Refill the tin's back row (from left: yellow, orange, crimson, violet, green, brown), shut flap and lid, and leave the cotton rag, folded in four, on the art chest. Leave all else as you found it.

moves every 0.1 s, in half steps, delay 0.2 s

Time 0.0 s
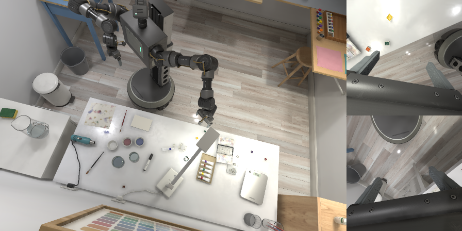C569 R424813473500600500564500423110e377730513 L591834364500600500436500577110e580739423

hold
R500498500 L500498500
R500492500e500492500 L500492500e500492500
R500484500e500484500 L500484500e500484500
R500476500e500476500 L500474500e500476500
R499470501e499468499 L499468501e500468500
R499460501e499460499 L500460500e500460500
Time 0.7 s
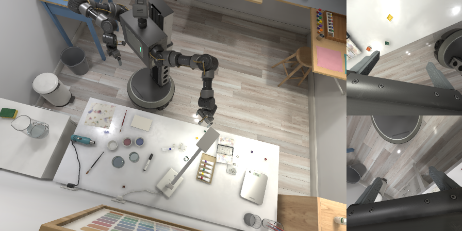C569 R424811473500600500564500423110e377727513 L591832364500600500436500577110e580736423

R499454501e500454500 L500454500e500454500
R500448500e500450503 L500448500e499452501
R500442500e503446506 L499442501e497448503
R500446500e501450504 L501444501e497450503
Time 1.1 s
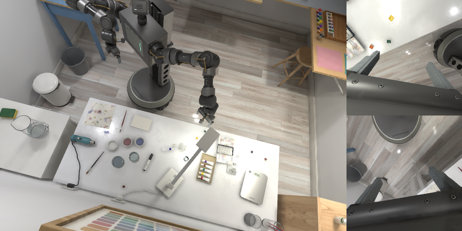C569 R424803473500600500564500423110e377718513 L591824364500600500436500577110e580728423

R500452503e501454501 L501450501e499454501
R499456501e500456500 L500456500e500456500
R500454500e500454500 L500456500e500454500
R500458500e500456497 L500458500e500456500
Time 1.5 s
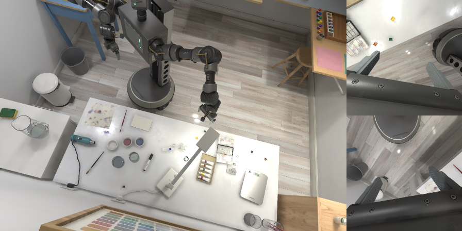C569 R424794473500600500564500423110e377711514 L591815364500600500436500577110e579721423

R501454501e499456499 L499454501e500454500
R499456501e499456499 L499456501e500456500
R500452500e500454500 L500452500e500454500
R500456500e500454500 L500454500e500454500
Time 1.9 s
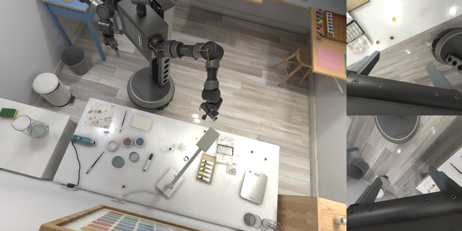C569 R424784473500600500564500423110e377700513 L590805364500600500436500577110e579710423

R500456500e500454500 L500454500e500454500
R499454501e500454500 L500454500e500454500
R499454501e500454500 L500452500e500454500
R500454500e500454500 L499454501e500454500
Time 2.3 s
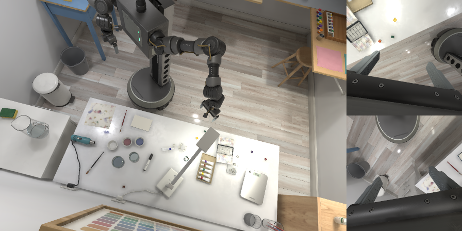C569 R424775473500600500564500423110e377691513 L591796364500600500436500577110e579701423

R500458500e500456500 L499456501e500456500
R500456500e500456500 L500458500e500458500
R500456500e500456500 L500456500e500456500
R500454500e500456500 L500454500e500456500
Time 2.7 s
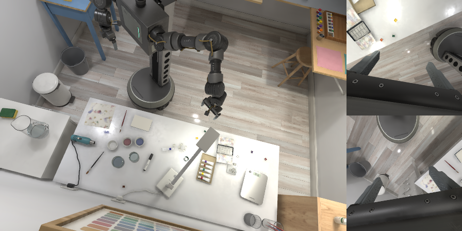C569 R424768473500600500564500423110e377685513 L590789364500600500436500577110e579694423

R499454501e500456500 L500454500e500454500
R500456503e499456499 L500456500e500456500
R500456503e500456500 L500456503e501456501
R500456500e500456500 L499456501e501456501
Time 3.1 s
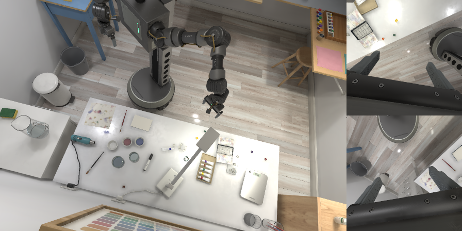C569 R424759473500600500564500423110e377676514 L591780364500600500436500577110e579685423

R500456500e500456500 L500454500e500456500
R500456500e500456500 L500454500e500454500
R500456500e500456500 L500454500e500456500
R500458500e500456500 L499458501e500456500
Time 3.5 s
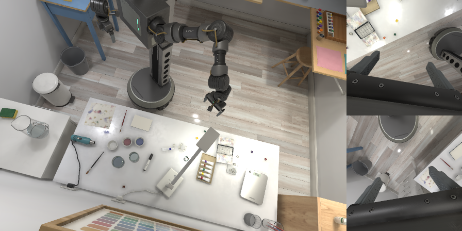C569 R424749473500600500564500423110e377665513 L591770364500600500436500577110e579675423

R499456501e500456500 L500456500e500456500
R499454501e500454500 L501454501e500454500
R500452500e500454500 L501452501e500454500
R500454500e500454500 L499454501e500454500
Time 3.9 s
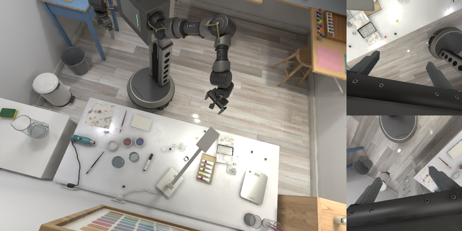C569 R424741473500600500564500423110e377657513 L591762364500600500436500577110e579666423

R500456500e500456500 L499456501e500456500
R499460501e499458499 L500460500e501458499
R499466501e497462494 L500466500e504462499
R501476501e497470494 L500474500e503470497
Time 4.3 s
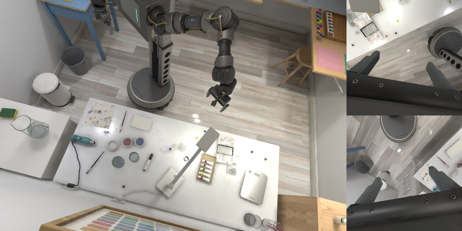C569 R424733473500600500564500423110e377650513 L590754364500600500436500577110e579659423

R500484500e499480496 L500482500e501480499
R500492500
hold
L499498501
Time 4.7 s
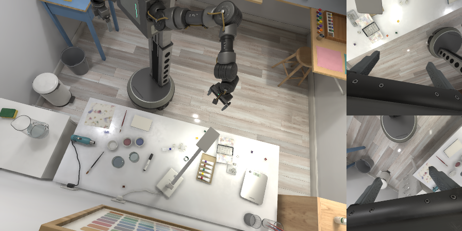C569 R424728473500600500564500423110e377644512 L591749364500600500436500577110e580653422

hold
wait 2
R499512501500508500460
R499528501500518500460
R498550504500532500460
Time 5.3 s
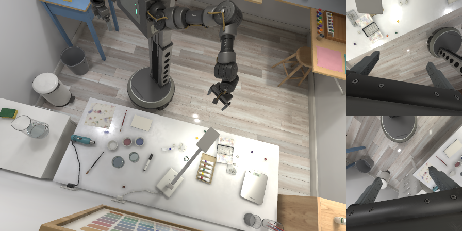C569 R424727473500600500564500423110e377644513 L591748364500600500436500577110e580653423

R497564506500542500460
R496584507500556500460
R494598505500564500466
R494612508500574500500
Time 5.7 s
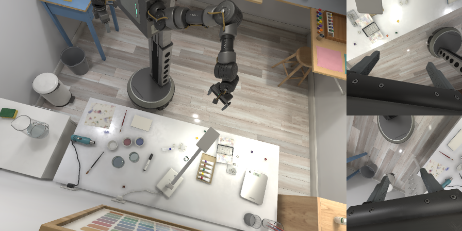C569 R424735474500600500548500413066e375649509 L591748364500600500436500577110e580653423

R494618508500578500500
R494624508500582500500e490592454
R494622508500580500500
R494624511499582501500
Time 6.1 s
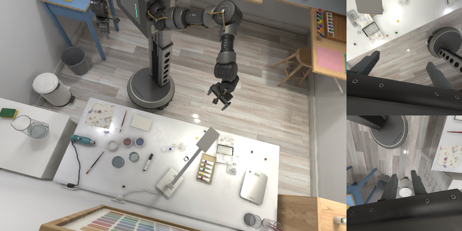C569 R423757475500600500503500400032e371665500 L591748364500600500436500577110e580653423

R494622511499582501500
R494620508499580501500
R494622508500580500500
R494624508500582500500
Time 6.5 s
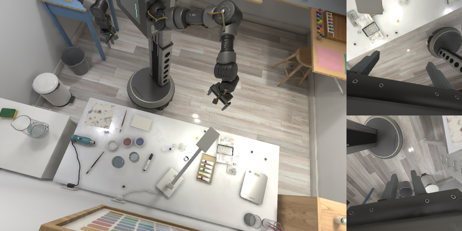C569 R422781476500600500451500413032e370685492 L591748364500600500436500577110e580653423

R494622508499580501500
R493620510499580501500
R493622510499580501500e500612517
R494622508499582499500e499608525
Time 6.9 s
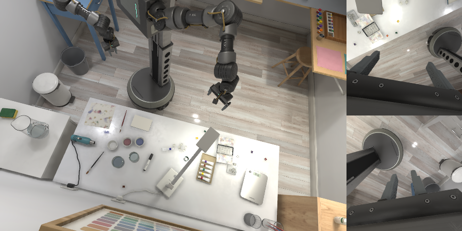C569 R420805478500600501413500452032e369708491 L591748364500600500436500577110e580653423

R494620508497580500500
R491620511499582501500
R488610517500580500500
R479590528500580500500
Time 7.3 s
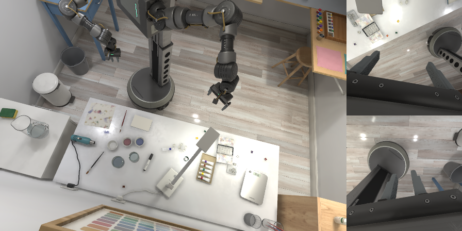C569 R419832480500600500401500511032e369735497 L591748364500600500436500577110e580653423

R469566540499580501500
R456538555499580501500
R449516568497580500500
R438494583499580499500e432502594
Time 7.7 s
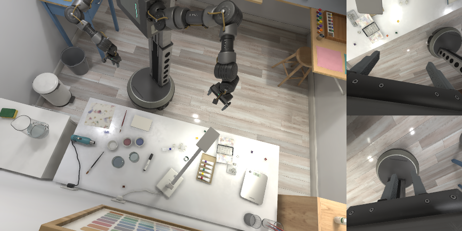C569 R416848484500600501417499556032e367746505 L591748364500600500436500577110e580653423

R432480592500580500500
R427470594500580500500
R427468597500582500500
R428468596500580500500
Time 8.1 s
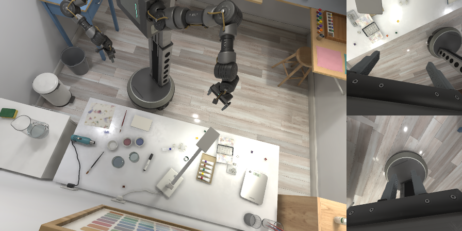C569 R402847502500600500464500593032e352748529 L590748364500600500436500577110e580653423

R429470597500580500500
R428470596500580500500e461460633
R430472594501578499500e469454634
R434474587501572499500
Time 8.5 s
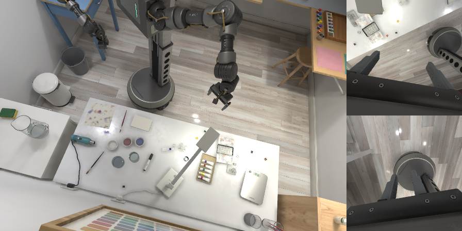C569 R388841521500600499519501598032e342742556 L591748364500600500436500577110e580653423

R440476579500568500500
R450478564500556500500
R460482554500544500500
R472488537501530501500
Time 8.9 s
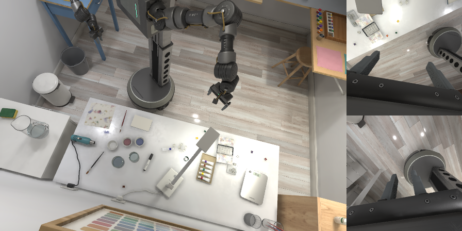C569 R377837535500600500558500581032e339735575 L590748364500600500436500577110e580653423

R481494524501520501500
R490496510500510500500
R496498504
hold
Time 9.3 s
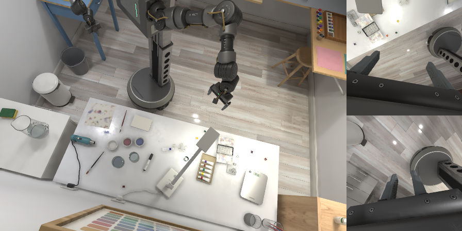C569 R371834544500600500576500565032e340731587 L591748364500600500436500577110e580653423

hold
L500500500
L496504496500502500500
L489512491500506500500
L481524485500512500500
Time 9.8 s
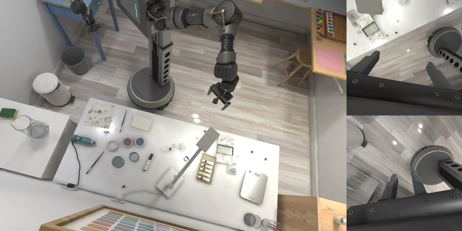C569 R370834544500600500577500564032e340730588 L591748364500600500436500577110e580653422

L472534479500516500500
L463544472500520500500
L453556468499524499500
L442566464499530499500e497544453
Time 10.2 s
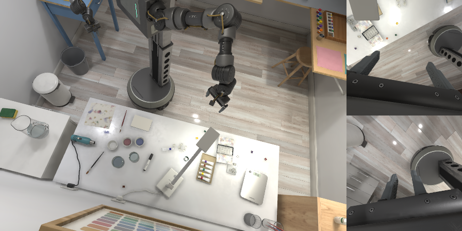C569 R370834544500600500577500564032e340730588 L586753361500600500443500582110e579656418

L433576464500534500500
L420584462499536501500
L408596466497540503500
L395600470496542507500
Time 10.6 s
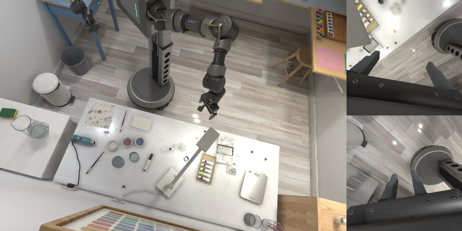C569 R370834544500600500577500564032e340730588 L575766354500600500461500592110e577666407

L380608475494544508500
L367614485493544510500
L354616495491546511500
L344618504491546514500
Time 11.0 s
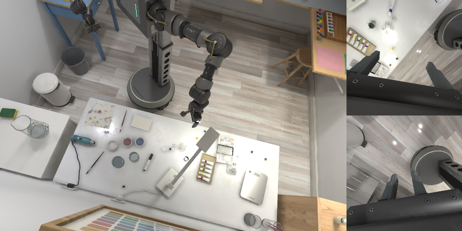C569 R370834544500600500577500564032e340730588 L557784349497600498485501599110e575677399

L337614517491544517500
L331608531488540519500
L321604543487538521500
L319592553485534522500e454634486
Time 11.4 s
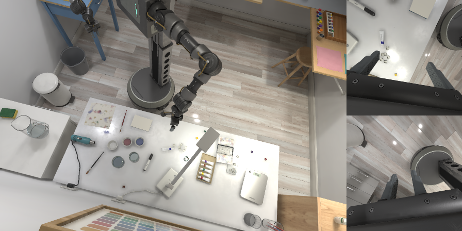C569 R370834544500600500577500564032e340730588 L523809350485599495518508598110e568706387

L317584566485530525500e453642500
L324572576487524527500e456640514
L328558580487520527500e451640527
L332544585485516525500e447640540
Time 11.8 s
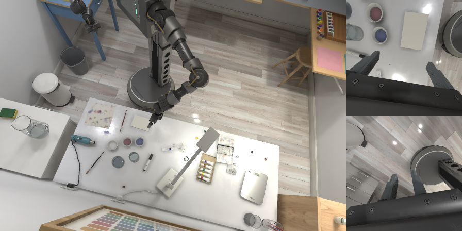C569 R370834544500600500577500564032e340730588 L492826359471595492536519591110e561726386

L343532585485510522500e445638552
L358518580484506521500e447630564
L374508570484502518500e448624576
L394500557480498514500e452616589
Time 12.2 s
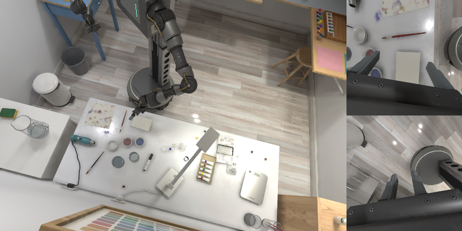C569 R370834544500600500577500564032e340730588 L457836377453587487542535584110e548759396

L418494544480494508500e453606599
L445494532480490499500e459596608
L472498523485488493500e460586615
L499506520489488486500e464574619
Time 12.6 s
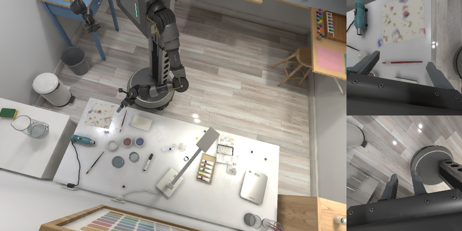C569 R370834544500600500577500564032e340730588 L438836387447582477538547580110e541775409

L522514520495486480500e468560618
L539522527499486476500e471548618
L553528533505486473500e471540615
L564532541512488472500e474530610
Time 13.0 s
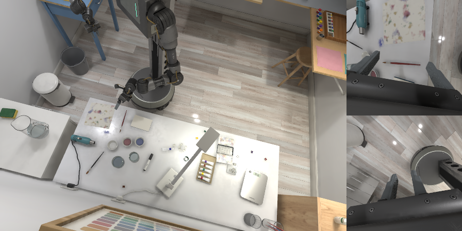C569 R370834544500600500577500564032e340730588 L437837391456583467536550579110e533790431

L569534550516490471500e476520603
L569534556521494472500e478512593
L569534561522494474500e481508584
L566530561523496478500e482504577
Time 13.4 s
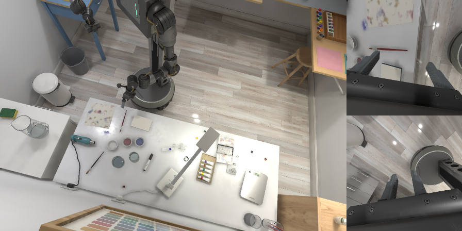C569 R370834544500600500577500564032e340730588 L448843399475592470537538585110e528797454

L562526563523496481500
L554520559522498482500
L547516555519498485500
L538512546519500488500
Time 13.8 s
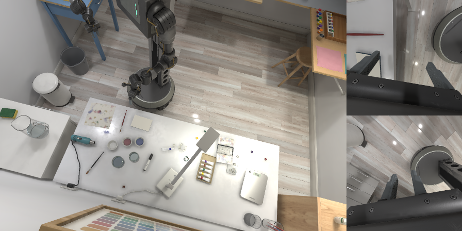C569 R370834544500600500577500564032e340730588 L463849413491599487539516591110e523798474

L531510539516500491500
L522506529511500495500
L514504517506500497500e505498509
Le507500502
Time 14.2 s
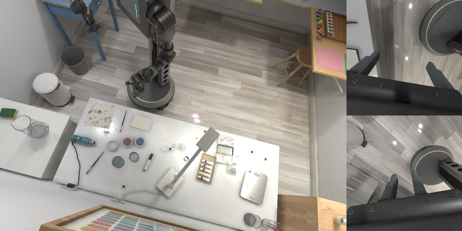C569 R370834544500600500577500564032e340730588 L469851421498600497540503592110e520797480

L501500501
L500500500
hold
hold
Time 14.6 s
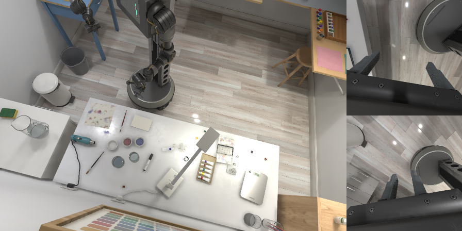C569 R370834544500600500577500564032e340730588 L471852423500600500540500592110e521797482

B500500501
B500500506
B500500514
B500500524
L501500499 B500500532
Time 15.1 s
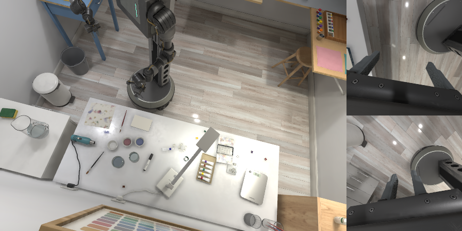C569 R370834544500600500577500564032e340730587 L471852423500600500539500592110e521797482

B500500540
R500500497 B500500547
B500500554
B500500560
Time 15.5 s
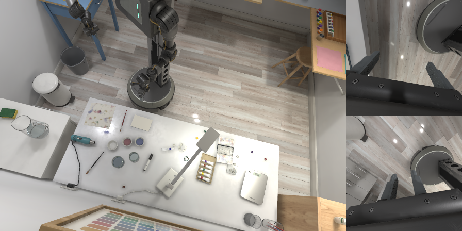C569 R369834534500600500571500571032e335730575 L480852422500600500531500595110e525797485

B500500565
L503500500 B500500571
B500500576
L503500500501498499500 B500500581
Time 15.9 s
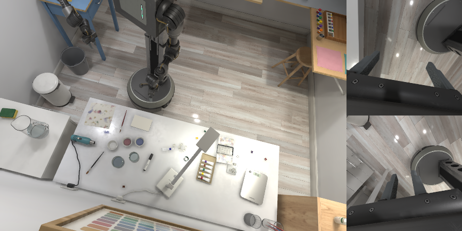C569 R369834512500600500556500583032e328730541 L500852424500600500513500599110e532797495

R501500499 B500500583
L501500499500500500500 B500500585
B500500588
B500500589
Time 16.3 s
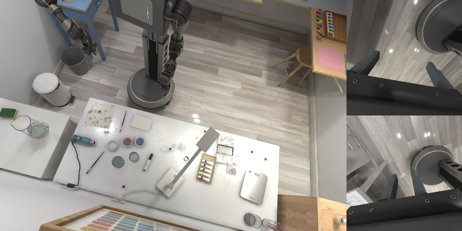C569 R376834486500600500536500593032e329730505 L523852430500600500489500599110e538797507

B500500589
B500500587
B500500586
B500500583
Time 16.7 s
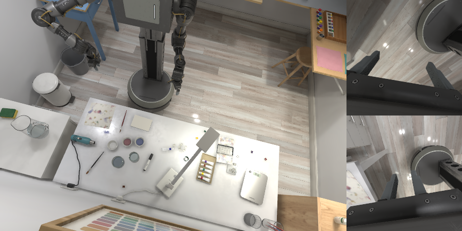C569 R389834460500600500511500599032e339730466 L546852443500600500465500594110e541797522

B500500579
B500500576
B500500572
B500500567
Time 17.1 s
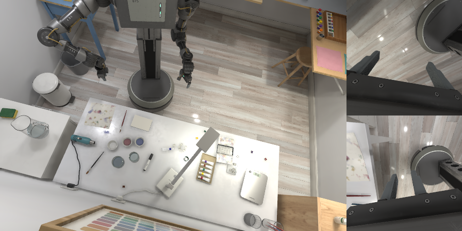C569 R404834442500600500490500600032e351730442 L561852458500600500446500584110e540797532

L499500499 B500500560
B500500553
R499500501 B500500546
B500500539
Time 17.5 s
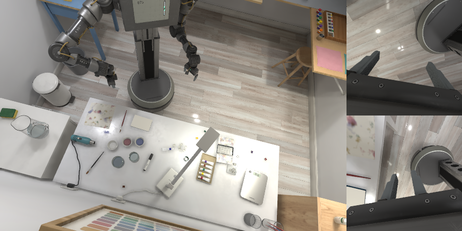C569 R424834427500600500470500595032e374730414 L574852475500600500430500571110e538797545

B500500530
R499498501 B500500522
B500500514
R497500500 L499500499 B501500507
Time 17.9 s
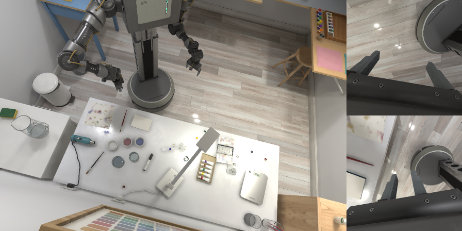C569 R433834422500600500460500592032e383730406 L578852484500600500423500564110e536797549

B505500505
B515500508
R501500499 B526500514
R504502496501500501500 B538501520
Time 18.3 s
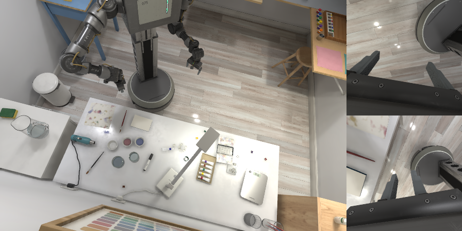C569 R436834420500600500458500591032e386730402 L579852486500600500421500562110e536797550

B547501525
L503502497 B555501529
R503500497 B561502532
B567502537
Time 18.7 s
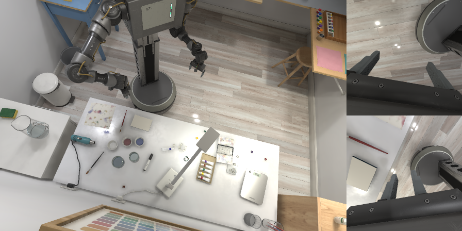C569 R448834405500600500453500588032e400730385 L587852479500600500418500557110e540797540

B570502538
B572503538
B570503539
B568502535
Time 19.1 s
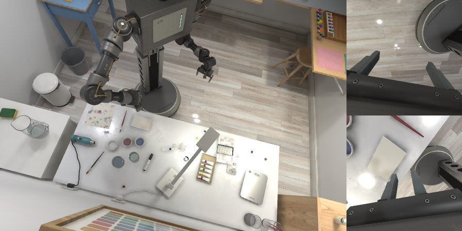C569 R476834375500600500443500583032e435730345 L606852464500600500412500548110e554797517

B565502532
B558502531
B549502528
B541501521
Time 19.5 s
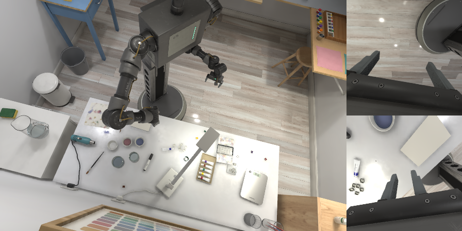C569 R501834353500600500436500577032e458730323 L622852453500600500408500540110e564797504

B530501515
R493498504 B520501509
R494498503 B509500504
B508500493
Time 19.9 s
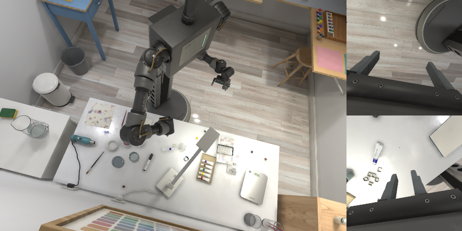C569 R521834339500600500431499573032e479730306 L635852447500600500406500533110e573797494

B516500481
B530499466
R503504494 L506502492 B542499452
B552498440
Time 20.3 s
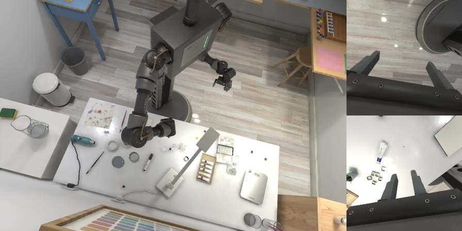C569 R521833336500600499433501574032e479730303 L638852441500600499407501536110e580797486

L503502492 B560497432
R497500500 L497500497 B566496424
R496500501500502500500 B569495421
L499500499500502500500 B568495421
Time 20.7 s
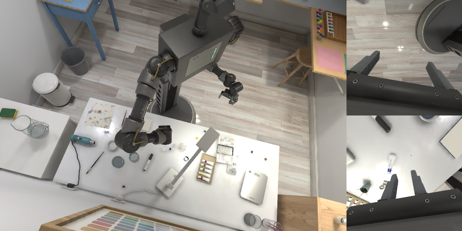C569 R516834322500600500446500584032e467730297 L649852405500600500414500551110e600797459

B565495426
B559496434
R498498504 B553496441
B543497453
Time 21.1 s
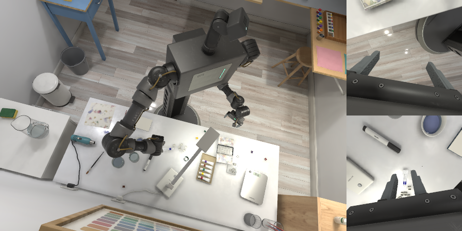C569 R505834307500600500467500594032e452730293 L653852359500600500427500569110e617797423

L500498506 B532498465
R501498501 B519499481
L501498507500498500500
R501496504499498499500
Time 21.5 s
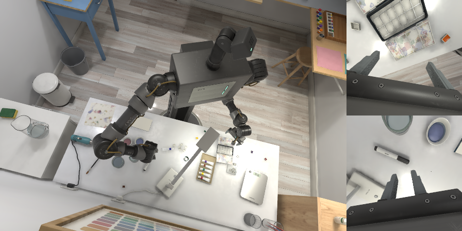C569 R497834299500600500479500598032e445730292 L651852332500600500437500578110e622797403

hold
hold
hold
R502502496
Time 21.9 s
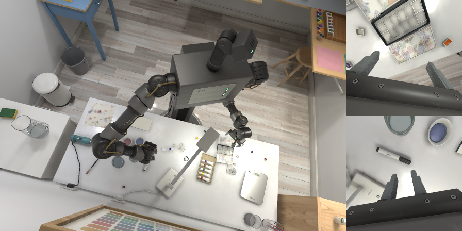C569 R497833299500600500479500598032e444730292 L651852332500600500437500577110e622797404

hold
hold
hold
hold
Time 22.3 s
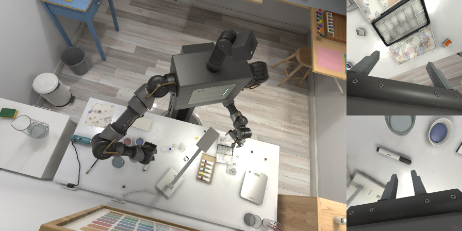C569 R497834298500600500479500598032e444730292 L651852332500600500437500577110e622797403

hold
L492500500500508500460
L482502504500518500460
L467502506500530500460
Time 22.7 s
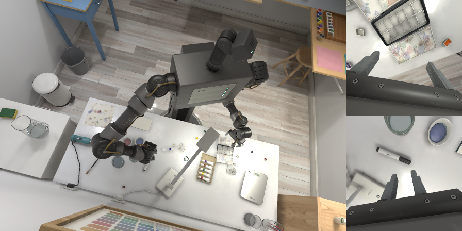C569 R497834299500600500479500598032e444730292 L651852332500600500437500577110e622797404

L459504506500538500460
L445504506500548500460
L436506508500558500467
L426506509500568500500
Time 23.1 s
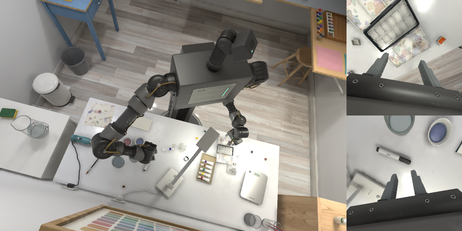C569 R497834299500600500479500598032e444730292 L645852333500600500451500587064e623796406

L421506509499574501500
L418506509501574501500
L415506509501576501500
L415506509501576501500
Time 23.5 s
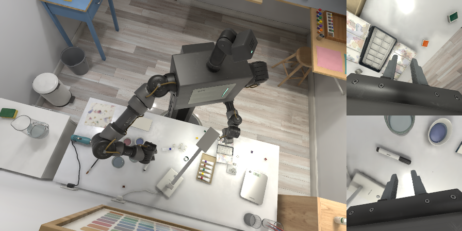C569 R497834299500600500479500598032e444730292 L632853334501600500492500600031e626796410

L416506510499576501500
L416506510499576501500
L415506509500576503500
L415506509501576501500
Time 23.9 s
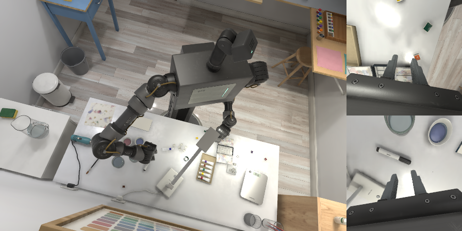C569 R497834298500600500479500598032e444730292 L615855336501600500542500591031e631796409

L418506506501574501500
L426506509500566500500
L433506508501560501500
L446504507500550500500
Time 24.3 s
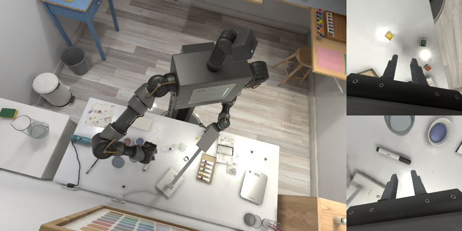C569 R497834299500600500479500598032e444730292 L597856338501600500585499553031e633798401

L455502504500540503500
L470502503499528501500
L480502502501518501500
L490502501
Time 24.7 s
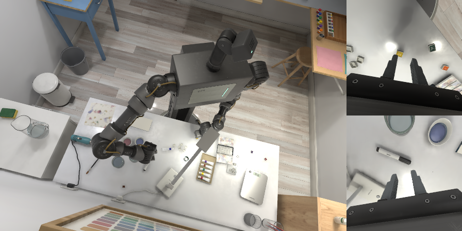C569 R497834299500600500479500598032e444730292 L588857340501600500597499526031e631798397

L496500501500502500500
hold
hold
hold
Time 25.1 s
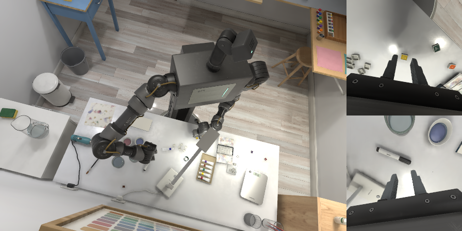C569 R497834299500600500479500598032e444730292 L585857340500600500598500518031e631799395

L503514494501500501500
L505528490
L506534489
L505532490
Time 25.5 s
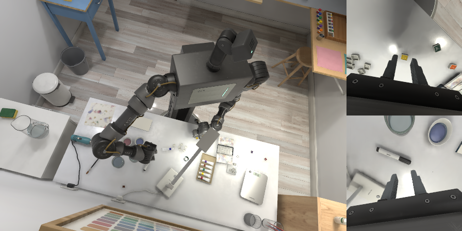C569 R497834299500600500479500598032e444730292 L585859339500600500598500518031e633799393

L502526496
L501524499
L500514500
hold
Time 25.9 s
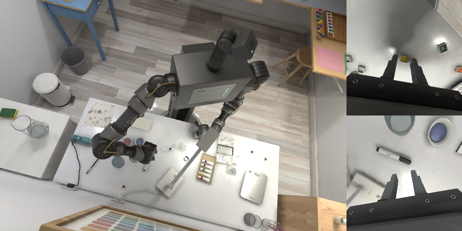C569 R497834298500600500479500598032e444730292 L586864338500600500598500518031e637799388

hold
L501500501500502500485
hold
hold
hold
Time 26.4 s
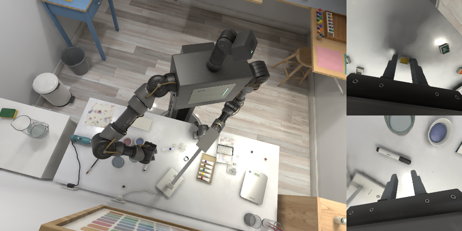C569 R497834299500600500479500598032e444730292 L586866338500600500598500518031e639799386

L500500500500500500495
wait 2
L499480501
L500462500500498500500
L507448496499494501500
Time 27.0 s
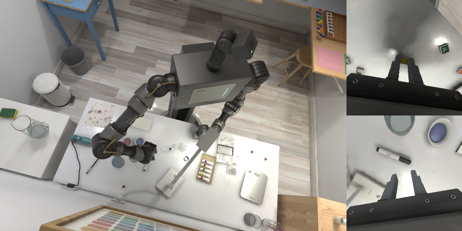C569 R497834299500600500479500598032e444730292 L586866338500600500599500517019e639799386

L524452491500486500500
L554468479500472500500
L583488468501458499500
L606500458500446497500
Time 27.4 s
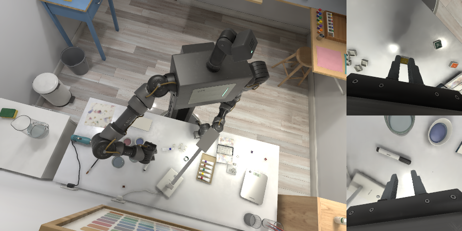C569 R497834299501600500479500598032e444730292 L589857337499600500597501523019e628798397

L616500451499438499500
L622500451499436499500
L622500451499436499500
L622500451499436499500
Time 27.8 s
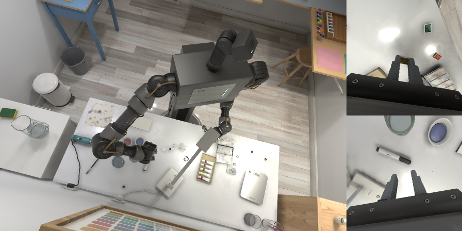C569 R497834298500600500479500598032e444730292 L609856329499600500583501556019e626798398

L620500450499436499500
L617500449499438499500
L606500455500444497500
L590500461500452497500
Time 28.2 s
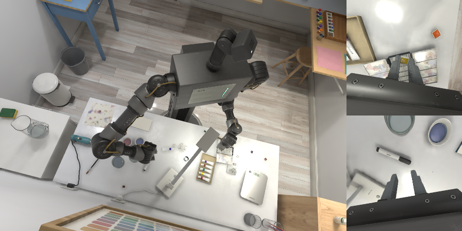C569 R497834299501600500479500598032e444730292 L630856321499600500556501583019e625798394

L574500468500460500500
L556500477500472500500
L536498485500482500500
L520498492499490499500
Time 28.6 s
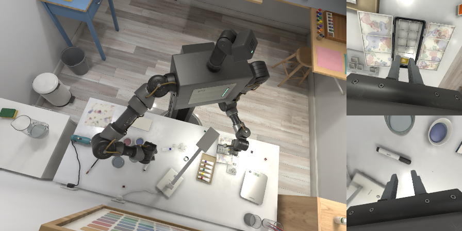C569 R497834298500600500479500598032e444730292 L649857313499600500523500597019e629799383

hold
hold
hold
L499518499501502499500
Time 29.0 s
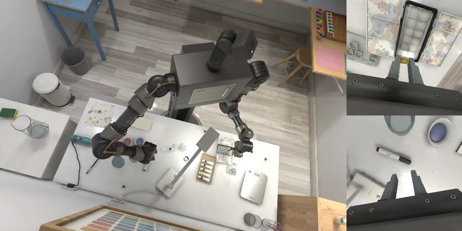C569 R497834298500600500479500598032e444730292 L653856311500600499516501599019e630799383

L499534496
L499538496
L500528497
L500524500
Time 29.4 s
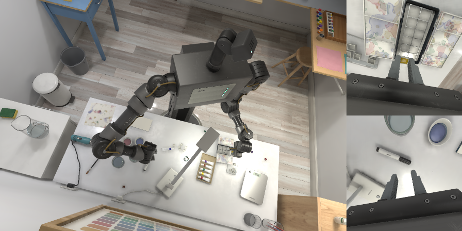C569 R497834299500600500479500598032e444730292 L653860311501600500517500598019e635799383

L501520501
L500514503
hold
hold
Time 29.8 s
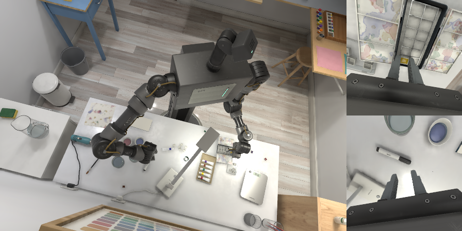C569 R497834299500600500479500598032e444730292 L653865311500600500517500598019e638799383

L499500501500500500510
L499500501500500500504
L500498500
L500482500
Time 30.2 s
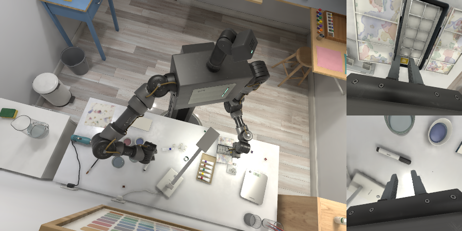C569 R497834298500600500479500598032e444730292 L653865311500600500517500598020e638799384

L499462501500502500508
L494450508500508500500
L484452518500516500500
L469470537500532500500
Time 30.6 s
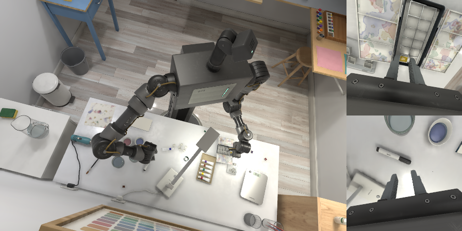C569 R497834298500600500479500598032e444730292 L653862311500600500518500598025e635799384

L455488554501548499500
L443502571501562499500
L434504579501570501500
L430506586501576501500
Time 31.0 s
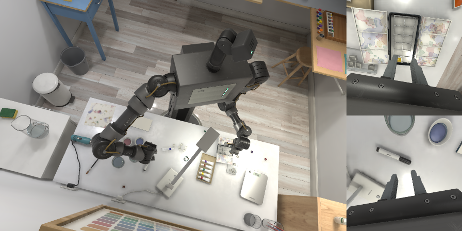C569 R497834298500600500479500598032e444730292 L647856317500600500536500593031e626799388

L428504584501576501500
L434504579500570500500
L440504571500562500500
L452504560501552501500
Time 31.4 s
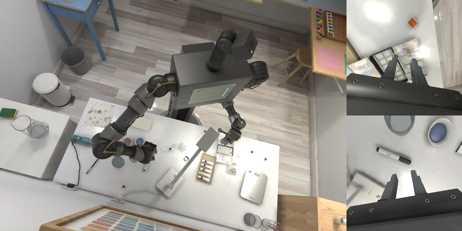C569 R497834299500600500479500598032e444730292 L632856335501600500580500560031e622796407

L461504546501542501500
L471502530500530503500
L481502521500520500500
L490502512
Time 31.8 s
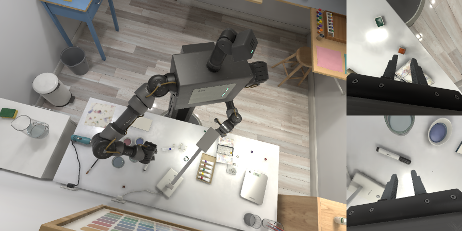C569 R497834299500600500479500598032e444730292 L623857346501600500595499530031e628795415

hold
hold
hold
hold
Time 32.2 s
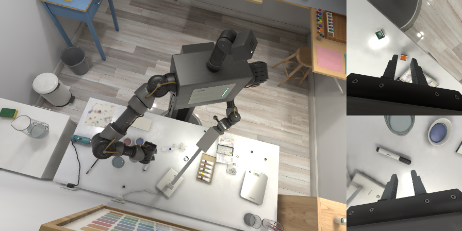C569 R497834299500600500479500598032e444730292 L622857348501600500597499524031e630794416

L502514490
L505528485500502503500
L508534482
L505532490
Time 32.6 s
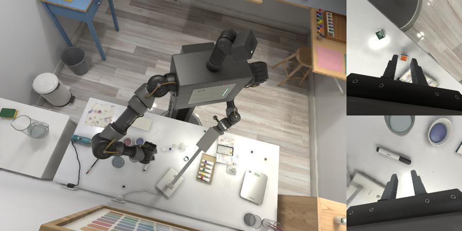C569 R497834299501600500479500598032e444730292 L621858348500600500597500524031e631795415

L502528493
L500524500
L500514500
L501506501
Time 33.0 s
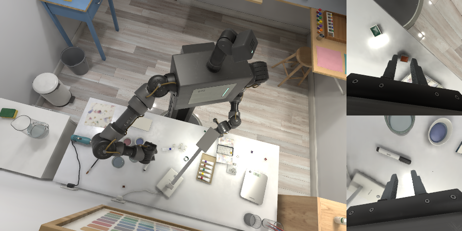C569 R497834298500600500479500598032e444730292 L622865345500600500597500523031e648795409

hold
hold
hold
L500500500500500500485
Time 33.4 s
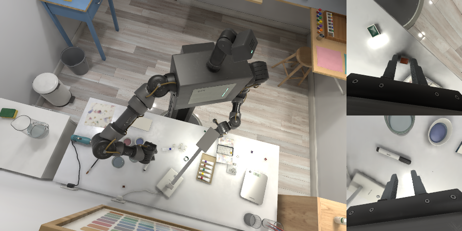C569 R497834299500600500479500598032e444730292 L622866345499600500597501524031e650795409

hold
hold
hold
hold
L500500500500500500496
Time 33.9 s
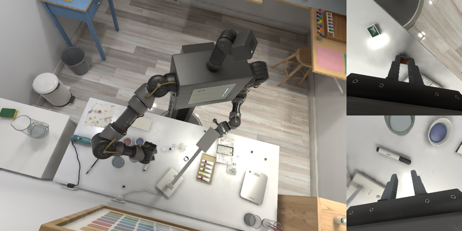C569 R497834299500600500479500598032e444730292 L622866345499600500597501524019e650795409

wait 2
L499478499
L499458496500498500500
L503448492500492500500
L512452486500484497500
L526468472500468497500
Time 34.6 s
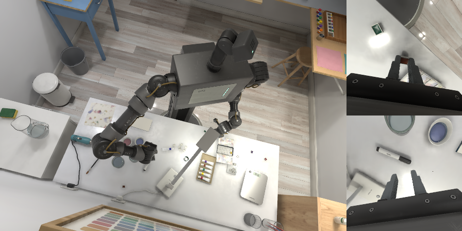C569 R497834298500600500479500598032e444730292 L622861344498600500597502524019e640796411

L541486453501452499500
L553500436501438499500
L557502427500428500500
L560500424499424499500
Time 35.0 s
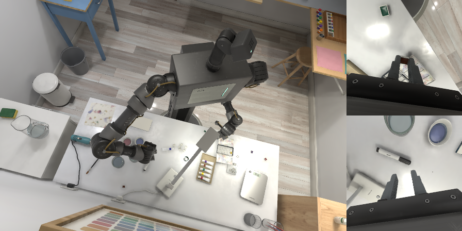C569 R497834299500600500479500598032e444730292 L629856336499600500586501552019e619796404

L557498424499424499500
L553498431500430497500
L550498436500438500500
L542500449500448500500
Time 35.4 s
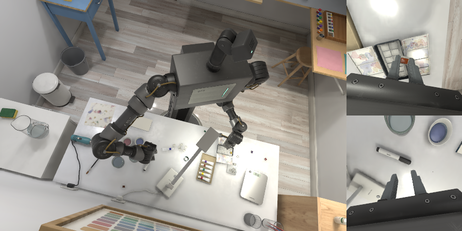C569 R497834299501600500479500598032e444730292 L639856323500600500555500584019e622798395

L532500458499458499500
L523500470500470497500
L515500481500480500500
L507498490
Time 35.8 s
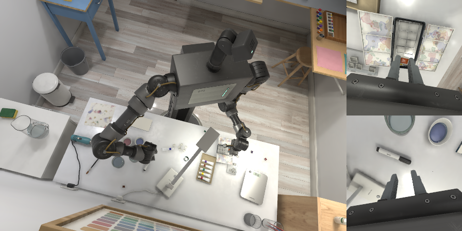C569 R497834298500600500479500598032e444730292 L647856313500600500522500598019e629799384

hold
hold
hold
L501518499
L502536496499502499500
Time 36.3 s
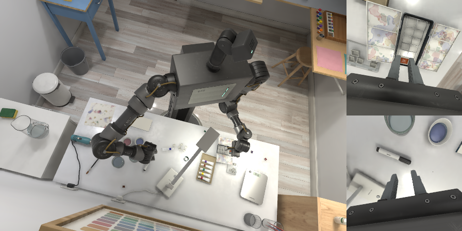C569 R497834298500600500479500598032e444730292 L648856311500600500517500599019e629799383

L503540497
L501532499
L500526500
L499520501
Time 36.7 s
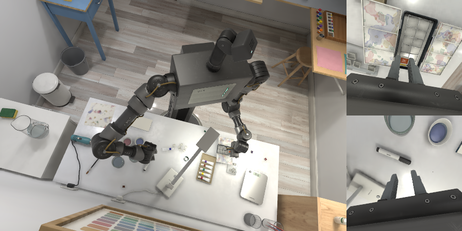C569 R497834298500600500479500598032e444730292 L648862311501600500518500598019e636799384

L500512503
L500510503
hold
hold
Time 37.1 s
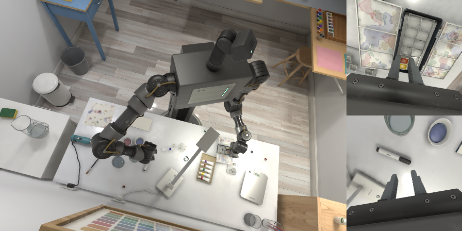C569 R497834299501600500479500598032e444730292 L648864311501600499518500598019e638799384

hold
L501502501
hold
L501496501
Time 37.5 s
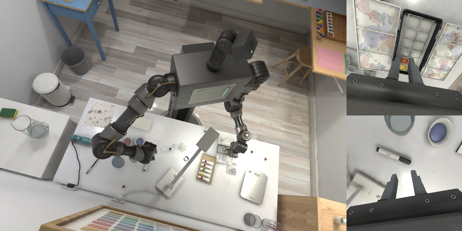C569 R497834299500600500479500598032e444730292 L648865311500600499518500598019e639799384

L501488501
L497486500501500501500
L494492500
L494500500
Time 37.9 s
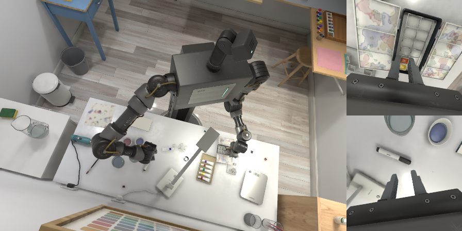C569 R497834298500600500479500598032e444730292 L648864311501600499518500598019e638799384

L500508500
L500512500
L503512500
L501510501
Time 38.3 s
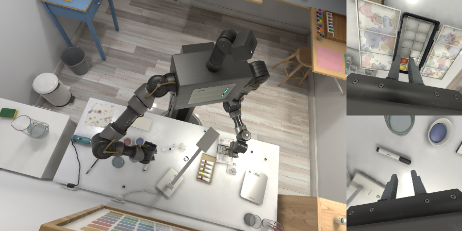C569 R497834298501600500479500598032e444730292 L647864311500600500518500598019e637799384

L500510503
L500510503
hold
hold
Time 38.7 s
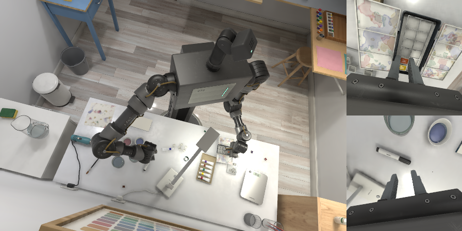C569 R497834299501600500479500598032e444730292 L648865311500600500518500598019e637799384

hold
L500500503
L500492503
L500490500
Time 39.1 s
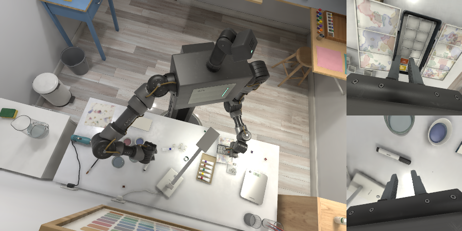C569 R497834299500600500479500598032e444730292 L648865311500600500518500598019e638799384

hold
L501502499
L501508499
L501510499
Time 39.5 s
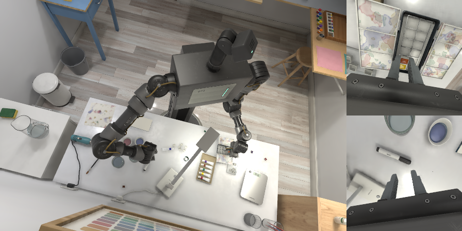C569 R497834299500600500479500598032e444730292 L648864311500600500518500598019e636799384

L500510500
L500508503
hold
hold
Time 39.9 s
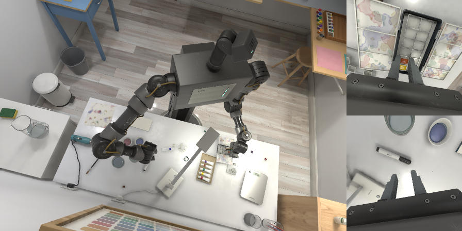C569 R497834298500600500479500598032e444730292 L648865311500600500518500598019e638799384

hold
L499488501
L499468501
L500454500
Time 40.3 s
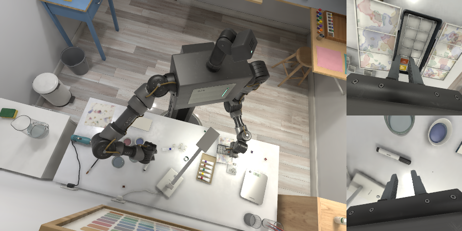C569 R497834299501600500479500598032e444730292 L648865311500600500518500598019e638799384

L499458501
L500474500
L500490500
hold
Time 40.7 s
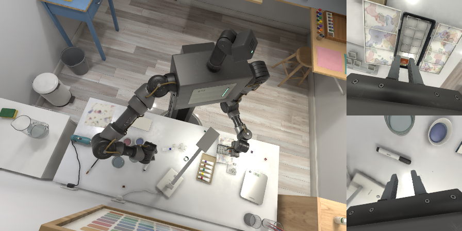C569 R497834299500600500479500598032e444730292 L648857312500600500518500598019e630799383

hold
hold
L500516497
L502532496
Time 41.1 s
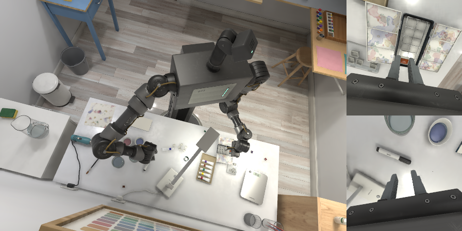C569 R497834298500600500479500598032e444730292 L648857311500600500518500598019e630799383

L503536497
L503528497
L501522499
L500520500
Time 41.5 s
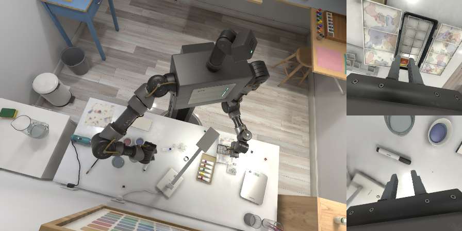C569 R497834298500600500479500598032e444730292 L648862311500600500518500598019e636799383

L498516504
hold
hold
hold
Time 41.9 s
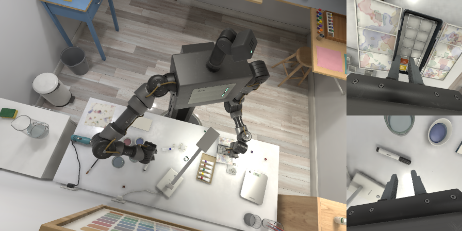C569 R497834299501600500479500598032e444730292 L648865311500600500518500598019e638799383

hold
L501502501500500500510
L501502501500500500504
L501490501
L500472500
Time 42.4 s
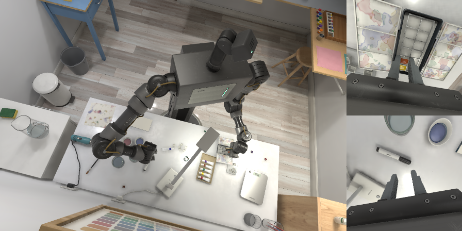C569 R497834299500600500479500598032e444730292 L648865311500600500518500598019e638799384

L510456496500498500503
L530448494499492499500
L561458489499482499500
L597480486501472499500
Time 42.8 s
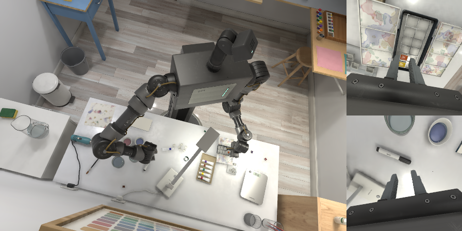C569 R497834298500600500479500598032e444730292 L649860311500600500517500599023e632799382

L625498481503466500500
L636504478500462500500
L635502477500462500500
L632500480499462499500
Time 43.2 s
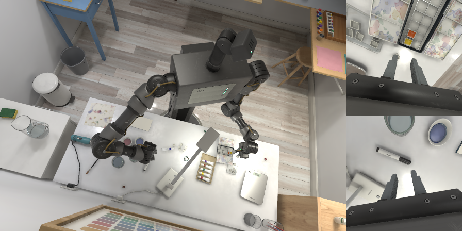C569 R497834299501600500479500598032e444730292 L665856308500600500502500600031e635798376

L631500478499462499500
L632502480499462499500
L628502478500464500500
L621500479500466500500
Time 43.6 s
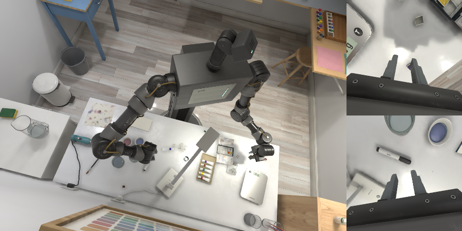C569 R497834299501600500479500598032e444730292 L694856303500600500473500596031e655794364

L601500484499470499500
L574498491500478497500
L544498494500488497500
L518498496
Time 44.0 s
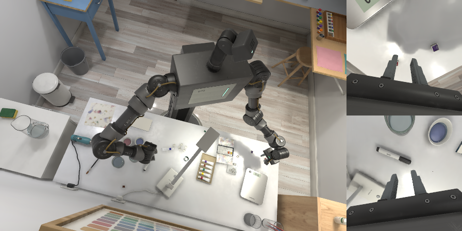C569 R497834298500600500479500598032e444730292 L714857300500600500454500589031e668788358

hold
L500500500500500500500
hold
hold
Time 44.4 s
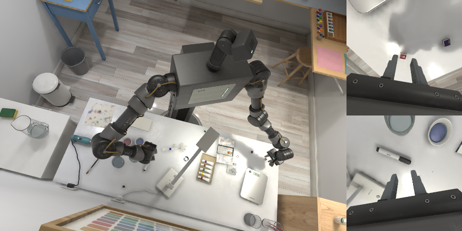C569 R497834299500600500479500598032e444730292 L720857299501600500450500586031e672785357

L506514503
L510530505
L511536503500498500500
L506532500
L503526500
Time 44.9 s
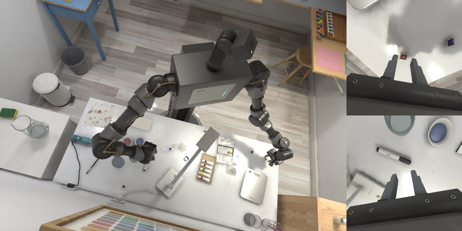C569 R497834299500600500479500598032e444730292 L721861300500600500449500586031e675784356

L501524501
L500514500
L500506500
hold
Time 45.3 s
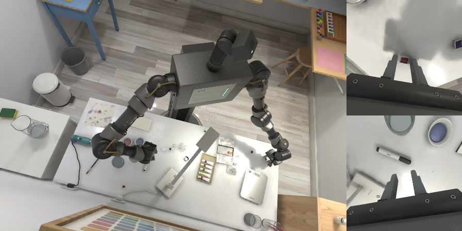C569 R497834298500600500479500598032e444730292 L722865300500600500449500586031e676783355

L500500500500500500485
hold
hold
hold
hold
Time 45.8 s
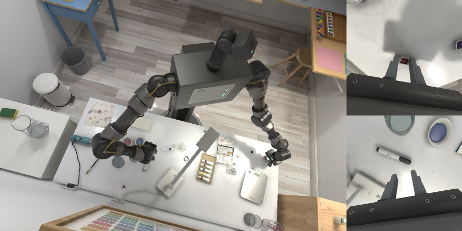C569 R497834299500600500479500598032e444730292 L722866300500600500449500586019e677782355

hold
L500478500500500500496
L496458501500502500500
L473448504500508500500
L442454511501514501500
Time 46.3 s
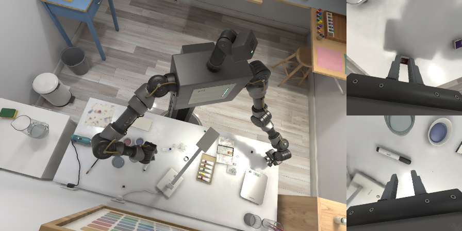C569 R497834298500600500479500598032e444730292 L722863300501600500449501586019e676783355

L405470516501524501500
L376488521501532501500
L359500523501538501500
L358502524500538500500
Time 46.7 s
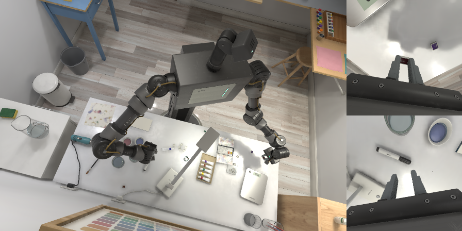C569 R497834299500600500479500598032e444730292 L709856302500600500459500591019e666789360

L358502524499538501500
L355504524500538503500
L358502522501536501500e414516551
L358502522501536501500e426510556
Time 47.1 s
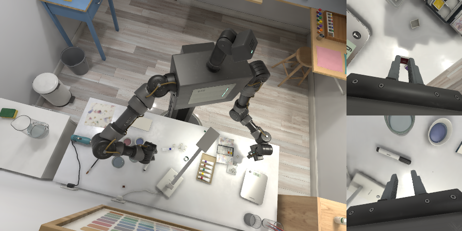C569 R497834299500600500479500598032e444730292 L679856307500600499486501599019e642797371

L364502522501536501500
L378502519500532503500
L405502516500526503500
L435500510499518501500
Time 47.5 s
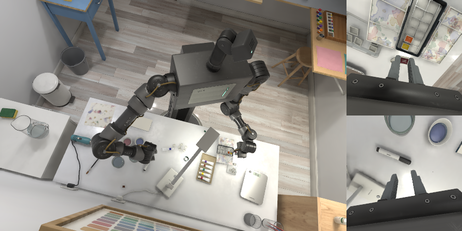C569 R497834299501600500479500598032e444730292 L652856311500600500510500599019e630799381

L466500505500510500500
L486502502
hold
hold
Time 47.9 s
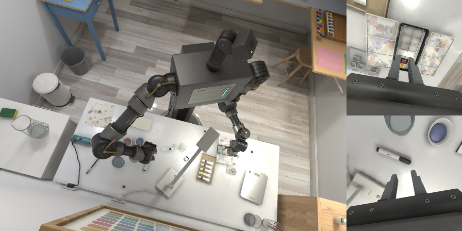C569 R497834299500600500479500598032e444730292 L643856312500600500518500598019e628799384

hold
L502518496
L502534493
L503538494
L500530497
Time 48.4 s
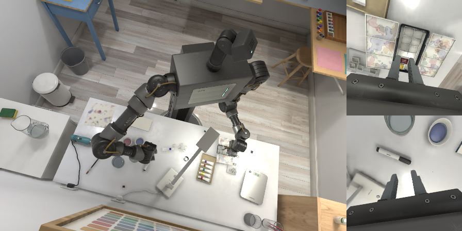C569 R497834299501600500479500598032e444730292 L643859312500600500518500598019e631799384

L500524500
L499522501
L500514503
hold
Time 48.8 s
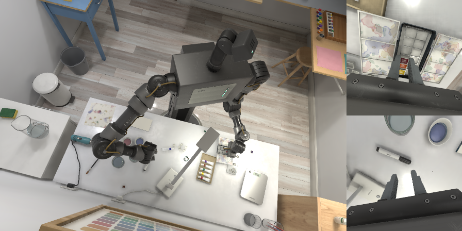C569 R497834298500600500479500598032e444730292 L643864311500600500518500598019e636799384

hold
hold
hold
L500498503
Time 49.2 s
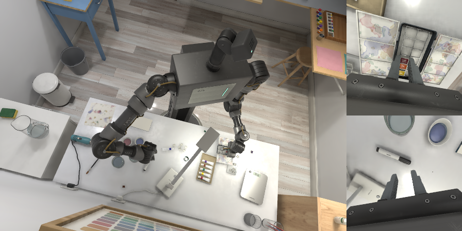C569 R497834299501600500479500598032e444730292 L643864311500600500518500598019e637799384

L500492503
L499490501
L496494498
L496500498
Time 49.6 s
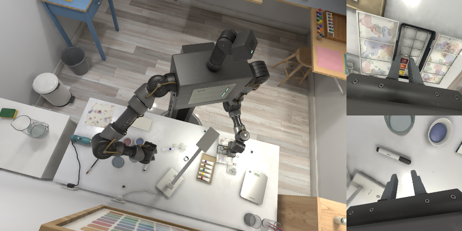C569 R497834298500600500479500598032e444730292 L643864312500600500518500598019e636799385

L499506499
L503512500
L501512501
L501508501
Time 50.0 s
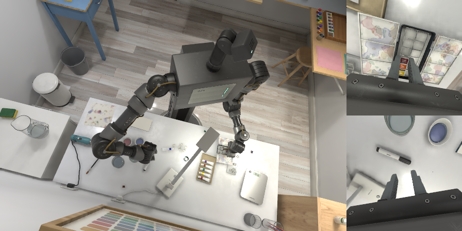C569 R497834298500600500479500598032e444730292 L643864311500600500518500598019e637799384

L500502503
hold
hold
hold
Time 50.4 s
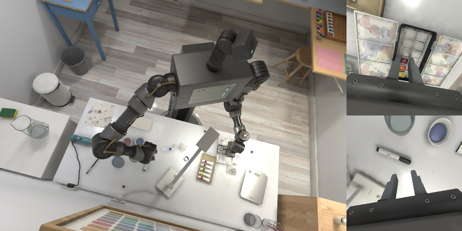C569 R497834299500600500479500598032e444730292 L643865312500600500518500598019e638799385

L500500500500500500510
L500500500500500500504
L500496500
L499480499
L500460500500498500508
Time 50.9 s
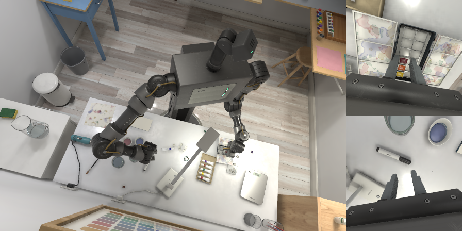C569 R497834299500600500479500598032e444730292 L643865312500600500518500598025e637799385

L506450500500492500500
L513456502500480500500
L524472502500464500500
L534488501501448499500
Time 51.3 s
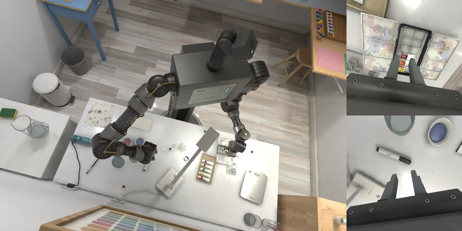C569 R497834298500600500479500598032e444730292 L643859312500600500516500599027e631799384

L545498501501432499500
L550502500500424500500
L554502501499420499500
L554502501499418499500
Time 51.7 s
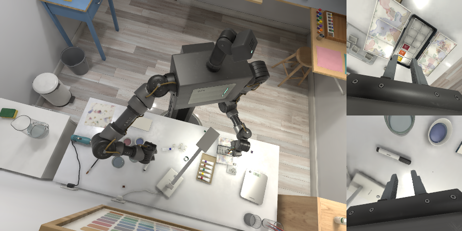C569 R497834299500600500479500598032e444730292 L649855312500600500484500599031e629799383

L552500500500418500500
L552502500500418500500
L554500499500418500500
L555502500501418499500
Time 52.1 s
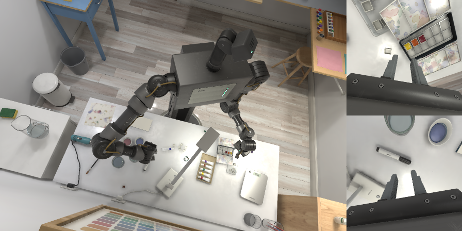C569 R497834299500600500479500598032e444730292 L659856312500600500435500576031e631799383

L554500501500418500500
L554502501500420500500
L552500500499420499500
L552500500500420497500
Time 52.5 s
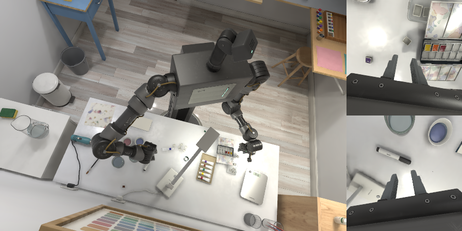C569 R497834298500600500479500598032e444730292 L671856312500600500403500523031e635799380

L554500501500418500500
L554502501500418500500
L552502500500418500500
L551502501500420500500
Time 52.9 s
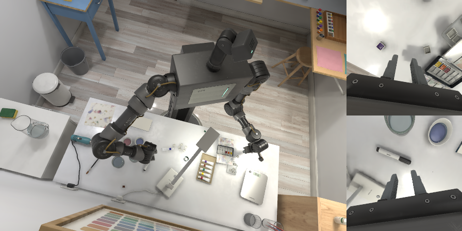C569 R497834299500600500479500598032e444730292 L680856312500600500403500475031e639798378

L548500501500426500500
L544500500500432500500
L537500501500444500500
L530500499500456500500
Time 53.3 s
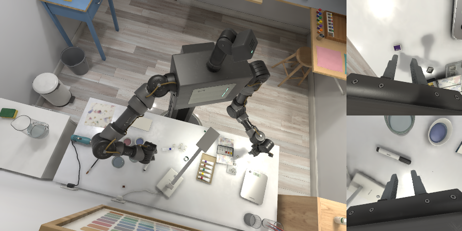C569 R497834299500600500479500598032e444730292 L690857312500600500430500429031e643797374

L521500502501470499500
L514500500501480499500
L507500502500488500500
hold
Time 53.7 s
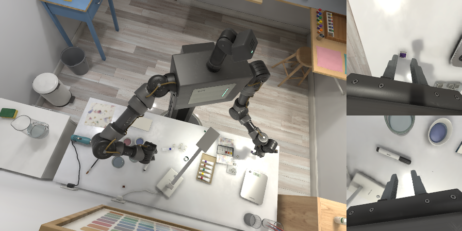C569 R497834298500600500479500598032e444730292 L697857312500600500458500409031e647797371

hold
hold
L496514501
L490528504
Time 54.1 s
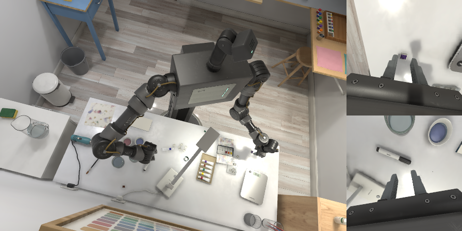C569 R497834298500600500479500598032e444730292 L697857313500600500461500408031e647796370

L489536505500502500500
L491532503
L496528501
L497524500
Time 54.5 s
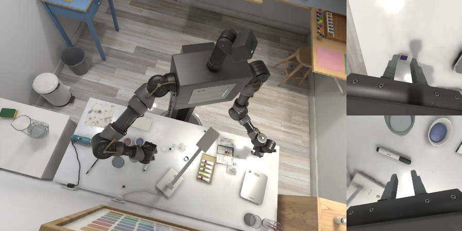C569 R497834298500600500479500598032e444730292 L696862313500600500460500408031e645797370

L500514500
hold
hold
L501500501500500500485
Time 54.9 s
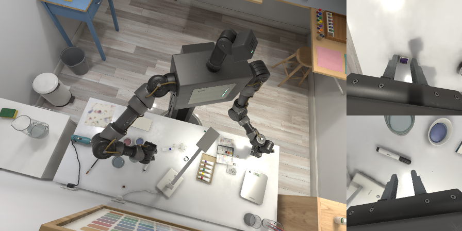C569 R497834298500600500479500598032e444730292 L695866313500600500460500408031e644797369

hold
hold
hold
hold
hold
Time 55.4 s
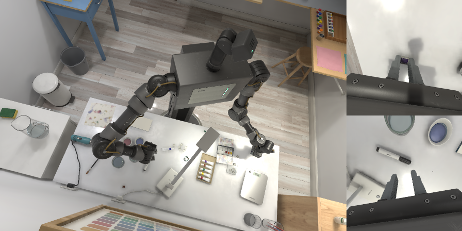C569 R497834299500600500479500598032e444730292 L695866313500600500460500408019e644797369

L500482500500500500496
L497462500
L482448501500498500500
L459452500500496500500
L422468499500490500500
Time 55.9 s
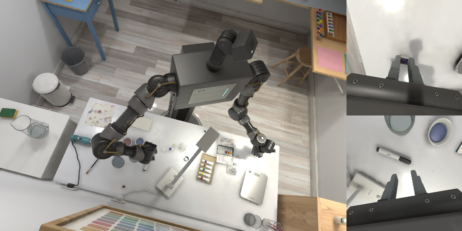C569 R497834298500600500479500598032e444730292 L695861313500600500460500408019e644797370

L391488498500488500500
L371500498500486500500
L370502496500486500500
L371502498500486500500
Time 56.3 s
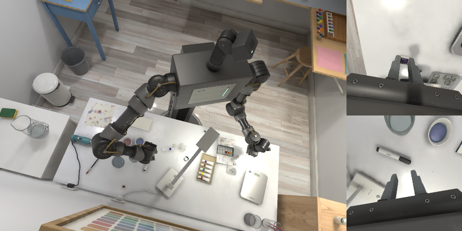C569 R497834299500600500479500598032e444730292 L679856313501600500466500406019e641798378

L374504498500486503500
L381504497500486503500
L393502497500488503500
L415500498500490500500
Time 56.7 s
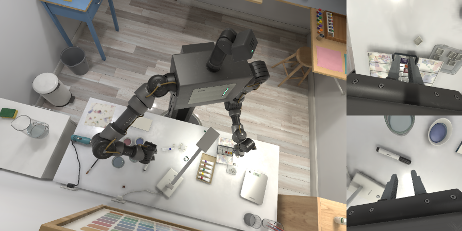C569 R497834299500600500479500598032e444730292 L651857313501600500477500403019e638799387

L442500500
L472500499500496500500
L492500500
hold
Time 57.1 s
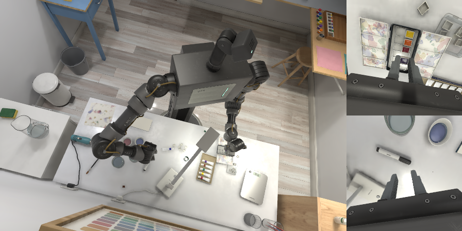C569 R497834298500600500479500598032e444730292 L638857312501600500481500402019e639799387

hold
L499518499499500501500
L497532497
L496538498
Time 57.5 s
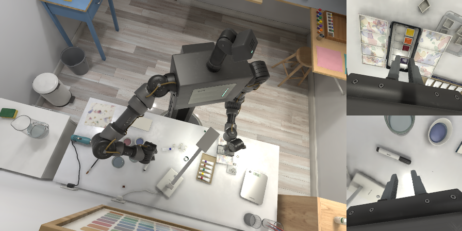C569 R497834298500600500479500598032e444730292 L638857312501600500482500402019e638799387

L499528499500498500500
L500524500
L500520500
L501514501
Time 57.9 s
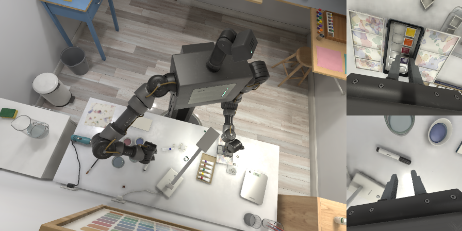C569 R497834298500600500479500598032e444730292 L638864312500600500483500401019e631799386

L500510503500502500505
L500508503
hold
hold
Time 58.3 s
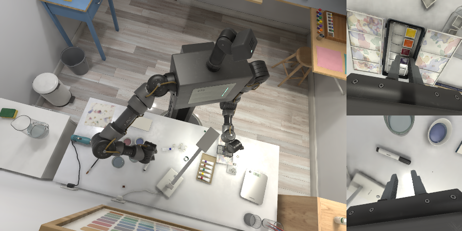C569 R497834299501600500479500598032e444730292 L638864312499600499483499402019e630799386

hold
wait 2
L500498503
L500492503
L501490501
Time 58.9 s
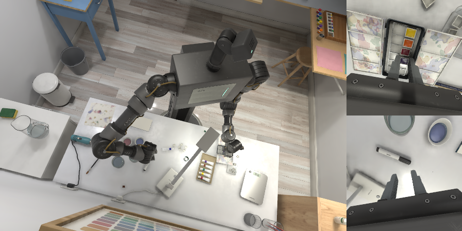C569 R497834299500600500479500598032e444730292 L638864312499600499482499402019e630799386

hold
L500500500
L500506500
L500512500
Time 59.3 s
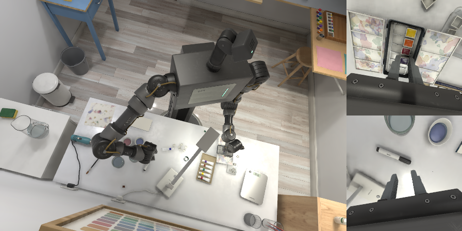C569 R497834299500600500479500598032e444730292 L638863312499600500482500402019e631799387

L500512500
L500508503
hold
hold
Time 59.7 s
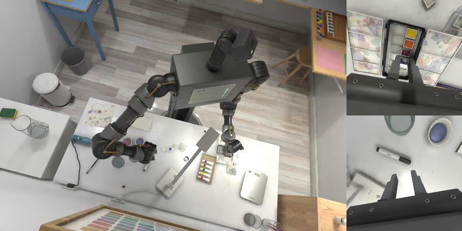C569 R497834298500600500479500598032e444730292 L638865312499600500482500402019e630799386

hold
L501502501500500500510
L501502501500500500504
L501498501
L500480500
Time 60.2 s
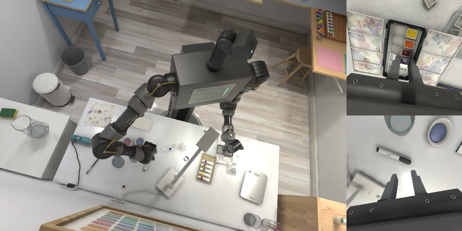C569 R497834298500600500479500598032e444730292 L638865312500600500482500402019e630799386

L500460500500500500508
L496450504500508500500
L488454514500520500500
L477472525500538500500
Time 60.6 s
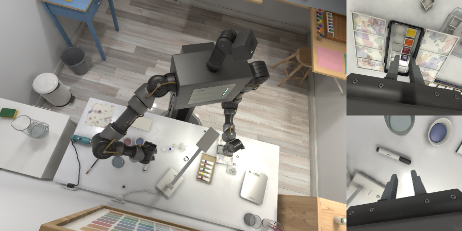C569 R497834298500600500479500598032e444730292 L638860313500600500482500402023e633799387

L467488534500554500500
L456500544501568501500
L452502548500574500500
L450504552500580500500
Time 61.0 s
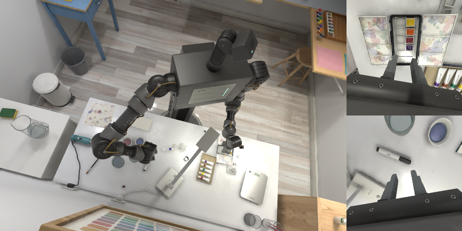C569 R497834299500600500479500598032e444730292 L632856319500600500450500413031e639798394

L452504551500582500500
L450502552501582501500
L449502551500582500500
L449502554500582500500
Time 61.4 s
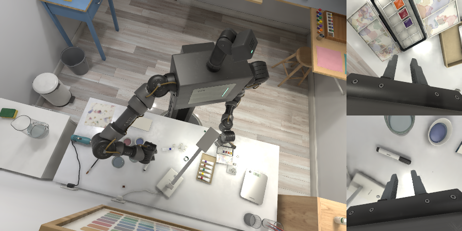C569 R497834299500600500479500598032e444730292 L624856327500600500416500446031e640797402

L450504552500582500500
L450502552501582501500
L451502550501580501500
L453502547500574500500
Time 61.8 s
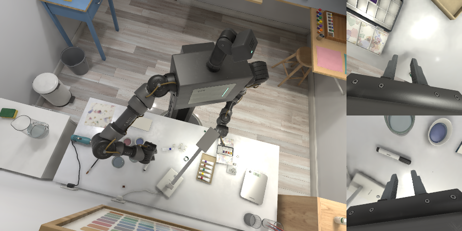C569 R497834299500600500479500598032e444730292 L614857338500600500400500499031e644796408

L461502543500566500500
L467502534500556500500
L471500527501546501500
L480500519501532501500
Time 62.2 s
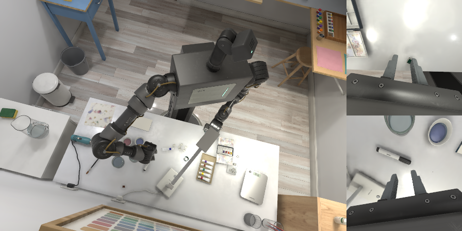C569 R497834299500600500479500598032e444730292 L604857348501600500414501550031e651794409

L487500515501522501500
hold
L497500503
hold
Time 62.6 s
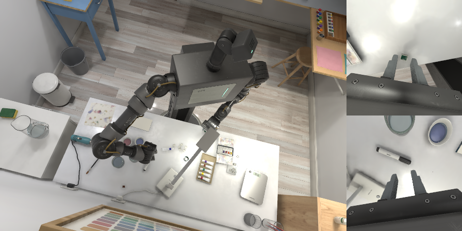C569 R497834299500600500479500598032e444730292 L601857351500600500423500564031e652794409

hold
hold
L505514506
L510528510
L511534512499502501500
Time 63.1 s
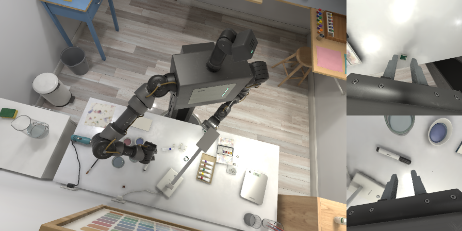C569 R497834298500600500479500598032e444730292 L601858351500600500423500564031e652794409

L507532507
L503526503
L501524501
hold
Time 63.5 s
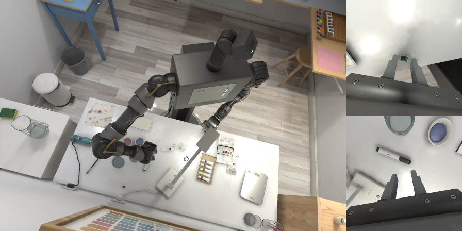C569 R497834299500600500479500598032e444730292 L603863353499600500424500565031e653794410

L500506500
hold
L500500500500500500485
hold
hold
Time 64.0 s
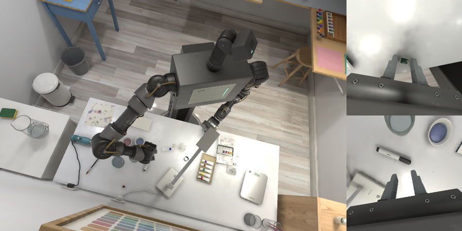C569 R497834298500600500479500598032e444730292 L603866353499600500424500565031e653794410

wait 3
L500500500500500500496
hold
hold
L500482500
L501462499
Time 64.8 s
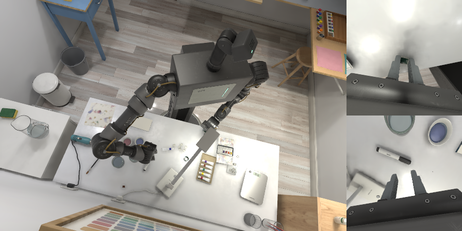C569 R497834299500600500479500598032e444730292 L603866353499600500424500565019e653794410

L506448495500504500500
L512452483499512499500
L525468462500528497500
L541486442501542499500
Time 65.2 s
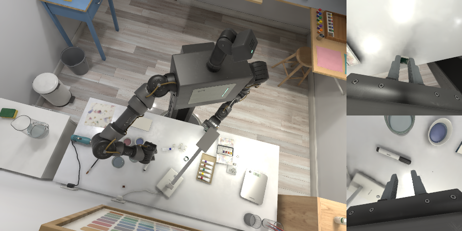C569 R497834299500600500479500598032e444730292 L604858351499600499426500567019e653794412

L557498424501556499500
L567500414500564500500
L575502407499570499500
L575502407499570499500
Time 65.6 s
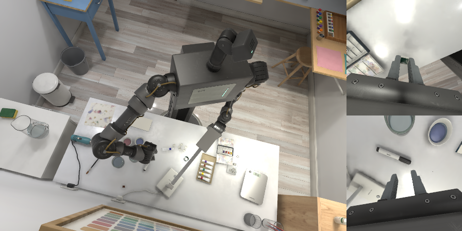C569 R497834299500600500479500598032e444730292 L614856338500600500453500588019e639796411

L569500413499566499500
L559500422500558500500
L546500438500548500500
L538500450499538499500
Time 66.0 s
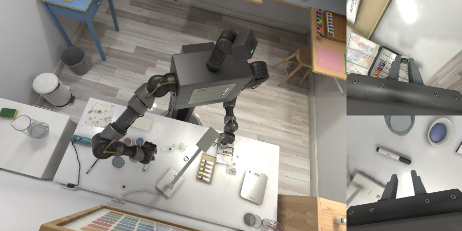C569 R497834298500600500479500598032e444730292 L627856321500600500495500600019e629798398

L528498465499526499500
L519500476499518499500
L509498486
L503500497
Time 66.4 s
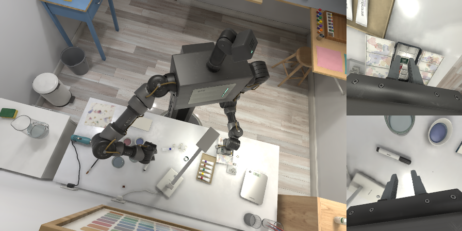C569 R497834298500600500479500598032e444730292 L632856314500600500515500599019e629799390

hold
hold
L501518501501500501500
L500536503
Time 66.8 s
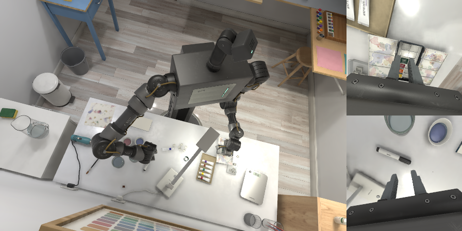C569 R497834299500600500479500598032e444730292 L633856313500600499517501599019e630799389

L500540503
L501530501
L500524500500500500500
L500522500
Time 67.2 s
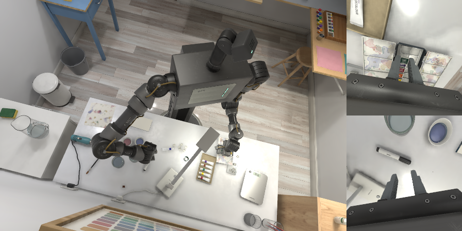C569 R497834298500600500479500598032e444730292 L633862313500600500517500599019e633799388

L500514503
hold
hold
hold
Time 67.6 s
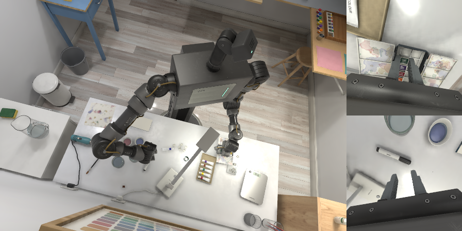C569 R497834298500600500479500598032e444730292 L633865313500600500517500599019e636799388

R497512494500508500500 L500502503500500500510
R492528488500520500500 L499498501500500500504
R486546480500534500500 L500482500
R481558471500544500500 L501462499500500500504
R473566457500556500500 L506448500500494500500
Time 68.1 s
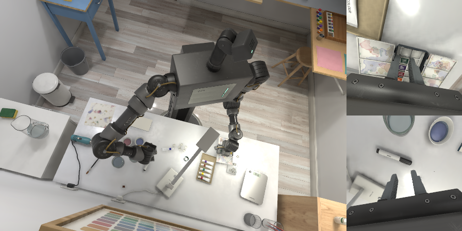C569 R496837297500600500487500599032e444733293 L633865314500600500517500599029e635799389

R463568444500568500500 L510448505501484499500
R454558428499576501500 L517460506501468499500
R446544416499580501500e504512502 L525474509500454500500
R436524403499582501500e503500497 L535480511500440500500
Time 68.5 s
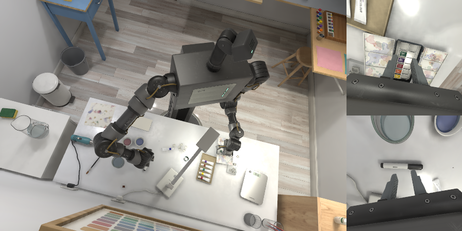C569 R490850288500600500527500596032e445738296 L634856314500600500510500599032e628799390

R429510396500582500500 L542480512500428500500
R422502397500582500500 L545478513500424500500
R415504404500582500500 L543478514500424500500
R413506420499576501500 L541480514501430499500
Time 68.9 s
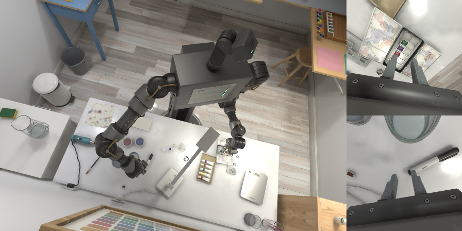C569 R480855272500600500568500573032e446738295 L640852316500600500475500597032e627799391

R417506433499568501500 L535482511501436499500
R428506450499556501500 L531486509501448499500
R436506461499546501500 L525488509500458500500
R454506475499532501500 L517492506500470500500
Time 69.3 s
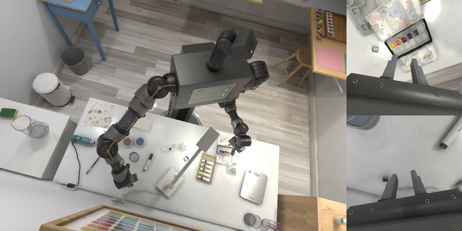C569 R463856256500600500596500530032e448741294 L648848318500600501433500574032e627799392

R469502482500522500500 L510494505500480500500
R485502493
R494500497500504500500 L504498502
L503500500500500500500
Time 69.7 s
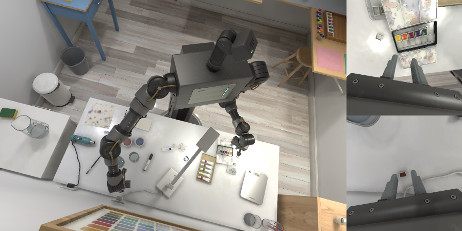C569 R453857250500600500600500505032e450743293 L652846319500600501418500557032e628799392

hold
hold
R499514493499502501500
R499528484
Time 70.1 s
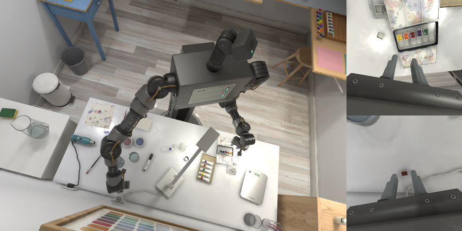C569 R453857249500600500600500503032e451744293 L652846319500600500417500556032e628799392

R499536484500504500500
R499532487
R499526493
R500522497499500501500
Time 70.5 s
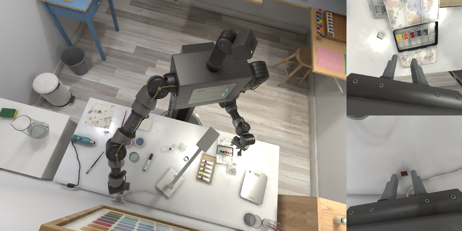C569 R452862247500600500600500500032e458749291 L652846319500600501417500556032e628799392

R500514500
hold
hold
hold
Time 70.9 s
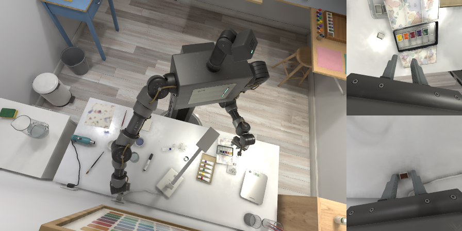C569 R452866246500600500600500500032e462753291 L652846319500600500417500556032e628799392

R500498500500500500484
hold
hold
hold
hold
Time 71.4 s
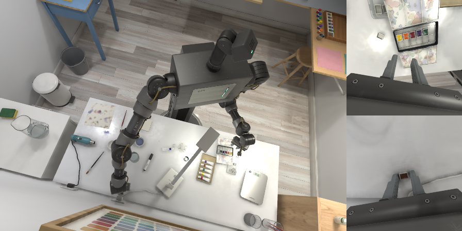C569 R452865246500600499600500500020e462752291 L652846319500600501417500556032e628799392

hold
R500480500500500500496
R501456501
R504428507500492500500e428428508
R512410516501484499500
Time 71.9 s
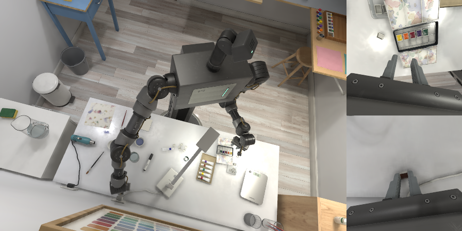C569 R452863246499600499600501500019e461752291 L652846319500600501417500556032e628799392

R523390528501470499500
R533378538501460499500
R537372545501454499500
R540370545501452499500
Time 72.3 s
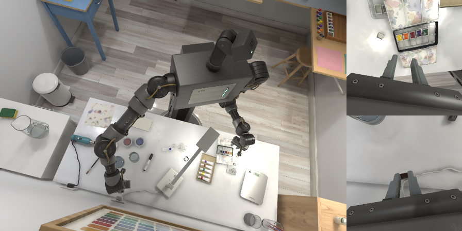C569 R455845250500600499599501514019e446736294 L652846319500600501417500556032e628799392

R540368545503452500500
R540370545503452500500e464432526
R538370543503452500500e471434522 L500500500
R540372545503452500500 Le507500504
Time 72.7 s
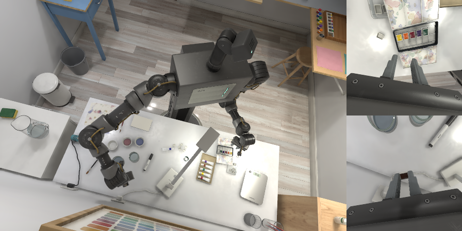C569 R463820258500600499590501544019e433721301 L652846319500600501417500556032e628799392

R540370545503450500500
R541368544501450499500e490432510 Le507498504
R547374541503450500500e503420497
R560378534503450500500e515408483
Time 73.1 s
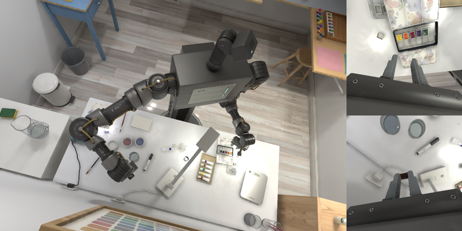C569 R471792268500600499568500573019e428706306 L652846319500600501417500556032e629799393

R581392522503448500500e542400460
R603406510503446500500e567386442
R619428495501446501500e592384429
R628444487500450500500e607402427
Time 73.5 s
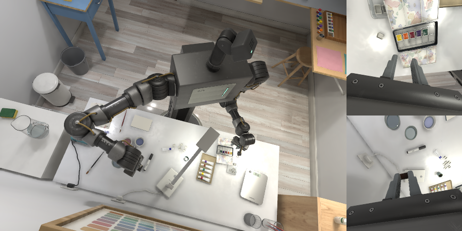C569 R486771273500600499539500592019e434687300 L652846320500600500417500556032e629799393

R626456482497454497500
R618462485493458490500
R592472487490468487500
R564480492490478487500
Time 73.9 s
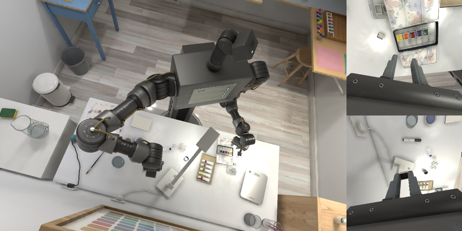C569 R507762270501600498512502599019e449674290 L652846319500600501417500556032e629799393

R531490495492488491500
hold
hold
hold
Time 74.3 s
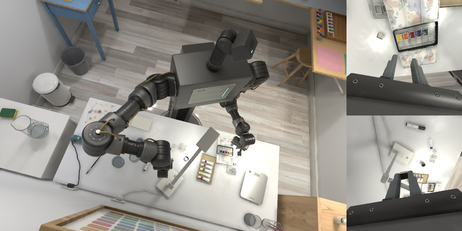C569 R518758269509599493498507600019e455671286 L652846319500600500417500556032e629799393

B497500503
B489500512
B476499525
B463499535
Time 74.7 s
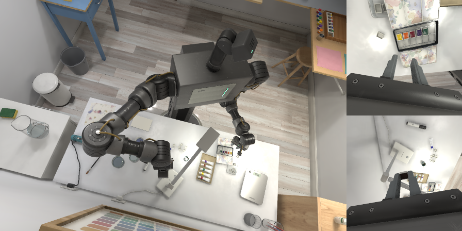C569 R519759269509599493497507600019e455672286 L653846321500600501416500555032e629799393

R503494511 L501498510 B451499541
R500494511 B443498551
L498496507 B437498562
R499500501 B434497566
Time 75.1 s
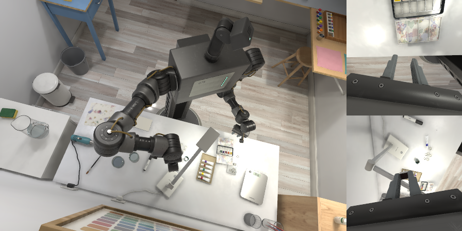C569 R532758282509599494483507598019e467672289 L657846353500600501409499542032e622799422

B432497568
B434497569
B440498563
B445498558
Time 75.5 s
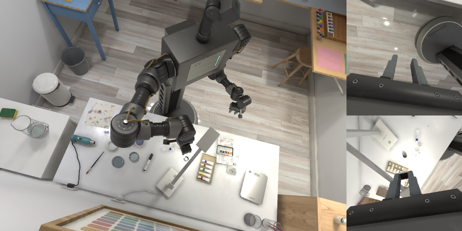C569 R546758304510599496464507593019e481672298 L654846398500600500403500523032e606799458

B456499548
L500502494 B466500537
B480500523
R502504493 L502502493 B492501512
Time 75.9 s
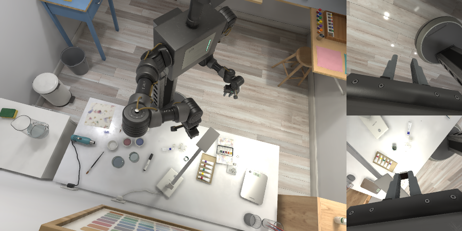C569 R552758321511599497451508587019e489672305 L646846430500600500400500509032e590799482

B506501511
L503502494 B519501520
R506502495501500501500 B532502534
L507504499 B544502546
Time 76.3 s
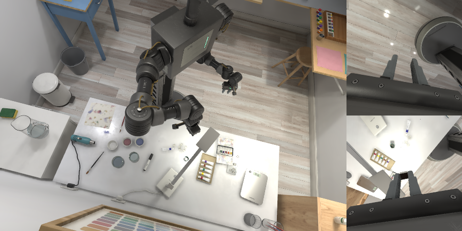C569 R556758321512599498448508585019e494672303 L646845432500600500400500506032e590799483

B554503554
B561504560
B566505565
B569505566
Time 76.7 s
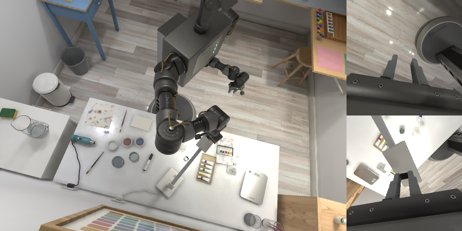C569 R591758310511599500436507577019e531672285 L663846434500600500400500491032e599799477

R503498503 B569505565
B566504563
L500500503 B561504558
B554503552
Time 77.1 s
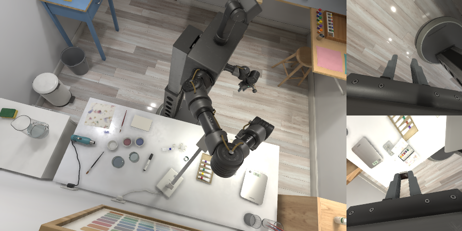C569 R637759304510599502423507563019e583671268 L685846440499600500404500473032e613799469

B543503542
R491498503 B532502530
L494498500 B519501517
R487496501 B509501504
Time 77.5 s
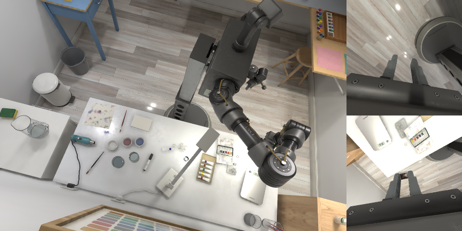C569 R668759306510599503415506553019e615671263 L698846446499600500408499461032e622799467

L494496497 B503501494
B505501484
R499500499 B509501472
B514501459
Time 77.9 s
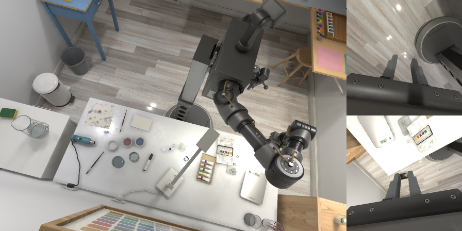C569 R670758305510599503415507553019e622672262 L701846444500600500408500461032e626799465

R506504495 L506502497 B517500446
B521500436
R494500497 B523499426
B525499420
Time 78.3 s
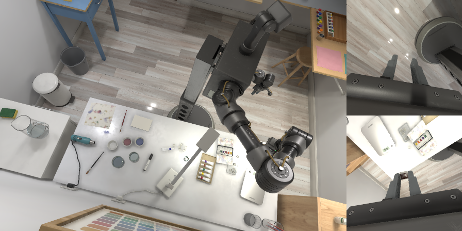C569 R663758294510599502422507562019e612672258 L710846430499600500404499471032e636799460

L499500499 B526499413
B528498411
R500500500 L501500499 B529498406
B528498409
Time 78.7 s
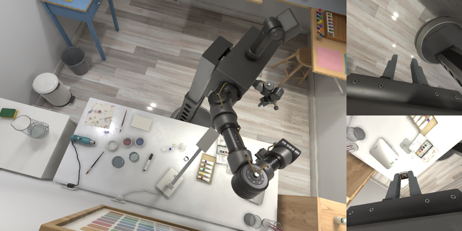C569 R646758278511599500437507577019e590672253 L720846401500600500400500492032e654799447

B527498411
B526498415
L499500501 B524498422
R501498501 B522498429
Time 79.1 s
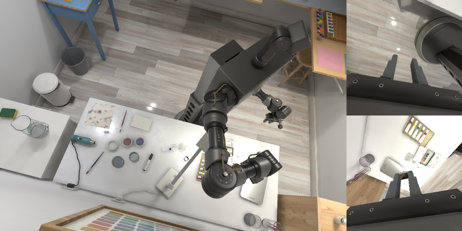C569 R623759264510599498457507590019e562672254 L724846366500600501401500516032e671799426

B519498438
B516499451
R501500501 L500500503 B512499464
B508499476
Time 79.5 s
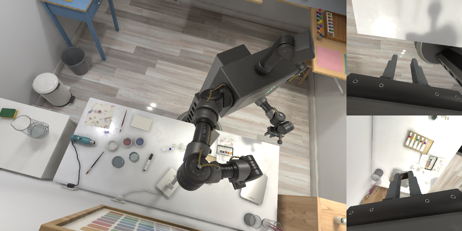C569 R603758258510599496474507596019e540672259 L721846340500600501406499534032e680799407

B504499488
R503498503 L501498504
hold
hold
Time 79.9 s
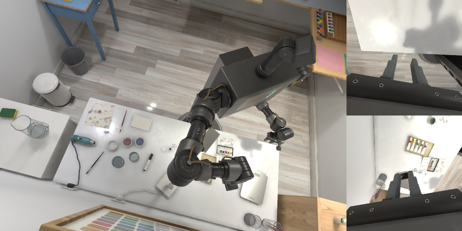C569 R597758257510599495480507598019e532672263 L719846331500600501408500539032e683799399

hold
hold
L500500500
hold
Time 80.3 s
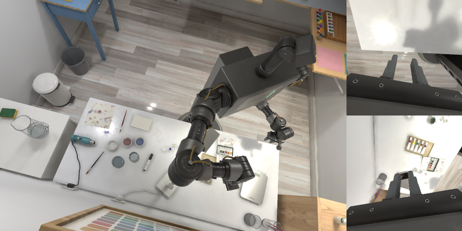C569 R597758257510599495480507598019e532672262 L720846332500600500408500539032e683799400

hold
R504510507500492500500 B500500500
R507522513499482501500
R511540523500468503500
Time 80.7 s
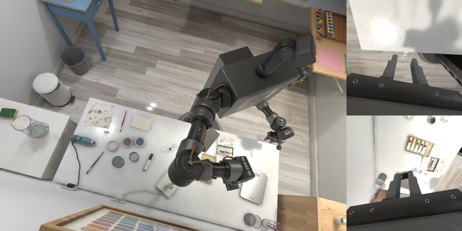C569 R598758257510599495479507598019e533672262 L720846332500600500408500539032e683799400

R516550529500458503500
R522568540500446506500
R526578547498436504500
R528588553498428507500e570548464
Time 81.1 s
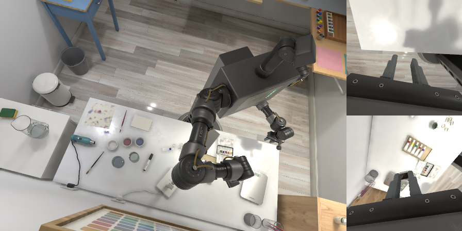C569 R601768263508600497453507588019e539677258 L720846332500600500408500539032e683799400

R528594556500422506500e583558468
R531596556498420507500
R530598557500420506500
R530596557497420506500
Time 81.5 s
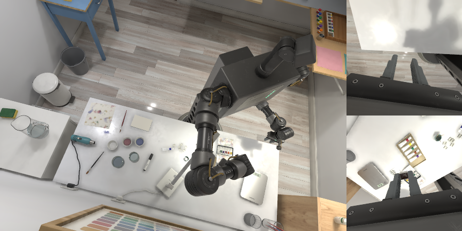C569 R606787273504600500416504553019e554688251 L720846332500600500408500539032e683799400

R528598556498420504500
R530596555498420504500
R531598556500420503500e585592508
R531596556499420501500e579590513
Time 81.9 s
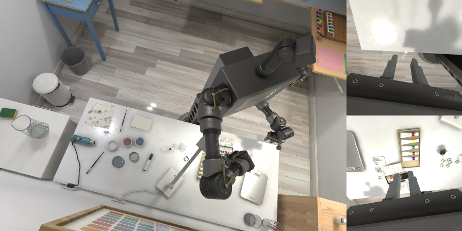C569 R611803283501600500400501509019e568701249 L720846332500600500408500539032e683799400

R531596556500420500500e570592522
R531596556500420500500e562594527
R530596555499420499500
R531598556500418497500e537606542
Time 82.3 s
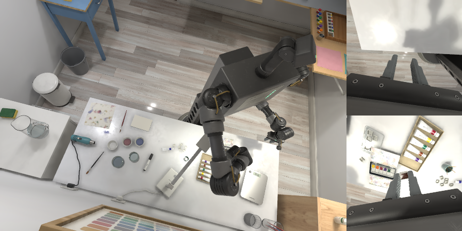C569 R618825295499600500413499451019e587724253 L720846332500600500408500539032e683799400

R531596556501422499500e531600545
R530588552500428500500e521594546
R524580546499434499500e519582546
R520566539499444499500e515564539
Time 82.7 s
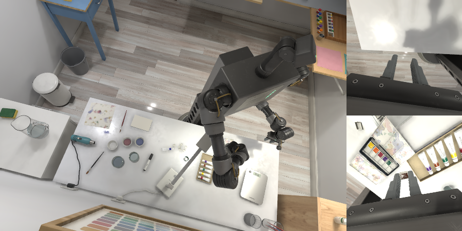C569 R623841304499600500445500417019e592739259 L720846332500600500408500539032e683799400

R516552532500454500500e510550531
R512536522500468500500e501536524
R508524514501478499500e495528518
R504512507e494514508
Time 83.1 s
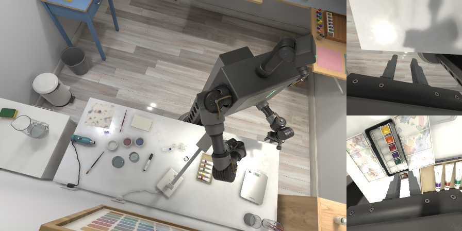C569 R627854312499600500478500403019e596753267 L720846332500600500408500539032e683799400

hold
R500500500500500500500
hold
hold
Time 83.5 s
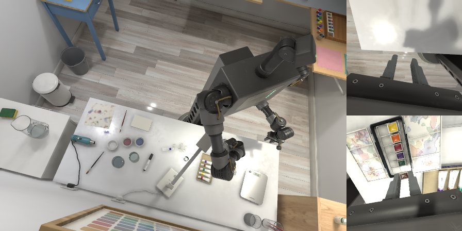C569 R628856313500600500485500401019e595756269 L720846332500600500408500539032e683799400

R500518500
R500532500
R499536501
R500528500
R499524499
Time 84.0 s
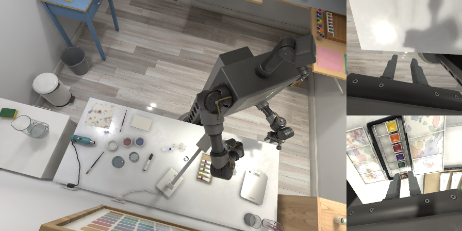C569 R628861313500600500484500401019e595759271 L720846332500600500408500539032e683799400

R500520500
R499512501
R500506503
hold
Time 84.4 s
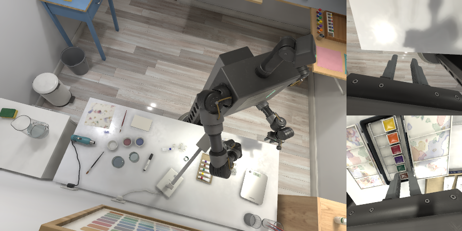C569 R628865313500600500484500401019e594761272 L720846332500600500408500539032e683799400

R501500501
hold
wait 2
R500500500500498500510 L487498495496506498486
R500496500500498500504 L473498489490514495500
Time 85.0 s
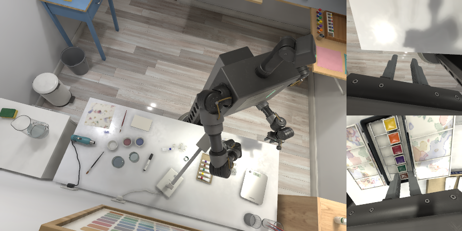C569 R628865313500600500484500401019e595761272 L720846332500600500408500539032e683799400

R499480499 L455496482483524494500
R497460500500502500503 L443496477478532491500
R497446494500508500500 L427492470471540489500
R496444490500518500500 L416492467466546485500
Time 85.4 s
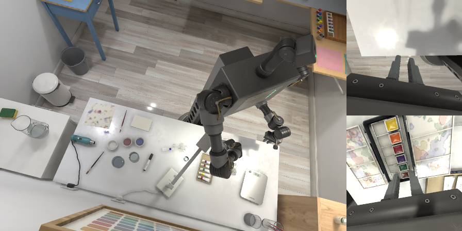C569 R628862313500600500485500401023e595759271 L712845329503600491414507551018e681798405

R496458484500526500500 L419490467468544486500
R495474483500532500500 L427492470471540489500
R496484482500534500500 L433492470473536492500
R494484479500538500500 L431494471475536494500e659474476
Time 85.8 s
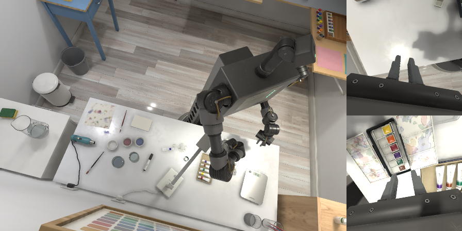C569 R627853311500600500470500405032e592755267 L697843323507595469433527570018e697796417

R492482474500542500500 L434496477476534492500e631472456
R491480473500544500500 L434496480476534492500e572484454
R488478473500546500500 L437496483476534492500e531494468
R487474466500558500500 L438500490473544492500e514496492
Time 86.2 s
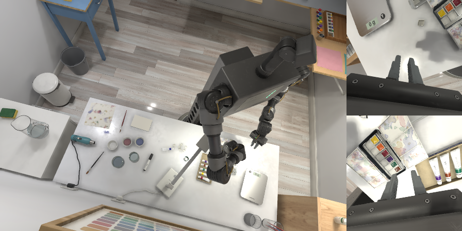C569 R626850307500600500449500414032e589754266 L686843318503589455450540577018e720792412

R486468459500572500500 L442504497472556491500e528488504
R486464453500580500500 L456508503476564495500
R486464453500582500500 L469508505480570499500
R484464451500582500500 L479508509486572502500
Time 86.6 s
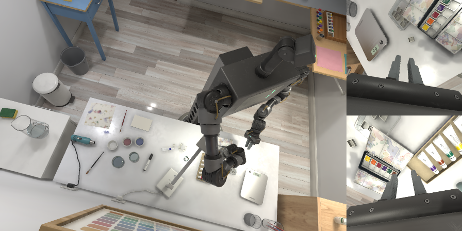C569 R623844299500600500414500448032e580750261 L673843317489579440483558580018e728789408

R484464451500582500500e467468482 L480510516489572503500
R483462453500582500500e468468484 L481512521489572503500
R483462453500582500500e474458481 L484514524487572501500
R483464453501582501500e475454480 L487514524487574501500
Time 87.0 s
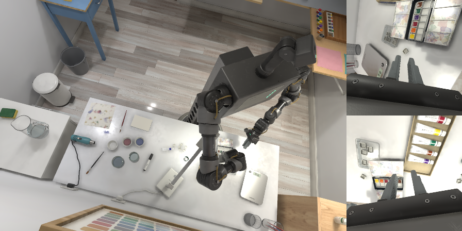C569 R621837290501600500400501495032e574746259 L669844319463574444515565575018e740783404

R486464453500582500500e475456482 L489514524489574500500
R486468456500576500500 L491514525490574501500
R487470460500566500500 L492514527489572500500
R490474466500556500500e482470490 L492514529487572501500
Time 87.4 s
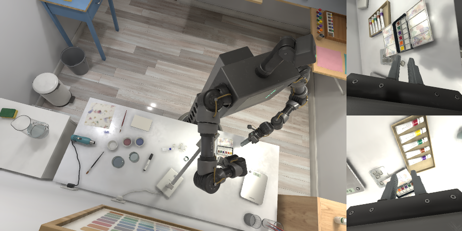C569 R617829280500600499415501553032e567737255 L666848324437569464550571550018e750776392

R491480473500546500500e492464488 L492516529487572501500
R493486481500534500500e497470491 L495516527489568500500e500484412
R496490487500522500500 L497514523489564500500e494482409
L499512520492554500500
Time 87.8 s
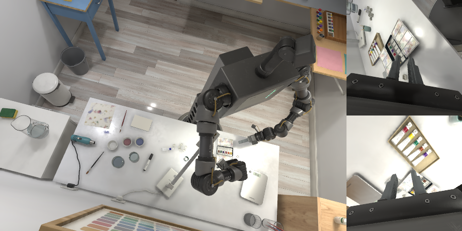C569 R615825275500600499435501576032e565732253 L665850329427567488564574519018e751774382

R499498499500504500500 L500512514494544500500
L500520511497528500500
L497528508497514500500
L498524507
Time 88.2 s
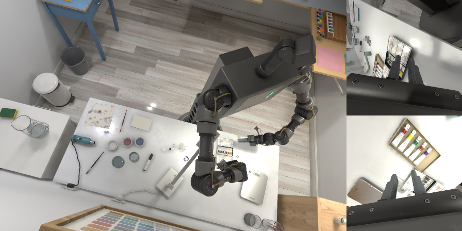C569 R615824274501600499441501581032e564730253 L664853332426567509566575493018e749772367

hold
hold
hold
L489514503501498499500
L479528504501496499500
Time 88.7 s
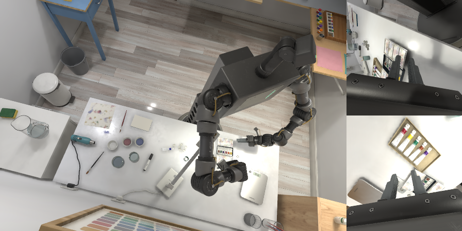C569 R615824274500600499441501581032e564730253 L664856333426567511566575490018e747773364

L470536506
L472530505499496499500
L472520505
L477508505500498500500
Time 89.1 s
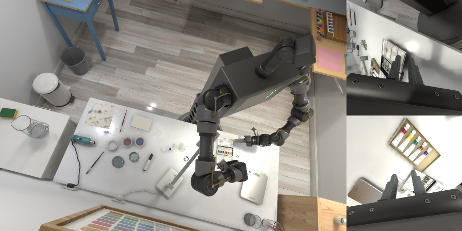C569 R615824274500600499441501580032e564730253 L660861334426567510566574491018e742777364

L486498500506494500500
L493494498513488499500
L499488496521482496500
L500486497527476496500
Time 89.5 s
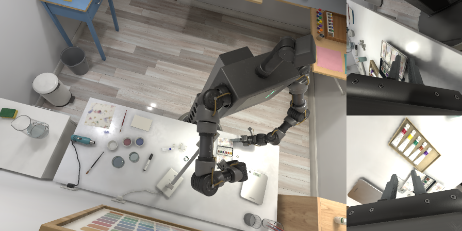C569 R615824274500600499441501580032e564730253 L656863334426567509567574495018e740778365

L500482494534468495500
L499480493540462495500
L497478489547458494500
L495480486550456494500
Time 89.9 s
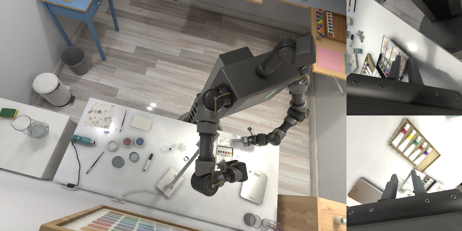C569 R615824274500600499441501580032e564730253 L656861334426567509568572516018e740778366

L495480483550456494500
L495480480547456494500
L498480477547458494500
L498482474547458494500
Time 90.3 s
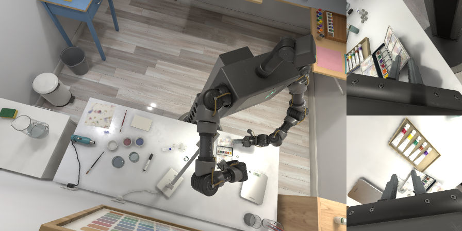C569 R615824274500600499441501580032e564730253 L655856331426567509558555561018e739779366

L499484473544460494500
L498486472543462496500
L498490472540464495500
L499492470537468495500
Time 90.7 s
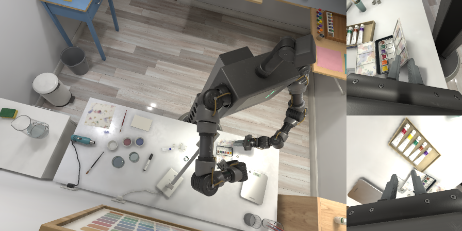C569 R615824274500600499441501580032e564730253 L655853326426567509541533585018e738780365

L501496472534470495500
L498498472531470495500
L498502477531470495500
L498504483531472495500
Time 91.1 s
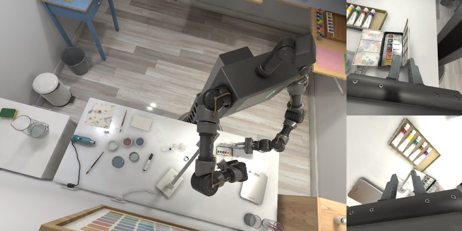C569 R615824274500600499441501580032e564730253 L655851321426567510521509597018e735780362

L496504487533472497500
L497506489534470495500
L495508489537466495500
L493510487540464495500
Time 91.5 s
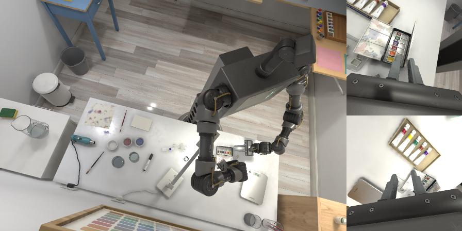C569 R615824274500600499441501580032e564730253 L654852317426567510498484599018e731781359

L491512484541462494500
L492514480544460494500
L492518477545458493500
L495520477547456494500
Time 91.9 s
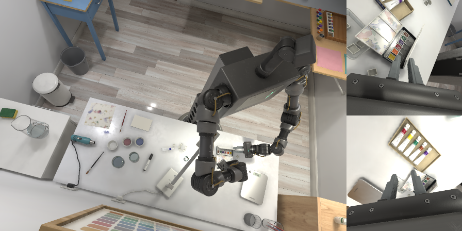C569 R615824274500600499441501580032e564730253 L653854314426567510477462589018e728782358

L496520482547456494500
L498518486544458494500
L500514489538464494500
L503512492531472495500
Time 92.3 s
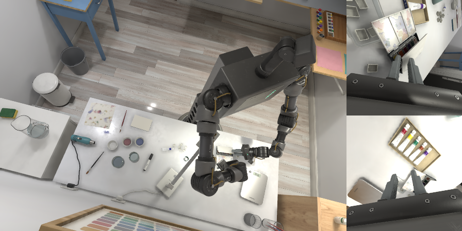C569 R615824274500600499441501580032e564730253 L652857310426567509453439563018e722783354

L503508494527478496500
L502506496523480498500
L502504496517484498500
L504506496514486498500
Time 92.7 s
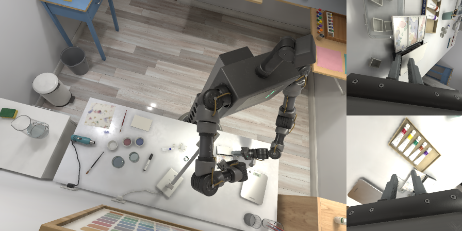C569 R615824274500600499441501580032e564730253 L652860308426567510440429536018e718784352

L503504497514488498500
L503504497514488498500
L504500499511490497500
L509498497507492499500
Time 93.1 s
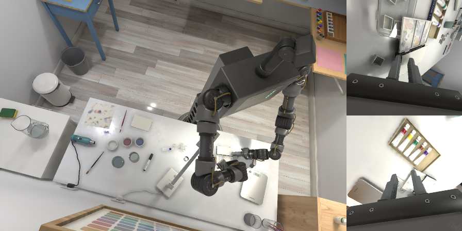C569 R615824274500600499441501580032e564730253 L653861308426567510435426520018e716784351

L517490495
L523482489503498500500
L523478475503496500500
L519480462506496500500
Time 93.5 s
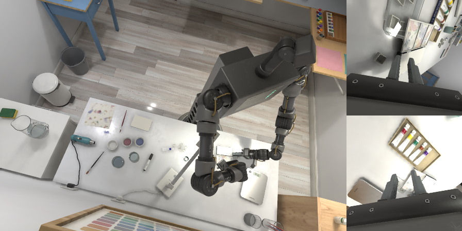C569 R615824274500600499441501580032e564730253 L655860307426567509434426513018e718783351

L512484461506496500500
L507488466504496499500
L503494483
hold
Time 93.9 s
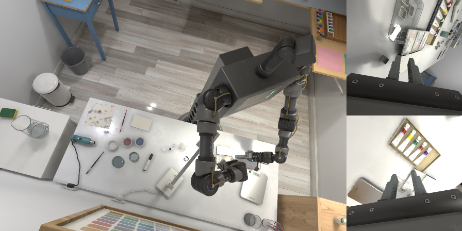C569 R615824274500600499441501581032e564730253 L658856300426567510434426509018e717779344

hold
hold
hold
L492516500493506501500
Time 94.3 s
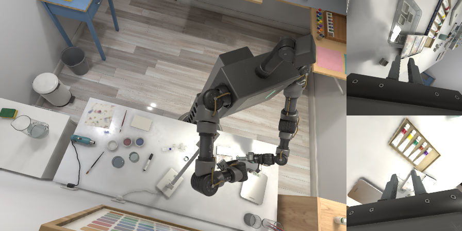C569 R615824274500600499441501580032e564730253 L659856299426567509433426508018e717779343

L484530501486510502500
L477536502482514504500
L476532504483512502500
L473522504489508503500
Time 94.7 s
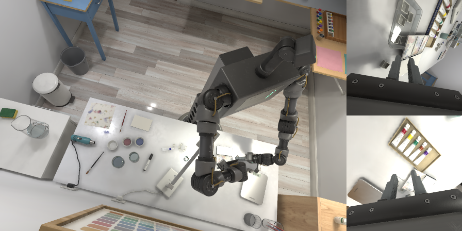C569 R615824274500600499441501580032e564730253 L657858299426567509434426514018e715779342

L476510504494504500500
L484502504494506500500
L494498503489510500500
L500496503483516502500
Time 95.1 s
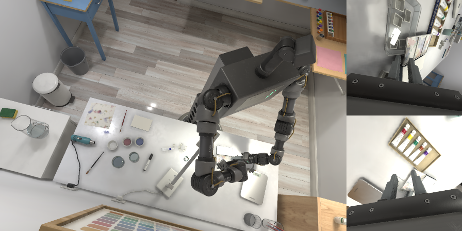C569 R615824274500600499441501580032e564730253 L652863299426567508437426524018e711779341

L503496503477520502500
L503496503473524504500
L504496504467528503500
L504494504465532503500
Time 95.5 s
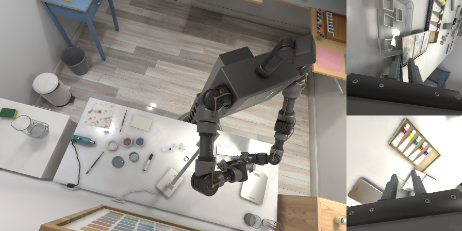C569 R615824274500600499441501580032e564730253 L652862300426567508440429537018e712779342

L503492503463532505500
L501496501476522504500
hold
hold
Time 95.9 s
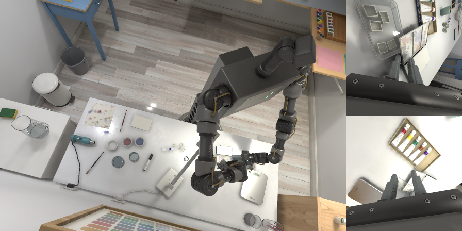C569 R615824274500600499441501580032e564730253 L653861301426566508454441566018e715779343

hold
hold
L499494501487510501500
L497490503474522502500
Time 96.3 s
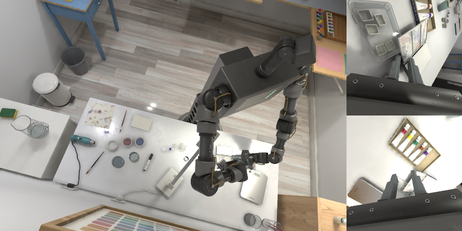C569 R615824274500600499441501580032e564730253 L653861301426566508455442568018e715779343

L497488503466530502500
L497486500465532503500
L497480500460536505500
L496474501457538504500
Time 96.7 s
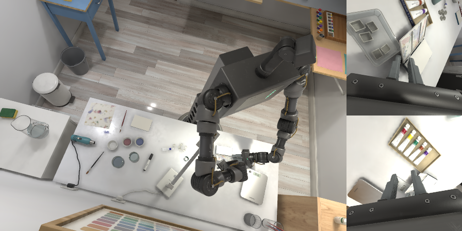C569 R615824274500600499441501580032e564730253 L652859301426567508469456585018e718779344

L495470510457538504500
L497466514457538504500
L499466523460538505500
L502470528460536505500
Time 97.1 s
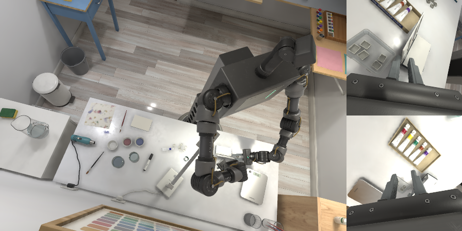C569 R615825274500600499441501580032e564730253 L651855302426567508491479597018e722778345

L504482527463534505500
L502496523467530503500
L501502516467530503500
L500506514467530503500
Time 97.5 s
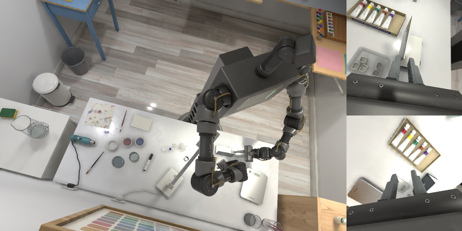C569 R615824274500600499441501580032e564730253 L652850307426567508515505599018e729777349

L497508514463534505500
L495510518460536505500
L495514521456538506500
L498516524455540504500
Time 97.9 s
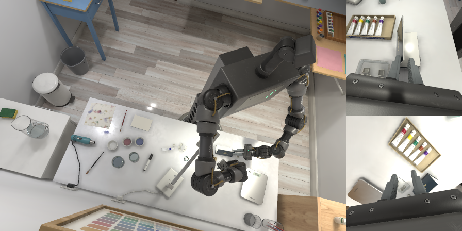C569 R615824274500600499441501580032e564730253 L651851310426567508535528589018e731776350

L499520525455542504500
L501520521452542504500
L501520518455542504500
L501518516457538504500
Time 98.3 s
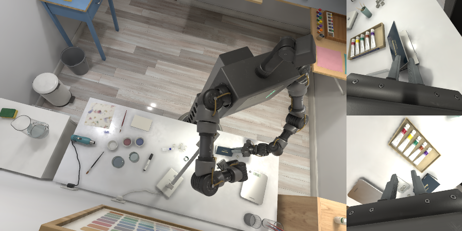C569 R615824274500600499441501580032e564730253 L651855315426567508557556560018e733776352

L503514511463534505500
L504512510467528503500
L504508504474524502500
L504508504479520501500
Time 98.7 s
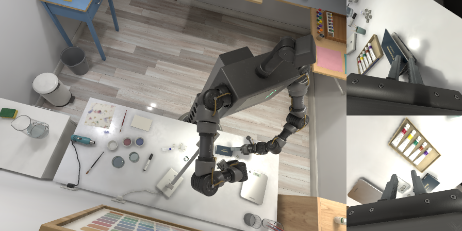C569 R615824274500600499441501580032e564730253 L652858317426567508566570528018e734775352

L504506502483516502500
L506504503484514501500
L507502502487512501500
L507500502489510503500
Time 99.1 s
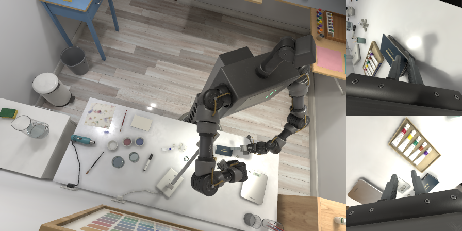C569 R615824274500600499441501580032e564730253 L652859318426567508567573511018e735775351

L507498502491506503500
L508494500494504500482
L508478500
L507464499499500499500
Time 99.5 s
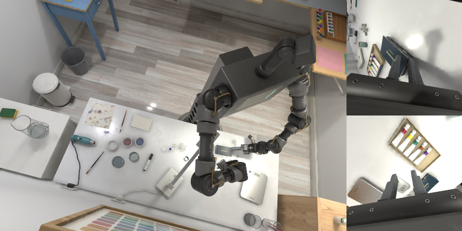C569 R615824274500600499441501580032e564730253 L654859318426567508567574503018e736774351

L499468499497490494500e529488516
L490482498496476490500e522502532
L477496499495462486500
L469502496492454483500
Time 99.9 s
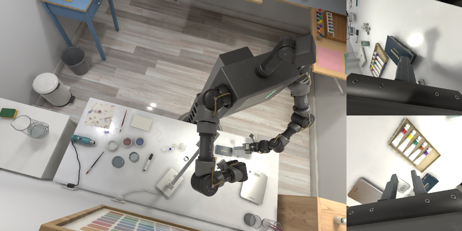C569 R615825274500600499441501580032e564730253 L654854318428569504569572504000e740772352

R499500501 L459504497491446479500
L455506496491440476500
L459504497491442476500
L463504499491446479500
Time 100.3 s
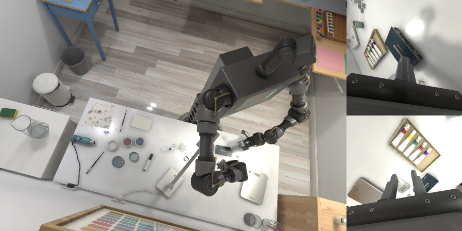C569 R615824274500600499441501580032e564730253 L647854317443578475573563527000e738780366

L469502499493456481500
L474504502495464486500
L483502500495474489500
L489502503496482493500
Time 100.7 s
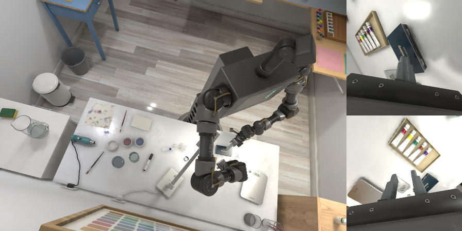C569 R615824274500600499441501580032e564730253 L641855316461582458570556545000e730787373

L494500500499490496500
hold
hold
hold
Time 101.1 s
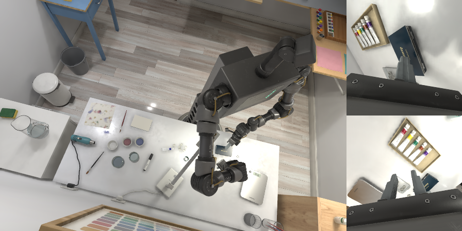C569 R615824274500600499441501580032e564730253 L639855317470583453567553552000e724790376

L493512501500506500500
L487522501499510501500
L490526501
L496522501500504500500
L499518501
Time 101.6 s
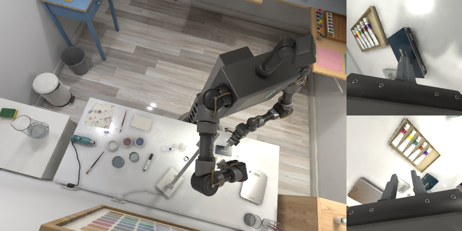C569 R615824274500600499441501580032e564730253 L638857317468583454568554550000e723790375

L499516501
L499514501
hold
hold
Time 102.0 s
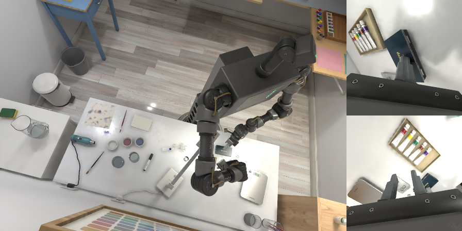C569 R615824274500600499441501580032e564730253 L638860317467583454569554548000e722791375

L506486500500500500532
L510468499500498500500
L520460495503486503500
L531466495504472507500
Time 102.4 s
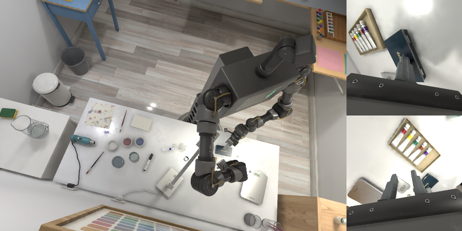C569 R615825274500600499441501580032e564730253 L638858317468583454569554549000e723790375

L550472491507458510500
L564472489507448513500
L577470485509438516500
L584470487511434517500
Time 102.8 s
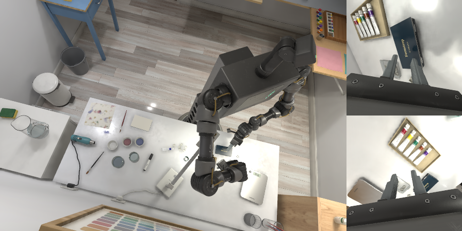C569 R615824274500600499441501580032e564730253 L647852315474583450551555566032e727790381

L587468484511430517500
L590468484511430517500
L589468487511430517500
L589470490509432516500
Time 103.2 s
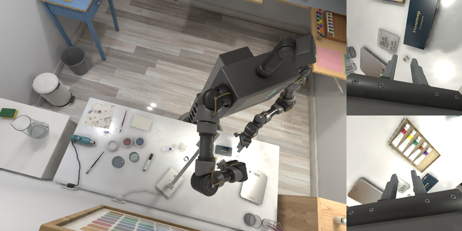C569 R615824274500600499441501580032e564730253 L663845312488585448509553584032e730789390

L586474495509430516500
L583480501511432517500
L576488508514444515500
L568496513517456512500
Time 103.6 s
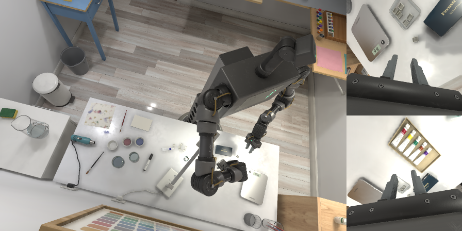C569 R615825274500600499441501580032e564730253 L681840311502588452464545581032e728790398

L565500519520462509500
L577506532524458511500
L595514548531452512500e348518511
L602522561535448517500e384510483
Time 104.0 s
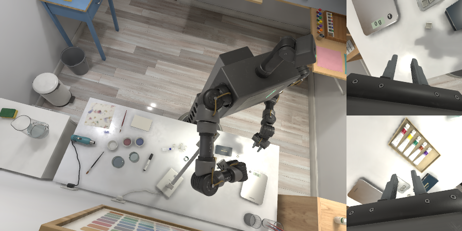C569 R615824274500600499441501581032e564730253 L694840315506593465438531572032e702797411

L596522561535450517500e440506463
L582518552529456514500e483506461
L571514540525464509500e508506465
L553510530520472506500e515504472
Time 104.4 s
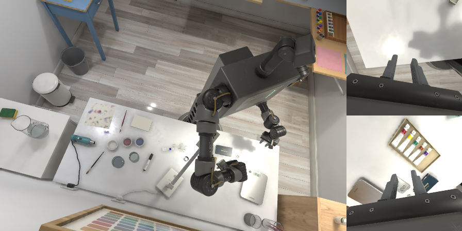C569 R615824274501600499441501581032e564730253 L710844326504599486417511555032e685798408

L535506519513482505500e515502481
L518502510508490503500e510500490
L507500504504496502500
L503500500
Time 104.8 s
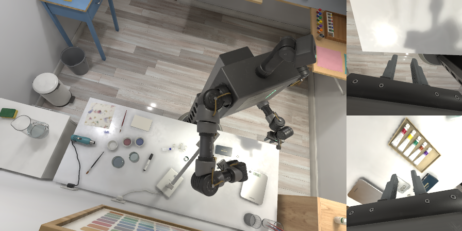C569 R615824274500600499441501580032e564730253 L720846332500600499408500540032e686799402

hold
L500500500
hold
B497500505
B491500514
B484500525
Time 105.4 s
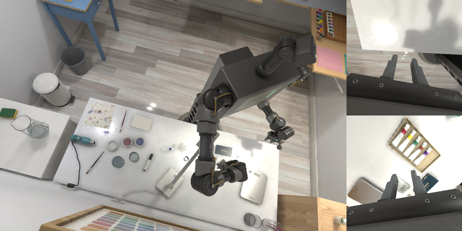C569 R615824274500600499441501580032e564730253 L720846332500600500408500539032e686799402

B478499535
L500498506 B473499544
R503498503 B467498552
L500500503 B462498559
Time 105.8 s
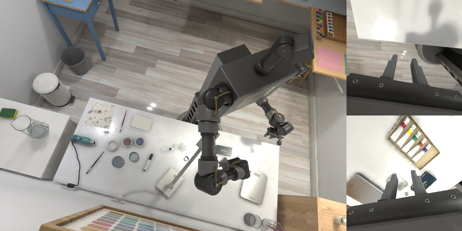C569 R619825278500600500436501577032e570730254 L721846343500600500406500533032e683799411

B457497566
B454497571
R500498503500498500500 B450497576
B448496580
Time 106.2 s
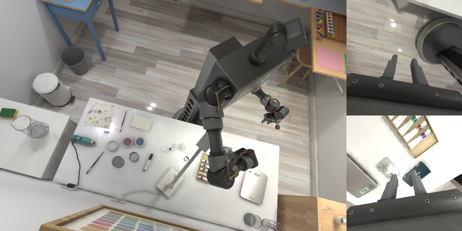C569 R632825295500600500422501563032e590730264 L719846379500600500401500515032e666798441

L500498500500498500500 B446496584
B445495586
B445496585
B445495585
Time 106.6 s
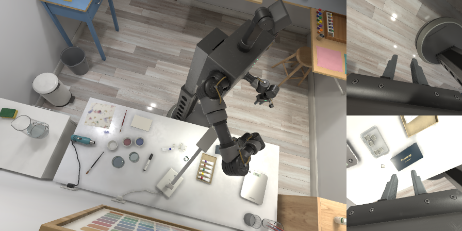C569 R641824316500600500411500545032e605730275 L709846415500600499400500494032e648798462

B446496583
L497500500 B449496580
B451496574
L500500497 B453496572
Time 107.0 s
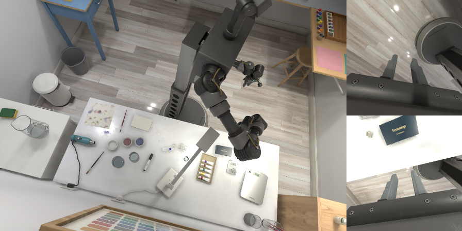C569 R646824343500600500402501522032e621730293 L688846456500600499405500469032e617799486

B458497565
R499500499 B462497558
L501500499 B468498549
R502502496 B473498541
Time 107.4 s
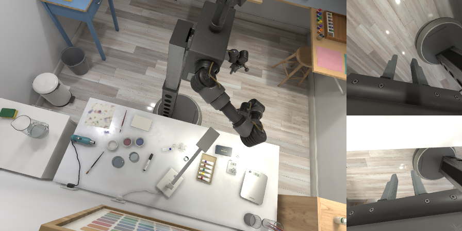C569 R645824365501600500400501501032e631730312 L663846485500600499413500450032e587799499

L503500497 B479498531
B484499524
B491499513
R500500497500502500500 L503500497500502500500 B496499505
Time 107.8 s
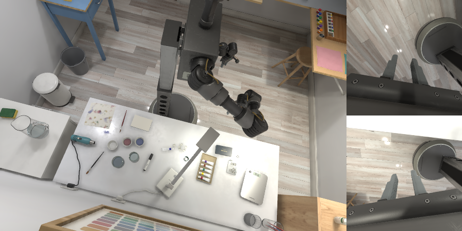C569 R642824379501600500401501489032e635730324 L645846499500600499420500440032e567798505

B493499500
B484499496
B472499491
B462500484
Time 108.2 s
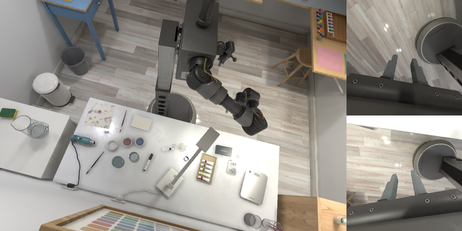C569 R640825380500600500401500488032e632730326 L641846501500600499421500439032e561799505

B453500478
R493498498 B445501474
B438501472
B434502470
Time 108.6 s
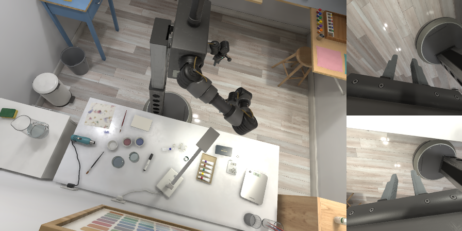C569 R625824380500600500401500490032e617730326 L628846501500600499420500441032e551799506

B429502470
L496498501 B429503470
B427503471
B429503472
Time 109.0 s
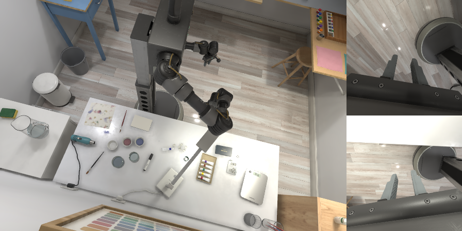C569 R589825378501600500400501497032e572730324 L602846498500600499415500447032e522799510

B430503475
B436503477
B441502480
B447502483
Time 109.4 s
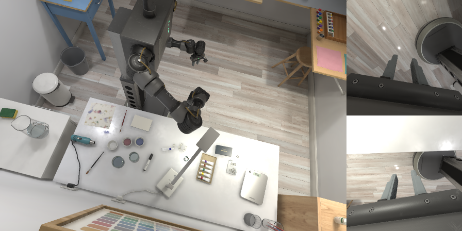C569 R559824378501600500400501504032e544730325 L580846497500600499412500453032e505799514

R504502502 B456502487
B466502490
B476501495
B486501498
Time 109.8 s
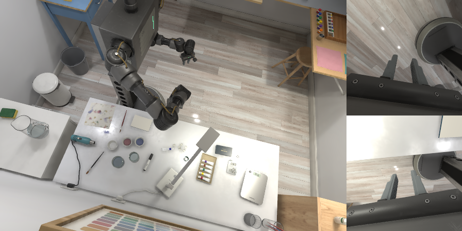C569 R533824381501600500401501510032e516730329 L561846498501600499409500458032e487799519

hold
L503502500
B499501499
B497501498
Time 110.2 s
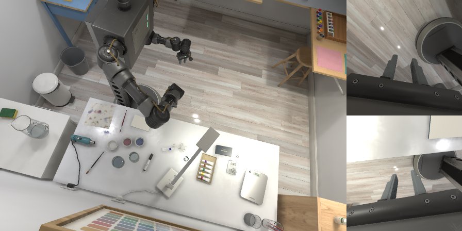C569 R526824382501600500401501511032e508730330 L555846499501600499409500459032e481799521

R497498500 B496501498
B495501499
B495501498
B494501498
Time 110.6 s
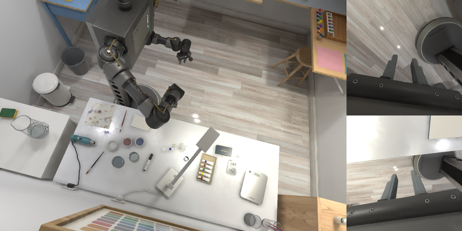C569 R526825382501600500401501511032e506730330 L555846499500600499409500459032e480799521

B493501498
B492501498
B491501498
B491501498
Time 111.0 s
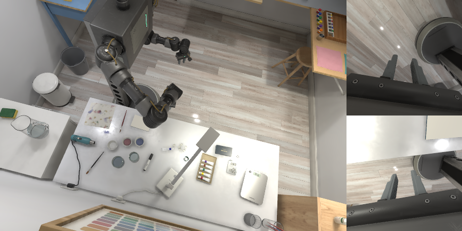C569 R523825382500600500401500512032e502730331 L553846499500600499408500460032e478799522

B490501498
B490501498
B489501498
B489501498
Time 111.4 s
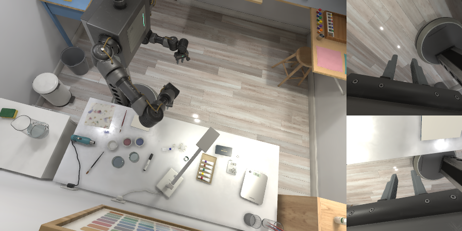C569 R518824383501600500401501513032e498730332 L549846499500600499408500461032e476799523

B488501497
B488501497
B488501497
B489501498
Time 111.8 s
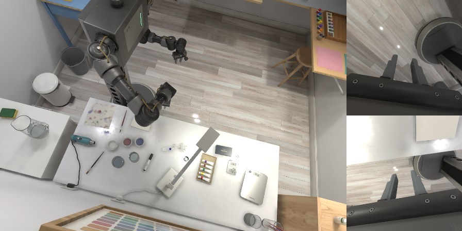C569 R513824384501600500401501514032e493730333 L546846500500600499408500462032e472799524

B489501498
B489501498
B489501498
B490501498
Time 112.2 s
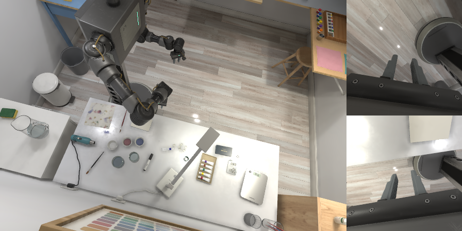C569 R508824385501600500401501515032e487730334 L542846500500600499407500463032e468799526

L500500500 B490501498
B491501498
B491501499
B492501499
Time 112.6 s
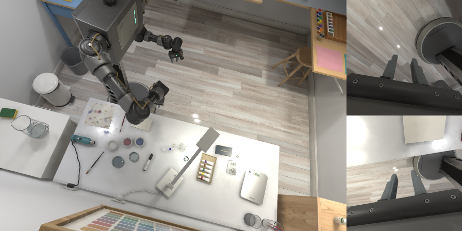C569 R503824386501600500401501516032e481730335 L538846501500600499407500464032e465799527

B493501499
B494501498
B494501498
B495501498
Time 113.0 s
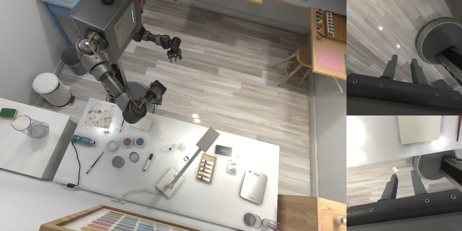C569 R500824387501600500401501517032e478730336 L535846502500600499407500464032e462799528

B496501499
B497501498
hold
hold
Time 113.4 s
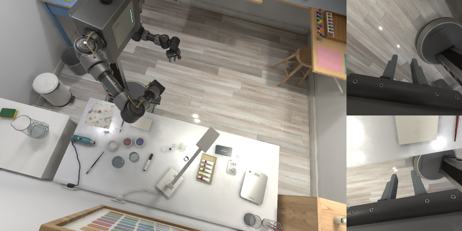C569 R497824387501600500401501517032e475730337 L533846502500600499406500465032e460799529

hold
B500500500
hold
hold
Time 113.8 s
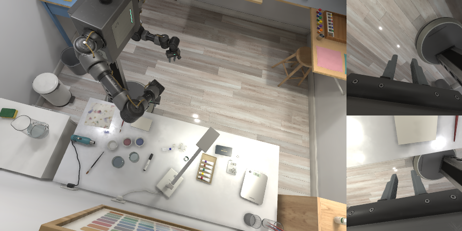C569 R497825387501600500402501517032e475730337 L533846502500600499406500465032e460799529

hold
hold
hold
hold
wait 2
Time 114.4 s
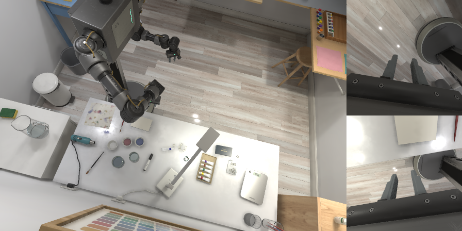C569 R497824387501600500401501517032e475730337 L533846502500600499406500465032e460799529

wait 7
B500500498
B500500495
hold
hold
hold
hold
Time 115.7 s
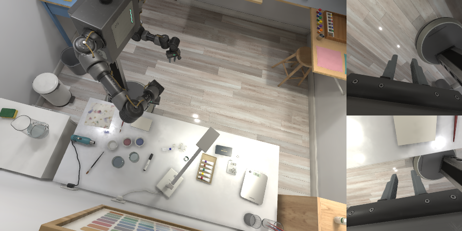C569 R496824387501600500402501518032e474730336 L533846501500600499406500466032e460799529

hold
hold
hold
hold
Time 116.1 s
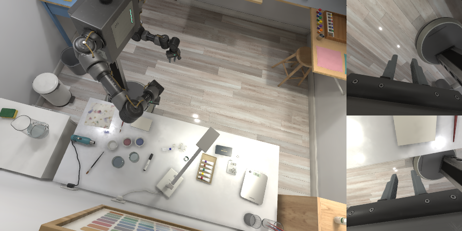C569 R496824387501600500402501518032e474730336 L533846501500600499406500466032e460799529

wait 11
B502500500
B513500500
B528500500
B542500497
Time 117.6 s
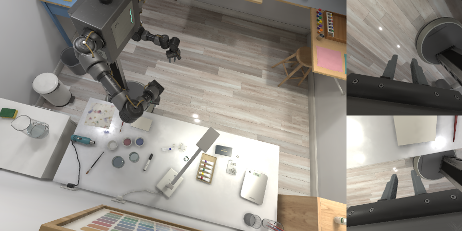C569 R497824387501600500402501518032e474730336 L533846501500600499406500465032e461799529

B545499495
B540499495
B523500498
B508500495
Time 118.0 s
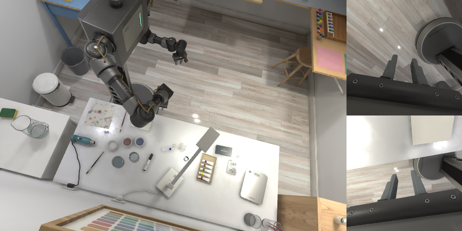C569 R513825380500600500402500518032e488730331 L549846495500600499406500465032e474798523

B499500484
B498500469
R496498498 L499498499 B499500454
B500500441
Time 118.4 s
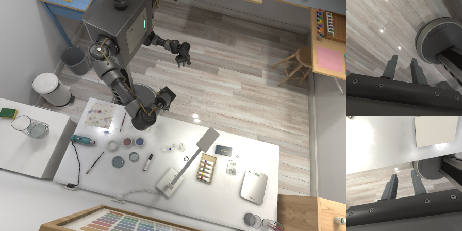C569 R510824376501600499403501523032e486730326 L552846489500600499405500470032e482798519

B501500432
B501500427
L494496503 B500500426
R494498503 B499500430
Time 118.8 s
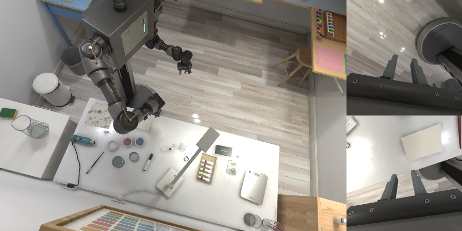C569 R496825365500600500407500538032e467730322 L556846470500600499401500485032e489799513

L500500500 B500500438
B501500451
L503502500 B501500466
R504500502 B500500482
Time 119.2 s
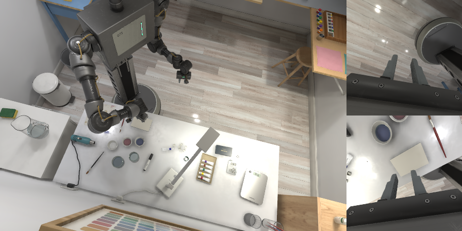C569 R475824358501600500416501555032e438730320 L554846449500600499400500504032e497799503

B496500493
L498500504 B489500497
R500498503 B477500494
B466500491
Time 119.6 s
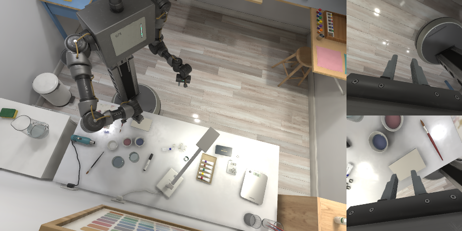C569 R470825356500600500419501559032e428730321 L553846444500600500400500510032e500799500

L496496504 B456500488
B447500485
B440500481
B435501479
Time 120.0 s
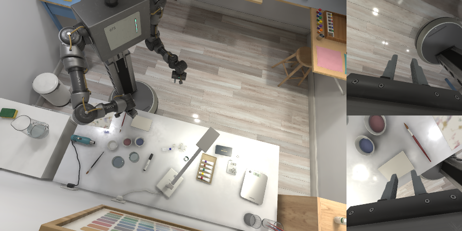C569 R457825367500600500421500561032e416730331 L543846452500600500401500513032e492799508

B430501476
L497498500 B429501477
B429501477
B431501477
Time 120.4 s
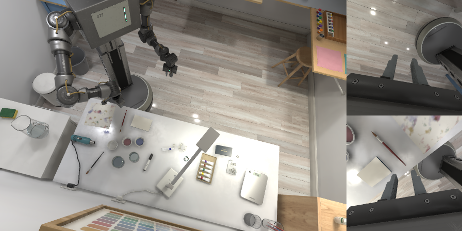C569 R431825391500600500425501566032e386730360 L522846470500600499402500519032e474799531

B435501479
B438501480
B447501482
L501500501 B455501485
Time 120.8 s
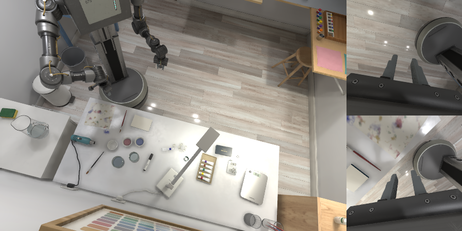C569 R409824413501600499430501571032e362730384 L505846486500600499403500525032e461799550

B464500489
L503502497 B475500493
B487500496
B497500494
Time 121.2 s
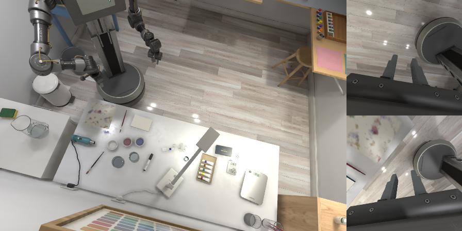C569 R398824425501600499432501573032e351730397 L496846496500600499404500528032e455799559

B508500487
B517500473
B525499459
R499502496 L500500494 B532498446
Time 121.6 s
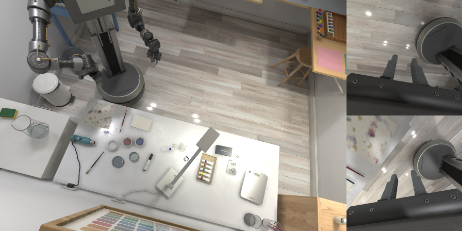C569 R395824425500600499434501575032e347730400 L495846493500600499405500531032e454799560

B539498436
R497502497 L499500496 B543497430
B546497424
L499500499 B547497421
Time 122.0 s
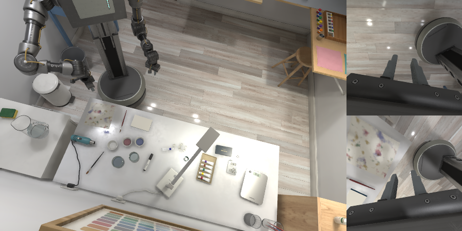C569 R381824412500600499449501586032e328730396 L492846459500600499412500548032e464799532

B547497423
L497500500 B544497426
B540497433
B536498441
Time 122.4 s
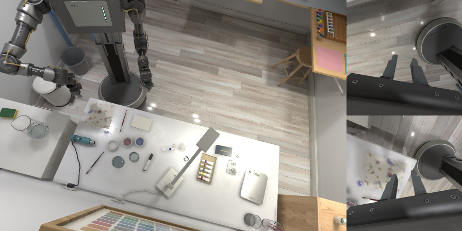C569 R361825399500600500469500595032e306730396 L479846421499600500425500566032e469799499

B528498455
B521499467
L504498504 B512499481
hold
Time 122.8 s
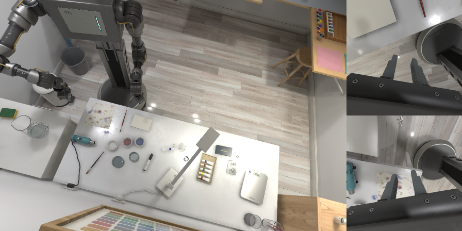C569 R347825394500600500482500598032e294730398 L467846400500600500434500575032e468799480

R503498503
hold
hold
R500500497
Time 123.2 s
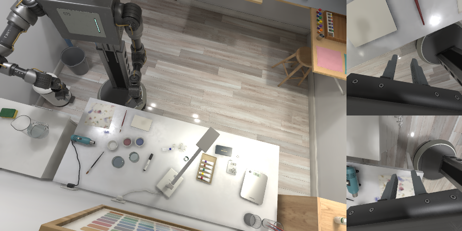C569 R346824394500600499484501599032e291730398 L466846398499600500436500577032e467799475

hold
hold
hold
R510512488500504500500 L482502487500508500500 B500500500
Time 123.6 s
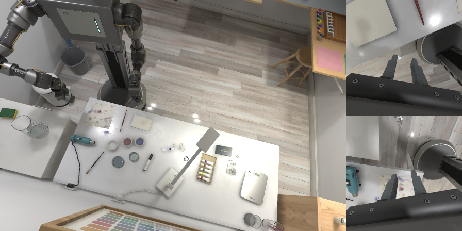C569 R345825393500600499484501599032e291730398 L466846397499600500436500577032e467799475

R521526469500508500500 L458506468500518500500
R535546450500512500500 L429512446500528500500
R544556433500514500500 L414516433500536500500
R553566425500516500500 L403518424500540500500
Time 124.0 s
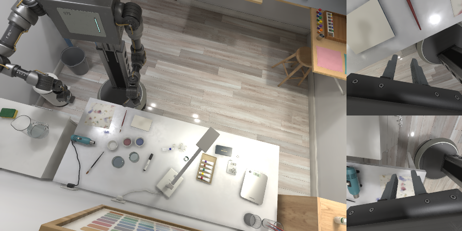C569 R349829389500600499488501599032e295733397 L459847392500600500444500583032e467799469

R556568419500518500500 L397516421500544500500
R557570421500520500500 L393516419500544500500
R556570419497520500500 L393516419500544500500
R552566426497518500500 L393518419499544501500
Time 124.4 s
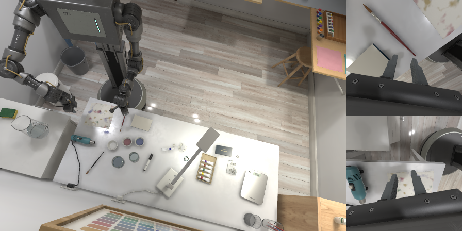C569 R358840376500600500498500600032e306739394 L442850379500600500466500594032e463798457

R544556436497514500500 L397516421499542501500
R535542450500512500500 L400514424499540501500
R524530467500508500500 L411512432500536500500
R512516481 L429510449500530500500
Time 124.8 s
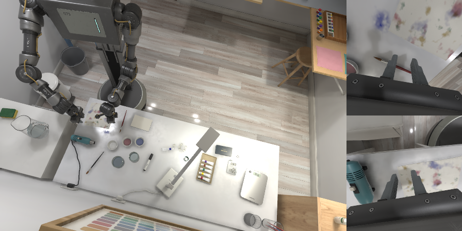C569 R367853362500600500510500600032e326747393 L422854364500600500494500600032e454793437

L451506463499520501500
L475504482499510501500
L489500494
hold
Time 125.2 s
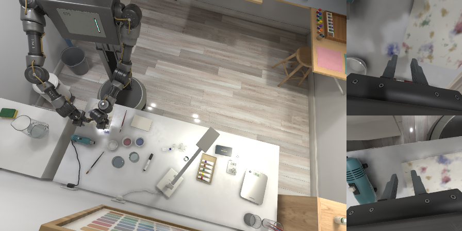C569 R370856359500600500512500599032e336750394 L409856354500600500512500599032e446784421

hold
hold
R503518503500502500500 L501520501
R505536506500504500500 L503538503500502500500
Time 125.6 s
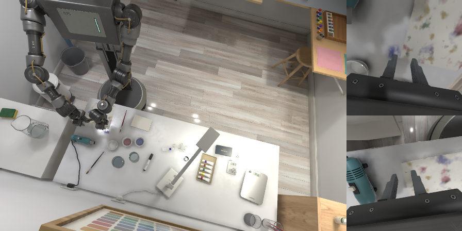C569 R370855359500600500512500599032e335750394 L409856354500600500513500599032e445783420

R508548509500504500500 L504548504
R505542506 L503540503500502500500
R503534503 L501534501
R500528503 L500528500
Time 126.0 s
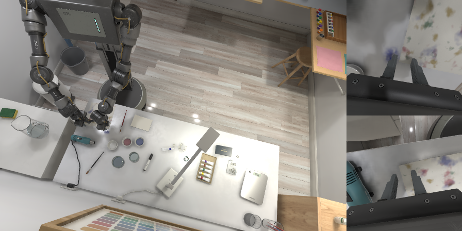C569 R371862360500600500514500599032e340753396 L409863354500600500514500599032e445782419

R500518500
L500506500
hold
hold
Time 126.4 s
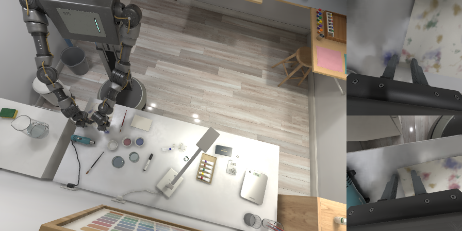C569 R371866360500600500514500599032e346757399 L409867354500600500514500599032e443780416

hold
R500502500500502500468 L501504501500500500468
hold
hold
hold
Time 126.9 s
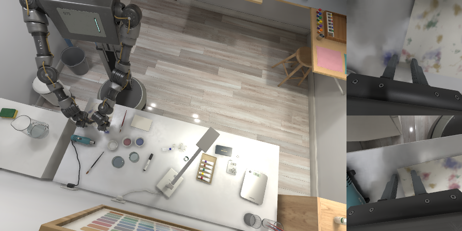C569 R371867360500600500515500599026e346757399 L409867354500600500514500599032e443780416

hold
hold
hold
hold
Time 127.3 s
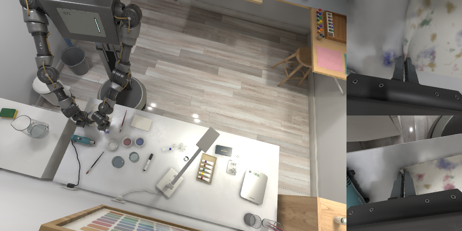C569 R371866360500600500515500599004e346757399 L409867355500600500514500599006e444780416

R500482508496500501500 L501482507496500501500
R501460518493500501500e420472477 L502460517493500501500
R503442530489500500500e403464476 L505444531490500501500
R504442543487500501500 L504442543487500501500
R507452557483500502500 L511452555483500502500
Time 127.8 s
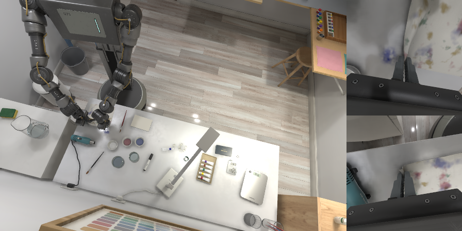C569 R371862362499600497515503599004e338755397 L409862356500600497514503599006e446784421

R511462564480500502500 L512464565479500504500
R512478571477500502500 L512478571476500504500
R512492574476500504500 L511492572476500504500
R512510574474498505500e499532520 L509506574474500505500
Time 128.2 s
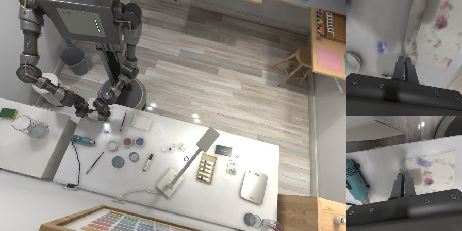C569 R373852374497598482515518597004e322752396 L411853369498598482514518597003e459794441

R511520570473500504500e511538523 L511518572474500505500e604506534
R510528563474500505500 L510526565474500505500e597496510
R508530555477500505500 L507532557477500505500
R507534545482500504500 L506534547482500504500
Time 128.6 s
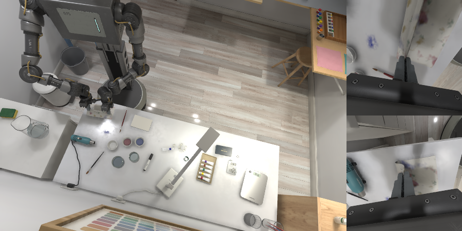C569 R375855387495594467514533593002e322757399 L413855381495595468513533594003e473796448

R506534538484500501500 L505534540484502501500
R503534533487500501500 L505532531487500501500
R504530527487500501500 L504530527490500501500
R502520517 L502520517493500501500
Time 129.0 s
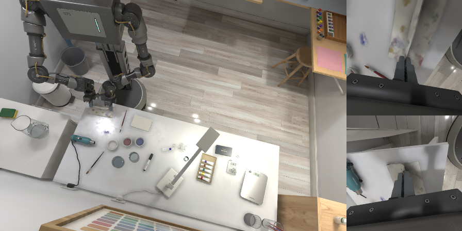C569 R376861395493590456514544589002e326765405 L414861390493590456513544589003e485794445

L501508507
R500500500
hold
hold
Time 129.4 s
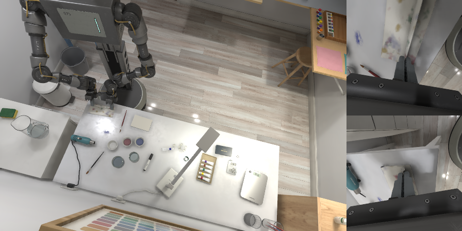C569 R377864398493588452513548586002e328768407 L415865393493588452513548587003e487794444

hold
R501500501500500500514 L500500503500500500514
R500500503
R500502503 L500500503
R501500507 L501498507
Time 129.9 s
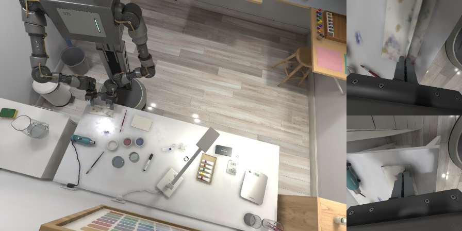C569 R377864398493588452513548587002e328768407 L415865393493588453513548587003e487794444

R504494521 L505496523
R506486536500498500522 L508488534500500500524
R503468533501496501500 L510468534
R502456520503492503500e480514516 L518452525503496500500
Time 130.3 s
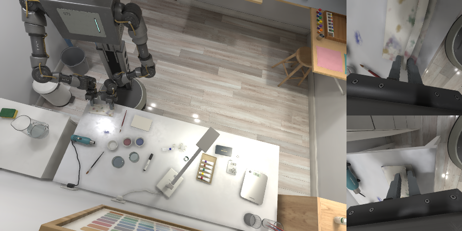C569 R377864401493588452513548587023e327770409 L415864395493588453513548587023e488793444

R500462503505480506500 L536454512510484502500
R500480494510466507500 L557470502518472505500
R499492487512454510500 L575482498522462506500e536506582
R500496486514448512500 L588482494524458508500e517514611
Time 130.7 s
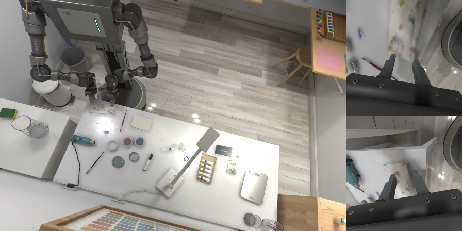C569 R377857404494589454507546588038e325771411 L419857400494589454509546588040e492792442

R498496486517446512500e498440455 L591480494524456508500
R496498484517446512500e482456470 L595480493525456506500
R495496483517446512500e471470484 L595480493525456506500
R493498481518438513500e472474488 L598480493525454506500
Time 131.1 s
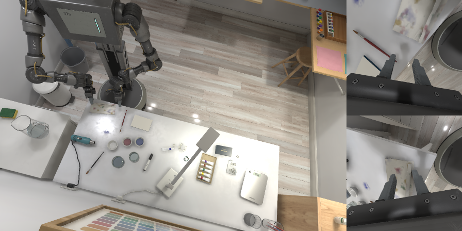C569 R377856401502593463470536588038e324757399 L437852399500596471479529594040e492795469

R494496479521430513500e478470485 L599480491528452506500
R495496477522426515500e498462477 L591482491525456506500
R494496476522426518500e511462476 L575484492522462506500
R494496479521430516500e515474483 L554488493514474503500
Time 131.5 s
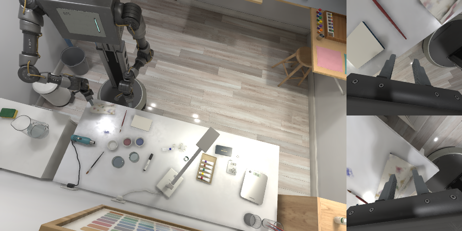C569 R376856398507597475437524574038e320753397 L453849398502599487454513588040e478798478

R492496483519436515500 L537490493510482502500
R492496486515448510500 L518494496506490500500
R493496487511456509500
R495498491510470507500
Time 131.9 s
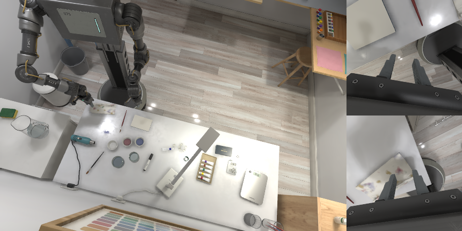C569 R375855394504600492408507539038e323747394 L465847397500600499437501578040e473798475

R499498493507478504500
hold
R499500499501494501500
hold
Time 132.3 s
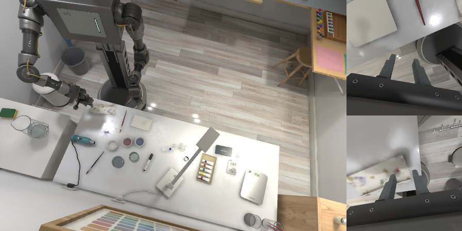C569 R374854392500600499401500516038e327744391 L466846397500600500436500577040e473798474

R500500500500500500500
hold
R501508501500498500500
R504526507500492500500e504526513
R507542510500486500500e504542521
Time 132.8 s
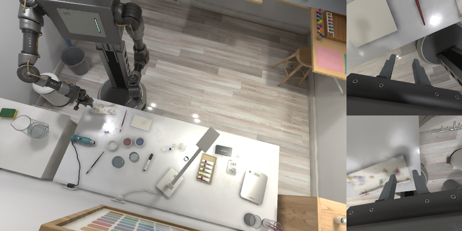C569 R374854392500600500401500515038e328744391 L466846397500600500436500577040e473798474

R507548510500486500500e509542521
R505544506499490499500
R501536504499494499500
R500528503
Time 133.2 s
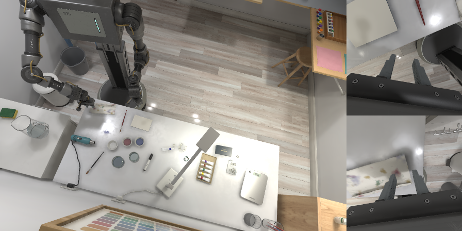C569 R375861393500600500400500508038e329750394 L466846397500600500436500577040e473798474

hold
hold
hold
R500502500
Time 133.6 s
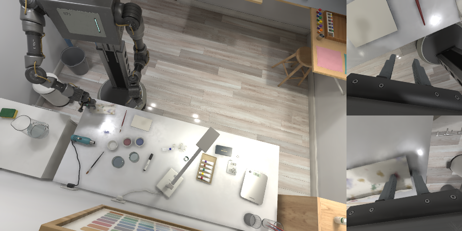C569 R375866394501600499400501505038e330753396 L466846397500600500436500577040e473798474

R500502500501500501462
hold
hold
hold
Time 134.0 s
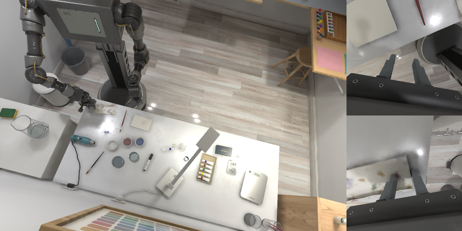C569 R375866394500600500400500505021e331753396 L466846397500600500436500577040e473798474

hold
hold
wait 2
R503480500
R508456500
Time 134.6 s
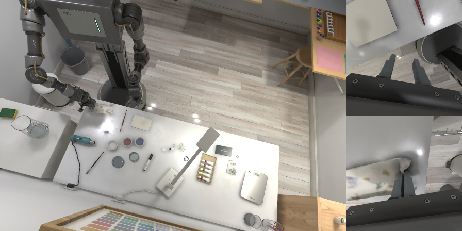C569 R375866394500600500400500505003e331753396 L466846397500600500436500577040e473798474

R510434499
R510426499
R503418500
R500410500500500500500
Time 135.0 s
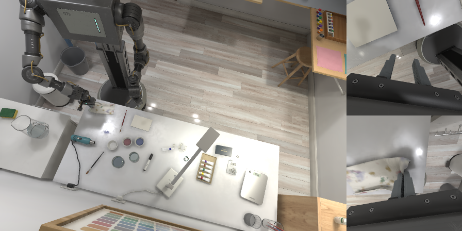C569 R377858394500600500400500505003e329749394 L466846397500600500436500577040e473798474

R490396501e477426472
R479388501500502500500e470418474
R459402503500510500500e451426483
R440424504500520500500
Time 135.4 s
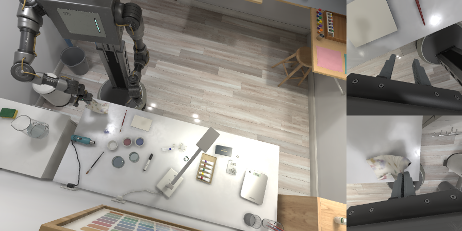C569 R376839394500600499400500505003e325738389 L466846397500600500436500577040e473798474

R418454506499538499500 L500498500
R401478506497552497500
R388496507496560496500
R382504507496562496500
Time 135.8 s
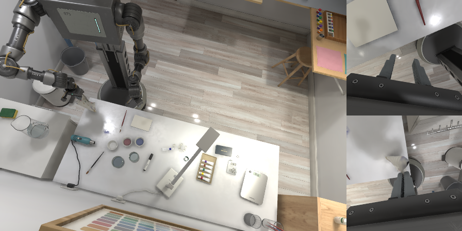C569 R363825395501600498403501523003e313726388 L466846397500600500436500577040e473798474

R381506508496564496500e378496563
R379508509494564497500e382492570
R381508508494562497500e389490578
R381508508494562497500
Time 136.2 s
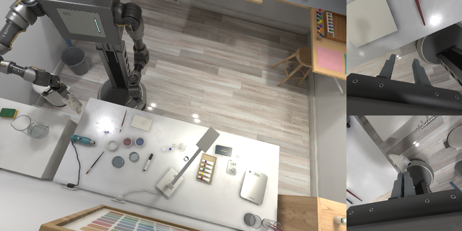C569 R341826396502600494421505561003e289726398 L466846397500600500436500577040e473798473

R380506507496562496500
R380506507496562496500
R380506507494562497500
R380506507494562497500e434486593
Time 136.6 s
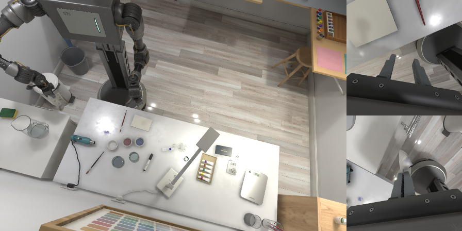C569 R317827397501600490453509588003e268724414 L466846397500600500436500577040e473798473

R381506508494560497500e442480588
R384506508494558497500
R398506506494552497500
R416504505494544497500
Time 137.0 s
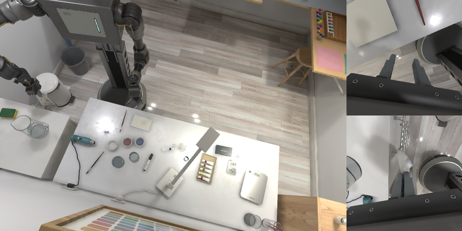C569 R294829399499599487492513599003e254721433 L466846397500600500436500577040e473798473

R440502504497532497500
R460500502499522499500
R480500499
hold
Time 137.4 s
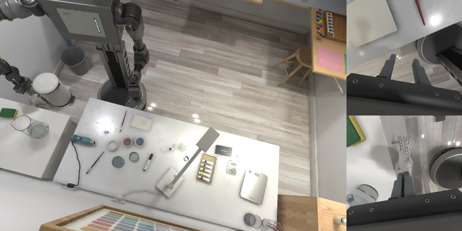C569 R278829400497599485519515597003e249719444 L466846397500600500436500577040e473798473

hold
hold
hold
hold
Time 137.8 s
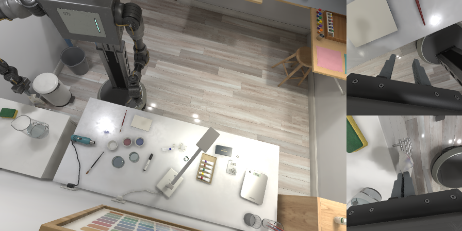C569 R277830400497599485522516596003e248719446 L466846397500600500436500577040e473798473

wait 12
R495512480496500501500
R490526457489500503500
R486538439484500504500
R485540432483500505500e519526468
R484538425484500504500e522526462
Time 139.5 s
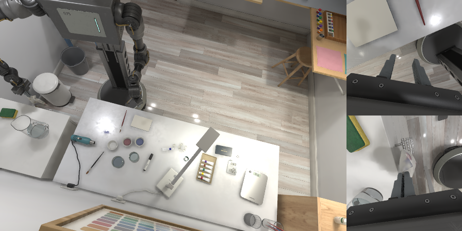C569 R276832396496598482521518596003e249721444 L466846397500600500436500577040e473798473

R484532425486500502500e524524461
R484524422489500503500
R484518422491500503500
R484514419493500501500
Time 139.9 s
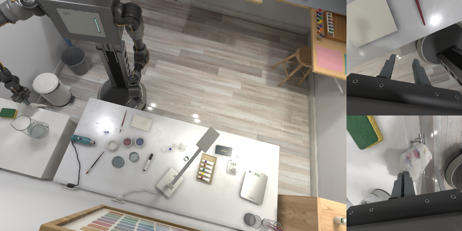C569 R273839382494596472521528594003e253726437 L466846397500600500436500577040e473798473

R482514420493500501500
R482514420494500503500
R482514423494500503500
R482514420494500503500
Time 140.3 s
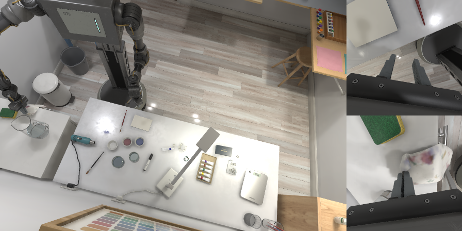C569 R269843367493594468520533592003e259730429 L466846397500600500436500577040e473798473

R482514420493502501500
R482514420493502501500
R482514423493500501500
R485510435494500503500
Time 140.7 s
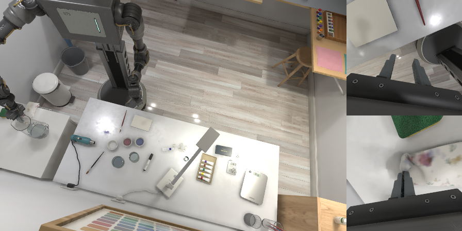C569 R265846349492593464521537591003e271738418 L466846397500600500436500577040e473798473

R490504449494500503500
R496486479
R500468506e470464506
R502454528
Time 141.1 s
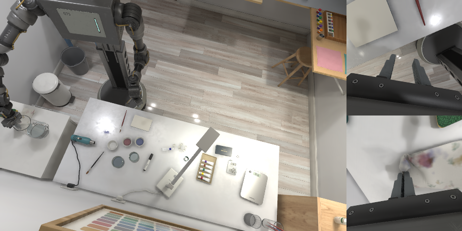C569 R263848338491592461520540589003e279743412 L466846397500600500436500577040e473798474

R507456543501500499500
R511460553
R514468558504500499500
R513474557
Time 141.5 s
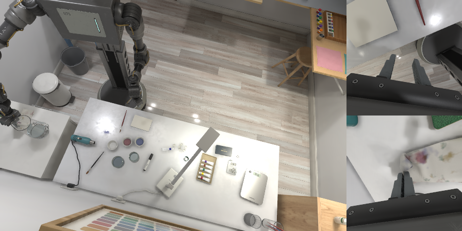C569 R264841342491591460520541589003e271735416 L466846397500600500436500577040e473798473

R511482547
R508490529
hold
hold
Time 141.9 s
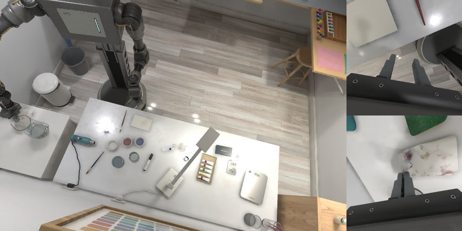C569 R266835353491592462520539590003e261728424 L466846397500600500436500577040e473798473

hold
R500500500
R498500504
R498508521503494500500
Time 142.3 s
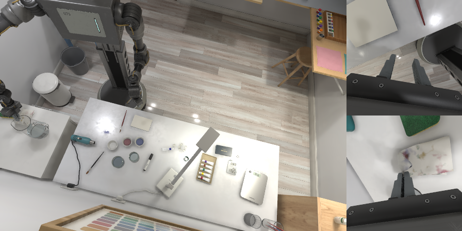C569 R267835354491592462520539590003e261728424 L466846397500600500436500577040e473798473

R499516540506490500500
R500522552507486499500
R500524555509486497500
R499528554511488497500
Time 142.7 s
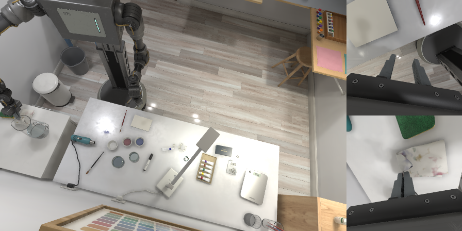C569 R266837359493593464516537592003e259728427 L466846397500600500436500577040e473798473

R500530550514492498500
R503530544517494498500
R503530538518498499500e512506486
R503528533517500498500e515506481
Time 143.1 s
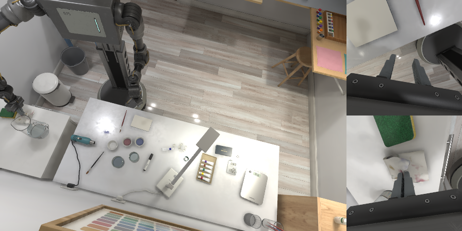C569 R266842368497595470510530595003e258729430 L466846397500600500436500577040e473798473

R502522526516500499500e513508485
R501512516e507506493
hold
hold
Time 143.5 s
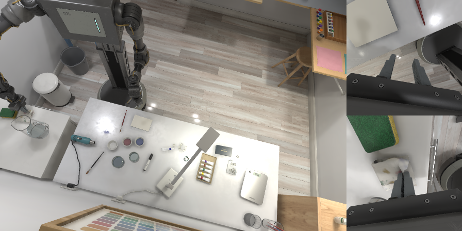C569 R267848375498598482510518598003e261731427 L466846397500600500436500577040e473798473

hold
R500500500500500500513
R499500501
R500500503
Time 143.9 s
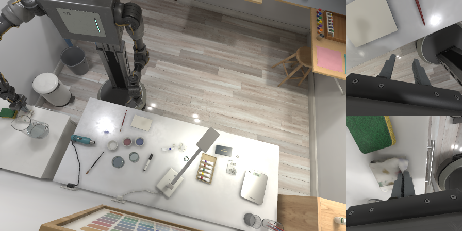C569 R267848375498598482510518598003e261731427 L466846397500600500436500577040e473798474

R500500508
R504498521
R505494534
R505478540
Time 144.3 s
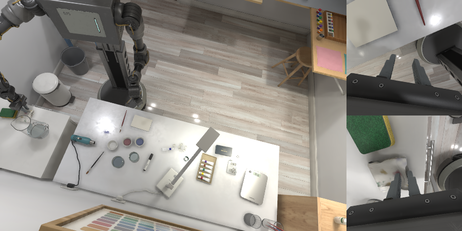C569 R267848376498598482510518598016e261731427 L466846397500600500436500577040e473798474

R505460537500500500540
R510442531501504499540
R519430529501508499540
R526426530504512499537
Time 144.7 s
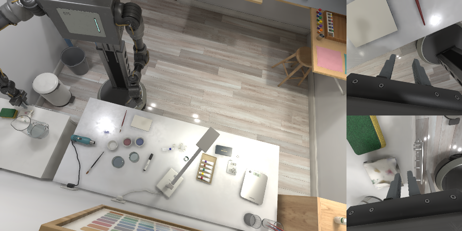C569 R268843383498598482510518598016e256728433 L466846397500600500436500577040e473798473

R530428532504514499500
R526440528504514499500e487466515
R519456520503510500500
R510478510503506500500
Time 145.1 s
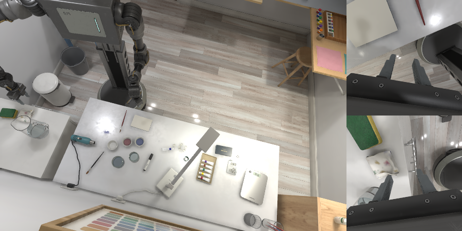C569 R273829389497599484518516597056e251720439 L466846397500600500436500577040e473798473

R504492504
hold
hold
hold
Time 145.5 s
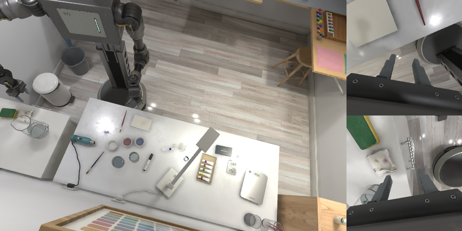C569 R275824391497599485522515596060e250716441 L466846397500600500436500577040e473799473

hold
hold
hold
hold
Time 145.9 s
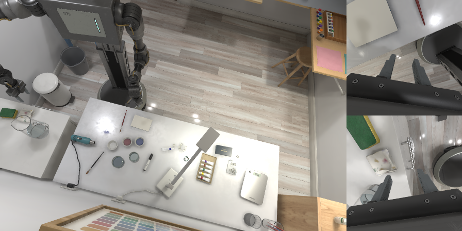C569 R275824391497599486522515597060e250716441 L466846397500600500436500577040e473799473

hold
hold
hold
hold
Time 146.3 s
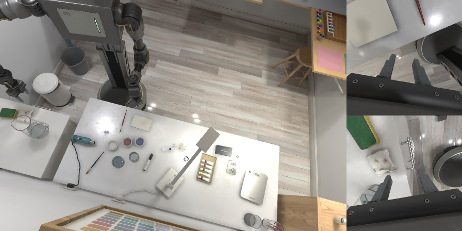C569 R275824391497599486521515597060e250716441 L466846397500600500436500577040e473799473

done
